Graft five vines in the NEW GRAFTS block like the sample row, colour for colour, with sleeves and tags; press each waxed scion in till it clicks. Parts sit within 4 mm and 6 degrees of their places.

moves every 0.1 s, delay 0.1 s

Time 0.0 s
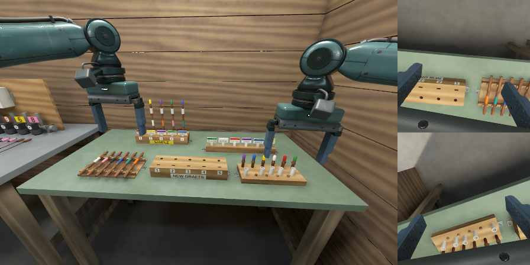C523 R558553324500600499402500520110e605509266 L448541340500600500402500520110e399503286 E511524

hold
B503501501
B512504504
B523508508
B535511512
B545515515
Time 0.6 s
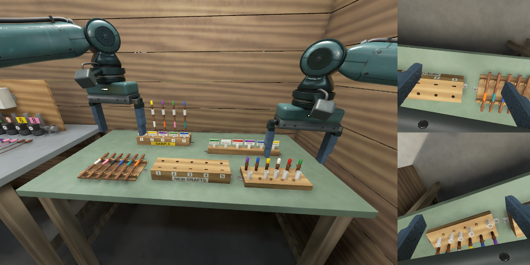C523 R558553324500600500402500520110e605509264 L448540340500600500402500520110e399503285 E511524

B554518518
B559520520
B562521521
B563521521
B562521521
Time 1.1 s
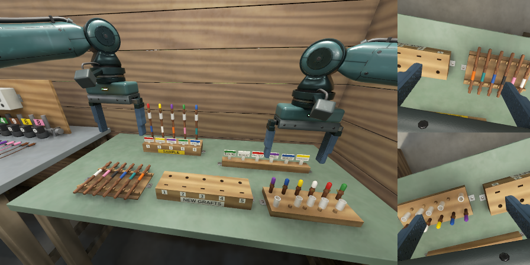C523 R558553324500600499402500520110e606509262 L448541340500600500402500520110e400503283 E511524

B558520520
B552518518
B545515515
B535511512
B524508508
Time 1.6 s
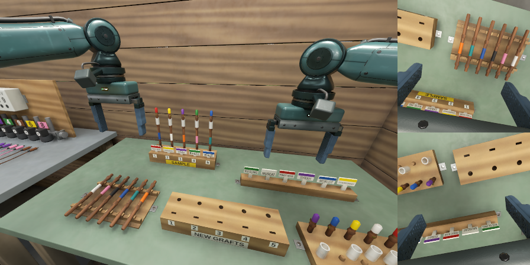C523 R558553324500600499402500520110e605509263 L448541340500600500402500520110e399503284 E511524

B512504504
hold
hold
hold
hold
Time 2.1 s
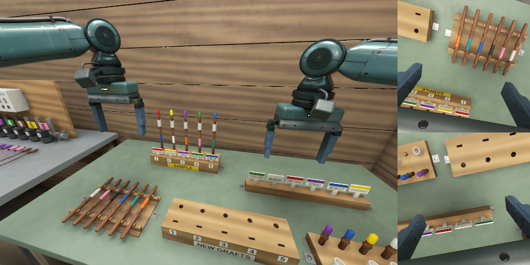C523 R558553324500600499402500520110e605509267 L448541340500600500402500520110e399503286 E511524

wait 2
E497500
E481503
E459506
E445509
E452507
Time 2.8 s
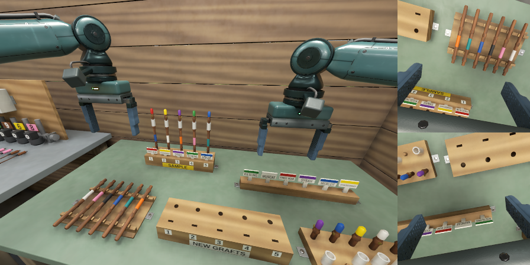C524 R552552328500600499401500514110e602509273 L441540337500600500401500514110e395503280 E508524

hold
hold
hold
hold
hold
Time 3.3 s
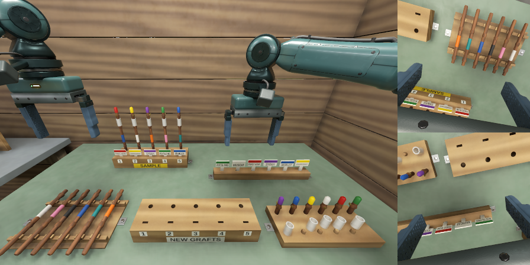C525 R535552335500600499400500497110e593508289 L423540325500600500400500498110e388502262 E498525

hold
R500501501500499500460 L500502500500500500460
R503504504500496500460 L499510500498500500460
R506508509500492500460 L498522501496500500460
R509512514500487500460 L496535502493500500460
R511515518500483500460 L495545501490501500460e498513513
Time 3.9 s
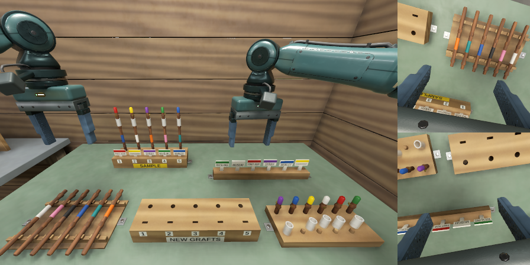C525 R536554337500600499401500489086e593510290 L423546326500600497400500497083e387504263 E498526

R512516519500481500460 L495550501488501500460e501513516
R513516518500481500460 L495551501487501500460
R512515517500480500460 L496551500487501500465e500525523
R511514517500480500466 L497551499487500499500
R510514517500480500500 L497551499487500499500
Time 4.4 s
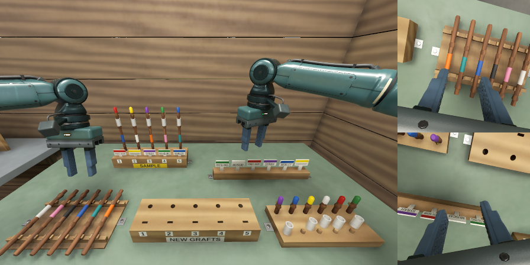C525 R542562347500600499411499455041e594516293 L420572326500597474400500499038e387513272 E498526

R511514516501480500500 L497550498487501500500
R511514516501480500500 L498548498489501500500e506527521
R511513516500481500500 L499543499491500500500e505527517
R510513516500480499500 L500533499494500500500
R510514516500480499500e497506503 L500522499497500500500
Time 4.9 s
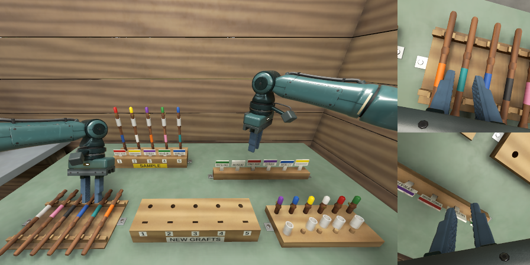C525 R548570355500600499432499427020e594522296 L419597325500589454400500500026e390527283 E498525

R510513515501480500500 L500510500
R511514516501480500500 L500503500
R511515517500480500500
R511515517500480500500
R511515517500480500500
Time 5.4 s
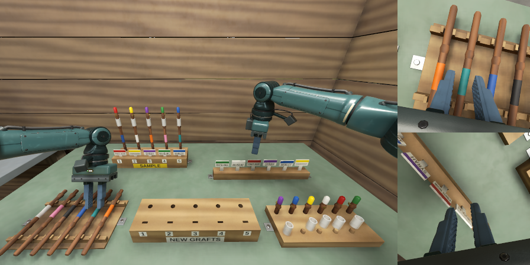C525 R554577364500600499463499407020e592527299 L419601325500588453400500500026e391530285 E498526

R512517517500480500500
R511519516501481500500
R509520515501482500500
R506518510500487500500
R503515505500493500500
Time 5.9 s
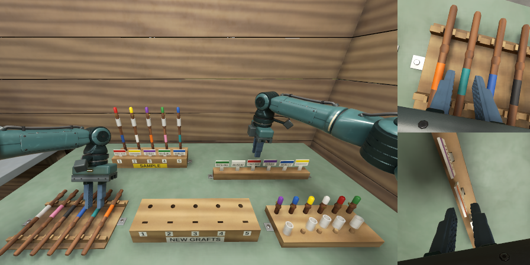C525 R559587372500600499496499400020e589533302 L419601325500588453400500500026e391530285 E498525

R501508501
R500503500
hold
R500500500500499500500
Re499496500
hold
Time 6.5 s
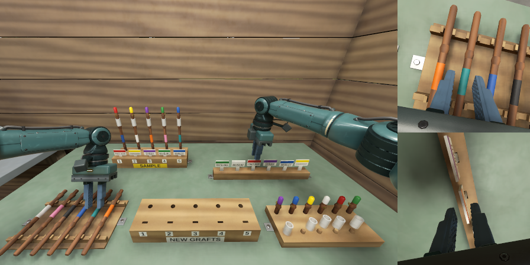C525 R560590373500600500500500400020e588536303 L419601325500588453400500500026e391530285 E498526

hold
R499508500500501500500
R498517500
R498520500
R499517500
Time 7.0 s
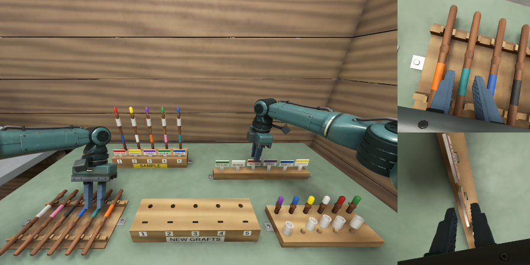C525 R559593373500600499500499400020e588536303 L419601325500588453400500500026e391530285 E498525

R500510500
hold
hold
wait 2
R500499500500500500480
hold
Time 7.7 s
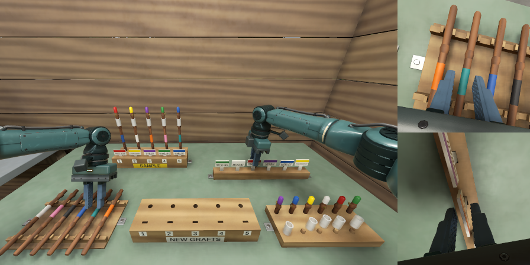C525 R559598373500600499500499400020e588538303 L419601325500588453400500500026e391530285 E498526

R500500500
hold
hold
hold
R500499501
R500489501
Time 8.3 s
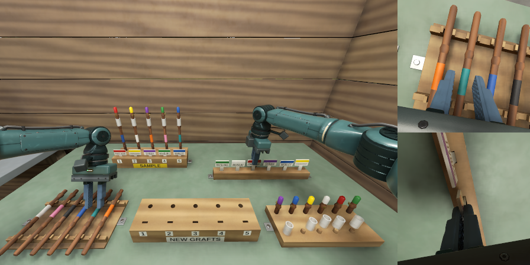C525 R559598372500600499500499400003e588538303 L419601325500588453400500500026e391530285 E498526

R500477501
R499465501
R496459499e497479496
R487456492
R477458485500500499500
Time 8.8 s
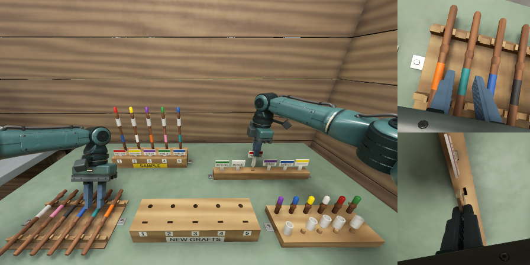C525 R559585372500600500500500400003e587533303 L419601325500588453400500500026e391530285 E498526

R466471478
R458485473
R454497471e496491498
R453503471e493493500
R452505470e490495502
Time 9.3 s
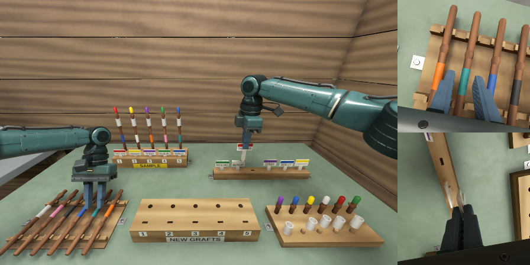C525 R541572361501600500500500400003e586525301 L419601325500588453400500500026e391530285 E498526

R453505470e487497504
R453505470e483496504
R453506470e479496505
R453506471e477497505
R453504471e474497505
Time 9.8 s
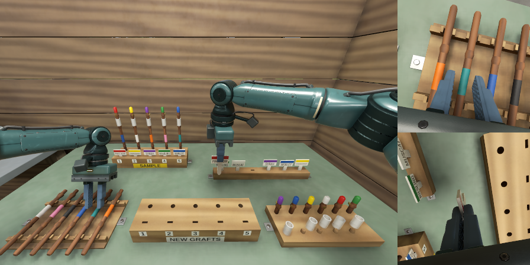C525 R515575345501600500500500400003e577522303 L419601325500588453400500500026e391530285 E498526

R453505470e471498505
R453505470e469498504
R453505470e466497502
R453505471e464498501
R453505471e462499499
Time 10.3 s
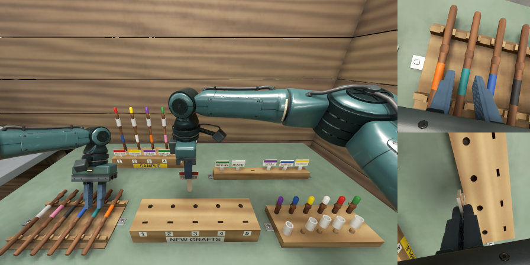C525 R490577330501600500500500400003e561521306 L419601325500588453400500500026e391530285 E498525

R453506471e460500497
R455507472e461501495
R459509474
R471513482
R484514490
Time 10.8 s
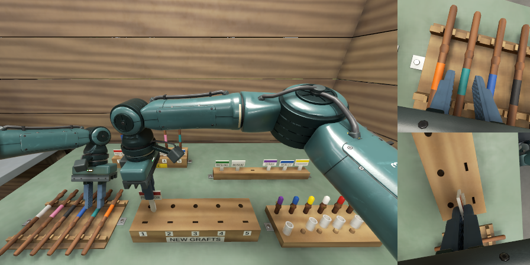C525 R466581315501600500500500400003e540521304 L419601325500588453400500500026e391530285 E498526

R495509497
R499504499
hold
hold
R501500501500500501500
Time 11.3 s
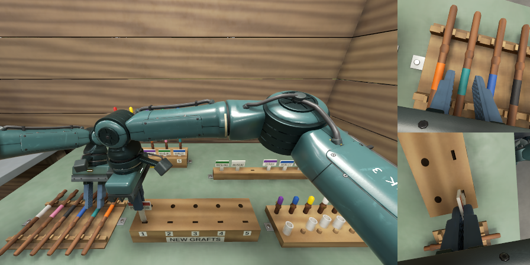C525 R462585312500600500500500400003e537523304 L419601325500588453400500500026e391530285 E498526

R501501501
R501505501
R500508500
R500513500
R500516500
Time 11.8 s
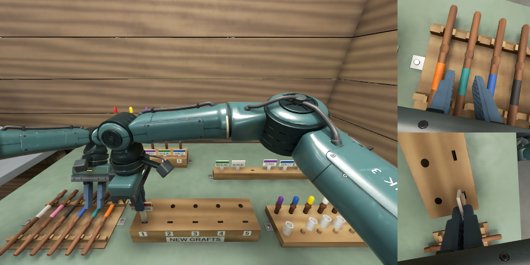C525 R463587312499600500500500400003e537524304 L419601325500588453400500500026e391530285 E498526

R500519500
R500518500e499505501
R500516500
R500511500
R500506500
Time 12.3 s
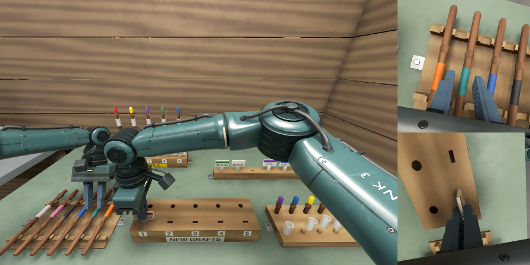C525 R463595312499600500500500400003e537528305 L419601325500588453400500500026e391530285 E498526

hold
hold
R500500500500500500517
hold
hold
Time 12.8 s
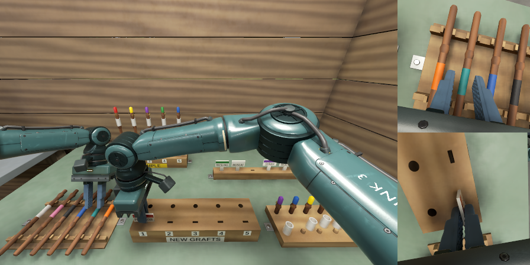C525 R463597312499600500500500400010e537528306 L419601325500588453400500500026e391530285 E498526

hold
hold
hold
R500494500
R500483500
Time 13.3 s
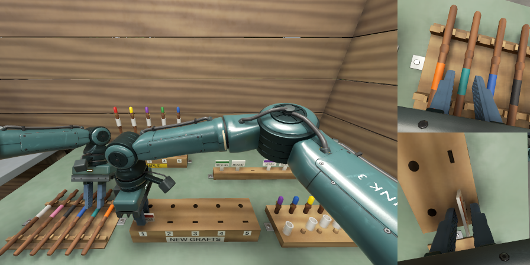C525 R463597312499600500500500400020e537528306 L419601325500588453400500500026e391530285 E498526

R506476503
R517476507
R531482513
R543490518e541492504
R550496520e547495503
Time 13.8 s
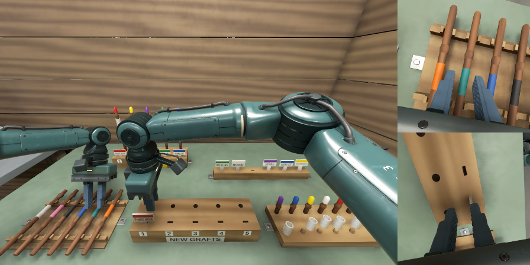C525 R472586316499600500500500400020e544524306 L419601325500588453400500500026e391530285 E498526

R552499521e548498501
R552500521e546501499
R551500521e545503496
R551500521e543504494
R552499521e541504492
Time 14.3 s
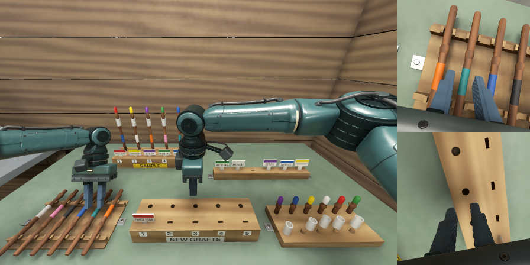C525 R496586326499600500500500400020e569523306 L419601325500588453400500500026e391530285 E498525

R552499521e539504490
R552500521e536505488
R551500521e533505487
R551499522e530505487
R551499521e527505487
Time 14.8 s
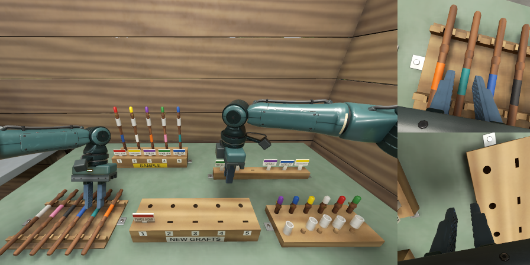C525 R526585338499600500500500400020e590526300 L419601325500588453400500500026e391530285 E498526

R552500521e525506487
R552500522e522506488
R552500522e519506489
R551500521e516507490
R552500521e513505491
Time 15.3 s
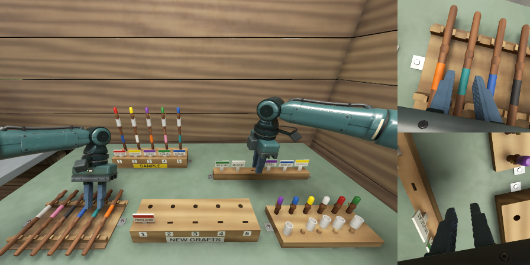C525 R554586349499600499500499400020e603529293 L419601325500588453400500500026e391530285 E498526

R552500521
R551500521
R551500521
R552499522
R551499521e496503505
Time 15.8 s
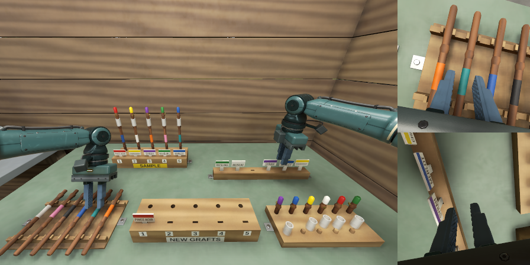C525 R582586360499600499500499400020e608532290 L419601325500588453400500500026e391530285 E498526

R551500521e491502509
R549501521500500499500e485503512
R543504519
R534508515
R520512509
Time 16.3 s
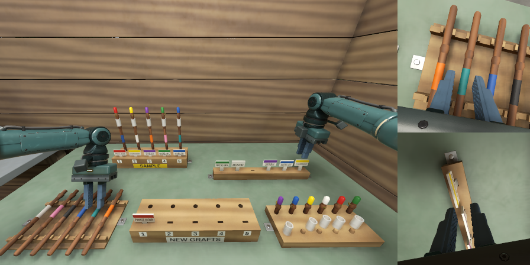C525 R605586370499600499500499400020e602535295 L419601325500588453400500500026e391530285 E498526

R508512505
R502507502
hold
hold
R500508502
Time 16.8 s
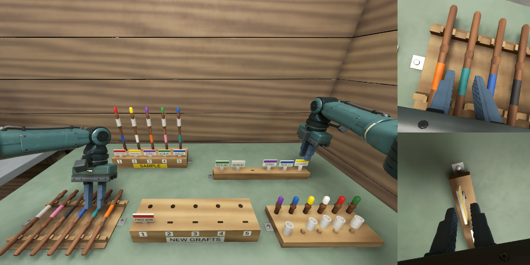C525 R611591372500600499500499400020e598538298 L419601325500588453400500500026e391530285 E498526

R499517503
R499520502500499500500
R499516501
R500509500
hold
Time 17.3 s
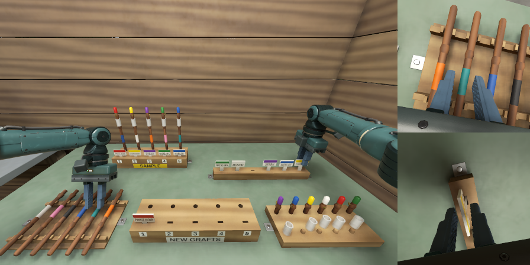C525 R610598373500600499501499400020e597542299 L419601325500588453400500500026e391530285 E498525

hold
hold
R500500500500500500480
hold
hold
hold
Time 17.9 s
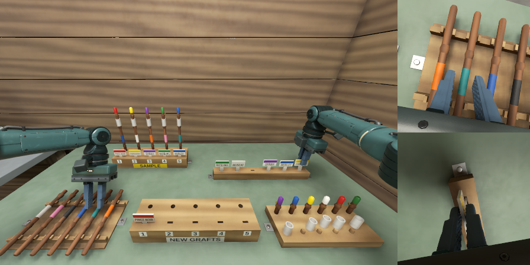C525 R610598373500600499501499400005e598542299 L419601325500588453400500500026e391530285 E498526

hold
hold
R500494502
R500483502
R499469501
R497458501
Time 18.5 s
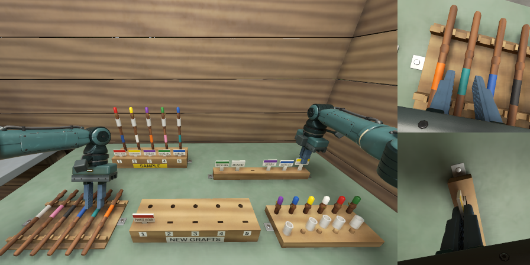C525 R611596372500600498500498400003e597541299 L419601325500588453400500500026e391530285 E498526

R490454497
R479455490e509473488
R467464484
R456479479
R450493476
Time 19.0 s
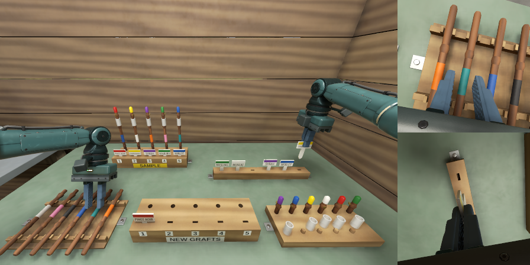C525 R602573369500600500501500400003e600529295 L419601325500588453400500500026e391530285 E498526

R448501475
R447503475e508495492
R447504476e502493496
R447505476500501500500
R447505476
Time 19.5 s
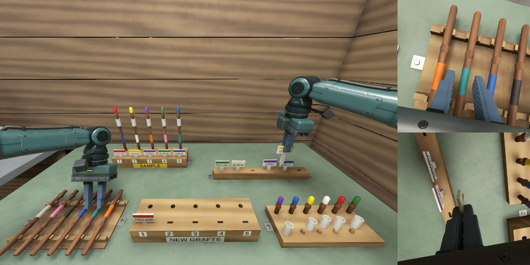C525 R575573357501600500501500400003e606526289 L419601325500588453400500500026e391530285 E498526

R446504476
R448505476
R447505476e485493509
R448504476e481490510
R448503475
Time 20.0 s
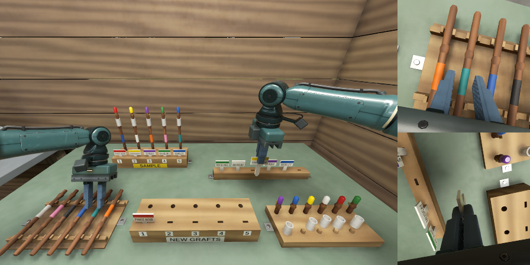C525 R550575345501600500500500400003e601524292 L419601325500588453400500500026e391530285 E498526

R448504475
R448504476
R447504476e468493513
R448504476e465492512
R448504476e463493511
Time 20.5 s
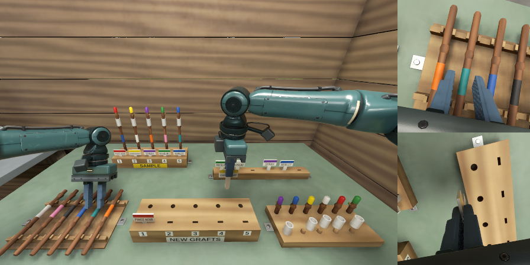C525 R522577332501600500500500400003e587520299 L419601325500588453400500500026e391530285 E498526

R448504476e460495511
R448504476e458496509
R449505476e457497506
R450507477e456500504
R460510482e464503503
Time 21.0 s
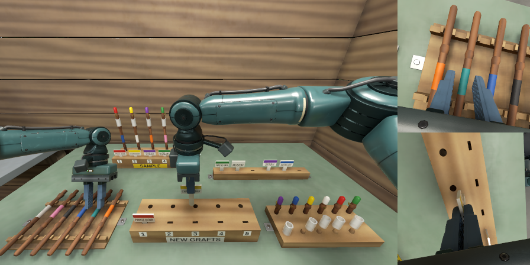C525 R492579318501600499500499400003e565518304 L419601325500588453400500500026e391530285 E498525

R475513489e477505502
R489512495
R496507498
hold
hold
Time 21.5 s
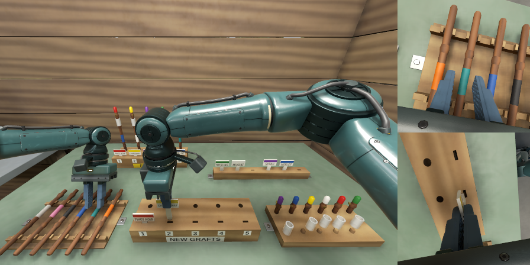C525 R480584313500600500500500400003e554519305 L419601325500588453400500500026e391530285 E498526

hold
R501501500
R502503499
R502507499
R501509499
R500513500
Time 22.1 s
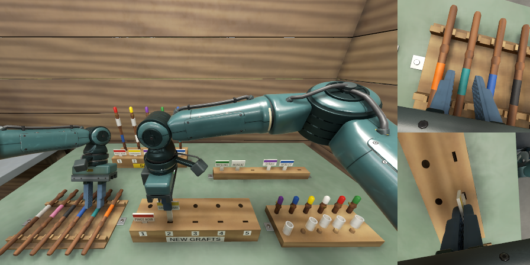C525 R480586312500600500500500400003e554520305 L419601325500588453400500500026e391530285 E498526

R500516500500500501500
R500519500
R500519500
R500515500
R500511500
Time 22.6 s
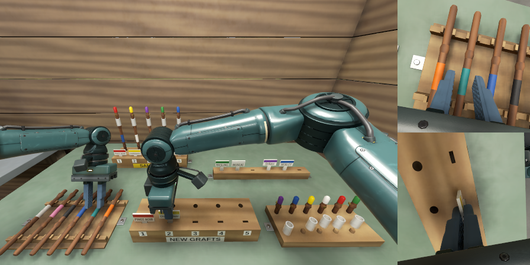C525 R480595312500600499500499400003e554524307 L419601325500588453400500500026e391530285 E498526

hold
R500502500
hold
hold
R500500500500500500517
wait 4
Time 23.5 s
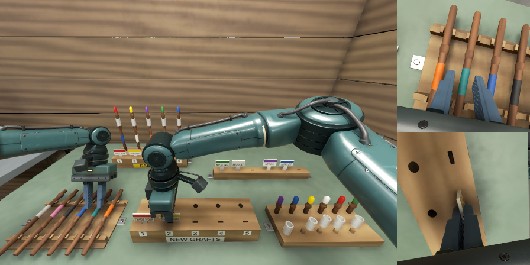C525 R480597312499600499500499400005e554526308 L419601325500588453400500500026e391530285 E498526

hold
hold
hold
R500494500e499493498
R500483500
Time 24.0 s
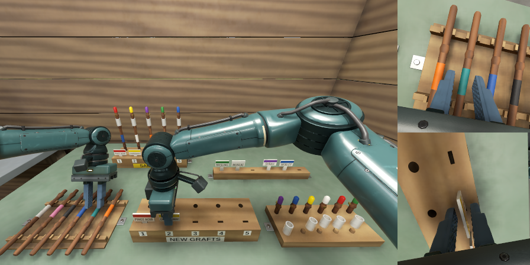C525 R480597312499600499500499400020e554526307 L419601325500588453400500500026e391530285 E498526

R505475504
R515475510
R528481518
R539489524
R546495529e538501496
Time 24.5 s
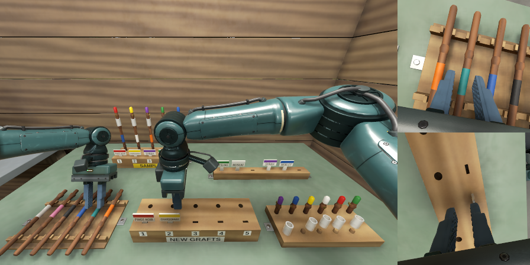C525 R489586318499600500500500400020e561521306 L419601325500588453400500500026e391530285 E498526

R548499530e538501494
R548500530500500499500
R548499530
R548499531
R548499531
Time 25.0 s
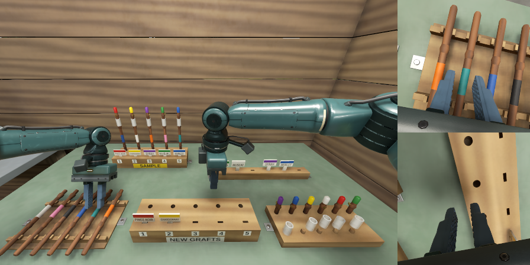C525 R514586333500600499500499400020e580523303 L419601325500588453400500500026e391530285 E498526

R548500530e524505491
R547500530e520502491
R547499530
R547499530
R547499531
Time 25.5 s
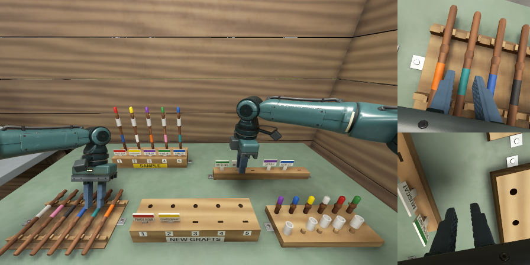C525 R539585349500600499500499400020e593526298 L419601325500588453400500500026e391530285 E498526

R547499531
R547499530e504504499
R548499530e500502501
R546500529500499499500
R543504527
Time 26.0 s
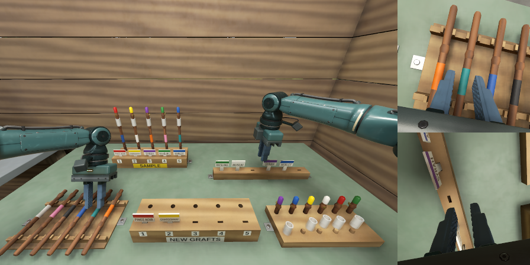C525 R565585365500600499500499400020e597530297 L419601325500588453400500500026e391530285 E498526

R532509521
R518513512
R506512505
hold
hold
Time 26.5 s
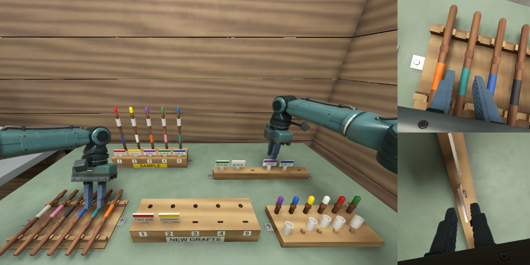C525 R576590372500600499501499400020e594534300 L419601325500588453400500500026e391530285 E498526

R500500500
hold
hold
R500509500500501501500
R500518500
R500522500
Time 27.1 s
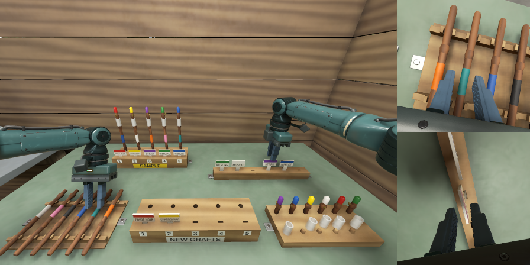C525 R576592372500600499500499400020e594535300 L419601325500588453400500500026e391530285 E498525

R499518501
R499510500
hold
hold
R500500500
hold
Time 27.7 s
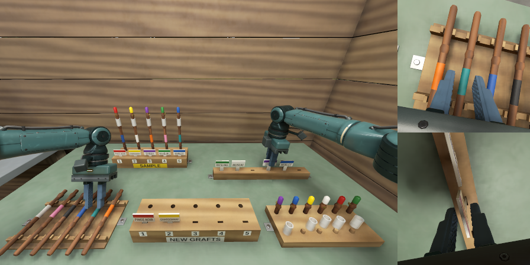C525 R576598372500600499500499400020e595538300 L419601325500588453400500500026e391530285 E498526

R500500500500500500480
hold
hold
hold
hold
hold
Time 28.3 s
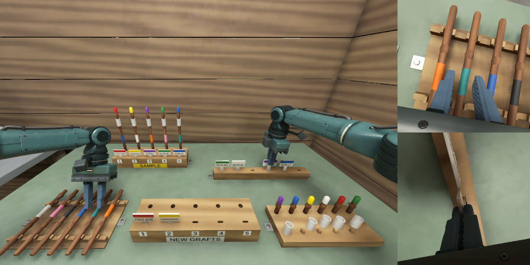C525 R576598372500600499500499400003e595538300 L419601325500588453400500500026e391530285 E498526

R500494501501500500500
R500484501
R500472501e498483498
R499462500e497480498
R494457495e499480496
R485456488e501479494
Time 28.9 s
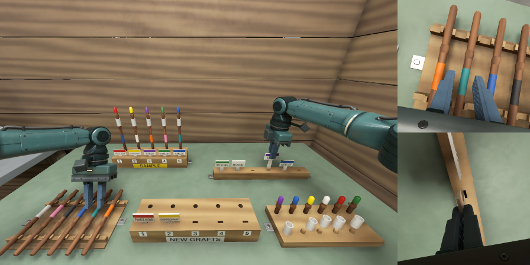C525 R576588372500600500500500400003e594533299 L419601325500588453400500500026e391530285 E498526

R475464481
R466477473
R460491468
R458500467
R456504467e502494496
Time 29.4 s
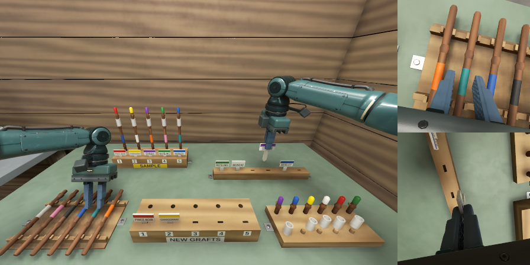C525 R562573362500600500500500400003e597525295 L419601325500588453400500500026e391530285 E498526

R456506466e499493498
R457506466e496494500
R457506466e492495503
R457506467e489496505
R457505467e486495506
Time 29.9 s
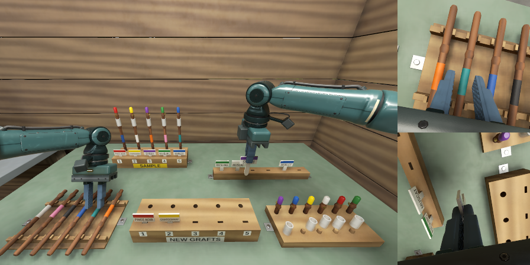C525 R539575344500600500500500400003e596522295 L419601325500588453400500500026e391530285 E498526

R457505467e483494507
R457506467e479493508
R456506467
R457505467
R459506468
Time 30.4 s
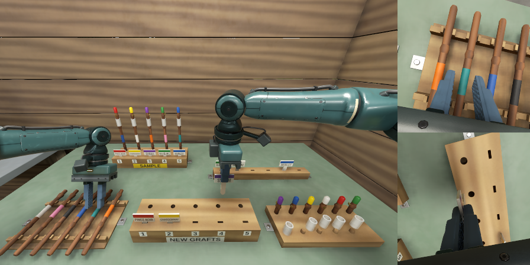C525 R516578327500600500500500400003e586519299 L419601325500588453400500500026e391530285 E498526

R460509470e470494507
R468512476e473497506
R480514485
R492512493
R498507498
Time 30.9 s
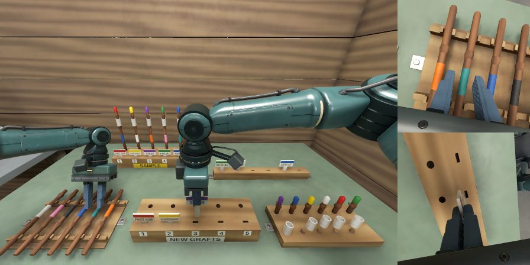C525 R498583313500600499500499400003e572517303 L419601325500588453400500500026e391530285 E498525

R499502500501500500500
R500500500
hold
hold
hold
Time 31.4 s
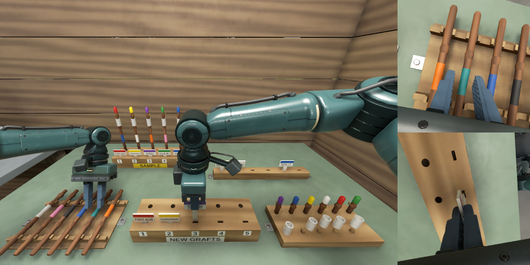C525 R498585312500600500500500400003e572518303 L419601325500588453400500500026e391530285 E498526

R500501501499500500500
R500503501
R500506500
R500509499
R500513500
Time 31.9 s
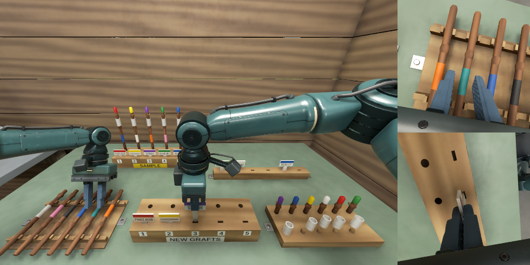C525 R498586312500600499500499400003e571519303 L419601325500588453400500500026e391530285 E498526

R500516500
R500518500
R500519500
R500516500
R500511500
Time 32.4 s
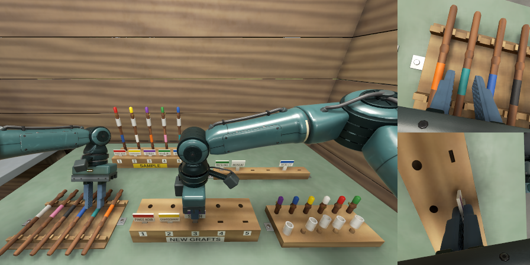C525 R498594312500600499500499400003e571523305 L419601325500588453400500500026e391530285 E498526

R500505500
R500502500
hold
hold
R500500500500500500517
hold
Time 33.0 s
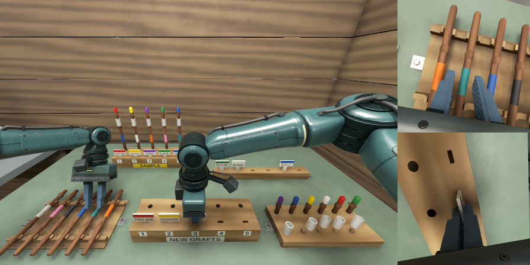C525 R498597312500600499500499400003e571524306 L419601325500588453400500500026e391530285 E498526

hold
hold
R500498500
R500488500e501491497
R501478502e503487495
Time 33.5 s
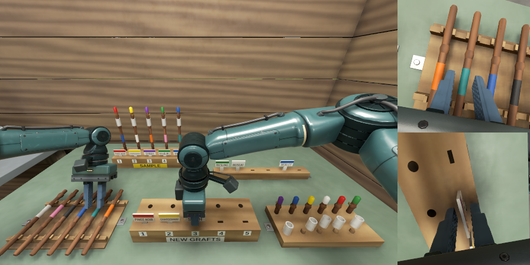C525 R498597312500600499500499400020e571524306 L419601325500588453400500500026e391530285 E498526

R505474511e506489495
R510477522e509494496
R516485536e511501498
R521493546e511505499
R524498551
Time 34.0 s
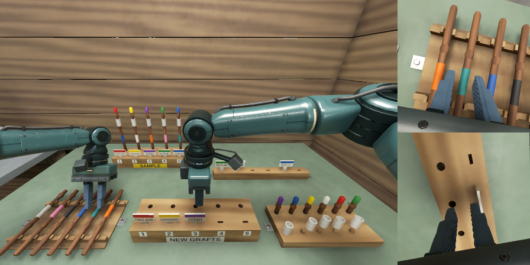C525 R501586321500600499500499400020e574521304 L419601325500588453400500500026e391530285 E498526

R523498551
R523499551
R523499552e495508504
R523499552e490507505
R523499550e486509506
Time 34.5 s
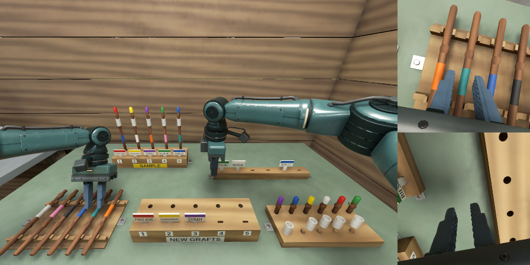C525 R514586348500600499500499400020e575526305 L419601325500588453400500500026e391530285 E498526

R521503548e482512506
R518506542e478513507
R512510528
R505513513 L500500500
R501509505
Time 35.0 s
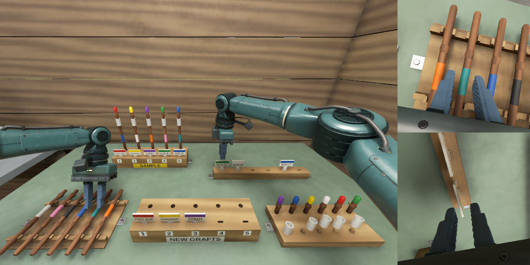C525 R525588370500600499500499400020e567531308 L419601325500588453400500500026e391530285 E498526

hold
hold
hold
R500500500
R500502500
R501509500
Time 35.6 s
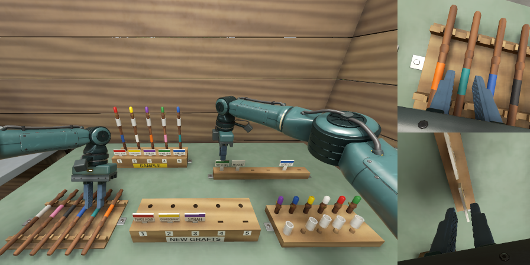C525 R525590371500600499500499400020e566533309 L419601325500588453400500500026e391530285 E498526

R501517499
R501520499
R500517500500499500500
R500509500
hold
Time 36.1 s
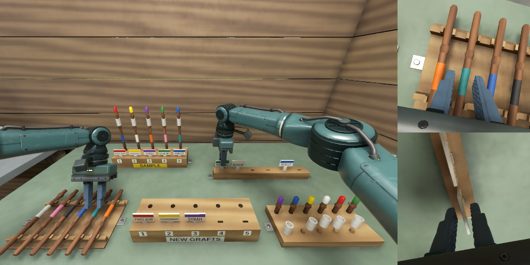C525 R525597371500600499500499400020e567536309 L419601325500588453400500500026e391530285 E498526

hold
R500500500500500500480
hold
hold
hold
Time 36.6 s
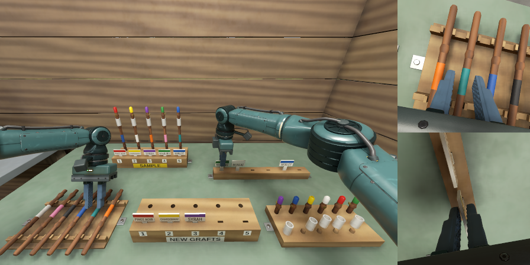C525 R525598371500600499501499400006e567537309 L419601325500588453400500500026e391530285 E498526

hold
hold
R500499499
R500490499
R500479499
R499468498
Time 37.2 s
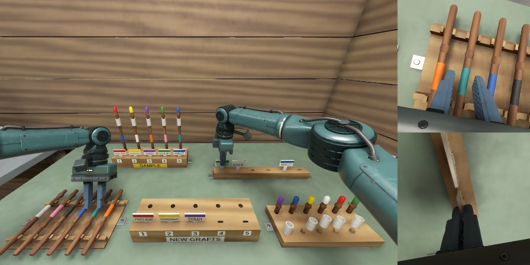C525 R525597371500600500501500400003e567536309 L419601325500588453400500500026e391530285 E498526

R499463496e498479496
R498459489
R497459480
R495470467
R493484456500501500500e529482488
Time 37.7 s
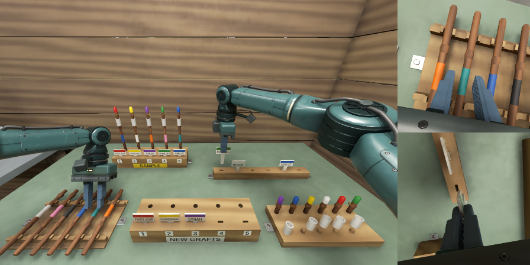C525 R524577367500600500501500400003e569526306 L419601325500588453400500500026e391530285 E498526

R492497450e529486488
R492505449e525491489
R492509449e521495491
R491509449e517496492
R491509449e514495492
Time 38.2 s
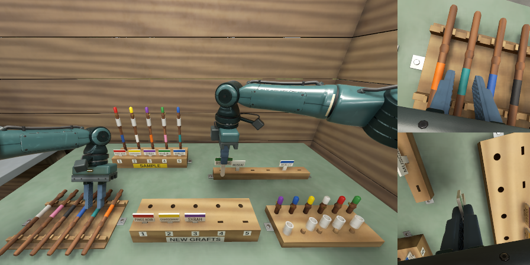C525 R520575342500600500500500400003e583519300 L419601325500588453400500500026e391530285 E498526

R492510450
R492512452
R493513457
R495515470
R497515484
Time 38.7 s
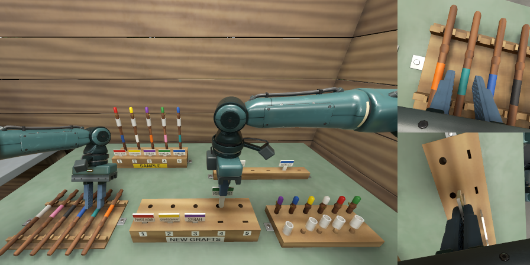C525 R516580319500600500500500400003e588518297 L419601325500588453400500500026e391530285 E498526

R499510495
R499504499
hold
hold
R501501500
R501503500
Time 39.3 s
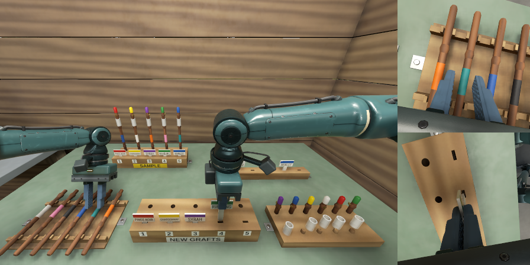C525 R515585312500600500500500400003e588519298 L419601325500588453400500500026e391530285 E498526

R501506500e500500500
R500508500e499499500
R500512500
R500516500
R500519500
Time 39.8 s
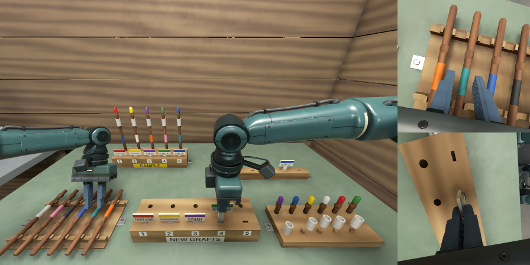C525 R515588312500600500500500400003e588520298 L419601325500588453400500500026e391530285 E498526

R500518500
R500515500
R500511500
R500506500
hold
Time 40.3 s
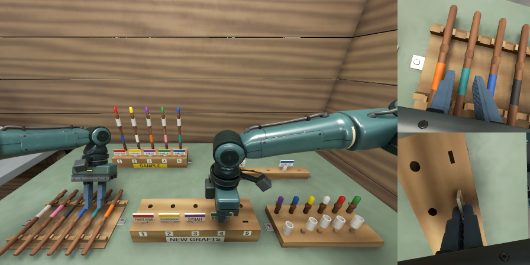C525 R515597312500600500500500400003e588524300 L419601325500588453400500500026e391530285 E498526

R500500500
hold
R500500500500500500517
hold
hold
hold
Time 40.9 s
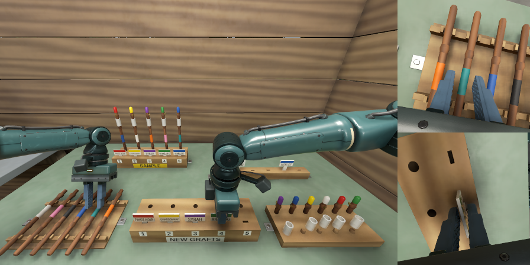C525 R515597312500600500500500400012e587524300 L419601325500588453400500500026e391530285 E498526

R500498500
R500489500
R501479501
R509475507
R519478514
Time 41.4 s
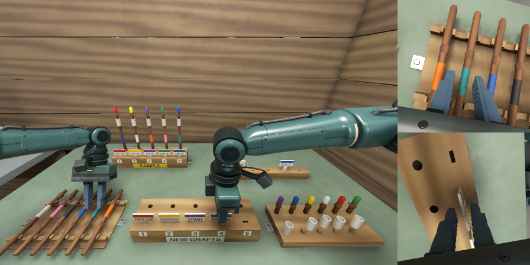C525 R515593312500600500500500400020e588523299 L419601325500588453400500500026e391530285 E498526

R531485523e523496486
R539493530
R543497533
R544499533
R544500533
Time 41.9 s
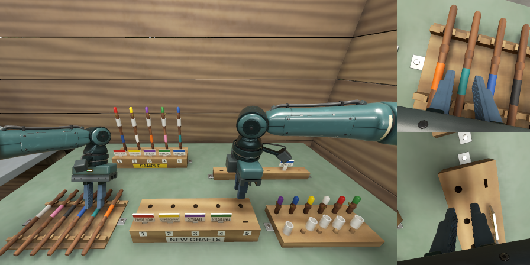C525 R532586325500600499500499400020e600523293 L419601325500588453400500500026e391530285 E498525

R544500534
R544499534e511506493
R544499533e508503494
R543499533e506504496
R543499534e502505500
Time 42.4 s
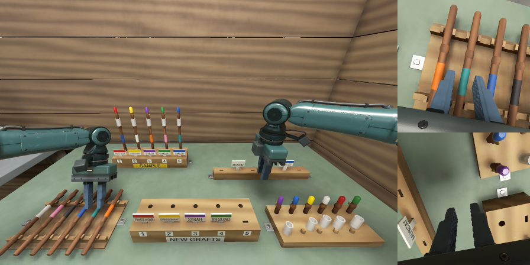C525 R555586342500600499500499400020e607527288 L419601325500588453400500500026e391530285 E498526

R544499534e499505503
R544499533e496505506
R543499533e493505508
R542500533e489505510
R539503531
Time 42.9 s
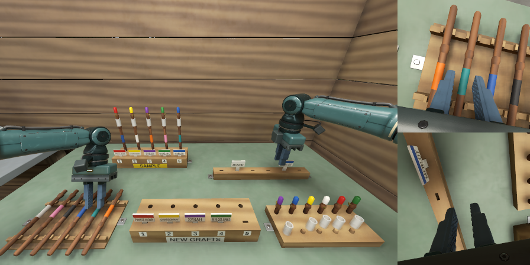C525 R578585360500600499500499400020e606530290 L419601325500588453400500500026e391530285 E498526

R534506527
R522510519
R510513510
R502510503
hold
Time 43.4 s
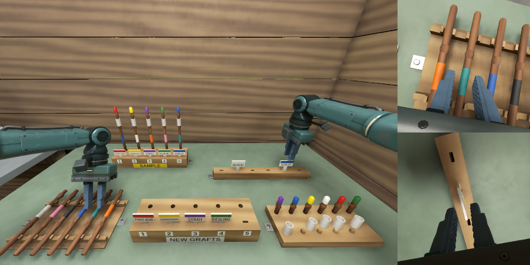C525 R593589371500600499500499400020e600534296 L419601325500588453400500500026e391530285 E498526

hold
hold
R500508501
R499517501
R499520501
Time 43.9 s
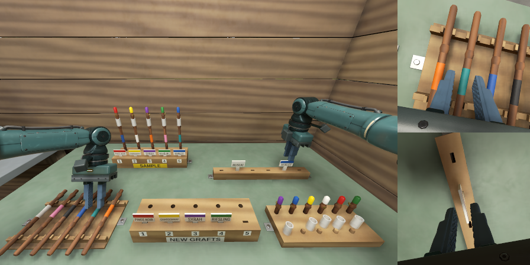C525 R593591371500600500500500400020e600535296 L419601325500588453400500500026e391530285 E498526

R500516501
R500509500
hold
hold
R500500500
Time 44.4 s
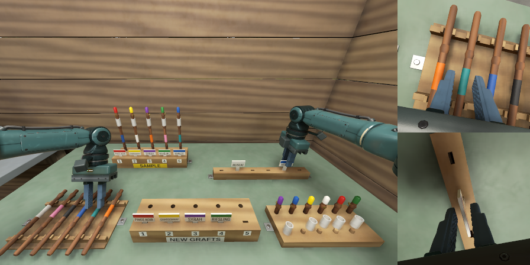C525 R593598371500600500500500400020e600538297 L419601325500588453400500500026e391530285 E498526

R500500500500500500480
hold
hold
hold
hold
hold
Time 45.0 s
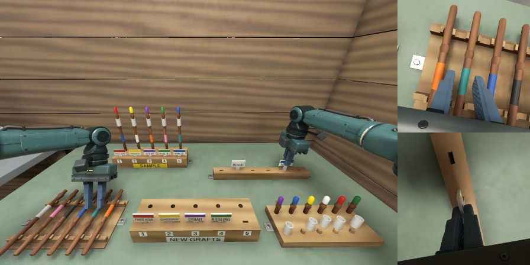C525 R593598371500600500500500400003e600538297 L419601325500588453400500500026e391530285 E498526

R500499500
R500490500
R500479499
R499468499e497483499
R496463496
R488463488
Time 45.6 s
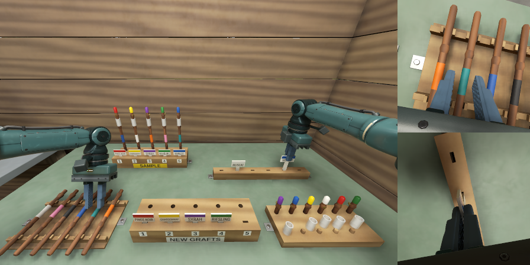C525 R593590371500600500500500400003e600535296 L419601325500588453400500500026e391530285 E498526

R479470479
R470481471
R464491465e517490483
R462497462e515492484
R462499462e511494488
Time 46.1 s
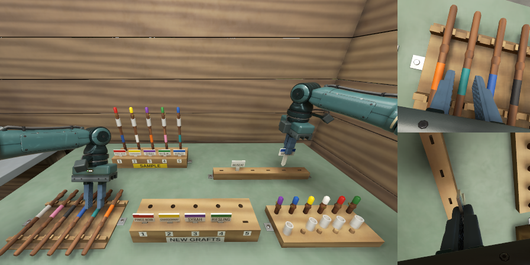C525 R581577360501600500500500400003e606527289 L419601325500588453400500500026e391530285 E498526

R462499463e508496491
R461499463e505495493
R462499463e503496495
R461499462e499494498
R461499462e497493500
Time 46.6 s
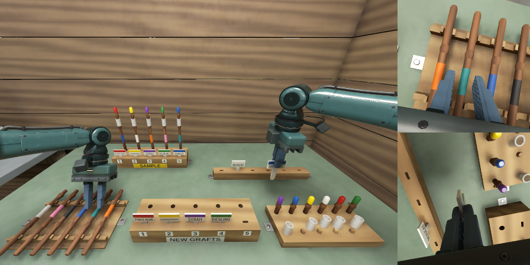C525 R561576340501600500500500400003e611524284 L419601325500588453400500500026e391530285 E498526

R462499463e493492503
R462499463e491492505
R462501464e488491507
R466508467499500501500e487493508
R472515472
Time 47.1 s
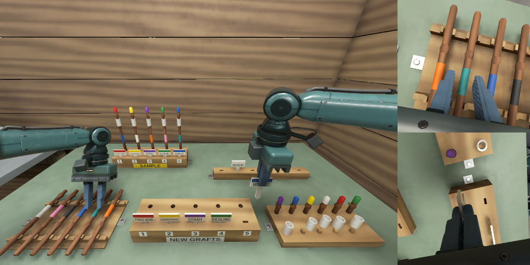C525 R541576321500600500500500400003e607520285 L419601325500588453400500500026e391530285 E498526

R483519483
R492519493
R498513499
hold
hold
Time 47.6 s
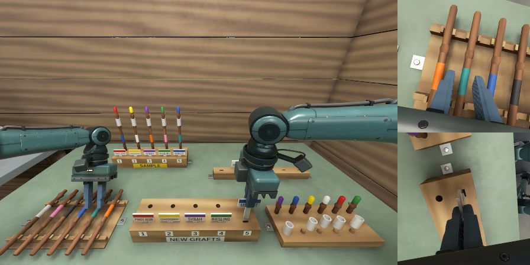C525 R532584313500600499500499400003e603521289 L419601325500588453400500500026e391530285 E498526

hold
R501502499 L499510500
R501504499 L498519500500501500500
R501507499 L498522500
R500509500 L499518501e498513501
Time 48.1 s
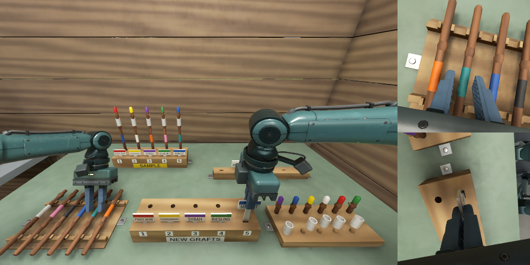C525 R533585312500600499500499400003e604521289 L419606325500588453400500500026e391532286 E498526

R500513500 L500511501e497511499
R500516500
R500518500
R500518500
R500516500
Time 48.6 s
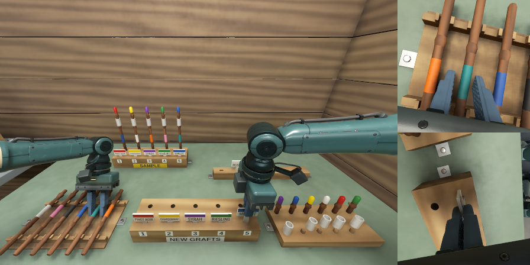C525 R533593312500600499500499400003e604524290 L419610325499588453400500501026e390536287 E498526

R500512500
R500506500
hold
hold
hold
R500499500500500499528 L500500500500500500483
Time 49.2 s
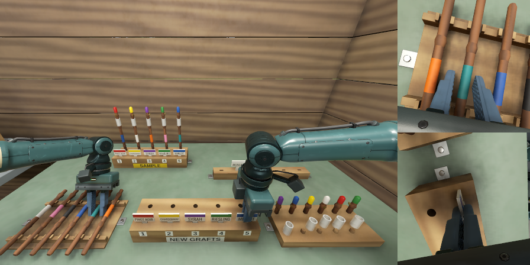C525 R533597312500600499500499400003e603527291 L419610325499588453400500501026e390536287 E498526

hold
R500500500
hold
hold
hold
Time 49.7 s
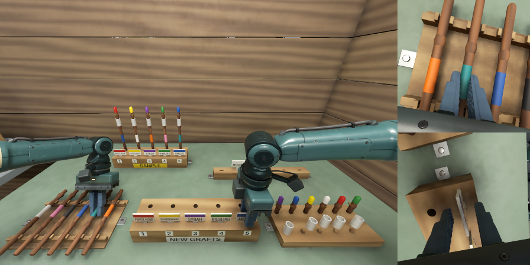C525 R533597312501600499500499400031e603526292 L418610325499588453400500501012e390536287 E498526

R500494500e500494498 L501494500501500499497
R500484500e501490496 L502483500502501498500
R505477500e506490492 L507469500503503496500
R516477500e515493485 L513458501506506494500
R529482501 L522454503508509492500
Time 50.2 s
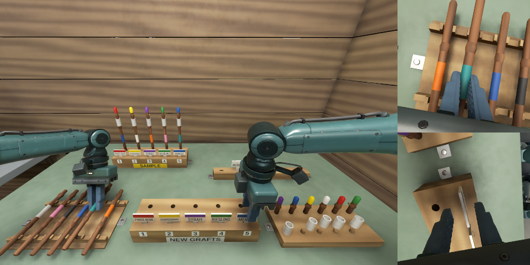C525 R534590312500600499500499400031e604524290 L420601325502590457400504504011e389533284 E498525

R542490501 L531456504509510491500
R551496501500500500500 L539465505510511490500
R554499501 L547473506510511489500e507489503
R553500501 L549480506510511489500e510491506
R553501502 L549486506510511488500e510494507
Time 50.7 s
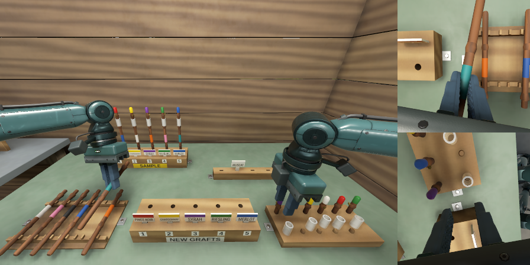C525 R558586313500600499500499400031e620528274 L440582328511595472405518525011e389526282 E498525

R554501501 L547489505511511488500e508497506
R554501501 L545489503511511488500e507498506
R554501501 L543488502510511489500e507499506
R553500502 L543488502510511489500e508499507
R553501502 L542489501511511488500e507500506
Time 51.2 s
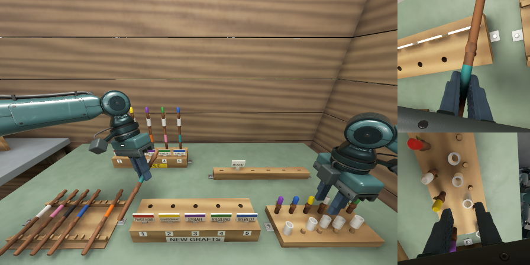C525 R586586313500600499500499400031e631538255 L464575330527595487417530548011e394523286 E498526

R554502501 L540489500511511488500
R549507501 L538489500511511489500
R542516501 L538489499511511489500
R529522501 L537490498511511488500
R514521501 L536490498510511488500e507502506
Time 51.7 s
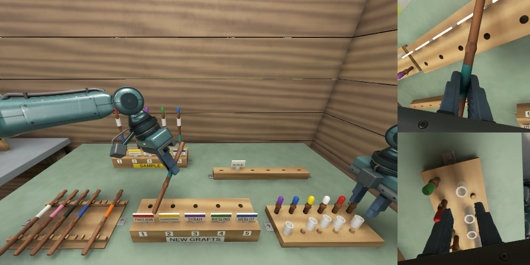C525 R612591313500600499500499400031e634545243 L485570329544590498436533570011e398524289 E498526

R503515501501500499500 L535490498510512489500
R500507500 L534491497511512489500
L533492497511511488500
L533492497510511488500
L533493497510511489500
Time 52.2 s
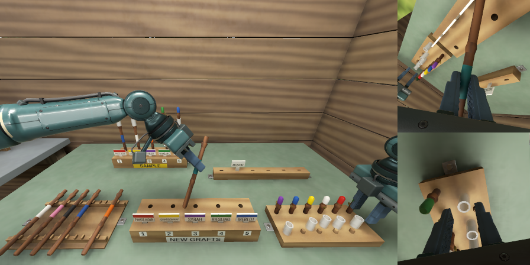C525 R614596313501600500500500400031e634547241 L503565328562578503459529587011e402527293 E498526

L533494497511511489500e511509509
L533494497511511489500e511510509
L533495497511511488500e513513510
L533496498511511488500
L534498498511511489500
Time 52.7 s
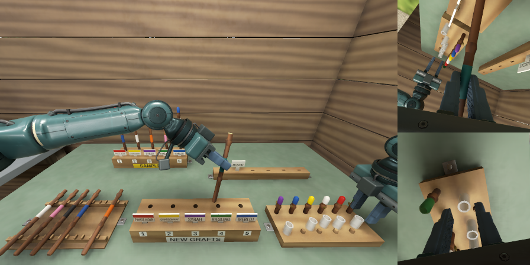C525 R613596314501600500500500400031e634547241 L521562326577564502483516597011e408533298 E498526

L533502499510510489500
L530511498510510489500
L521518499508509491500
L510521498506506494500e504525502
L502516498503503496500e500515500
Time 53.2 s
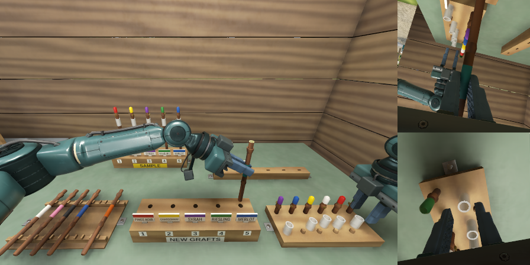C525 R613596314501600500500500400031e634547241 L535567326587549497503501600011e416546303 E498526

L500508498
hold
hold
hold
R500509500 L500502501
R500517500499500501500 L500505502501500501500
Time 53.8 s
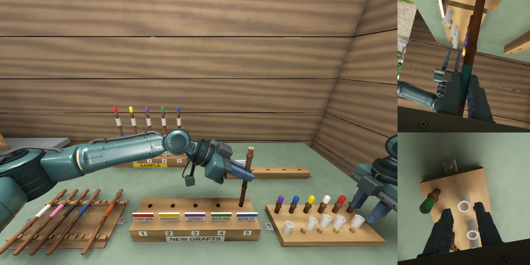C525 R613596314501600500500500400031e634547241 L535570325588547496505499600011e416550303 E498526

R500519500 L500508502
R500515500 L500509501
R500509500 L500513500
R500504500 L500516500
L500519500
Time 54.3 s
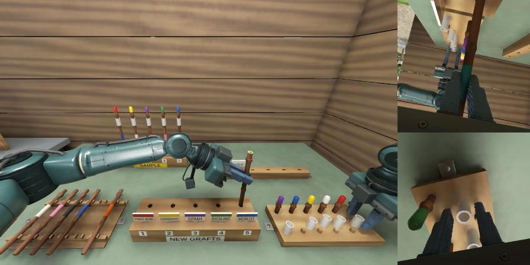C525 R613603314500600499500499400031e634547242 L535574326588548497505498600011e416552303 E498526

L500519500
L500516501
L500511501
L500505500
L500502500
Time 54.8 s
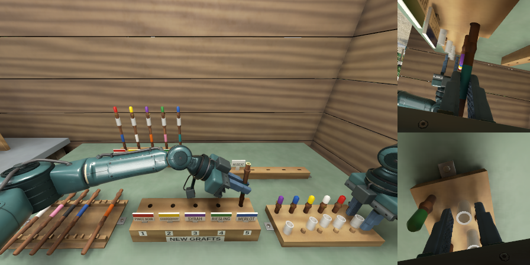C525 R613603314500600499500499400031e634547241 L535582326588548497505498600011e416557303 E498526

hold
hold
R500500500500499500485 L500500500500500500515
hold
R500500500500500500500
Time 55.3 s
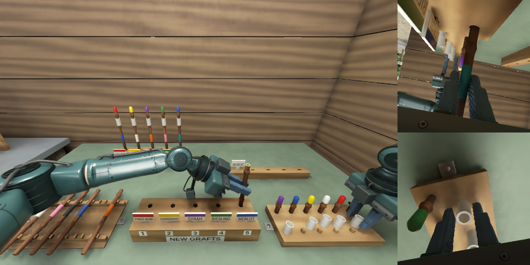C525 R613603314500600499501499400021e634547241 L535583326588548497505498600019e416558303 E498526

hold
R500494500 L494497500
R499484500500500500497 L485492501e486494495
R492474501500500501500 L472489502498498502500e478488492
R479467503500500503500 L461491502494494506500e470481488
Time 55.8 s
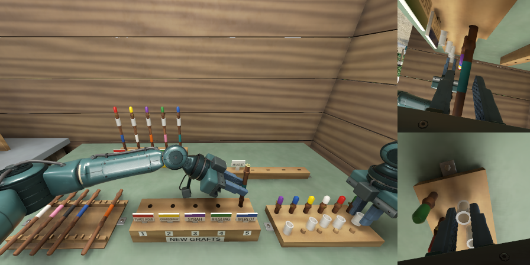C525 R613600313500600499500499400018e634547241 L531581326588548497504498600026e414557302 E498526

R467466505500500505500 L453496502491491509500e468479485
R458469506500500505500 L450500502490490511500e467480482
R453473506500500506500 L450506502489489512500
R452474506500500506500e493481522 L451508502489489511500
R452474506500500507500 L453507501489489511500
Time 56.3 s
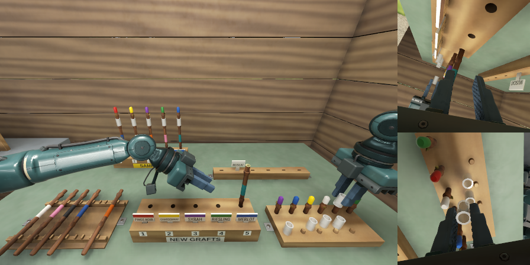C525 R593583316491600500500500400018e632542249 L506581327578562502486514598026e398547294 E498526

R452474507500500507500 L455507501489489512500e481485483
R452474507500500507500 L456507501489489512500e484485484
R453474507500500507500 L457507501489488511500
R452474506500500507500 L457507501489488511500
R452474506500500507500 L458506501489489512500
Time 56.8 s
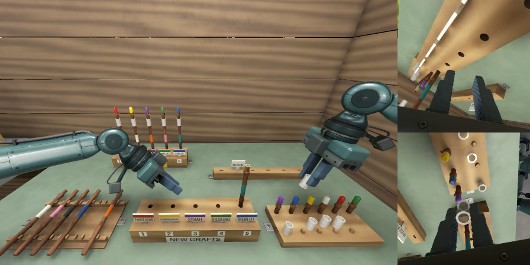C525 R568570320479598500500500400018e627531262 L483584327564577504461528588026e387541284 E498526

R452474507500500507500e482479522 L458506500489489512500
R452474507500500507500e479478522 L458506500489489512500
R454477506500500506500e479481521 L458506500489489511500
R458482506500500505500 L459505500489489511500
R468491504500500504500 L459505500489488512500e495493492
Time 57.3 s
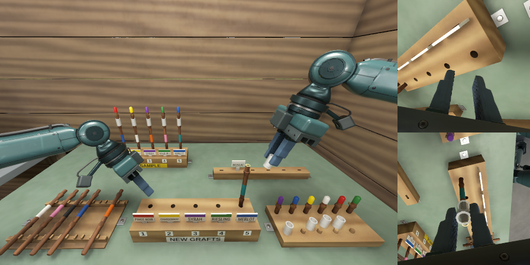C525 R543557324469595500500500400018e617521274 L460587328546589498438534571026e382538277 E498526

R481501502 L459506499489489512500e496493493
R492506501 L459505499489489512500e497496495
R498505501500500501500 L458505499489489512500e497497495
L458505499489489511500e498496496
L457505499490489511500
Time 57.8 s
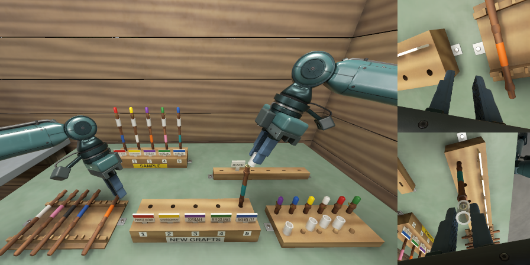C525 R536557325466594500500500400018e613519279 L438590327528595487419531550026e379536274 E498526

L456505499489488512500
L456505499489488512500
L457504499489489511500
L455504498489489512500
L453504498489489512500e503497503
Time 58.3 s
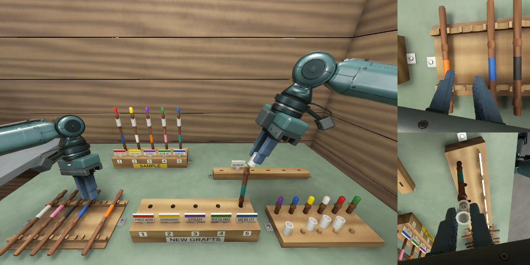C525 R536557325465594500500500400018e613519279 L415593327513595473405520525026e379536273 E498526

L452505499490489512500e504497505
L452506499490489511500
L453509499490490511500
L462512499492492509500
L478515499495495506500
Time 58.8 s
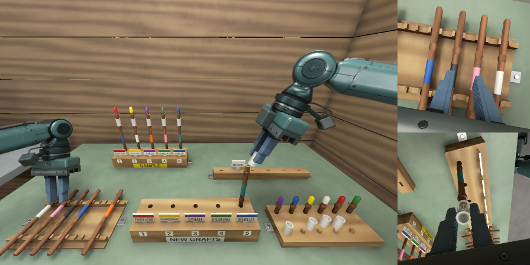C525 R536557325466594500500500400018e613519278 L390596326502590456400504504026e381536276 E498525

L492513499498498503500
L498507500
hold
L500500500500500500500
hold
R499501500 L500501500
R497502501 L500503500
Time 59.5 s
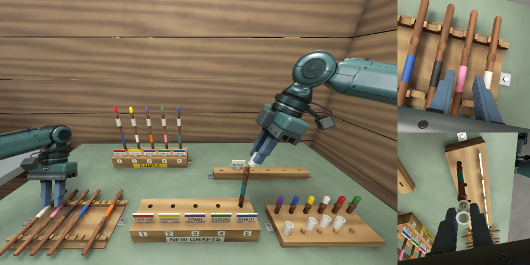C525 R536557325466594500500500400018e613519278 L387600326500589453400500500026e382538278 E498526

R496503501 L501505500
R495502501 L501505499
R495501500 L500505499
R496501500500500496500 L500505499
R498502500500500492500 L500505499
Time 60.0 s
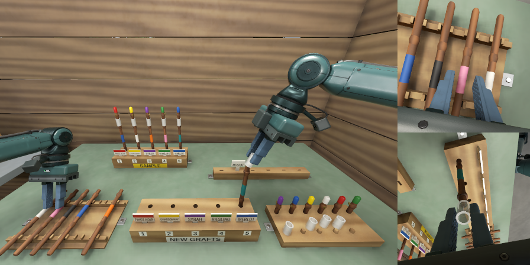C525 R534558325466594500500499400018e612519280 L387602325500589453400500500026e382539278 E498526

R498501500501500488500 L500505499
R498501500501500486500 L500505499
R498502500500500485500e477482510 L500506500
R498502501500500485500 L500506500
R498502500500500486500 L500505500
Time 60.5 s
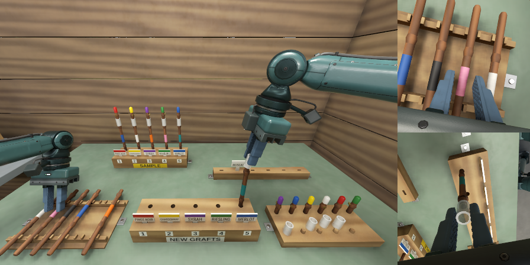C525 R533559325486599500500500400018e603512284 L387605325500589454400500500026e381540278 E498526

R499504500500500491500 L500505500
R500505500 L500505500
R501506500 L501505500
R501506500 L500505500
R500506500 L500505500
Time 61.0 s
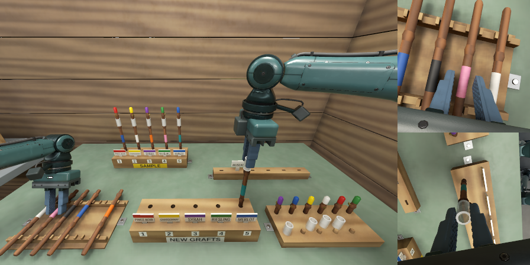C525 R532561325499600500500500400018e597509287 L387608325500588453400500500026e382541278 E498526

hold
hold
R500500500500500500513 L500500500500500500483
hold
hold
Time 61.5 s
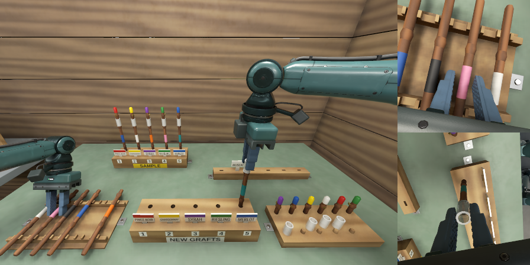C525 R532563325499600500500500400018e598510287 L387609325500589454400500500021e382542278 E498526

hold
L500500500500500500497
R500493500 L501493500500500499497
R501482500 L503482501501501499500e499490497
R507479499500501500500 L514474504503503497500e499487496
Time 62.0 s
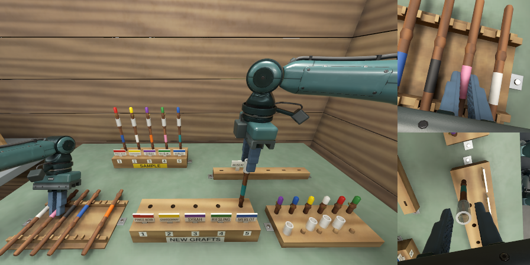C525 R532562325499600500500500400031e598510287 L387608325500588453400500500012e382542278 E498525

R517486497500502500500 L530473507506506494500e499487496
R530502495500504500500 L543477511508509491500e501490499
R541516493500506500500 L550482514510511489500e503492502
R548525492500507500500 L552485516510511489500e505495504
R550528492500508500500 L551486516511511489500e506495506
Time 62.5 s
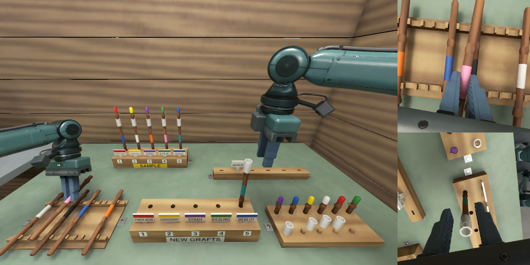C525 R544559323499600500495500400031e606511281 L403596329506593464402511513011e382536277 E498525

R549529492500508499500 L549487515511511489500e506496506
R549529492500508499500 L547487514511511488500e506498507
R550529492499508499500 L545486513510511488500e506498506
R550529491499508500500 L543486511510511488500e506497506
R549528491500508500500 L541486510511511489500
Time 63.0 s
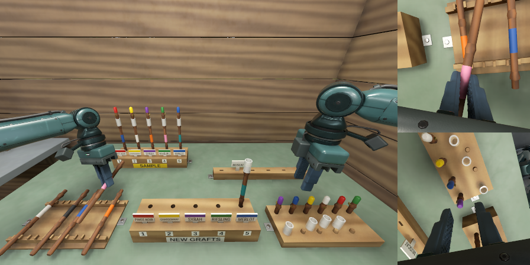C525 R570574319500600500480500402031e624525266 L429589337519596480411526537011e385534281 E498526

R549528492500508499500 L541487509511511489500
R548529492500507499500 L540487507511511488500
R544531493500507499500 L539487505511511488500
R532528494500505500500 L538486503511511489500
R518523497500503500500 L538487501510511489500e504500504
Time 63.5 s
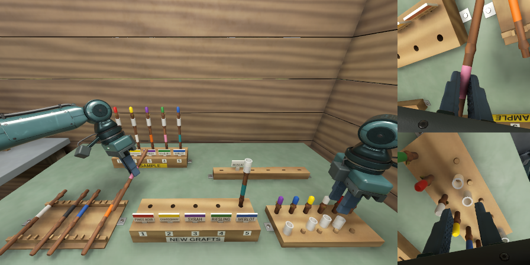C525 R595589314500600500467500406031e632541249 L450582341536593493427533560011e388534284 E498526

R507515500 L538488499510511488500e503500503
L537488497511511488500
L536488494511511489500
L536489492511511489500
L536490490511511488500
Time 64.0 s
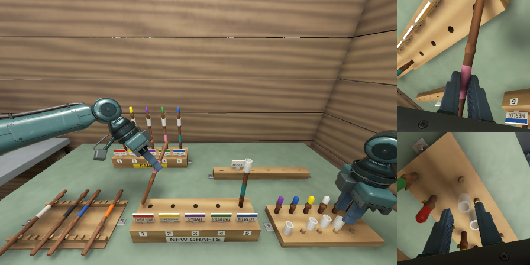C525 R600596313500600500464500407031e633544246 L470575340554584501448532579011e389535285 E498526

L536490489511511488500
L535490488510511489500e503506504
L535491487510511489500e503506504
L535492486511511488500e506507506
L535493486511511489500
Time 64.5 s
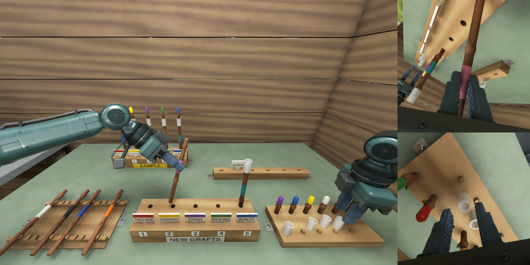C525 R600596313500600500464500407031e633544246 L489570334570571504471524593011e391539288 E498526

L537493487511512489500
L537494488510512488500
L537497490510511489500
L536500493510510489500
L529505496508508491500e515517510
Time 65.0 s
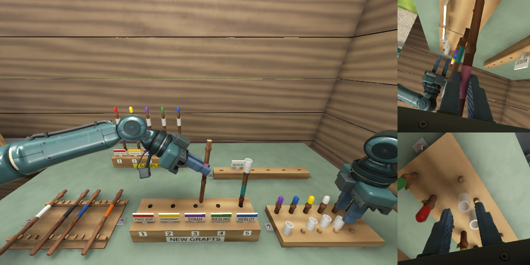C525 R600596313500600500464500407031e633544246 L508567327583555499495508600011e397546293 E498526

L517511498505505494500e508513505
L507510499503503497500e504509502
R500500499
L500500500
hold
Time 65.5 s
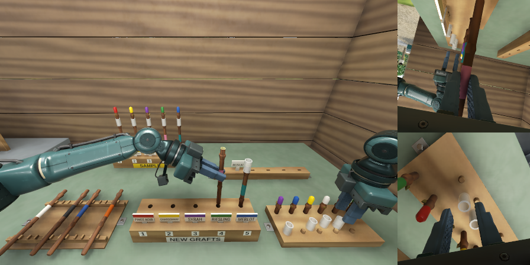C525 R600596313500600500464500407031e633544246 L517571326588547496505499600011e402553296 E498526

hold
R500506500 L500501500
R500514500 L500503498
R500518500 L500506498
R500517500 L500509499
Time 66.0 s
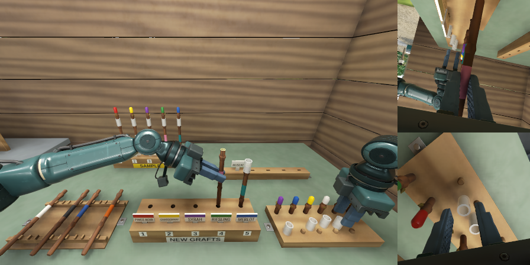C525 R600599313500600500464499407031e633544246 L517571326588547496505499600011e401553296 E498525

R500512500 L500512500
R500505500500501500500 L500515500
R500501500 L500517500
L500519500
L500517500
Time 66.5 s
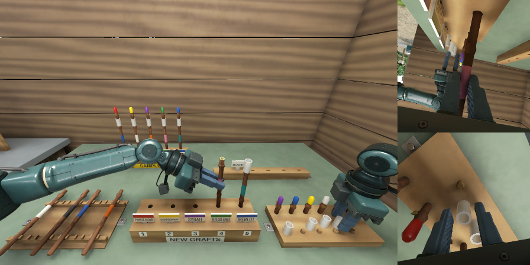C525 R600604313500600499464499407031e633545246 L517579326588547496505499600011e401557295 E498526

L500513500
L500508500
hold
hold
R500500500500500500485 L500501500500500500515
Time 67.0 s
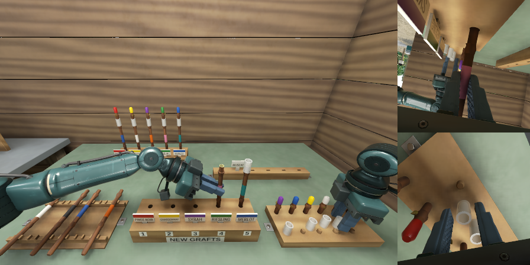C525 R600604313500600500464500407031e633545246 L517584325588547496505499600011e401560295 E498526

hold
hold
hold
R500497500 L497498500
R500487500500499500497 L489494500
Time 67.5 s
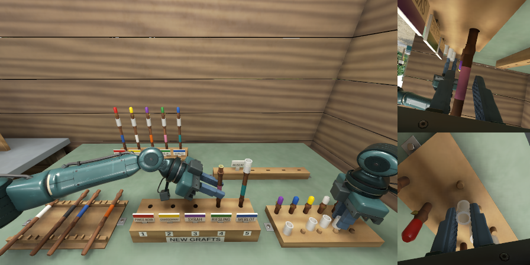C525 R600604313500600500464500407018e633545246 L517584325588547496505499600026e401561295 E498526

R499474500 L480490501500499501500e484490491
R494459501500498502500 L474491502496495504500
R487451502500496504500 L472494502492492508500
R477451503501495505500 L471499502490490510500
R467455504501495505500 L470502502489489511500
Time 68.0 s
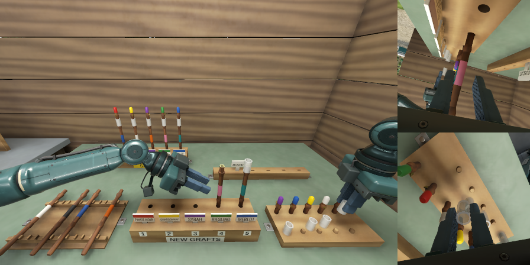C525 R596586314496600500468499405018e633542247 L505580326585553499497506600026e394555291 E498526

R457462506501494505500 L471505501489489512500
R451469507500494505500e488472526 L472506501489489512500
R449473507500494506500 L473507502489489511500
R448473507501494506500 L474507501489489511500
R448475507501494506500 L474507501489489512500e495484494
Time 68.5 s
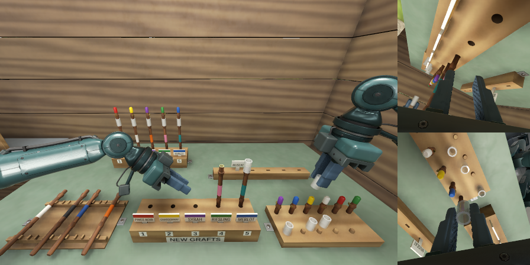C525 R573567317487599500478498402018e628530259 L490583327572570503473523594026e388546286 E498526

R447475508501494506500 L475506500489489512500
R448475507501494507500e477477525 L475506500489488511500
R447474507501494507500e475477524 L475506500489488511500
R448474507501494506500e473478524 L475506500489489511500
R448475508501494506500e470480524 L475506500489489512500
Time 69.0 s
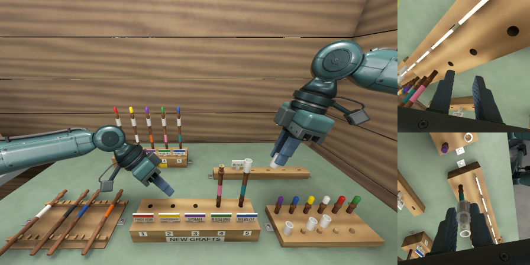C525 R545554321476597500489497401018e616518273 L477586327555583502449532579026e386539283 E498526

R448479508501495506500e469483522 L475506500489489512500
R451487507502495505500e470488521 L476506500490489511500
R461505505501496504500e479496517 L476505500489489511500
R473521504501497504500 L476505499489489512500
R487527502501498503500 L476505499489489512500
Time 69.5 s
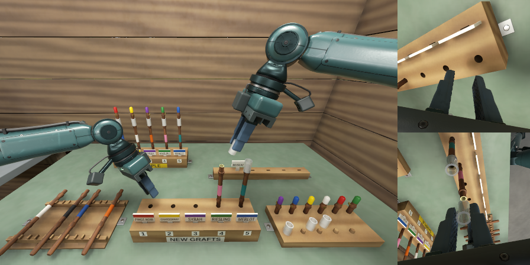C525 R521549325468595499498499400018e602510285 L464589327538592493427534560026e386535282 E498525

R496524500500498502500 L475505499489489511500
R500513500500499501500 L475505499489489511500
L475505499490489512500
L475505498490489512500
L474505498489489511500e504496503
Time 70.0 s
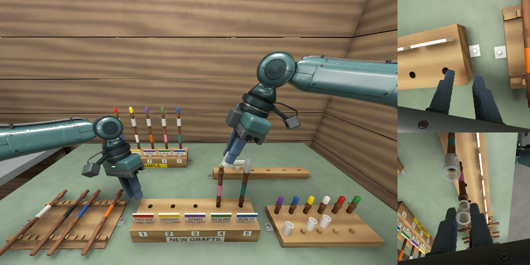C525 R519557325466594499500499400018e602514287 L452592327522596482412527539026e388533283 E498526

R500500500 L474505499489489511500e505496504
L474504499489489511500e504497503
L473505498489489511500e504500504
L472506498489489511500e504500504
L473509498490489511500
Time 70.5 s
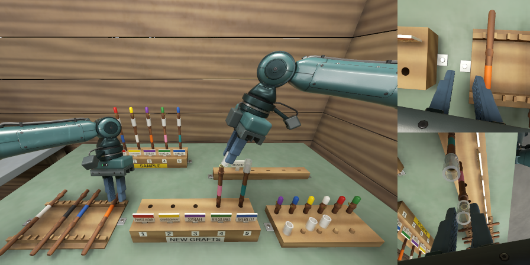C525 R519557325466594499500499400018e602515287 L437594326507593464402512514026e390532285 E498526

L476511499491490510500
L485513499494494507500
L493513499496497504500
hold
L500503500500499501500
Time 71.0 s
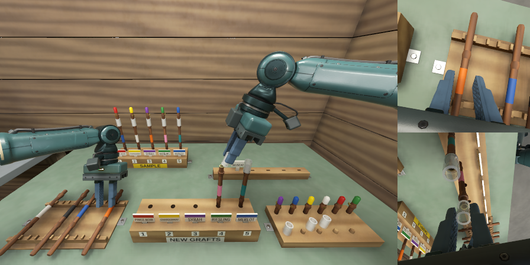C525 R519557325466594499500499400018e602515287 L428600325501589454400501500026e392534287 E498526

hold
hold
hold
R498502500 L500502500
R496503500501501501500 L500504500
R495503500 L500505500
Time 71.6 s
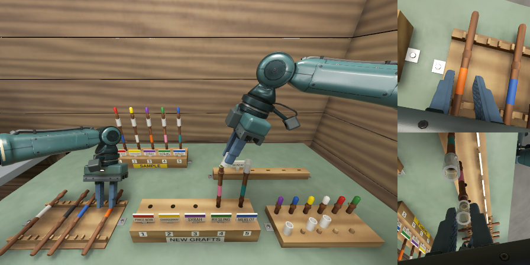C525 R518558325466594499500499400018e601515287 L428601325500589454400500500026e392535287 E498525

R495502500500500500500 L500505501
R496502500500500496500 L500505501
R498502500500500492500 L500505501
R498501500500500489500 L500505500500501500500
R498501500500500486500 L500506500
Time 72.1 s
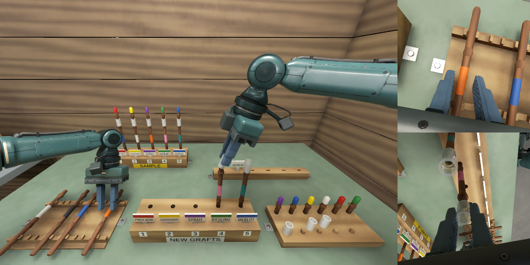C525 R516559325472596500500500400018e598513289 L428604325500589454400500500026e392536288 E498526

R498501500500500485500e473483505 L500506500
R498502500500500485500 L500505500
R498502500500500486500 L500504500
R499504500500500490500 L500505500
R500505500 L500505500
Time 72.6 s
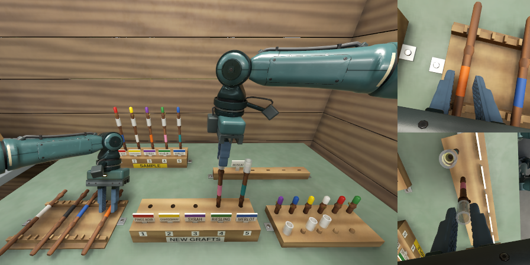C525 R515559325498600499500499400018e585506292 L428606325500589454400500500026e392537288 E498526

R501506500 L501505500
R500506500 L501505500
R500506500 L500505500
R500504500
L500501500
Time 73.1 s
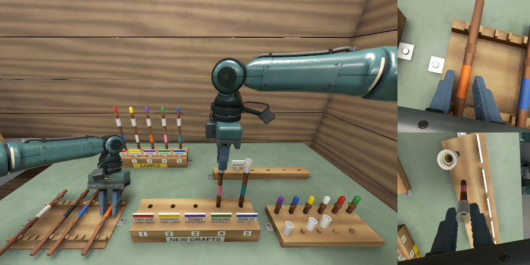C525 R515562325499600499500499400018e584506293 L428609325500589454400500500026e392538289 E498526

hold
hold
R500500500500500500513 L500500500500500500483
hold
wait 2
L500500500500500500497
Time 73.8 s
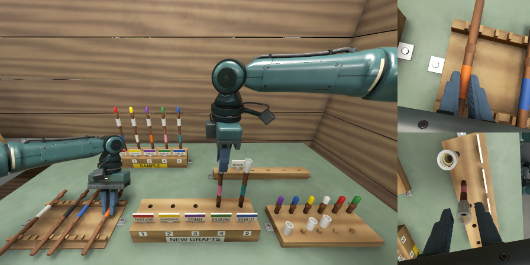C525 R515563325499600499500499400031e584506293 L428609325500589454400500500012e392539289 E498526

hold
R500495500 L501495500500500499497
R500485500 L502485501501501498500e499489497
R502472500500498500500 L509475503504504496500e499486497
R507462499500495500500 L521471508507508493500e501487498
R515464498500494500500 L530473512510511490500e503490500
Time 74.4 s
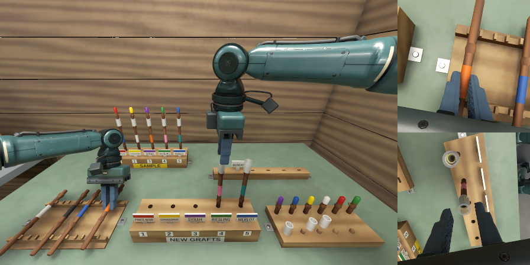C525 R516555325499600499502499400031e584505292 L431602326502590457400504504011e392536288 E498526

R527480496500494500500 L534477515511512489500e505492502
R537498495500493500500 L534481515511512488500e505493502
R543516495500491500500 L532483515511511488500e505496503
R545527495500490499500 L530484514511511488500
R545531494500490499500e539522484 L528485512511511488500
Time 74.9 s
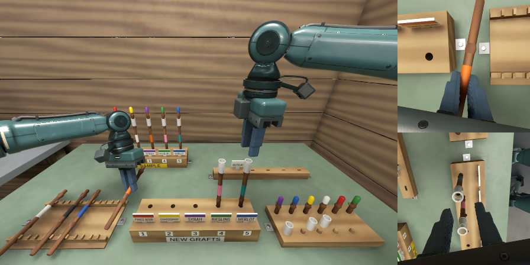C525 R533551323499600500516500401031e595506286 L448591334514596474406521528011e394531289 E498526

R545531494500490500500e537522481 L527485511511512488500
R545531494500489500500 L526485510511512488500
R545531494500489500500 L525485508511512488500
R544531494500490499500 L524485507511511488500
R545531494500490499500 L523484506511511488500
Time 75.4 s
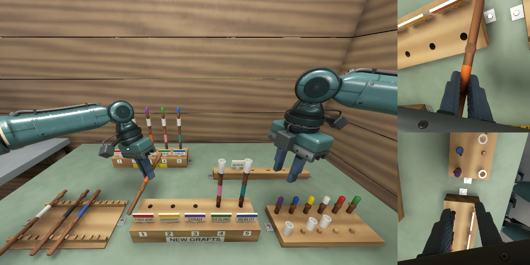C525 R557567319499600500534500406031e615519275 L462583339531595489421532552011e395532290 E498526

R545531494500490499500 L523485504511511488500
R545531494500490500500e522525470 L522486502511512488500
R544531494500490500500e519523469 L522486500512512488500
R543531494500491500500 L522486499512511488500
R539532495500492499500 L522486497511511488500
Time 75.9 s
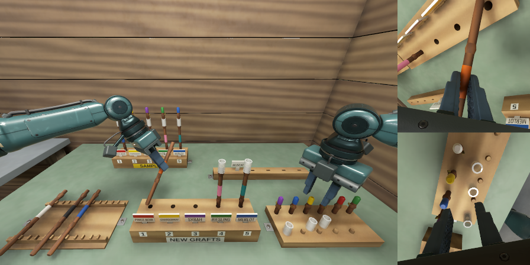C525 R580584316499600500551500414031e628534260 L474575340549587499442533574011e394534289 E498526

R530529496500494499500 L521487494511512489500e496504497
R517524498500496499500 L521487491511512488500
R507516499500498500500 L521487489511511488500
R501507500 L520489488511511488500
L520490487511512488500
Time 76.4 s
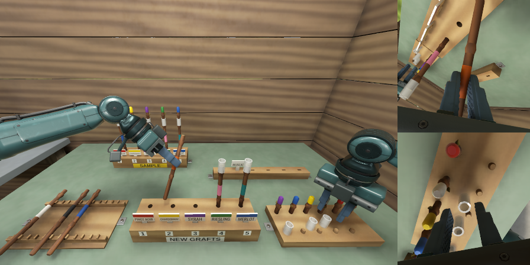C525 R591596314500600500558500418031e632542251 L485568336567574504466526590011e391537288 E498526

L520490486511512488500
L520491486511512488500
R500500500 L520494487511511488500
L519500488511511488500
L516507490510511489500e501520501
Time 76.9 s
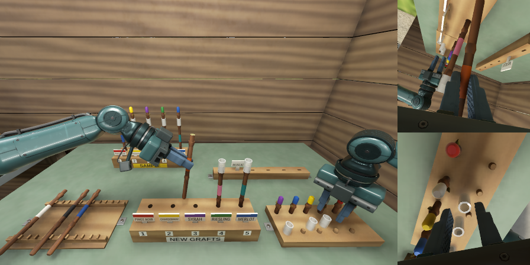C525 R591596314500600500558500418031e632542251 L496564329582558501491511599011e390544287 E498526

L511513492509510490500e501520500
L504517494507507493500
L500515496504504496500
hold
hold
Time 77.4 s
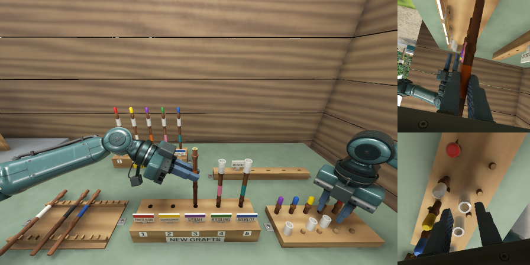C525 R591597314500600500558500418031e632542251 L500571326588547496505499600011e389555286 E498526

L500500500500500500500
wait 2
R500508500 L500502500
R500516499 L500504499
R500518499 L500507499500501500500
R500515499 L500509500
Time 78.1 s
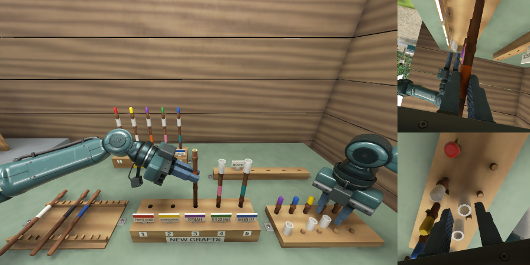C525 R591599314500600500558500418031e632542251 L499571326588547496505499600011e389555286 E498525

R500509500 L500512500
L500515500
L500518500
L500519501
L500516500
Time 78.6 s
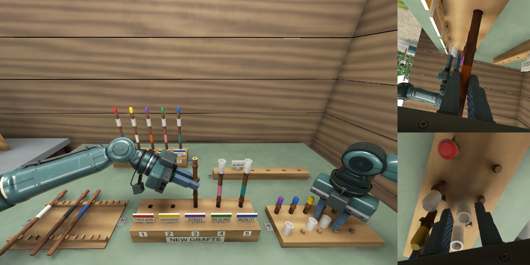C525 R591604314500600500558500418031e632543251 L499579325588547495506499600011e389559286 E498526

L500511500
L500506500
L500502500
hold
hold
R500500500500500500485 L500501500500500500515
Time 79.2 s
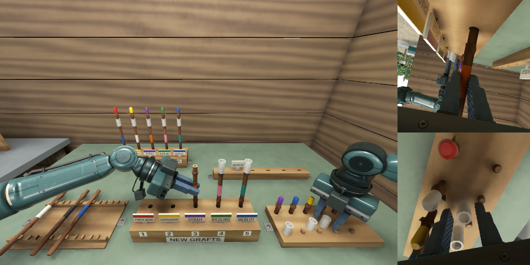C525 R591604314500600500558500418031e632543251 L499584325588547495506499600011e390562285 E498526

hold
L500500500
hold
R500493500 L494496500e495494497
R500482500499501500500 L485492500
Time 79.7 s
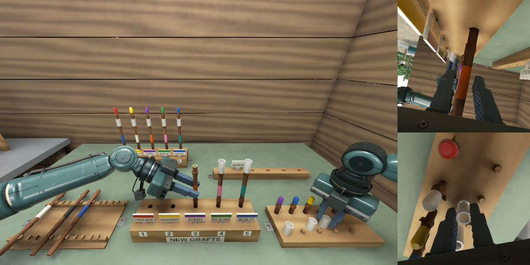C525 R591604314500600500558500418018e632543251 L499584325588547495506499600026e390562285 E498525

R498467500499502501497 L474490501498497502500
R495454501499504502500 L465492502494493506500
R491446502499506503500e496484508 L459496503491490509500
R485445502499507504500e494479511 L459501502490490511500
R477448503498508504500 L459505502489489512500
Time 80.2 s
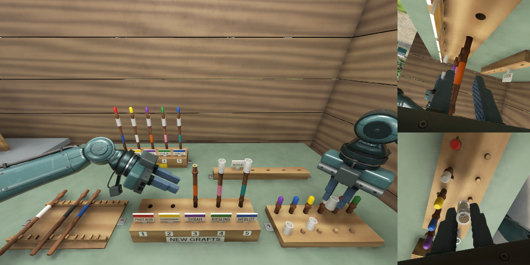C525 R588582315496600498552501414018e631539253 L483580326584555500495508600026e382556278 E498526

R469452504498508504500 L460507501489489512500
R462458505498508505500 L462507501489489511500
R456464505499509505500 L463507501489489511500e491488487
R451470506498509505500e481473524 L464507501489489511500e493488488
R447476506498509505500e478473525 L464507501489489512500
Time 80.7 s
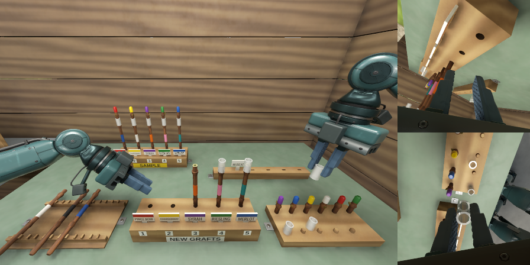C525 R569559317488599497538502407018e625526263 L462583327570571503471524593026e375549269 E498526

R445482506498509505500e476476525 L465507500489489512500
R443486507499509506500e474480524 L465507500489489512500
R443486507499509506500e472480523 L465506500489489511500
R443486506499509505500e469481523 L466506500489489511500
R443487506498509505500e467482522 L466506500489489511500
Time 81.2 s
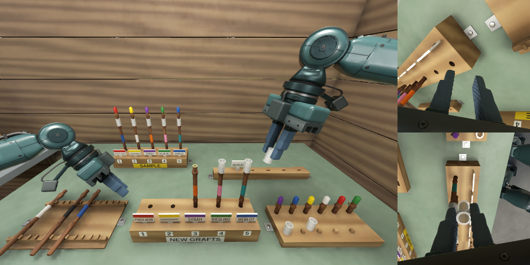C525 R540550321478598497522502402018e612514276 L444587327554584500447533578026e373546265 E498526

R443487507498508505500e465483520 L466506499489489512500
R443489507499508505500e464485519 L466505499490489512500
R443492506499508505500e463488518 L466505499490488512500
R450504505499507505500e468494516 L466505499489488511500
R462520505499506504500e479502513 L466506499489489511500
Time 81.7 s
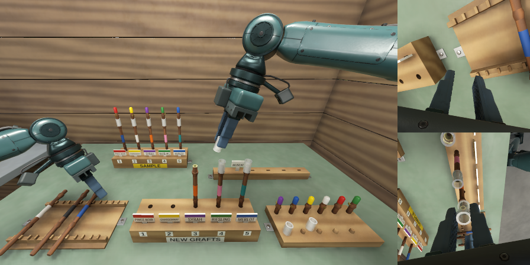C525 R510545324470595498507500400018e593505287 L426590327536593493426533558026e372544264 E498526

R477530504499505503500e491507510 L466505499489489511500
R490530501500504502500 L466504499489489512500
R497520500500502502500 L465505498489489512500
R501510500 L464505498489489512500
R501502500 L463505499489489511500
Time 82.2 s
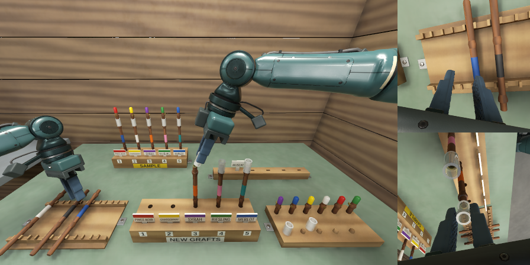C525 R501557325466594499500499400018e587508292 L407592326519596479410526535026e374543266 E498525

L463505499489489511500
L462505498490489512500
L461505498490489512500
L461507498489489511500e508498513
L462509499490490511500
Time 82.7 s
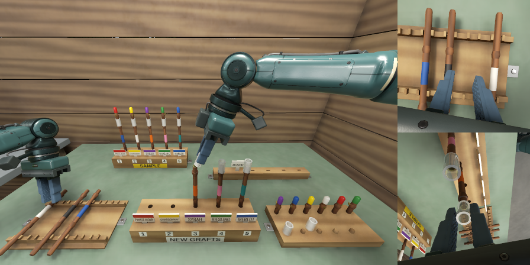C525 R501557325466594499500499400018e588508292 L387595325506593463401511511026e376543270 E498526

L470511499492492509500
L482514499495495506500
L493513500498498503500
hold
hold
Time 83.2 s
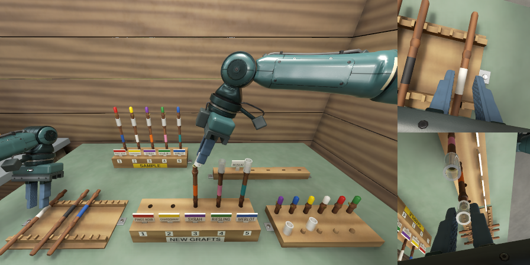C525 R501557325466594499500499400018e588508292 L376601325500589454400500500026e380544276 E498526

L500500500500500500500
hold
hold
R499501500 L500501500
R498502501501500500500 L500503500
R496502501 L500505500
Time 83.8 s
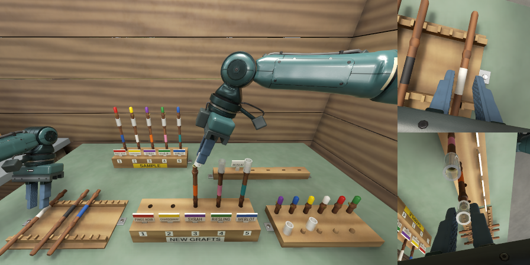C525 R501557325466594499500499400018e587508292 L376601325500589454400500500026e380544276 E498526

R495502500 L501505500
R495501500500500499500 L501504501
R497501500500500495500 L500504501
R498502500500500491500 L500505500
R498502500501500488500 L500506500
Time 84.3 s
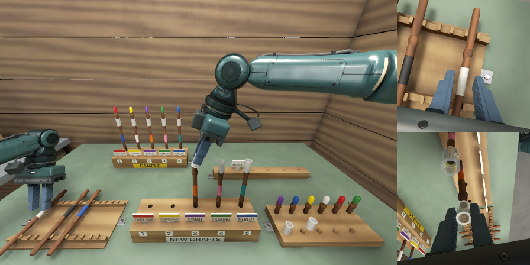C525 R499558325468595499500500400018e584507293 L376603325500589454400500500026e380545276 E498526

R498501500501500486500e472486500 L500505500499500501500
R498501500500500485500 L500505500
R498502500500500485500 L499505500
R498502500500501487500 L499505500
R499504500500501492500 L500504500
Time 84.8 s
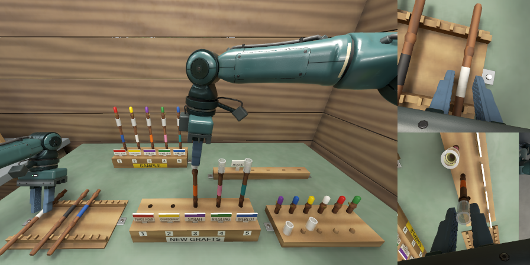C525 R498559325493600500500500400018e571502294 L376606325500588453400499500026e380546277 E498526

R500505500500500497500 L500505500
R501506500 L500505500
R500506500 L500505500
R500506500 L500504500
hold
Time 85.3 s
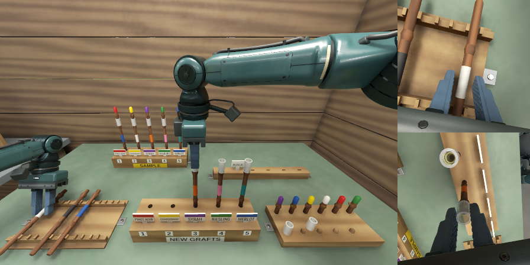C525 R498561325500600500500500400018e567502295 L376608325500588453400499500026e380547277 E498526

hold
R500500500500500500513 L500500500500500500483
hold
hold
hold
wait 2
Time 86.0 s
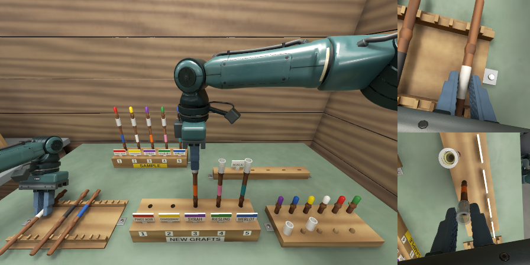C525 R498562325500600500500500400018e567502295 L376609325500588453400499500013e380548277 E498526

L500500500500500500497
hold
L500500500500500500497
R500492500 L501492500501501499500
R501481500e499491494 L504481501502502498500
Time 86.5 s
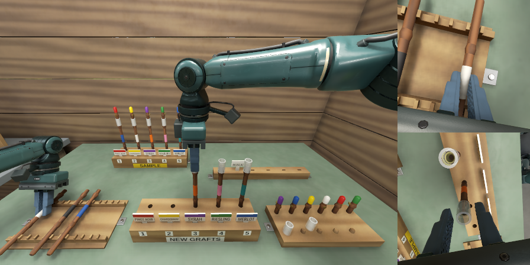C525 R498562325500600500500500400031e567502295 L376609325500588453400500500011e380548277 E498525

R511476498 L515474503505504496500
R525479496 L530473506507507493500
R540488494 L541476508509510490500e496488493
R551497493 L545481508510511489500
R557502492e551505482 L545485507510511489500
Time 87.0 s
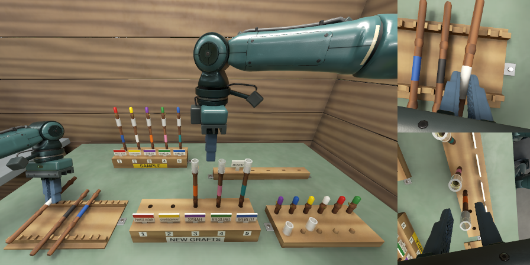C525 R510553323500600500500500400031e575499291 L390597327505593464401511513011e378543273 E498526

R558504491e550507478 L544486506510511488500
R557503491e548510476 L542486505511511488500
R557504491e546515476 L540486504511511489500
R557505491e544518474 L539486504510511489500
R557507492e542521473 L538487503510511488500
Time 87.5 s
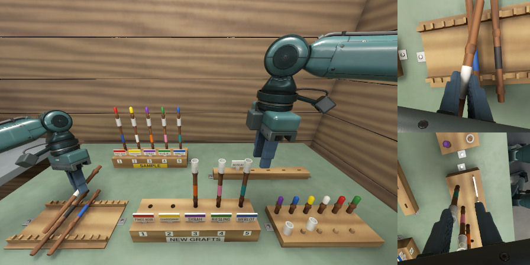C525 R540555318500600500500500400031e601504279 L412589330518596480410525536011e377541271 E498526

R555512492e538525473 L536487501510511488500
R554518492e536529472 L535487500511511489500
R549527492e531532474 L534487500511511489500
R543534494e526532476 L532487500510511489500
R536543495e521532479 L531487499510511488500
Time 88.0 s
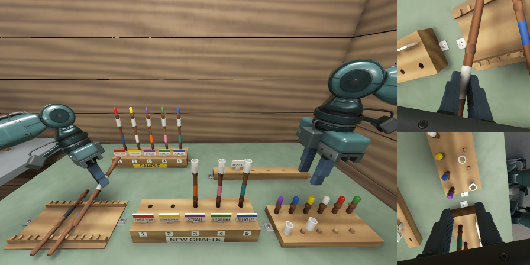C525 R568565314500600500500500400031e621518265 L431582330535593492426532559011e376541270 E498526

R528548496e516530483 L531487498510511488500
R519551497e511527489 L530488497511511489500
R512552498500500500500e508522492 L529488497511511489500
R506543499e505517496 L528489497510511489500
R502530500e502512500 L527489497510511489500
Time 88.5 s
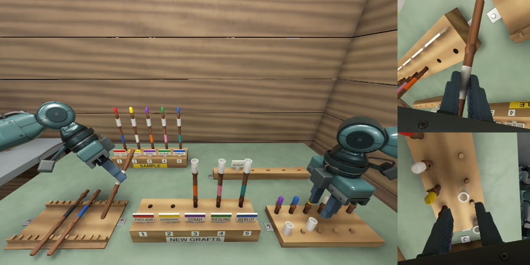C525 R580591312500600499500499400031e629533256 L447576329552585501447532578011e375542269 E498526

R500516501 L527490497511511489500
L526490496511511488500
L526491496510511489500
L526492496510511489500
R500500500 L526493496510511489500
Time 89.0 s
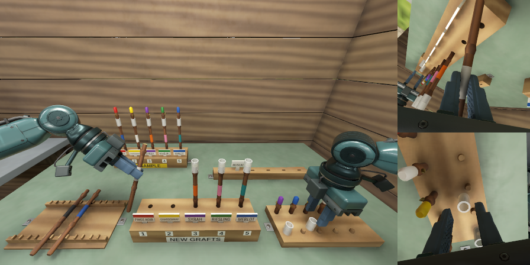C525 R580596312500600500500500400031e630537256 L459571328567574503468525591011e375545269 E498526

L526493497511511488500
L526493498511511489500
L526495498510511489500
L527498498510511489500e506509509
L527501499510510489500
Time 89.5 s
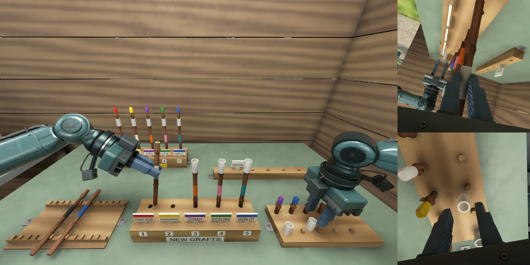C525 R580596312500600500500500400031e630537256 L475567326582557500494509599011e378550273 E498526

L520505499508508492500
L511510499505505495500
L504509499502503497500
L501505499
hold
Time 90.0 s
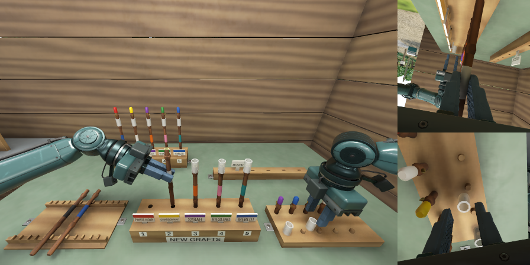C525 R580597312500600500500500400031e630537256 L482571325588548496505499600011e380556276 E498526

hold
R500508500 L500502501
R500516499 L500504501
R500518499 L500507501
R500515500 L500509500
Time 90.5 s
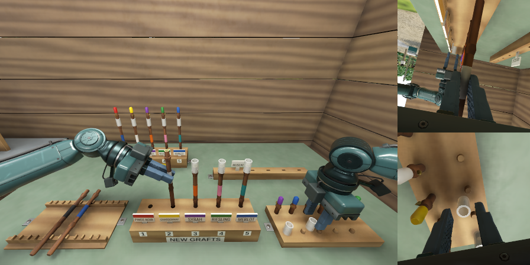C525 R580601312500600500500500400031e630537256 L482572325588548496505499600011e380556276 E498526

R500508500 L500513500
R500503500 L500516500
R500500500 L500518500
L500519500
L500516500
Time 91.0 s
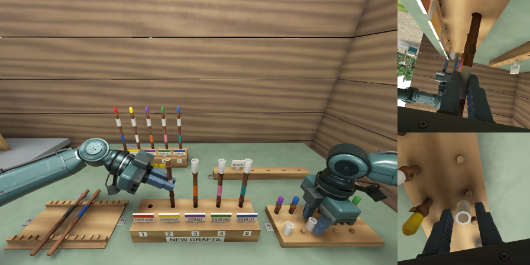C525 R580604312500600500500500400031e630538257 L482579325588548496505499600011e381560276 E498526

L499511500
L499506500e499499499
hold
L500500500501500501500
hold
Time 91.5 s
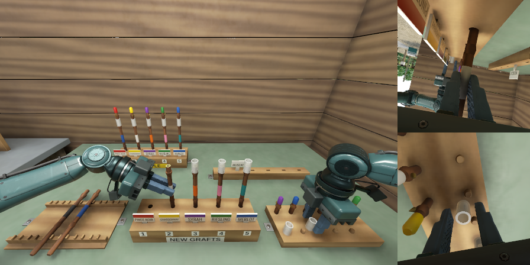C525 R580604312500600500500500400031e630538257 L482584325588547496505499600011e380561275 E498525

hold
R500500500500500500485 L500500500500500500515
hold
hold
hold
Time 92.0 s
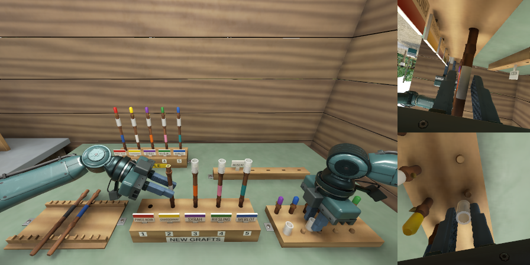C525 R580604312500600500500500400019e630538257 L482584325588548496505499600026e380561275 E498526

R500498500500500500496 L498499500
R500489500 L490495501
R500476500 L481491501499499500500
R498462501500500502500 L476491501496495504500
R496452501499500503500 L476494502493492508500
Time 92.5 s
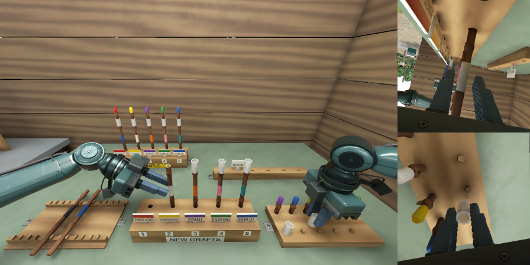C525 R580599312500600500500500400018e630538256 L478582326588548496505499600026e379560273 E498526

R492448501499500503500 L476498502490490510500
R488448501500499503500e494481506 L475502502489489511500
R482449502500500504500e491476509 L475504501489489511500
R476451503500500505500 L477505501489489511500
R468456505500500505500 L478506501489489511500
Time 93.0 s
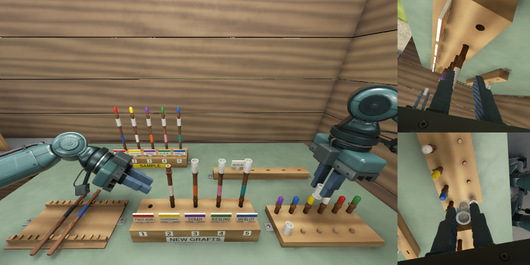C525 R573570313493600500500500400018e628529258 L464581327577564502483517597026e375554268 E498525

R462462505500500504500 L478507501489489511500e497489496
R456468505500500504500 L478507501489489511500
R452473506500500505500e476474522 L478507501489488512500
R449481507499500506500e473476522 L479507500490489512500
R447486507500500506500e472479523 L480506500490489511500
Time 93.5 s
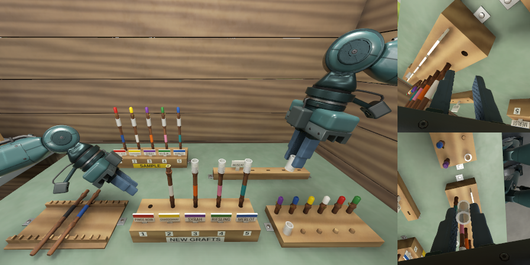C525 R551552316485599499500499400018e618516269 L452585327561579503459529586026e373549266 E498526

R445492507500500505500e471483523 L480506500489489511500
R444496507500500505500e468485524 L480506500489489511500
R444498507500500505500e467488523 L479506500489489511500
R445499507500500505500e466490522 L479505499489489511500
R446499507501500505500e465491520 L480506499489489512500
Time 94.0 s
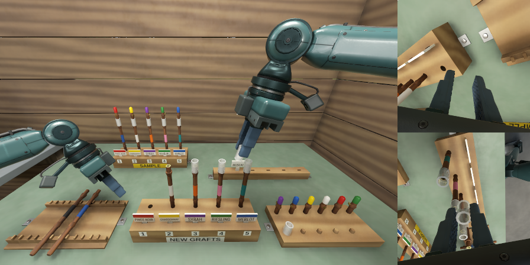C525 R522548320476597499500499400018e601506281 L441588327545589497436534569026e374546267 E498526

R445499507501500505500e463493519 L480506499489489512500
R445499507500500505500e460495518 L480505499489488511500
R445501507500500505500e459497517 L479505499490488511500
R450508506500500504500e463501515 L479505499490489511500
R458515505500500504500e470504513 L479505499489489511500
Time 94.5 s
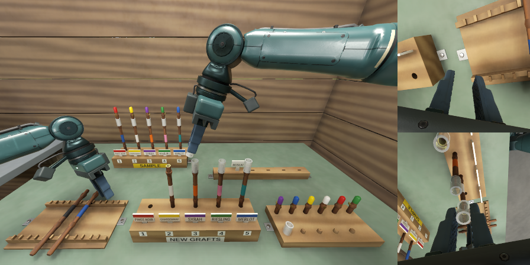C525 R493549324469595499501499400018e581503292 L430591326527595487417530547026e376544270 E498526

R475521504 L479505499489489511500
R489520502501500502500 L479504498489489512500
R498513500 L479504498489489512500
L478505498489489511500
L477506498489489511500
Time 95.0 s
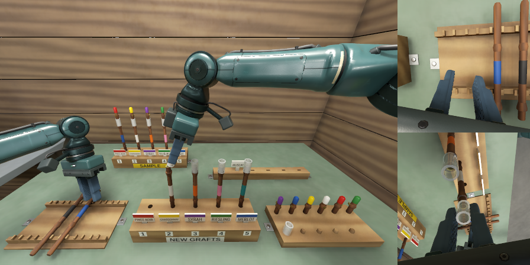C525 R483557325465594499501500400018e572505296 L419593326512595471404519523026e379542274 E498526

L477507498489489511500
L479509499490489511500
L481511499491490510500
L488512499493493507500
L494512499496496504500
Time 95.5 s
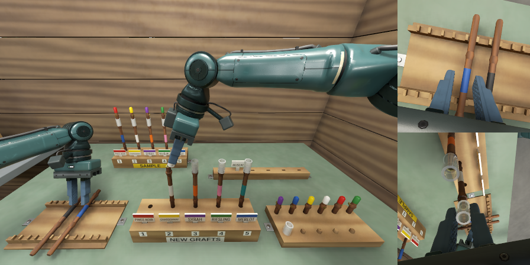C525 R484557325465594499501500400018e572506296 L408598325502589455400503502026e382543279 E498526

L498508499
hold
hold
hold
R499501501 L501501501
R497502501 L501503501
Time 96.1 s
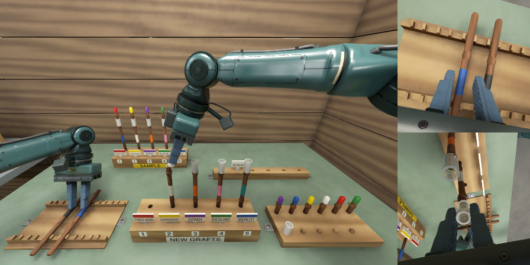C525 R484557325465594499501499400018e572506296 L407600325501589454400501500026e383545280 E498526

R496503501 L500505501
R495502501 L500505500
R495502501500501499500 L500505500500500501500
R496501500500501496500 L500505500
R497502500500500492500 L500505501e502497502
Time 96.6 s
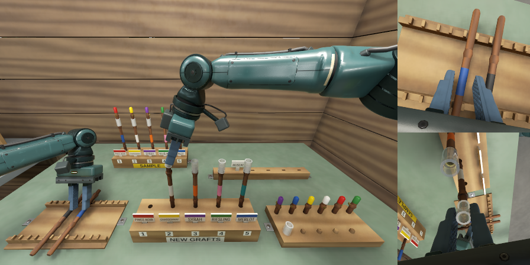C525 R481558325466594499500499400018e570506297 L407603325500589454400500500026e383546280 E498526

R498502499500500489500 L500505501e502498503
R498501500500500487500 L500504501
R498501500500500486500 L500505500
R498502500500500485500 L500505500
R498503500501500485500e468495495 L500505500
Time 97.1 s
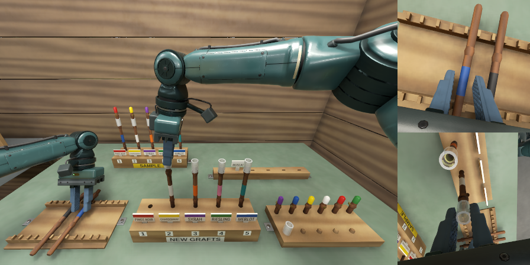C525 R480559325488599499500499400018e558503297 L407605325500589454400500500026e384545281 E498525

R499503500501500490500 L500505500
R500504500 L500505500
R501506501 L500505500
R500507500 L500505500
R500506500 L500505500
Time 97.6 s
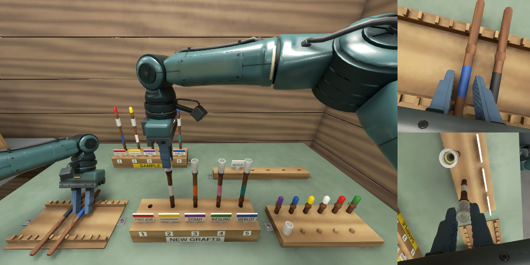C525 R480561325499600500500500400018e550502296 L407608325500589454400500500026e384546281 E498526

L500503500
hold
hold
R500502500499499500513 L500500500500500500483
hold
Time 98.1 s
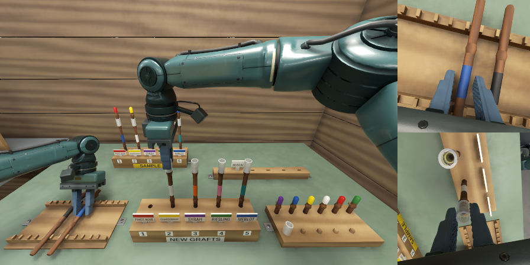C525 R480562325499600500500500400018e550503296 L407609325500589454400500500025e384547281 E498526

R500502499500500500500
hold
R500498500 L500499500500500500497
R500490501 L501491500501501499497
R500479500e497492494 L504480501502503497500
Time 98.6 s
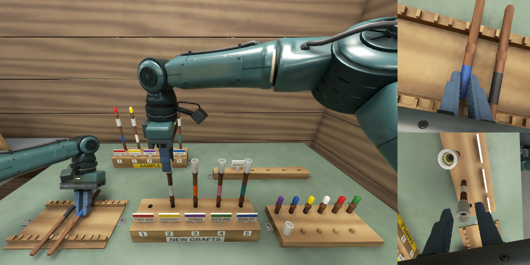C525 R480562325499600499500499400031e550503296 L407609325500589454400500500012e384547281 E498525

R507470498e503487491 L513473503505506494500
R516467497e512486491 L522473506509509491500
R531475495e528488492 L528476508511511489500
R544489492e542492493 L530480508511512488500
R551500491e550496492 L530484507511512488500
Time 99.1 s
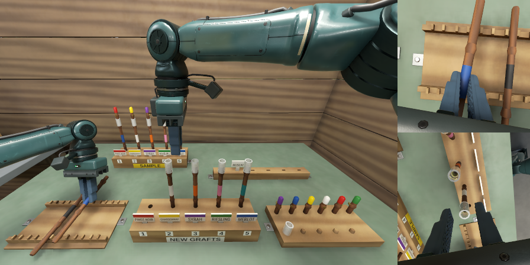C525 R489548323499600500500500400031e556497292 L417596328507594466402513515011e382543279 E498525

R553506491e551499491 L529484506511511488500
R553507490e550502489 L526485505511511488500
R553508490499500499500e550506487 L525486504511512488500
R554508490e548509484 L525486502511512488500
R554508491e547511481 L524486501511512488500
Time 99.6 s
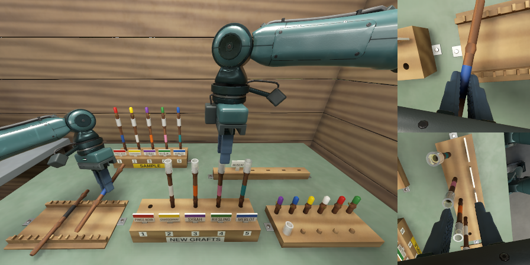C525 R517552318499600499500499400031e583498286 L432588330522596482413528540011e381542277 E498525

R553510490e545514480 L522486501511511489500
R552514491e544518479 L522486500511511488500
R549520491e541522479 L521486499511512488500
R546526492e537525480 L519486498511512488500
R541534492e533527481 L517487498511512488500
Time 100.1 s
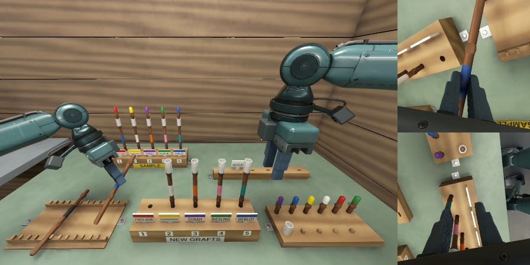C525 R544559313499600499500499400031e607506275 L443580330540592495431534564011e378542274 E498526

R535540493e528528484 L517487498511511488500
R528545495e522527488 L516488497511511489500
R522548496500499499500e516525492 L515488496511512489500
R514549497e511522497 L514489496511512488500
R508547499e506518501 L513490496511512488500
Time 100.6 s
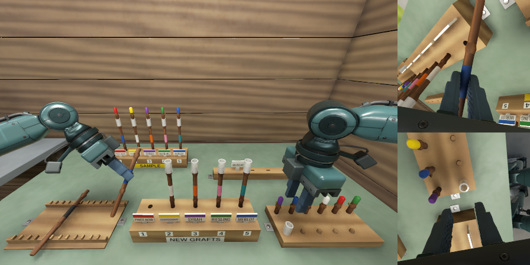C525 R560582310500600499501499400031e621521267 L452574329558582502454531583011e376544270 E498526

R504537499 L513490496511511488500
R502525499 L512491496511511488500
R500512500 L512492496511512488500
L512493497511512488500
L511494498511512488500
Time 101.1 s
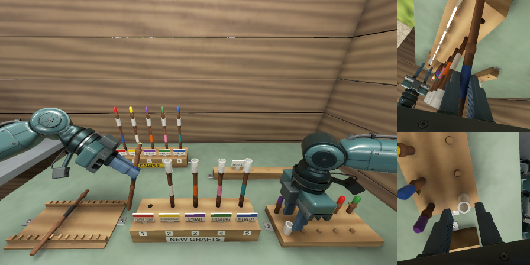C525 R562596309500600499501499400031e623527268 L459569327575567503479520596011e374548267 E498525

R500500500 L511495498511512488500
L511498498511511489500
R500500500 L510502498510510489500
L507506498508508492500
L503510499505506495500e500505499
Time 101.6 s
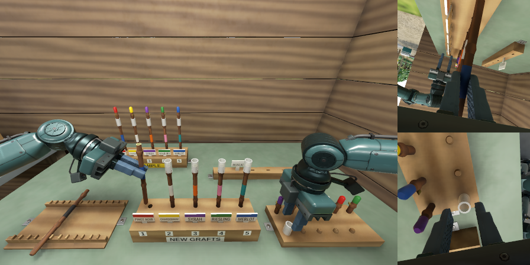C525 R562596309500600499501499400031e623527268 L464568326587550497501503600011e374554267 E498526

Re502504500 L501507499503503497500
hold
hold
hold
R499508500 L500502500
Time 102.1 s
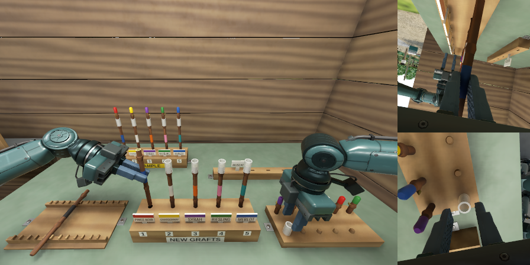C525 R562597309500600499501499400031e623528269 L465571325588547496505499600011e374556266 E498526

R499516499500501501500 L500504500
R500518499 L500507500
R500514499 L500509499
R500508500 L499513500
L499516500
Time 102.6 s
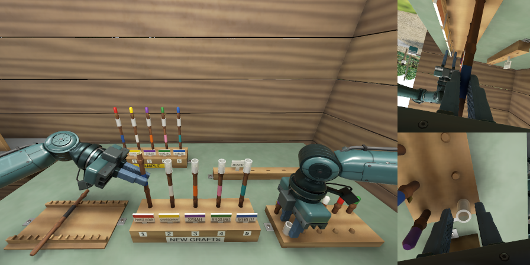C525 R561604309499600499500499400031e623531270 L465574325588547496505499600011e374557266 E498526

L500518500
L500519500
L500516500
L500511500
L500505500
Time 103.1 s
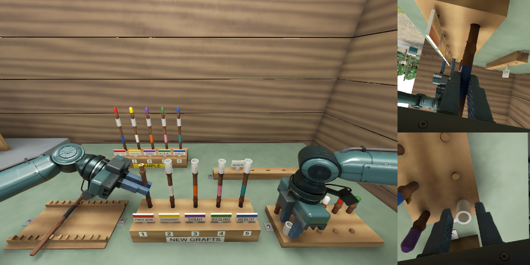C525 R562604309499600499500499400031e623531270 L464583325588547496505499600011e374560265 E498526

hold
hold
R500501500500500500485 L500500500500500500529
hold
R500500500
hold
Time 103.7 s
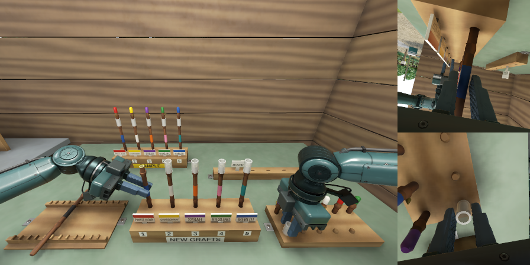C525 R562604309499600499500499400019e623531270 L464584325588547496505499600022e374560265 E498526

R500500500500500500496
hold
R500494500 L495497501
R500483500 L485492501
R499469500501500501500 L472487501
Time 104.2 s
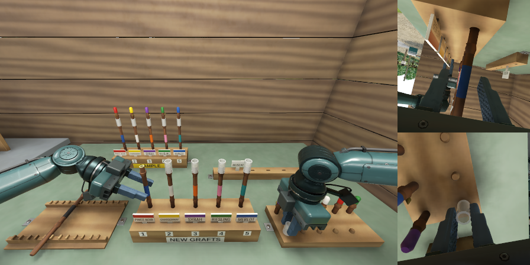C525 R561603309499600499500499400018e623531269 L464583325588547496505499600040e374560265 E498526

R497457500500500502500 L460484501e492489486
R494449501500500503500 L452484501e491488483
R490447502500500503500 L447488500e492490483
R485448502500500504500 L445494499
R479450503499500504500 L446498498
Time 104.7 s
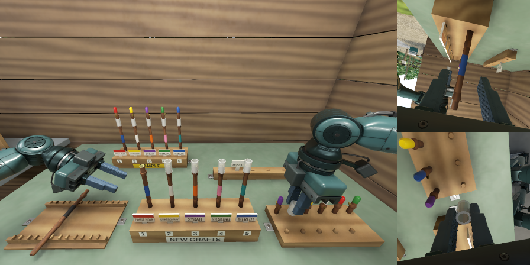C525 R559581310495600500500500400018e623525266 L442576326588547496505499600040e370555257 E498526

R473454504499500504500 L455504498
R466458505500500504500e478474514 L468509499
R460464506500500505500e474473516 L483510500
R454470508500500505500e470475519
R450478508500500505500e468479521 L499502500
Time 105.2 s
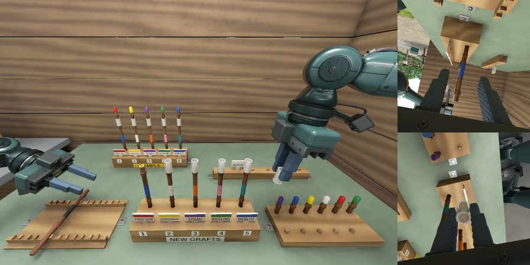C525 R544557312488599499500499400018e613512273 L422578325588547496505499600040e368555253 E498526

R447484508500500505500e466483522
R446489509501500506500e465486521 L500500500
R445494509501500506500e463489521
R445497509500500505500e462492520
R445499509500500505500e460494519
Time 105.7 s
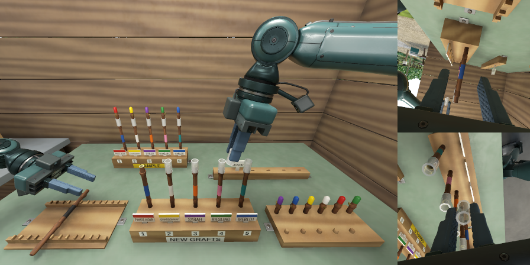C525 R516549317479598500500500400018e595503284 L422578325588547496505499600040e368555253 E498526

R445499509500500505500e459496517
R445499509500500505500e458498516
R445499509501500505500e457499514
R445500509501500505500e455501512
R448504509501500504500e457505510
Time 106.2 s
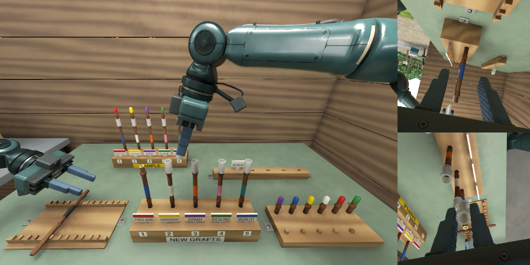C525 R487548322471596499500499400018e572501293 L422578325588547496505499600040e368555253 E498526

R454512508500500504500e462509509
R467518506500500503500
R483521503
R495516501501500502500
R500509500
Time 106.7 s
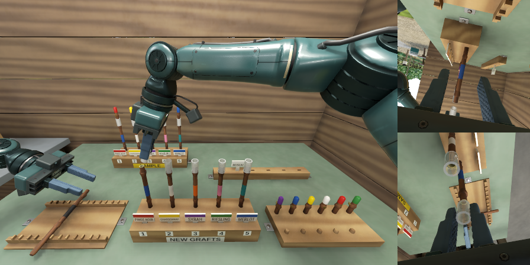C525 R467553325466594499500499400018e555505298 L422578325588547496505499600040e368555253 E498526

hold
hold
hold
R499500500
R497502500
R495503500499500499500
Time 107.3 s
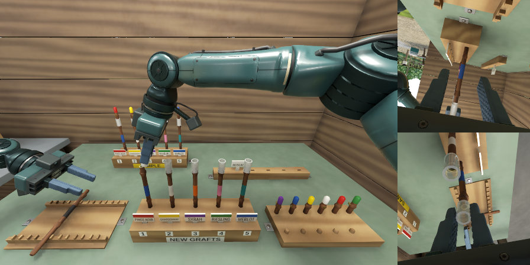C525 R466557325465594500500500400018e556506299 L422578325588547496505499600040e368555253 E498526

R495502500
R495501500
R496502500500500496500
R498502500500500492500
R498502500500500488500
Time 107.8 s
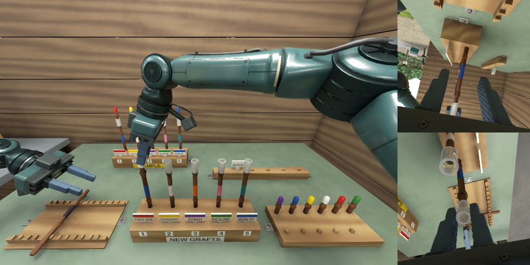C525 R464558325468595499500499400018e552507299 L422578325588547496505499600040e368555253 E498526

R498501500500500486500
R497501500501500485500e466497490
R498502500501500485500
R499502500500500486500
R499504500500500491500
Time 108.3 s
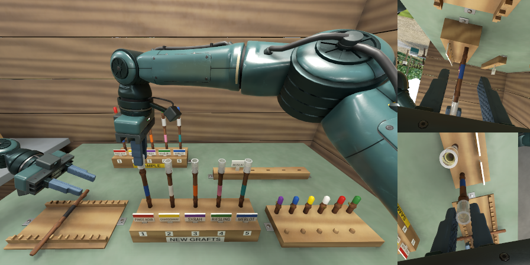C525 R463559325492600499500499400018e536506295 L422578325588547496505499600040e368555253 E498526

R500506500
R501506500
R501506500
R500505500
R500503500
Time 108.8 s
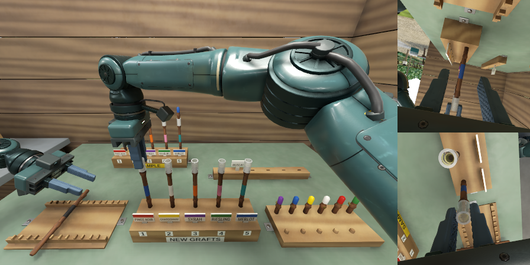C525 R463561325500600499500499400018e532508295 L422578325588547496505499600040e368555253 E498526

hold
hold
R500501500500500500512
hold
hold
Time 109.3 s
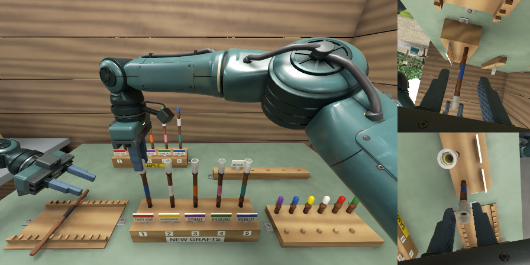C525 R463562325500600499500499400029e532508295 L422578325588547496505499600040e368555253 E498526

hold
R499494500
R500482500e496493494
R505471500e500488492
R515465500e509485494
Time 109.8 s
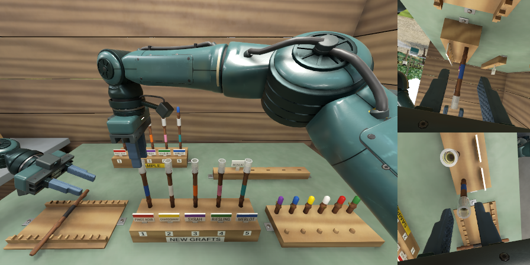C525 R463557325500600499500499400030e531507294 L422578325588547496505499600040e368555253 E498526

R529471501e525484498
R544485500e544483501
R552497500e554487503
R556503500e556492502
R556506500e555496499
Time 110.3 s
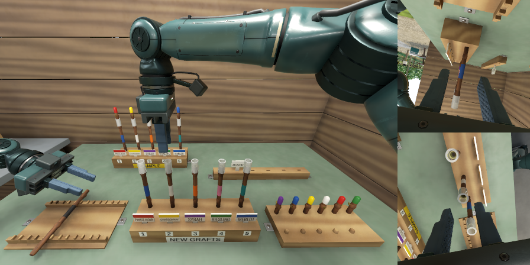C525 R483548325499600500500500400030e548499293 L422578325588547496505499600040e368555253 E498526

R557506500e554499496
R557505500e552502493
R557506500e550504491
R556506500e548506488
R556506499e547508486
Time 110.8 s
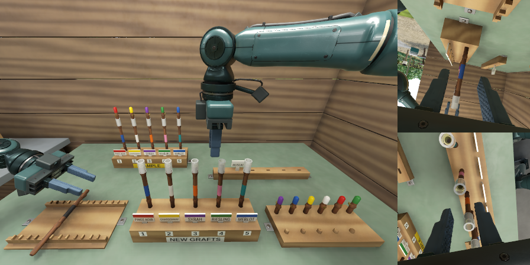C525 R513552325499600500500500400030e577499290 L422578325588547496505499600040e368555253 E498526

R556506500e544511484
R556505500e543513482
R557505500e541515481
R556506500e538516479
R556506500e535518478
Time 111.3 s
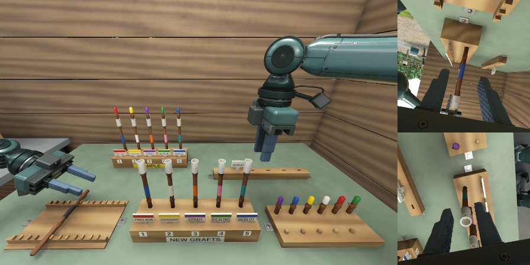C525 R542555324499600499500499400030e601505281 L422578325588547496505499600040e368555253 E498526

R556506500e532519478
R556505500e530520477
R556506500e527521477
R556506500e524522478
R556506500e521521478
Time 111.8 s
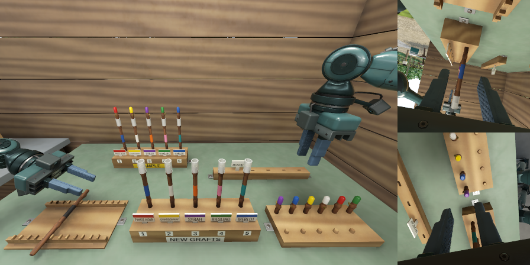C525 R572557324499600499500499400030e618515268 L422578325588547496505499600040e368555253 E498526

R555510500e518520479
R553515500
R549524500
R542535500
R531544500
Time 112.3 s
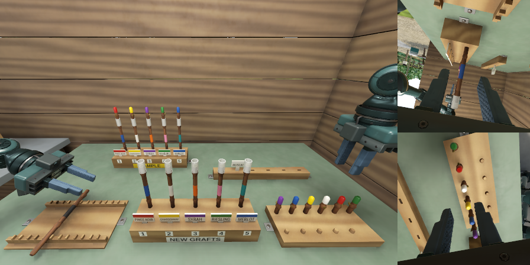C525 R600566324499600499500499400030e628527257 L422578325588547496505499600040e368555253 E498526

R520547500
R510542500
R504532500
R501518500
R500507500
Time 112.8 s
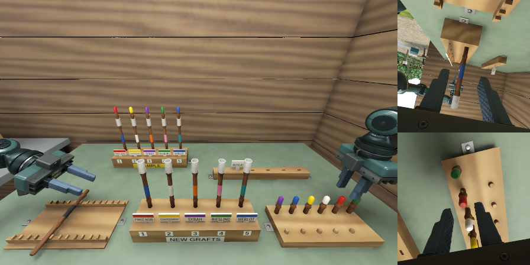C525 R608587324500600499500499400030e631537253 L422578325588547496505499600040e368555253 E498526

hold
hold
R500506501
R500513502
R500518501500500499500
R500518500
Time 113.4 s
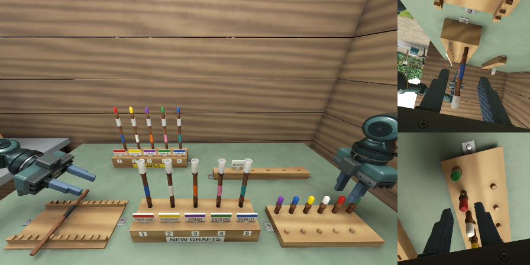C525 R608590324500600499500499400030e631538253 L422578325588547496505499600040e368555253 E498526

R500516500
R500512500
R500506500
hold
hold
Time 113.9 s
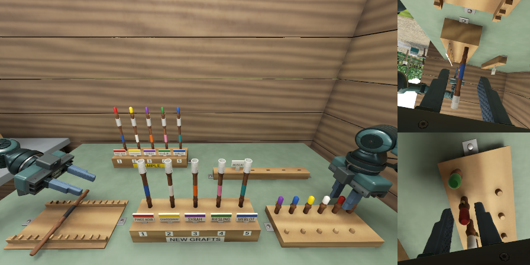C525 R608597324501600499500499400030e631539253 L422578325588547496505499600040e368555253 E498526

R500500500500500500470
hold
hold
hold
hold
hold
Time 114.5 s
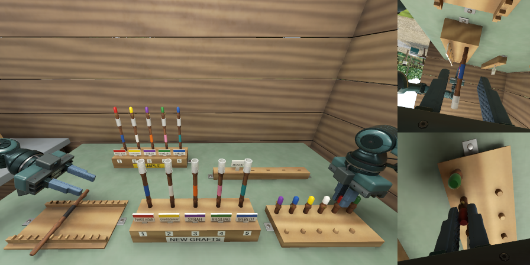C525 R608597324501600500500500400012e631539253 L422578325588547496505499600040e368555253 E498526

R500498500
R500488500
R499474500
R496460501
R491451503
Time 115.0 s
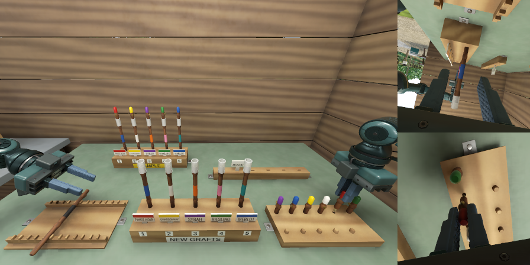C525 R607590324500600500500500400012e631539253 L422578325588547496505499600040e368555253 E498526

R482448505
R473452507e489474518
R464459509e485470521
R457465510
R451474511
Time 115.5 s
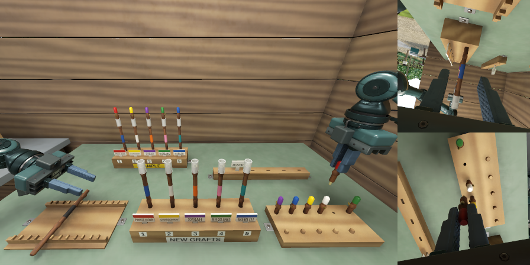C525 R594566328501600500500500400012e627528260 L422578325588547496505499600040e368555253 E498525

R448481512
R446486511
R445488510e472478526
R445488509e469478524
R446487508e467480523
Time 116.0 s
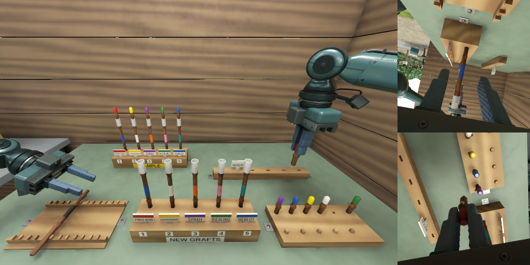C525 R566557333501600499500499400012e614516275 L422578325588547496505499600040e368555253 E498526

R445487506e466483522
R445487503e465484520
R444488500e463485518
R444488498e461486516
R445488496e460487513
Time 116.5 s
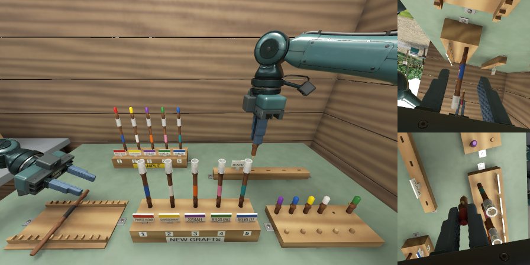C525 R537550335501600499500499400012e595506286 L422578325588547496505499600040e368555253 E498526

R445487494e459488511
R445487492e458489509
R445487490e457490506
R446488489e456491504
R445488489e453493502
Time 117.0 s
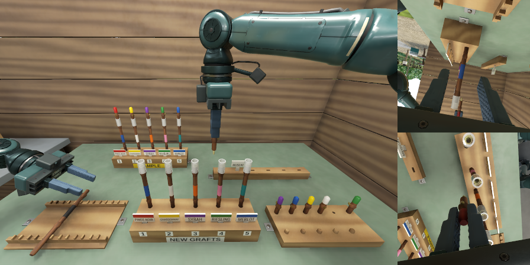C525 R508543332501600499500499400012e573500292 L422578325588547496505499600040e368555253 E498526

R445488489e451495499
R445488489e448498497
R445487490e445501494
R446489492e442505491
R450497495e445510491
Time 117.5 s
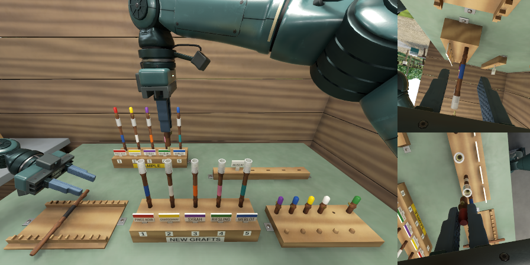C525 R478536326501600499500499400012e545498292 L422578325588547496505499600040e368555253 E498526

R456505497e451515492
R472514499e473512497
R488518499
R498513500
hold
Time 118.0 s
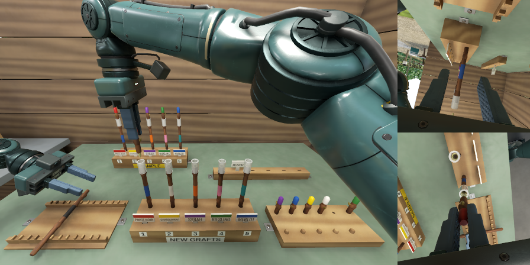C525 R463541325501600499500499400012e526504289 L422578325588547496505499600040e368555253 E498526

hold
hold
R500501500
R499503500
R499505500
R499506500
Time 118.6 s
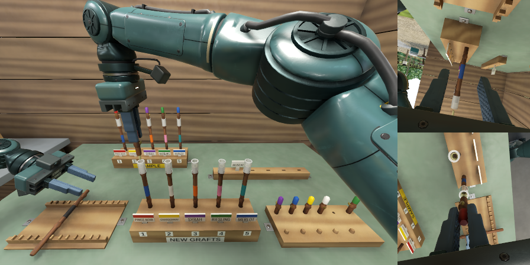C525 R463543325500600499500499400012e527504290 L422579325588547496505499600040e368555253 E498526

R500506500
R500506500
R500506500
R500506500
R501506500
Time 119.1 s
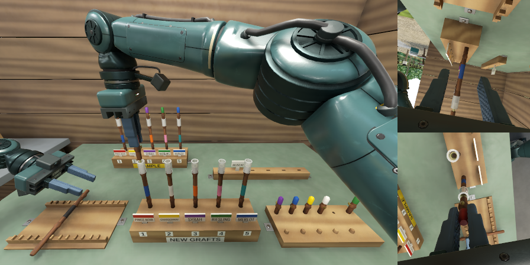C525 R462546325500600499500499400012e528505291 L422579325588547496505499600040e368555253 E498526

R501506500
R500506500
R499506500
R500506500
R500506500
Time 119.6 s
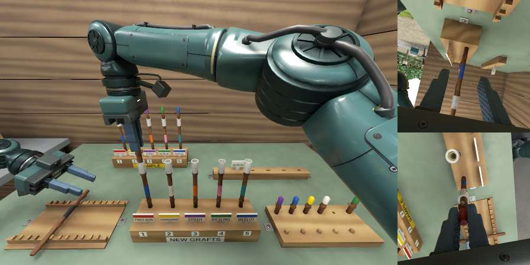C525 R462549325500600499500499400012e529506292 L422579325588547496505499600040e368555253 E498526

R500505500
R500505500
R500506500
R500506501
R500508500
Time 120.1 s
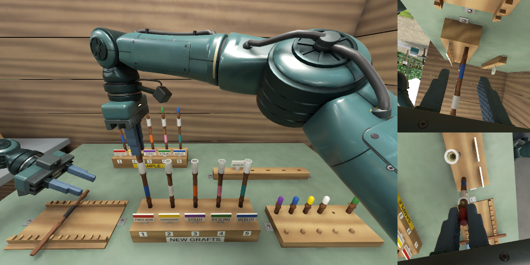C525 R463551325500600500500500400012e530506293 L422578325588547496505499600040e368555253 E498526

R500510500
hold
R500500501
hold
R499500500
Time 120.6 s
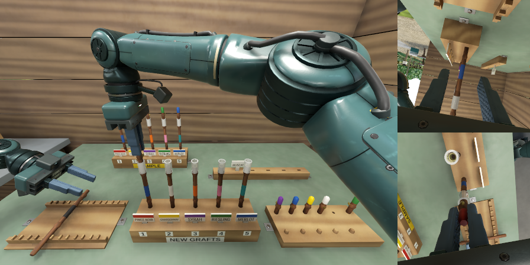C525 R463551325500600499500499400012e530506293 L422579325588547496505499600040e368555253 E498526

R500500499
hold
hold
R500500500500500500518
hold
hold
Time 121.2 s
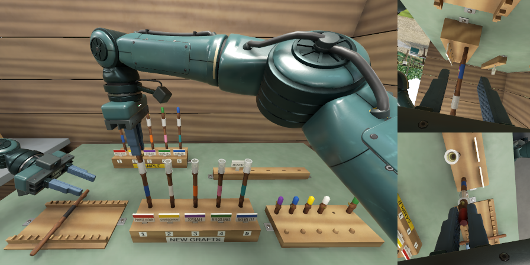C525 R463552325500600499500499400015e530507293 L422578325588547496505499600040e368555253 E498526

hold
R500495500
R500484500
R503475499
R509474499
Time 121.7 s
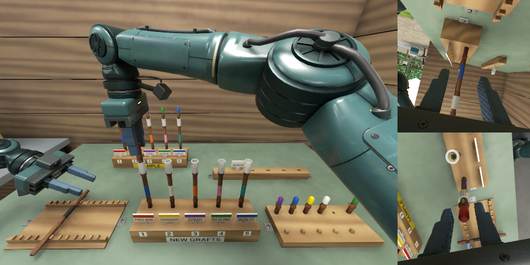C525 R463550325500600499500499400030e529506292 L422579325588547496505499600040e368555253 E498526

R521480500
R539491501e542484504
R552502500e558486507
R557508500e562492506
R557510500e561497503
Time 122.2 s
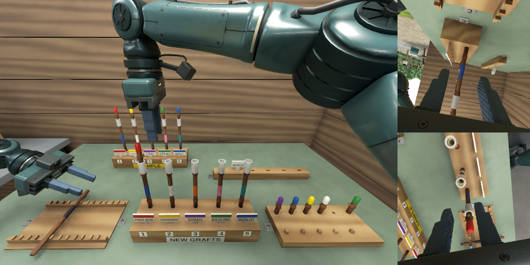C525 R477541325500600500500500400030e544500293 L422579325588547496505499600040e368555253 E498526

R557511499e558500499
R557511499e556503496
R557510500e554506493
R558510500e552509490
R558511500e550511488
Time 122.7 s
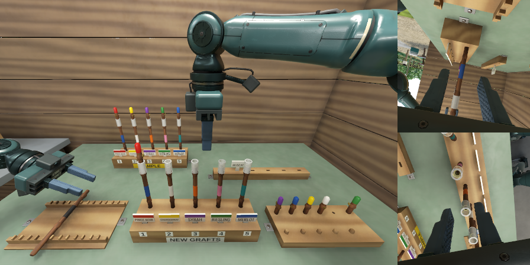C525 R508547324500600500500500400030e575500292 L422579325588547496505499600040e368555253 E498526

R557510499e548513485
R557510499e546515483
R558511500e544517480
R558511500e541518478
R557511500e538519477
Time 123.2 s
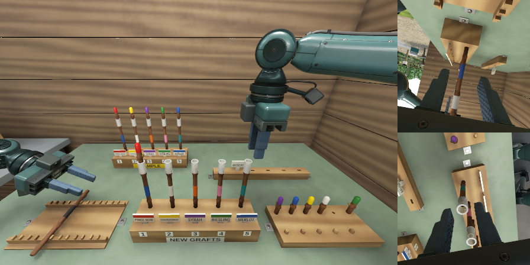C525 R538553324500600500500500400030e601508283 L422579325588547496505499600040e368555253 E498526

R557510500e535521476
R557513500e532522475
R555518499e529524475
R550525500500501500500e525525477
R543535500e521526480
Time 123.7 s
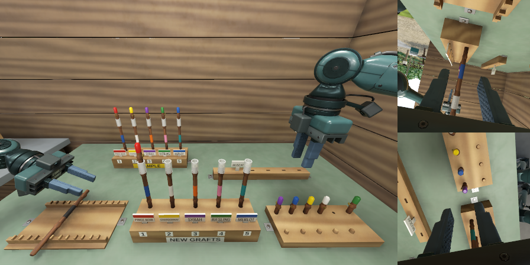C525 R568560324500600500500500400030e619519270 L422579325588547496505499600040e368555253 E498526

R534543500
R523549500
R513547500
R505536500
R501522500
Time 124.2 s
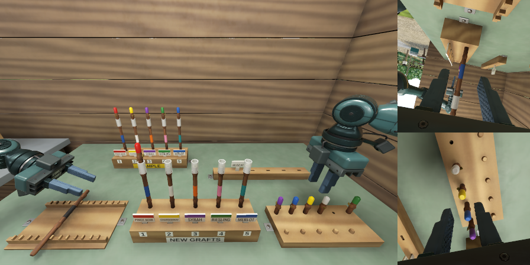C525 R584582323500600499500499400030e627532262 L422579325588547496505499600040e368555253 E498526

R500509500
hold
R500500500
hold
R500502500
R500508501
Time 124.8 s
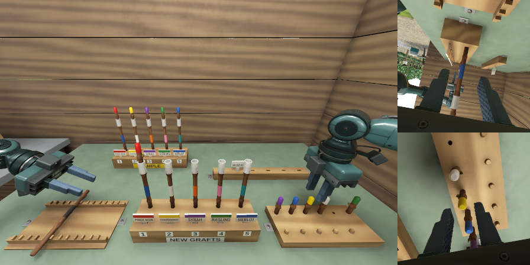C525 R585588323500600500499500400030e628534262 L422579325588547496505499600040e368555253 E498526

R500515502500499500500
R500519502
R500519501e500502501
R500515500
R500510500
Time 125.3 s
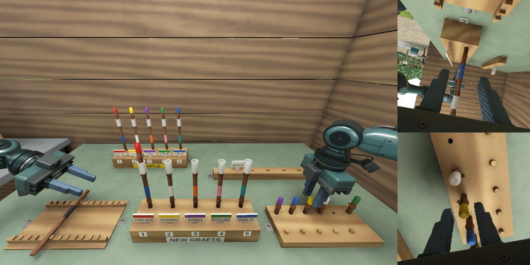C525 R585595324500600499500499400030e628536262 L422579325588547496505499600040e368555253 E498526

hold
hold
hold
R500500500500500501470
hold
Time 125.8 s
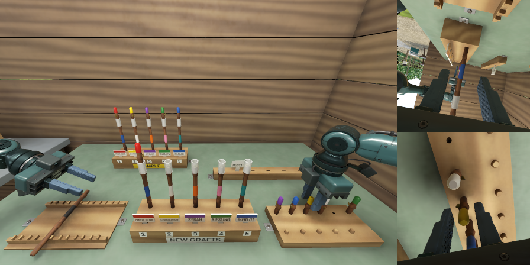C525 R585598324500600500500500400030e628536263 L422579325588547496505499600040e368555253 E498526

R500500500
hold
hold
hold
R500496500
R500485500
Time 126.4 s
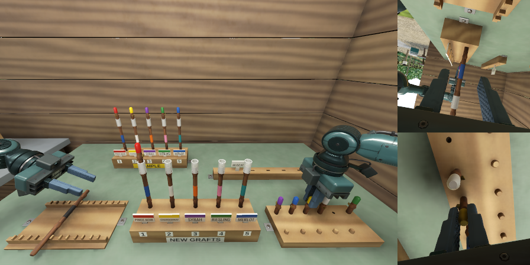C525 R585598324499600500500500400012e628536262 L422579325588547496505499600040e368555253 E498526

R498471501
R493459503
R486453506e490479512
R476454509e484472518
R466460511e479473524
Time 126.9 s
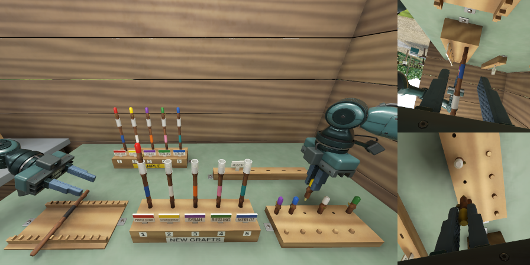C525 R580579326499600500500500400012e626531264 L422579325588547496505499600040e368555253 E498526

R458468513e475476528
R454474514e471477530
R452478514e468478529
R450480513500500500500e465480528
R449480511e463482526
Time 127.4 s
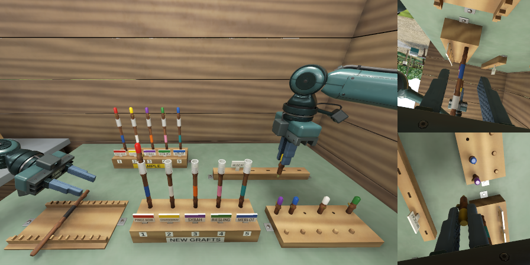C525 R557564333500600499500499400012e612518278 L422579325588547496505499600040e368555253 E498526

R449480508e462482522
R449480504e462483518
R449479500e462484515
R449479495e462484512
R449479492e462485509
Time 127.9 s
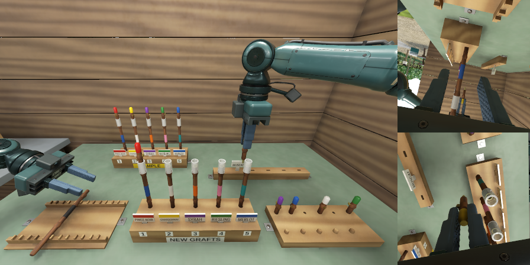C525 R530553335500600499500499400012e592508290 L422579325588547496505499600040e368555253 E498526

R449480489e461485506
R450480488e460486504
R450479486e459487502
R451480487e458489500
R450480488e455491498
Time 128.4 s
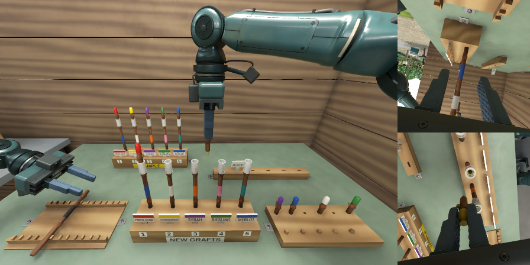C525 R503542329500600499500499400012e570501293 L422579325588547496505499600040e368555253 E498526

R451484490e454494497
R456494493e459499498
R466504496e469503499
R480513498
R493515499
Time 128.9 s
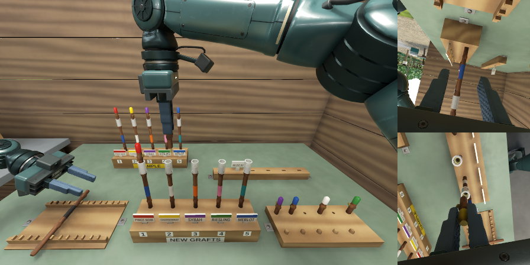C525 R482538325500600499500499400012e548498293 L422579325588547496505499600040e368555253 E498526

R499510500
hold
hold
R500500500
R500502500
R499504500
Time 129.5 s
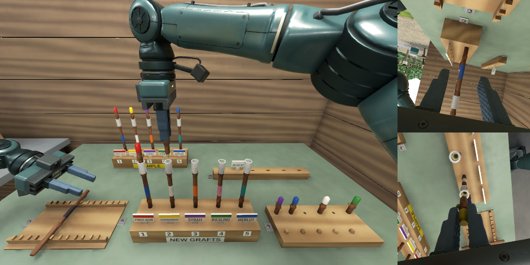C525 R481542325500600499500499400012e548500294 L422579325588547496505499600040e368555253 E498526

R499506500
R499506499
R500506499
R500506500
R500506500
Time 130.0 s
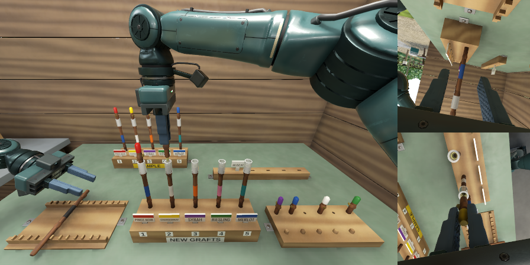C525 R480544325500600499500499400012e548501294 L422579325588547496505499600040e368555253 E498526

R500506500
R500506500
R500506500
R500506500
R500505500
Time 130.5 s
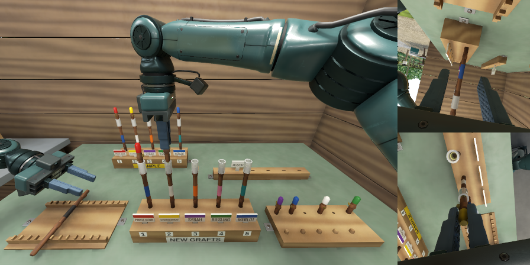C525 R480548325500600499500499400012e549502295 L422579325588547496505499600040e368555253 E498526

R500505500
R500506500
R500506500
R500506501
R500506500
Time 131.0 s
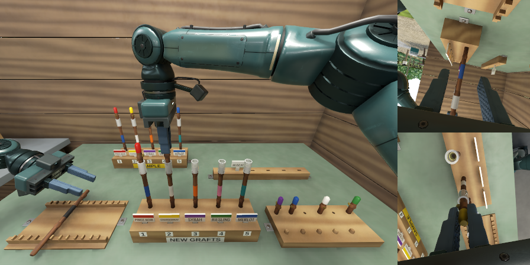C525 R480551325500600499500499400012e549503296 L422579325588547496505499600040e368555253 E498526

R500506500e501499499
R500508500500500500500
R500510500
R500511500
R500501501500500500500
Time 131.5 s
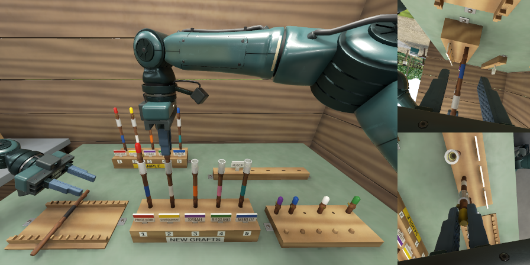C525 R480552325499600500500500400012e550503296 L422579325588547496505499600040e368555253 E498526

R500500501
R499499500500500500500
hold
R500499500
hold
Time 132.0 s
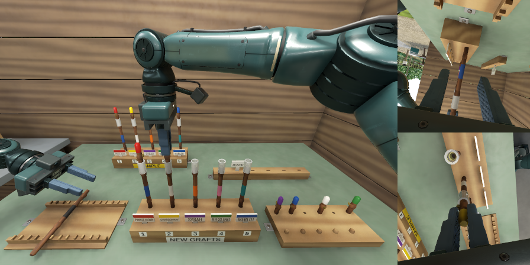C525 R480552325499600500500500400012e550503296 L422579325588547496505499600040e368555253 E498526

R500500500500500500518
hold
hold
hold
hold
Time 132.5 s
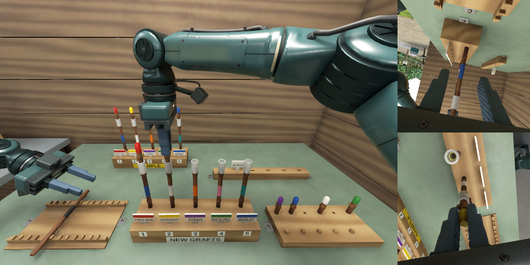C525 R480552325499600500500500400012e550503296 L422579325588547496505499600040e368555253 E498526

hold
R500499500
R500490500
R500479500
R506474500
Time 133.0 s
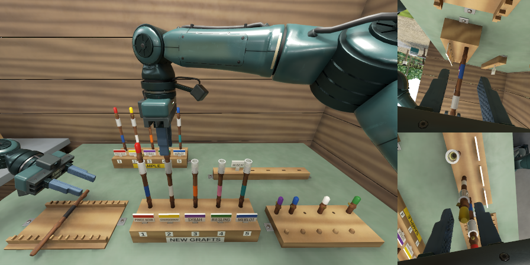C525 R480549325499600500500500400030e550502296 L422579325588547496505499600040e368555253 E498526

R513477500
R528487500e524492496
R543500499e542495497
R554510500e553500498
R556514500e554505497
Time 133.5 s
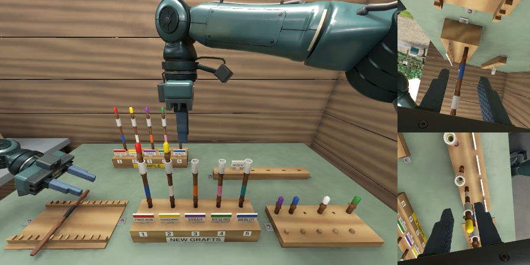C525 R494542325499600500500500400030e559499293 L422579325588547496505499600040e368555253 E498526

R555516500499500499500e552508494
R556516500e550511491
R556515500e549513488
R556515499e548514486
R556515499e545516484
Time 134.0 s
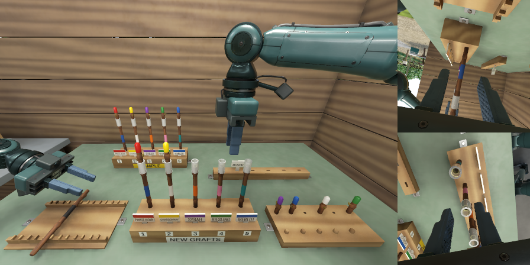C525 R523550325499600499500499400030e587504289 L422579325588547496505499600040e368555253 E498526

R556517499e543518481
R553521500e539521481
R550526500e536523481
R543535500e531524483
R536543500e526525485
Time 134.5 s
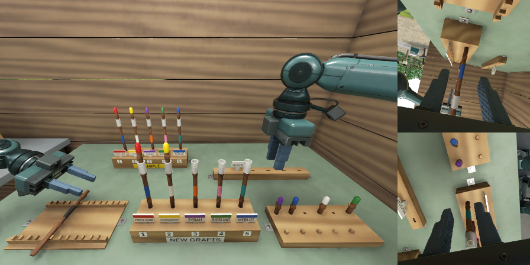C525 R551562324499600499500499400030e609514280 L422579325588547496505499600040e368555253 E498526

R526548500e519524490
R517549500e513522495
R508540500e507516499
R503528500e503510501
R500515499
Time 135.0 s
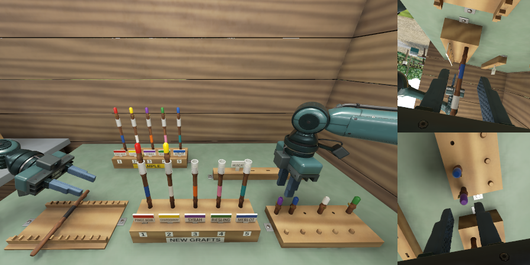C525 R562585324500600499500499400030e618526275 L422579325588547496505499600040e368555253 E498526

R500506500
hold
hold
R499506500500499500500
R499513500
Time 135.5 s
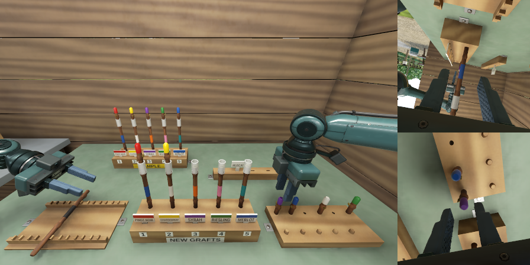C525 R562588324500600499500499400030e619527275 L422579325588547496505499600040e368555253 E498526

R499518500
R500518500
R500516499
R500512500
R500507500
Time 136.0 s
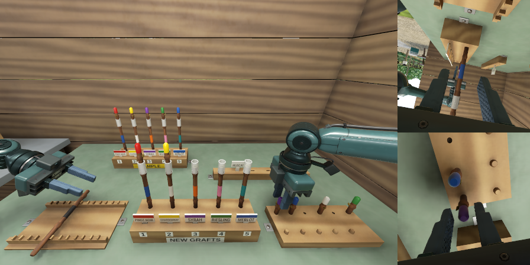C525 R561597324500600499501499400030e619530276 L422579325588547496505499600040e368555253 E498526

hold
hold
hold
R500500500500500500470
hold
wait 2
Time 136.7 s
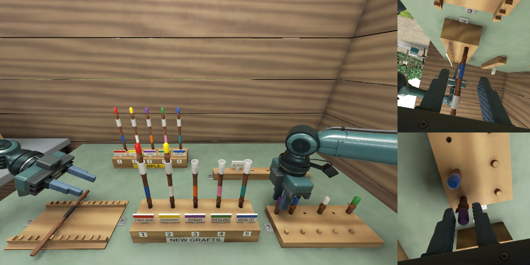C525 R561598324500600499501499400020e619531277 L422579325588547496505499600040e368555253 E498526

hold
hold
R500494500
R500483500
R496470502e496486499
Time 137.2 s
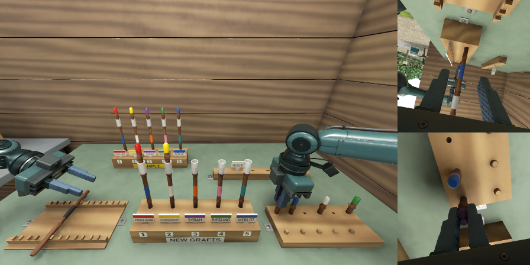C525 R561596324500600499501499400012e619531276 L422579325588547496505499600040e368555253 E498526

R490459505
R482455509
R474458514
R467462516
R462464517e465476522
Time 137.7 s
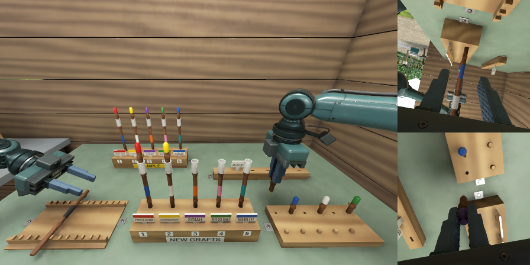C525 R553575328500600499501499400012e613522280 L422579325588547496505499600040e368555253 E498525

R460465516e463476520
R460466514e462479518
R460466509e463481514
R460465503
R460465497
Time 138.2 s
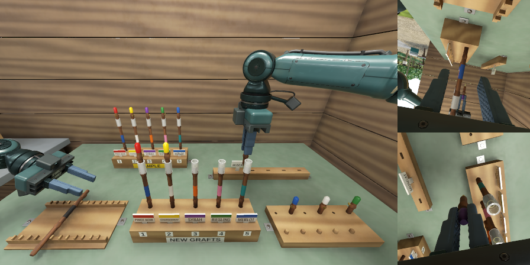C525 R532557335500600499501499400012e594510290 L422579325588547496505499600040e368555253 E498526

R461465491
R460466487
R461466484e466480497
R462470484e466481495
R462474485e465485496
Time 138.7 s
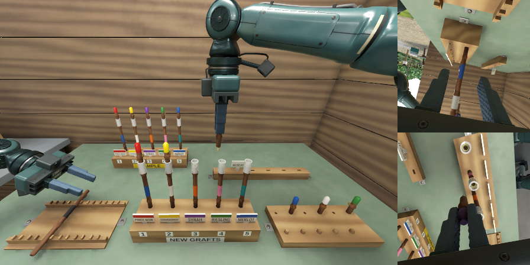C525 R511538330500600499501499400012e575501292 L422579325588547496505499600040e368555253 E498526

R467489489
R475509493
R485522496500501500500
R493524498
R498517499
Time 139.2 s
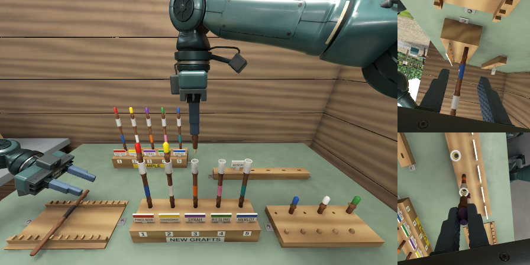C525 R497539325500600499500499400012e563498292 L422579325588547496505499600040e368555253 E498526

R501509500
R501502500
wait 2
R500501500500499500500
R500503500
R500505500
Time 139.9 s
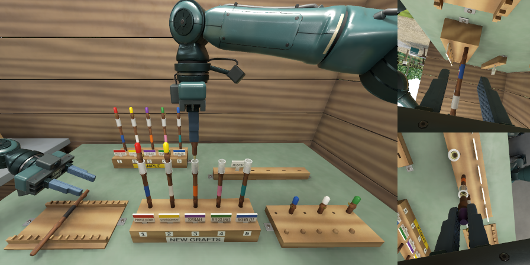C525 R497543325500600499500499400012e564500294 L422579325588547496505499600040e368555253 E498526

R500506501e501499499
R500506501
R500506500
R500506500
R500506500
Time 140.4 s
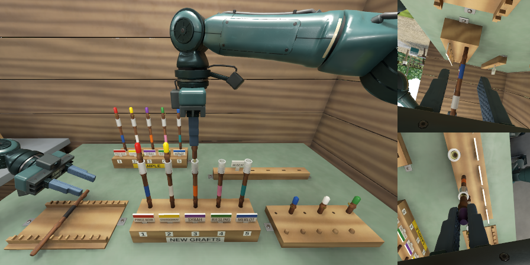C525 R497546325500600499501499400012e565500294 L422579325588547496505499600040e368555253 E498526

R500506500
R500506500
R500506500
R500506500
R500506500
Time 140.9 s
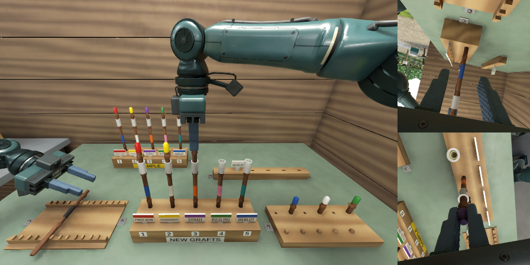C525 R497549325500600499501499400012e566501295 L422579325588547496505499600040e368555253 E498526

R500506500
R500505500
R500505500
R500506500
R500508500
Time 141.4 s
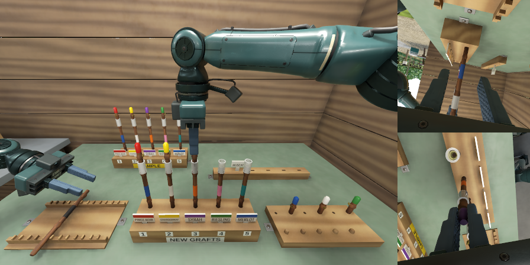C525 R497551325500600499501499400012e566502295 L422579325588547496505499600040e368555253 E498526

R500510500
hold
R500500501500500500500
hold
hold
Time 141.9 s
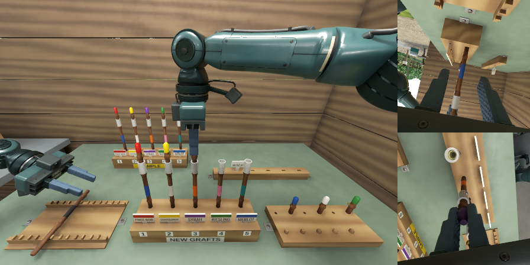C525 R497552325500600500500500400012e566503296 L422579325588547496505499600040e368555253 E498525

hold
hold
hold
R500500500500500500518
hold
hold
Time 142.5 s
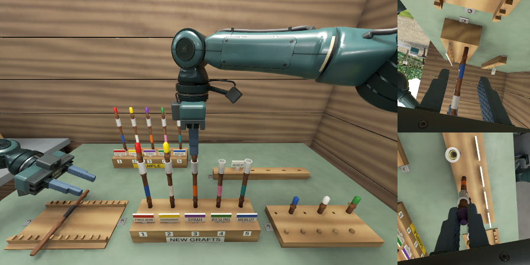C525 R497552325500600499500500400014e566503296 L422579325588547496505499600040e368555253 E498526

hold
hold
R500493500
R500482500
R504475500
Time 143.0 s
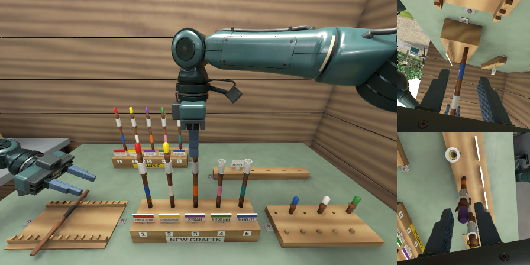C525 R497551325500600499500499400030e566503295 L422579325588547496505499600040e368555253 E498526

R511475499
R525484500e519494492
R540497500e534499492
R551508500e545506491
R554513501e548511490
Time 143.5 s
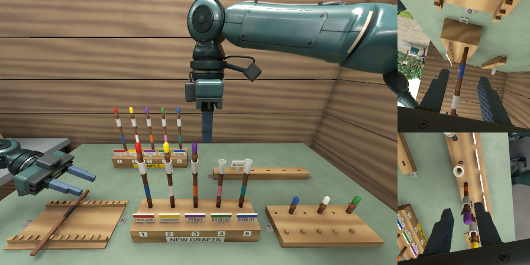C525 R505541325500600500500500400030e574500292 L422579325588547496505499600040e368555253 E498526

R555514501e547513488
R554514500e545515486
R554515500e543517484
R555515500e541519481
R555515500e538519479
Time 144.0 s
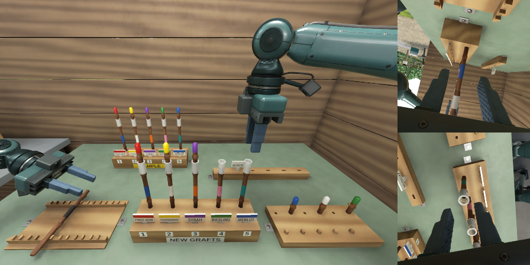C525 R533548325499600500500500400030e598508285 L422579325588547496505499600040e368555253 E498526

R555514500e535520478
R555514500e532521477
R555514500e529522476
R555514500e526522476
R555514500e523521476
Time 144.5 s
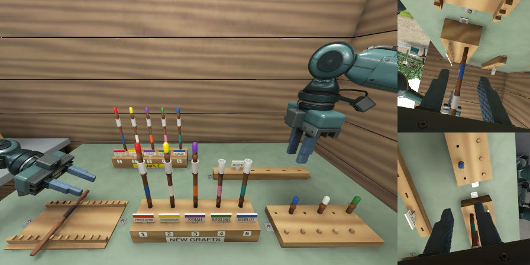C525 R565557325499600500500500400030e617518273 L422579325588547496505499600040e368555253 E498526

R555515500e520521477
R555515501e518520477
R554515500
R554515500
R554518500
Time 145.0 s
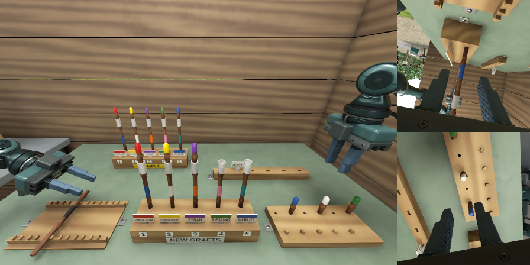C525 R594565325499600500501500400030e627530260 L422579325588547496505499600040e368555253 E498526

R550523501
R541532500
R529540500
R517539500
R506529501
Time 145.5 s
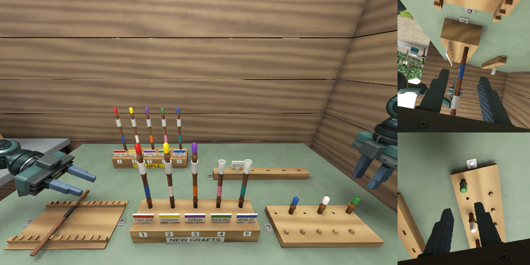C525 R618579324500600499500499400030e631539252 L422579325588547496505499600040e368555253 E498526

R501517500
R500507500
hold
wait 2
R499501500
R499506499
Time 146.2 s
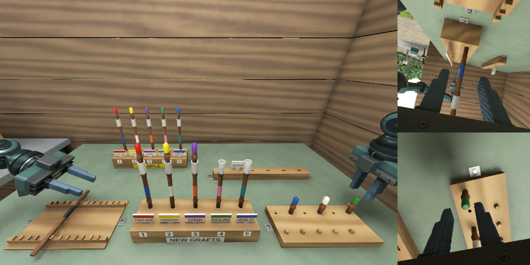C525 R619588324500600500500500400030e632541251 L422579325588547496505499600040e368555253 E498526

R499512498
R499517498
R500519499
R500517500
R500513500
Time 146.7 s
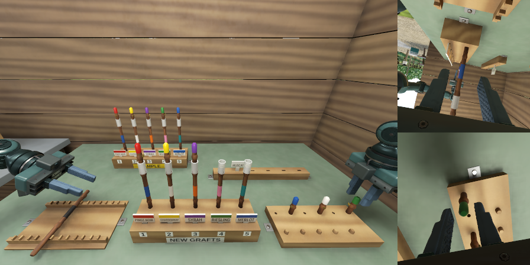C525 R619594324500600500500500400030e632543250 L422579325588547496505499600040e368555253 E498526

R500507500
hold
hold
hold
R500500500500500500470
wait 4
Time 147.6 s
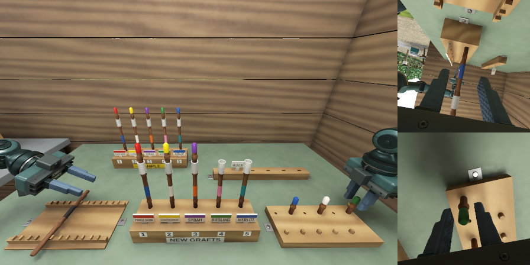C525 R619598324500600500500500400030e632543250 L422579325588547496505499600040e368555253 E498526

hold
hold
hold
R500493500
R500482500
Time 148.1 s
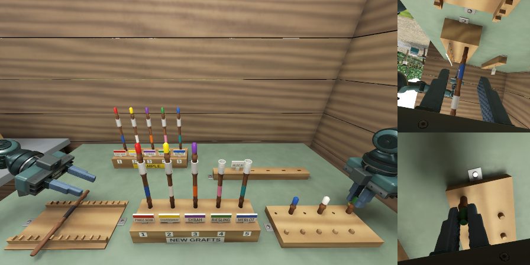C525 R619598324500600500500500400012e632543250 L422579325588547496505499600040e368555253 E498526

R498468500e498490502
R494456500
R488449500
R481450500
R473454500
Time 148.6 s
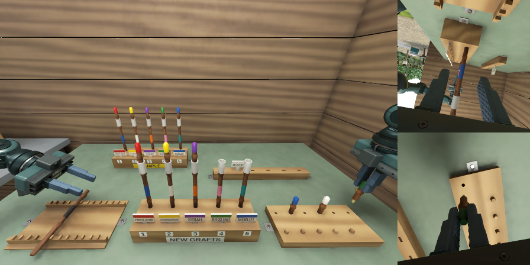C525 R616580324500600500500500400012e632539251 L422579325588547496505499600040e368555253 E498526

R464459500
R457466500
R452472501
R449478501e486478520
R447482500e485478519
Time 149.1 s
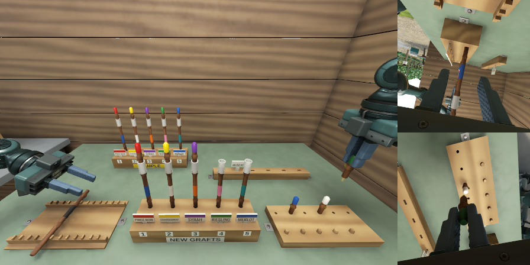C525 R597559324500600500500500400012e627529260 L422579325588547496505499600040e368555253 E498526

R447483500e482477520
R447484500e479478522
R447484500e477478522
R446483500e474477522
R447483500e471477522
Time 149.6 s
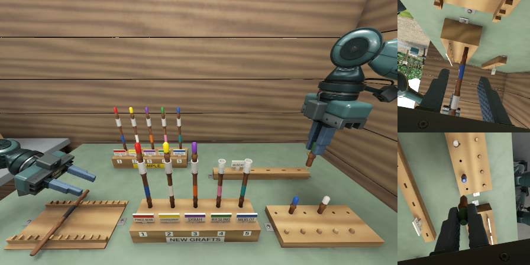C525 R572551324500600499500499400012e617517271 L422579325588547496505499600040e368555253 E498526

R447483500e468478521
R447484501e466480520
R447484500e463480519
R447484500e460481517
R447483500e458482515
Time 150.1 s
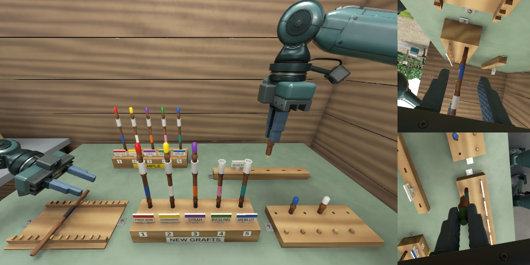C525 R541542325500600499500499400012e600506282 L422579325588547496505499600040e368555253 E498526

R449489500e460486513
R454498500
R468509501
R483516501
R494515500
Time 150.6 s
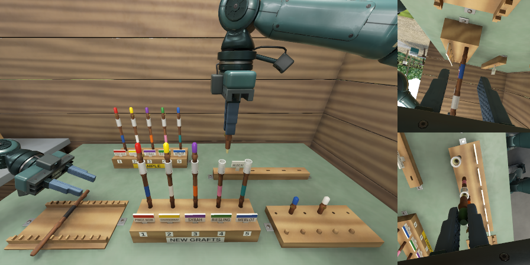C525 R517539325500600499500499400012e581500289 L422579325588547496505499600040e368555253 E498526

R499508500
hold
hold
hold
R501501500
R501504500
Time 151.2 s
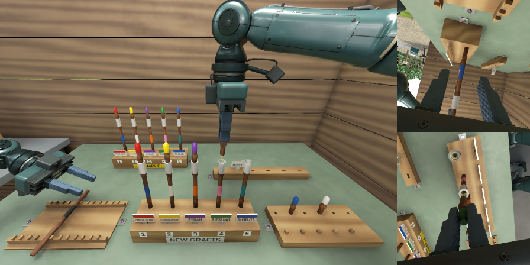C525 R515542325500600499500499400012e581501291 L422579325588547496505499600040e368555253 E498526

R501506500
R500506500
R500505500
R500506500
R500506500
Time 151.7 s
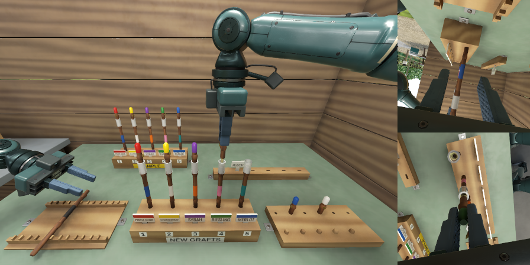C525 R515545325500600499501499400012e581502291 L422579325588547496505499600040e368555253 E498526

R500506500
R500506500e500499499
R500506500
R500505500
R500506500
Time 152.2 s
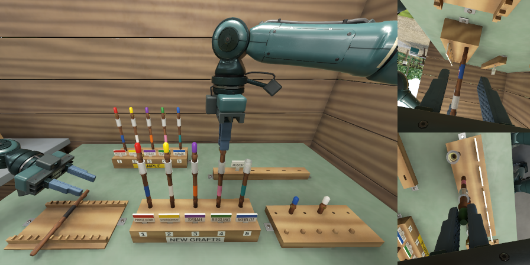C525 R515548325500600499501499400012e582503291 L422579325588547496505499600040e368555253 E498526

R500506500
R500506500
R500506500
R500506500
R500506500
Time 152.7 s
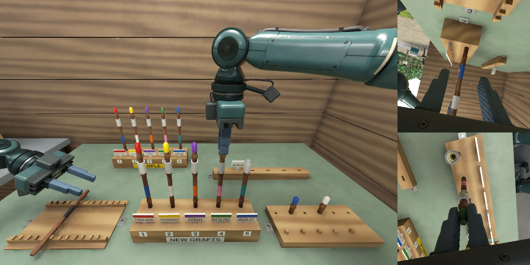C525 R515551325500600500500500400012e582504292 L422579325588547496505499600040e368555253 E498526

R500508500
R501510500
R501510500
R500500501500500500500
R500500501
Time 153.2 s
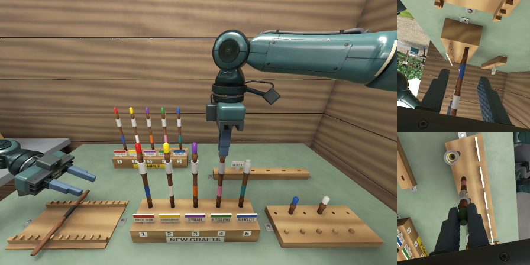C525 R515552325499600500500500400012e583505292 L422579325588547496505499600040e368555253 E498525

hold
hold
hold
hold
R500500500499500500518
hold
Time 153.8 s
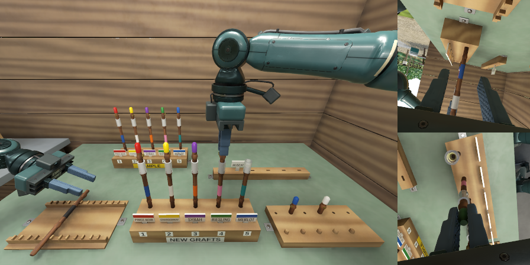C525 R515552325500600500500500400012e583505292 L422579325588547496505499600040e368555253 E498526

R500500500500500499500
hold
R500499500
R500491500
R500480500
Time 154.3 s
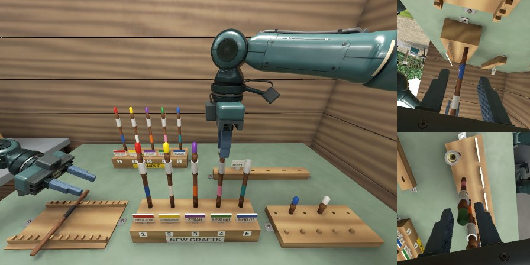C525 R515551325500600499500499400030e582504292 L422579325588547496505499600040e368555253 E498525

R502470500
R506466500e498488492
R516476500e507492491
R527493499e520501491
R538511500e532510491
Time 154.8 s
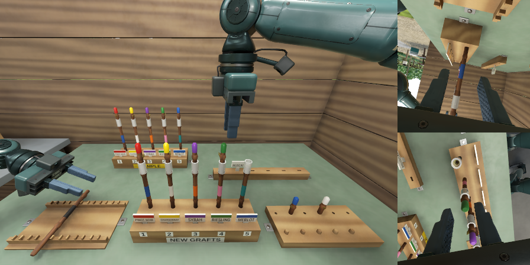C525 R520538325500600500500500400030e582500289 L422579325588547496505499600040e369555253 E498525

R544523500e539516490
R546529499e541520488
R546530499e539522486
R546530499e536523485
R546531500e535524483
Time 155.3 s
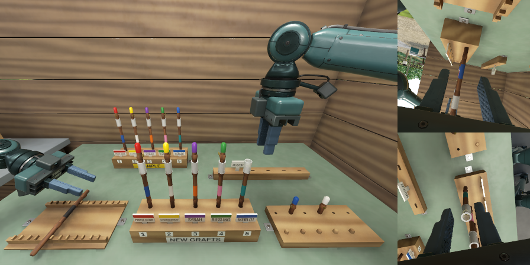C525 R543551324500600500500500400030e602509283 L422579325588547496505499600040e368555253 E498526

R546530500e532524481
R545531499e529525480
R543535499e526525480
R537538499
R528543499499501500500
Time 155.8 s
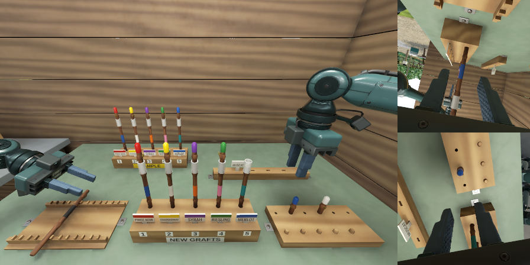C525 R566568324500600500500500400030e618522273 L422579325588547496505499600040e368555253 E498526

R519544499
R510537500
R503527500
R500514500
R500505500
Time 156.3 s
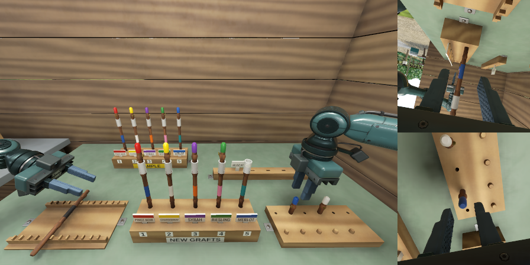C525 R573587323500600498500498400030e624532268 L422579325588547496505499600040e368555253 E498525

hold
hold
R499506501
R498513502501499500500
R499519501e499502502
R500520501
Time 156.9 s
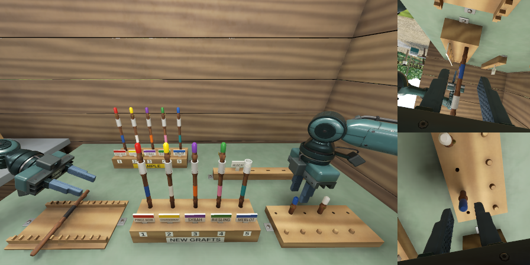C525 R573589324500600499500499400030e624533269 L422579325588547496505499600040e368555253 E498525

R500516500
R500512500
R500507500
hold
hold
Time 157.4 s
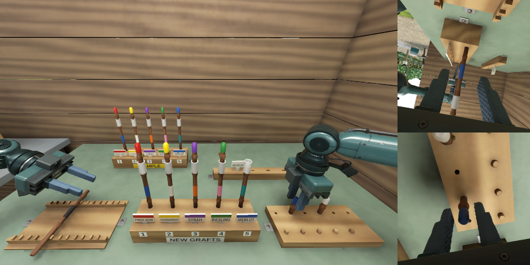C525 R573598324500600499500499400030e624534269 L422579325588547496505499600040e368555253 E498526

hold
R500500500500500500470
hold
hold
hold
hold
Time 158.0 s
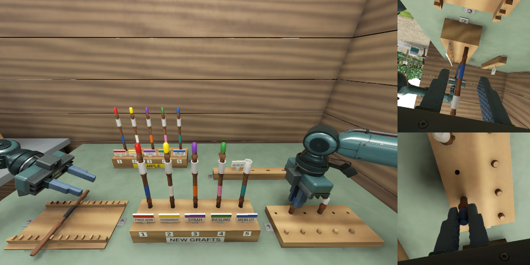C525 R573598324500600500500500400012e624535269 L422579325588547496505499600040e368555253 E498526

hold
R500494500
R499483500
R494470500
R485461500
R477456501e487478512
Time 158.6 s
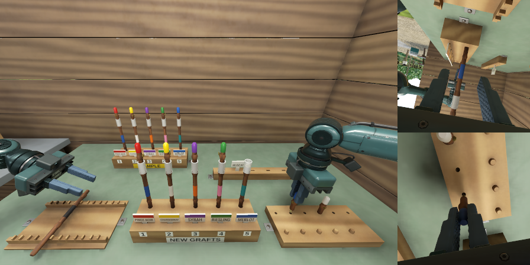C525 R572591324500600500500500400012e624533269 L422579325588547496505499600040e368555253 E498526

R471456501e483475515
R467457500e480474516
R466458500
R466458501
R466458501
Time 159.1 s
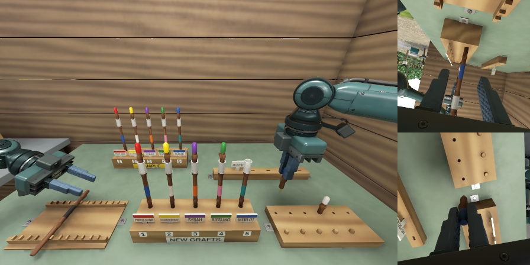C525 R557568324500600500500500400012e615520277 L422579325588547496505499600040e368555253 E498526

R466459501
R466458501e470474511
R468462501e470475508
R471467500e472479507
R478480500
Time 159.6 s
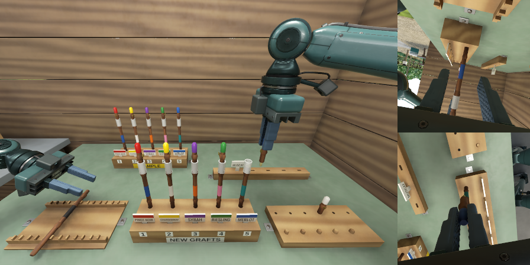C525 R539546325500600499500499400012e600508284 L422579325588547496505499600040e368555253 E498526

R486495501
R494504501
R498504500
hold
hold
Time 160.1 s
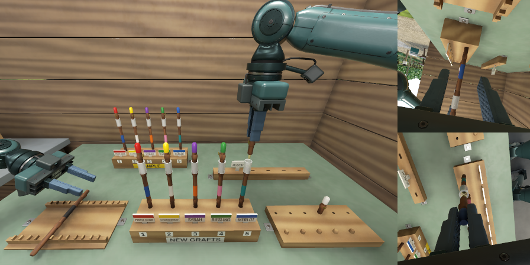C525 R532542325500600499500499400012e594505286 L422579325588547496505499600040e368555253 E498526

hold
R500501500
R500504500
R500506501
R501506501
R500506500
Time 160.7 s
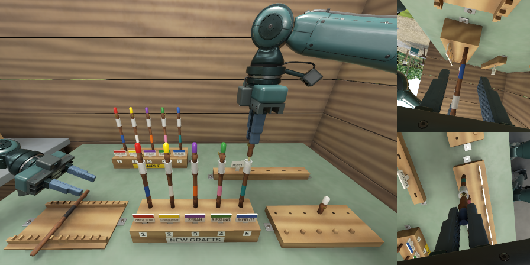C525 R532544325500600499500499400012e594505286 L422579325588547496505499600040e368555253 E498526

R500506500
R500506500
R500505500
R500506500
R500506500
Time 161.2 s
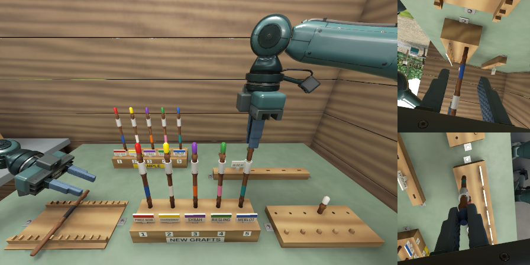C525 R533547325500600499500499400012e595507287 L422579325588547496505499600040e368555253 E498526

R500506500
R500506500
R500506500
R500506500
R500505500
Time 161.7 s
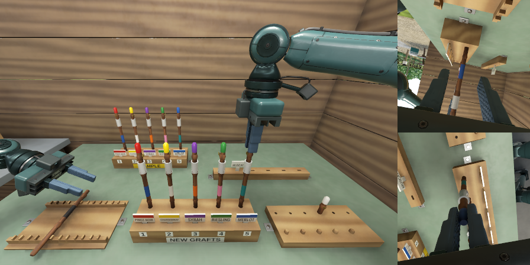C525 R532550325500600499500499400012e596508287 L422579325588547496505499600040e368555253 E498526

R500505500
R500506500
R500507500e501499499
R500509500
R500510500
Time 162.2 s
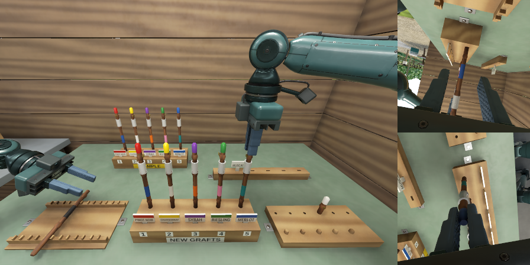C525 R533552325500600500500500400012e596509287 L422579325588547496505499600040e368555253 E498526

hold
R501500501
hold
hold
hold
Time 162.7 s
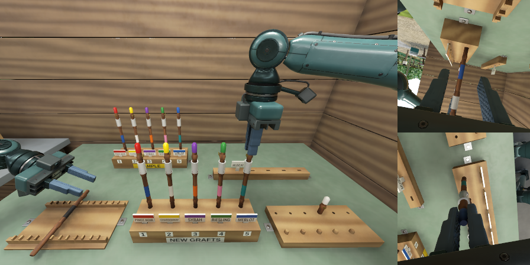C525 R533552325500600499500499400012e596508287 L422579325588547496505499600040e368555253 E498526

R500500500
hold
R500500500500500500528
hold
hold
hold
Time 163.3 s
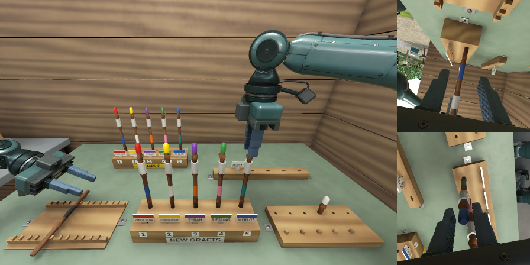C525 R533552325500600499500499400029e596508287 L422579325588547496505499600040e368555253 E498526

hold
hold
R500496500
R500485500
R501473500
R506463499
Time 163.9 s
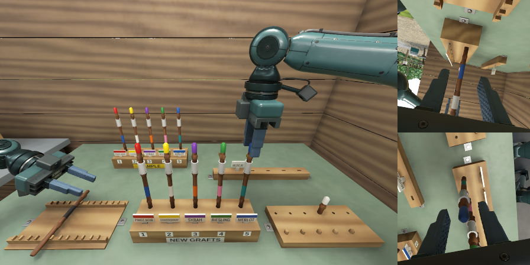C525 R533550325500600499500499400040e596507287 L422579325588547496505499600040e368555253 E498526

R516462497e502488489
R532470495e515493483
R546482494e526497475
R554493493e532503472
R556498492e532505469
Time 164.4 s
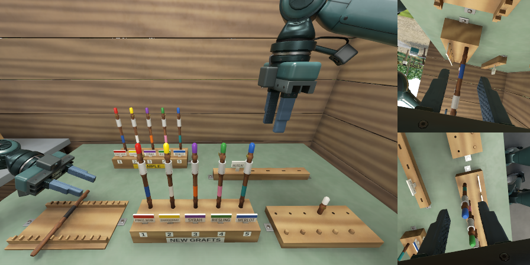C525 R545534324500600500500500400040e601504280 L422579325588547496505499600040e368555253 E498525

R555502492e530509471
R548505493e526513477
R535509495
R521510497
R509506499
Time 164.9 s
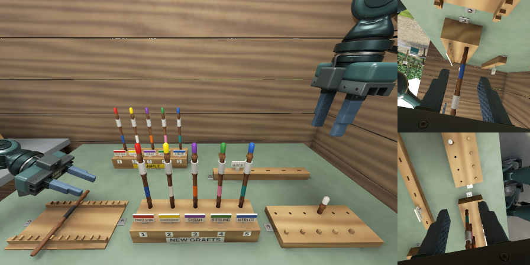C525 R570535320499600500500500400040e615509266 L422579325588547496505499600040e368555253 E498526

hold
hold
R499500500500501500500
hold
hold
hold
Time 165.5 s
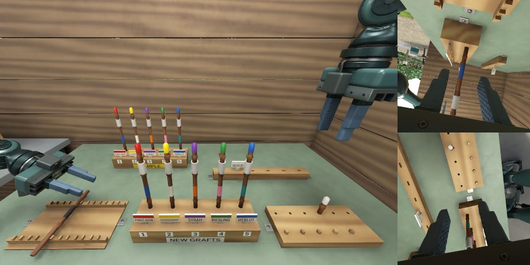C525 R573537319500600500500500400040e617511266 L422579325588547496505499600040e368555253 E498526

hold
hold
hold
hold
hold
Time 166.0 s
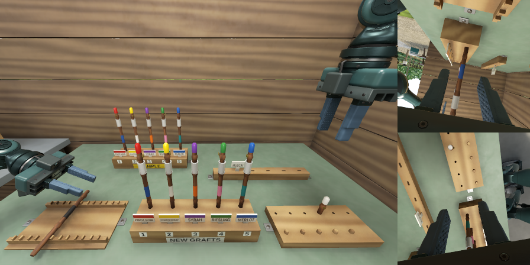C525 R573537319500600500500500400040e617511266 L422579325588547496505499600040e368555253 E498526

hold
hold
hold
hold
hold
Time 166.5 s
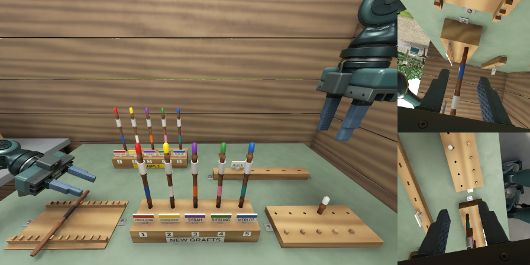C525 R573537319500600500500500400040e617511266 L422579325588547496505499600040e368555253 E498526

done
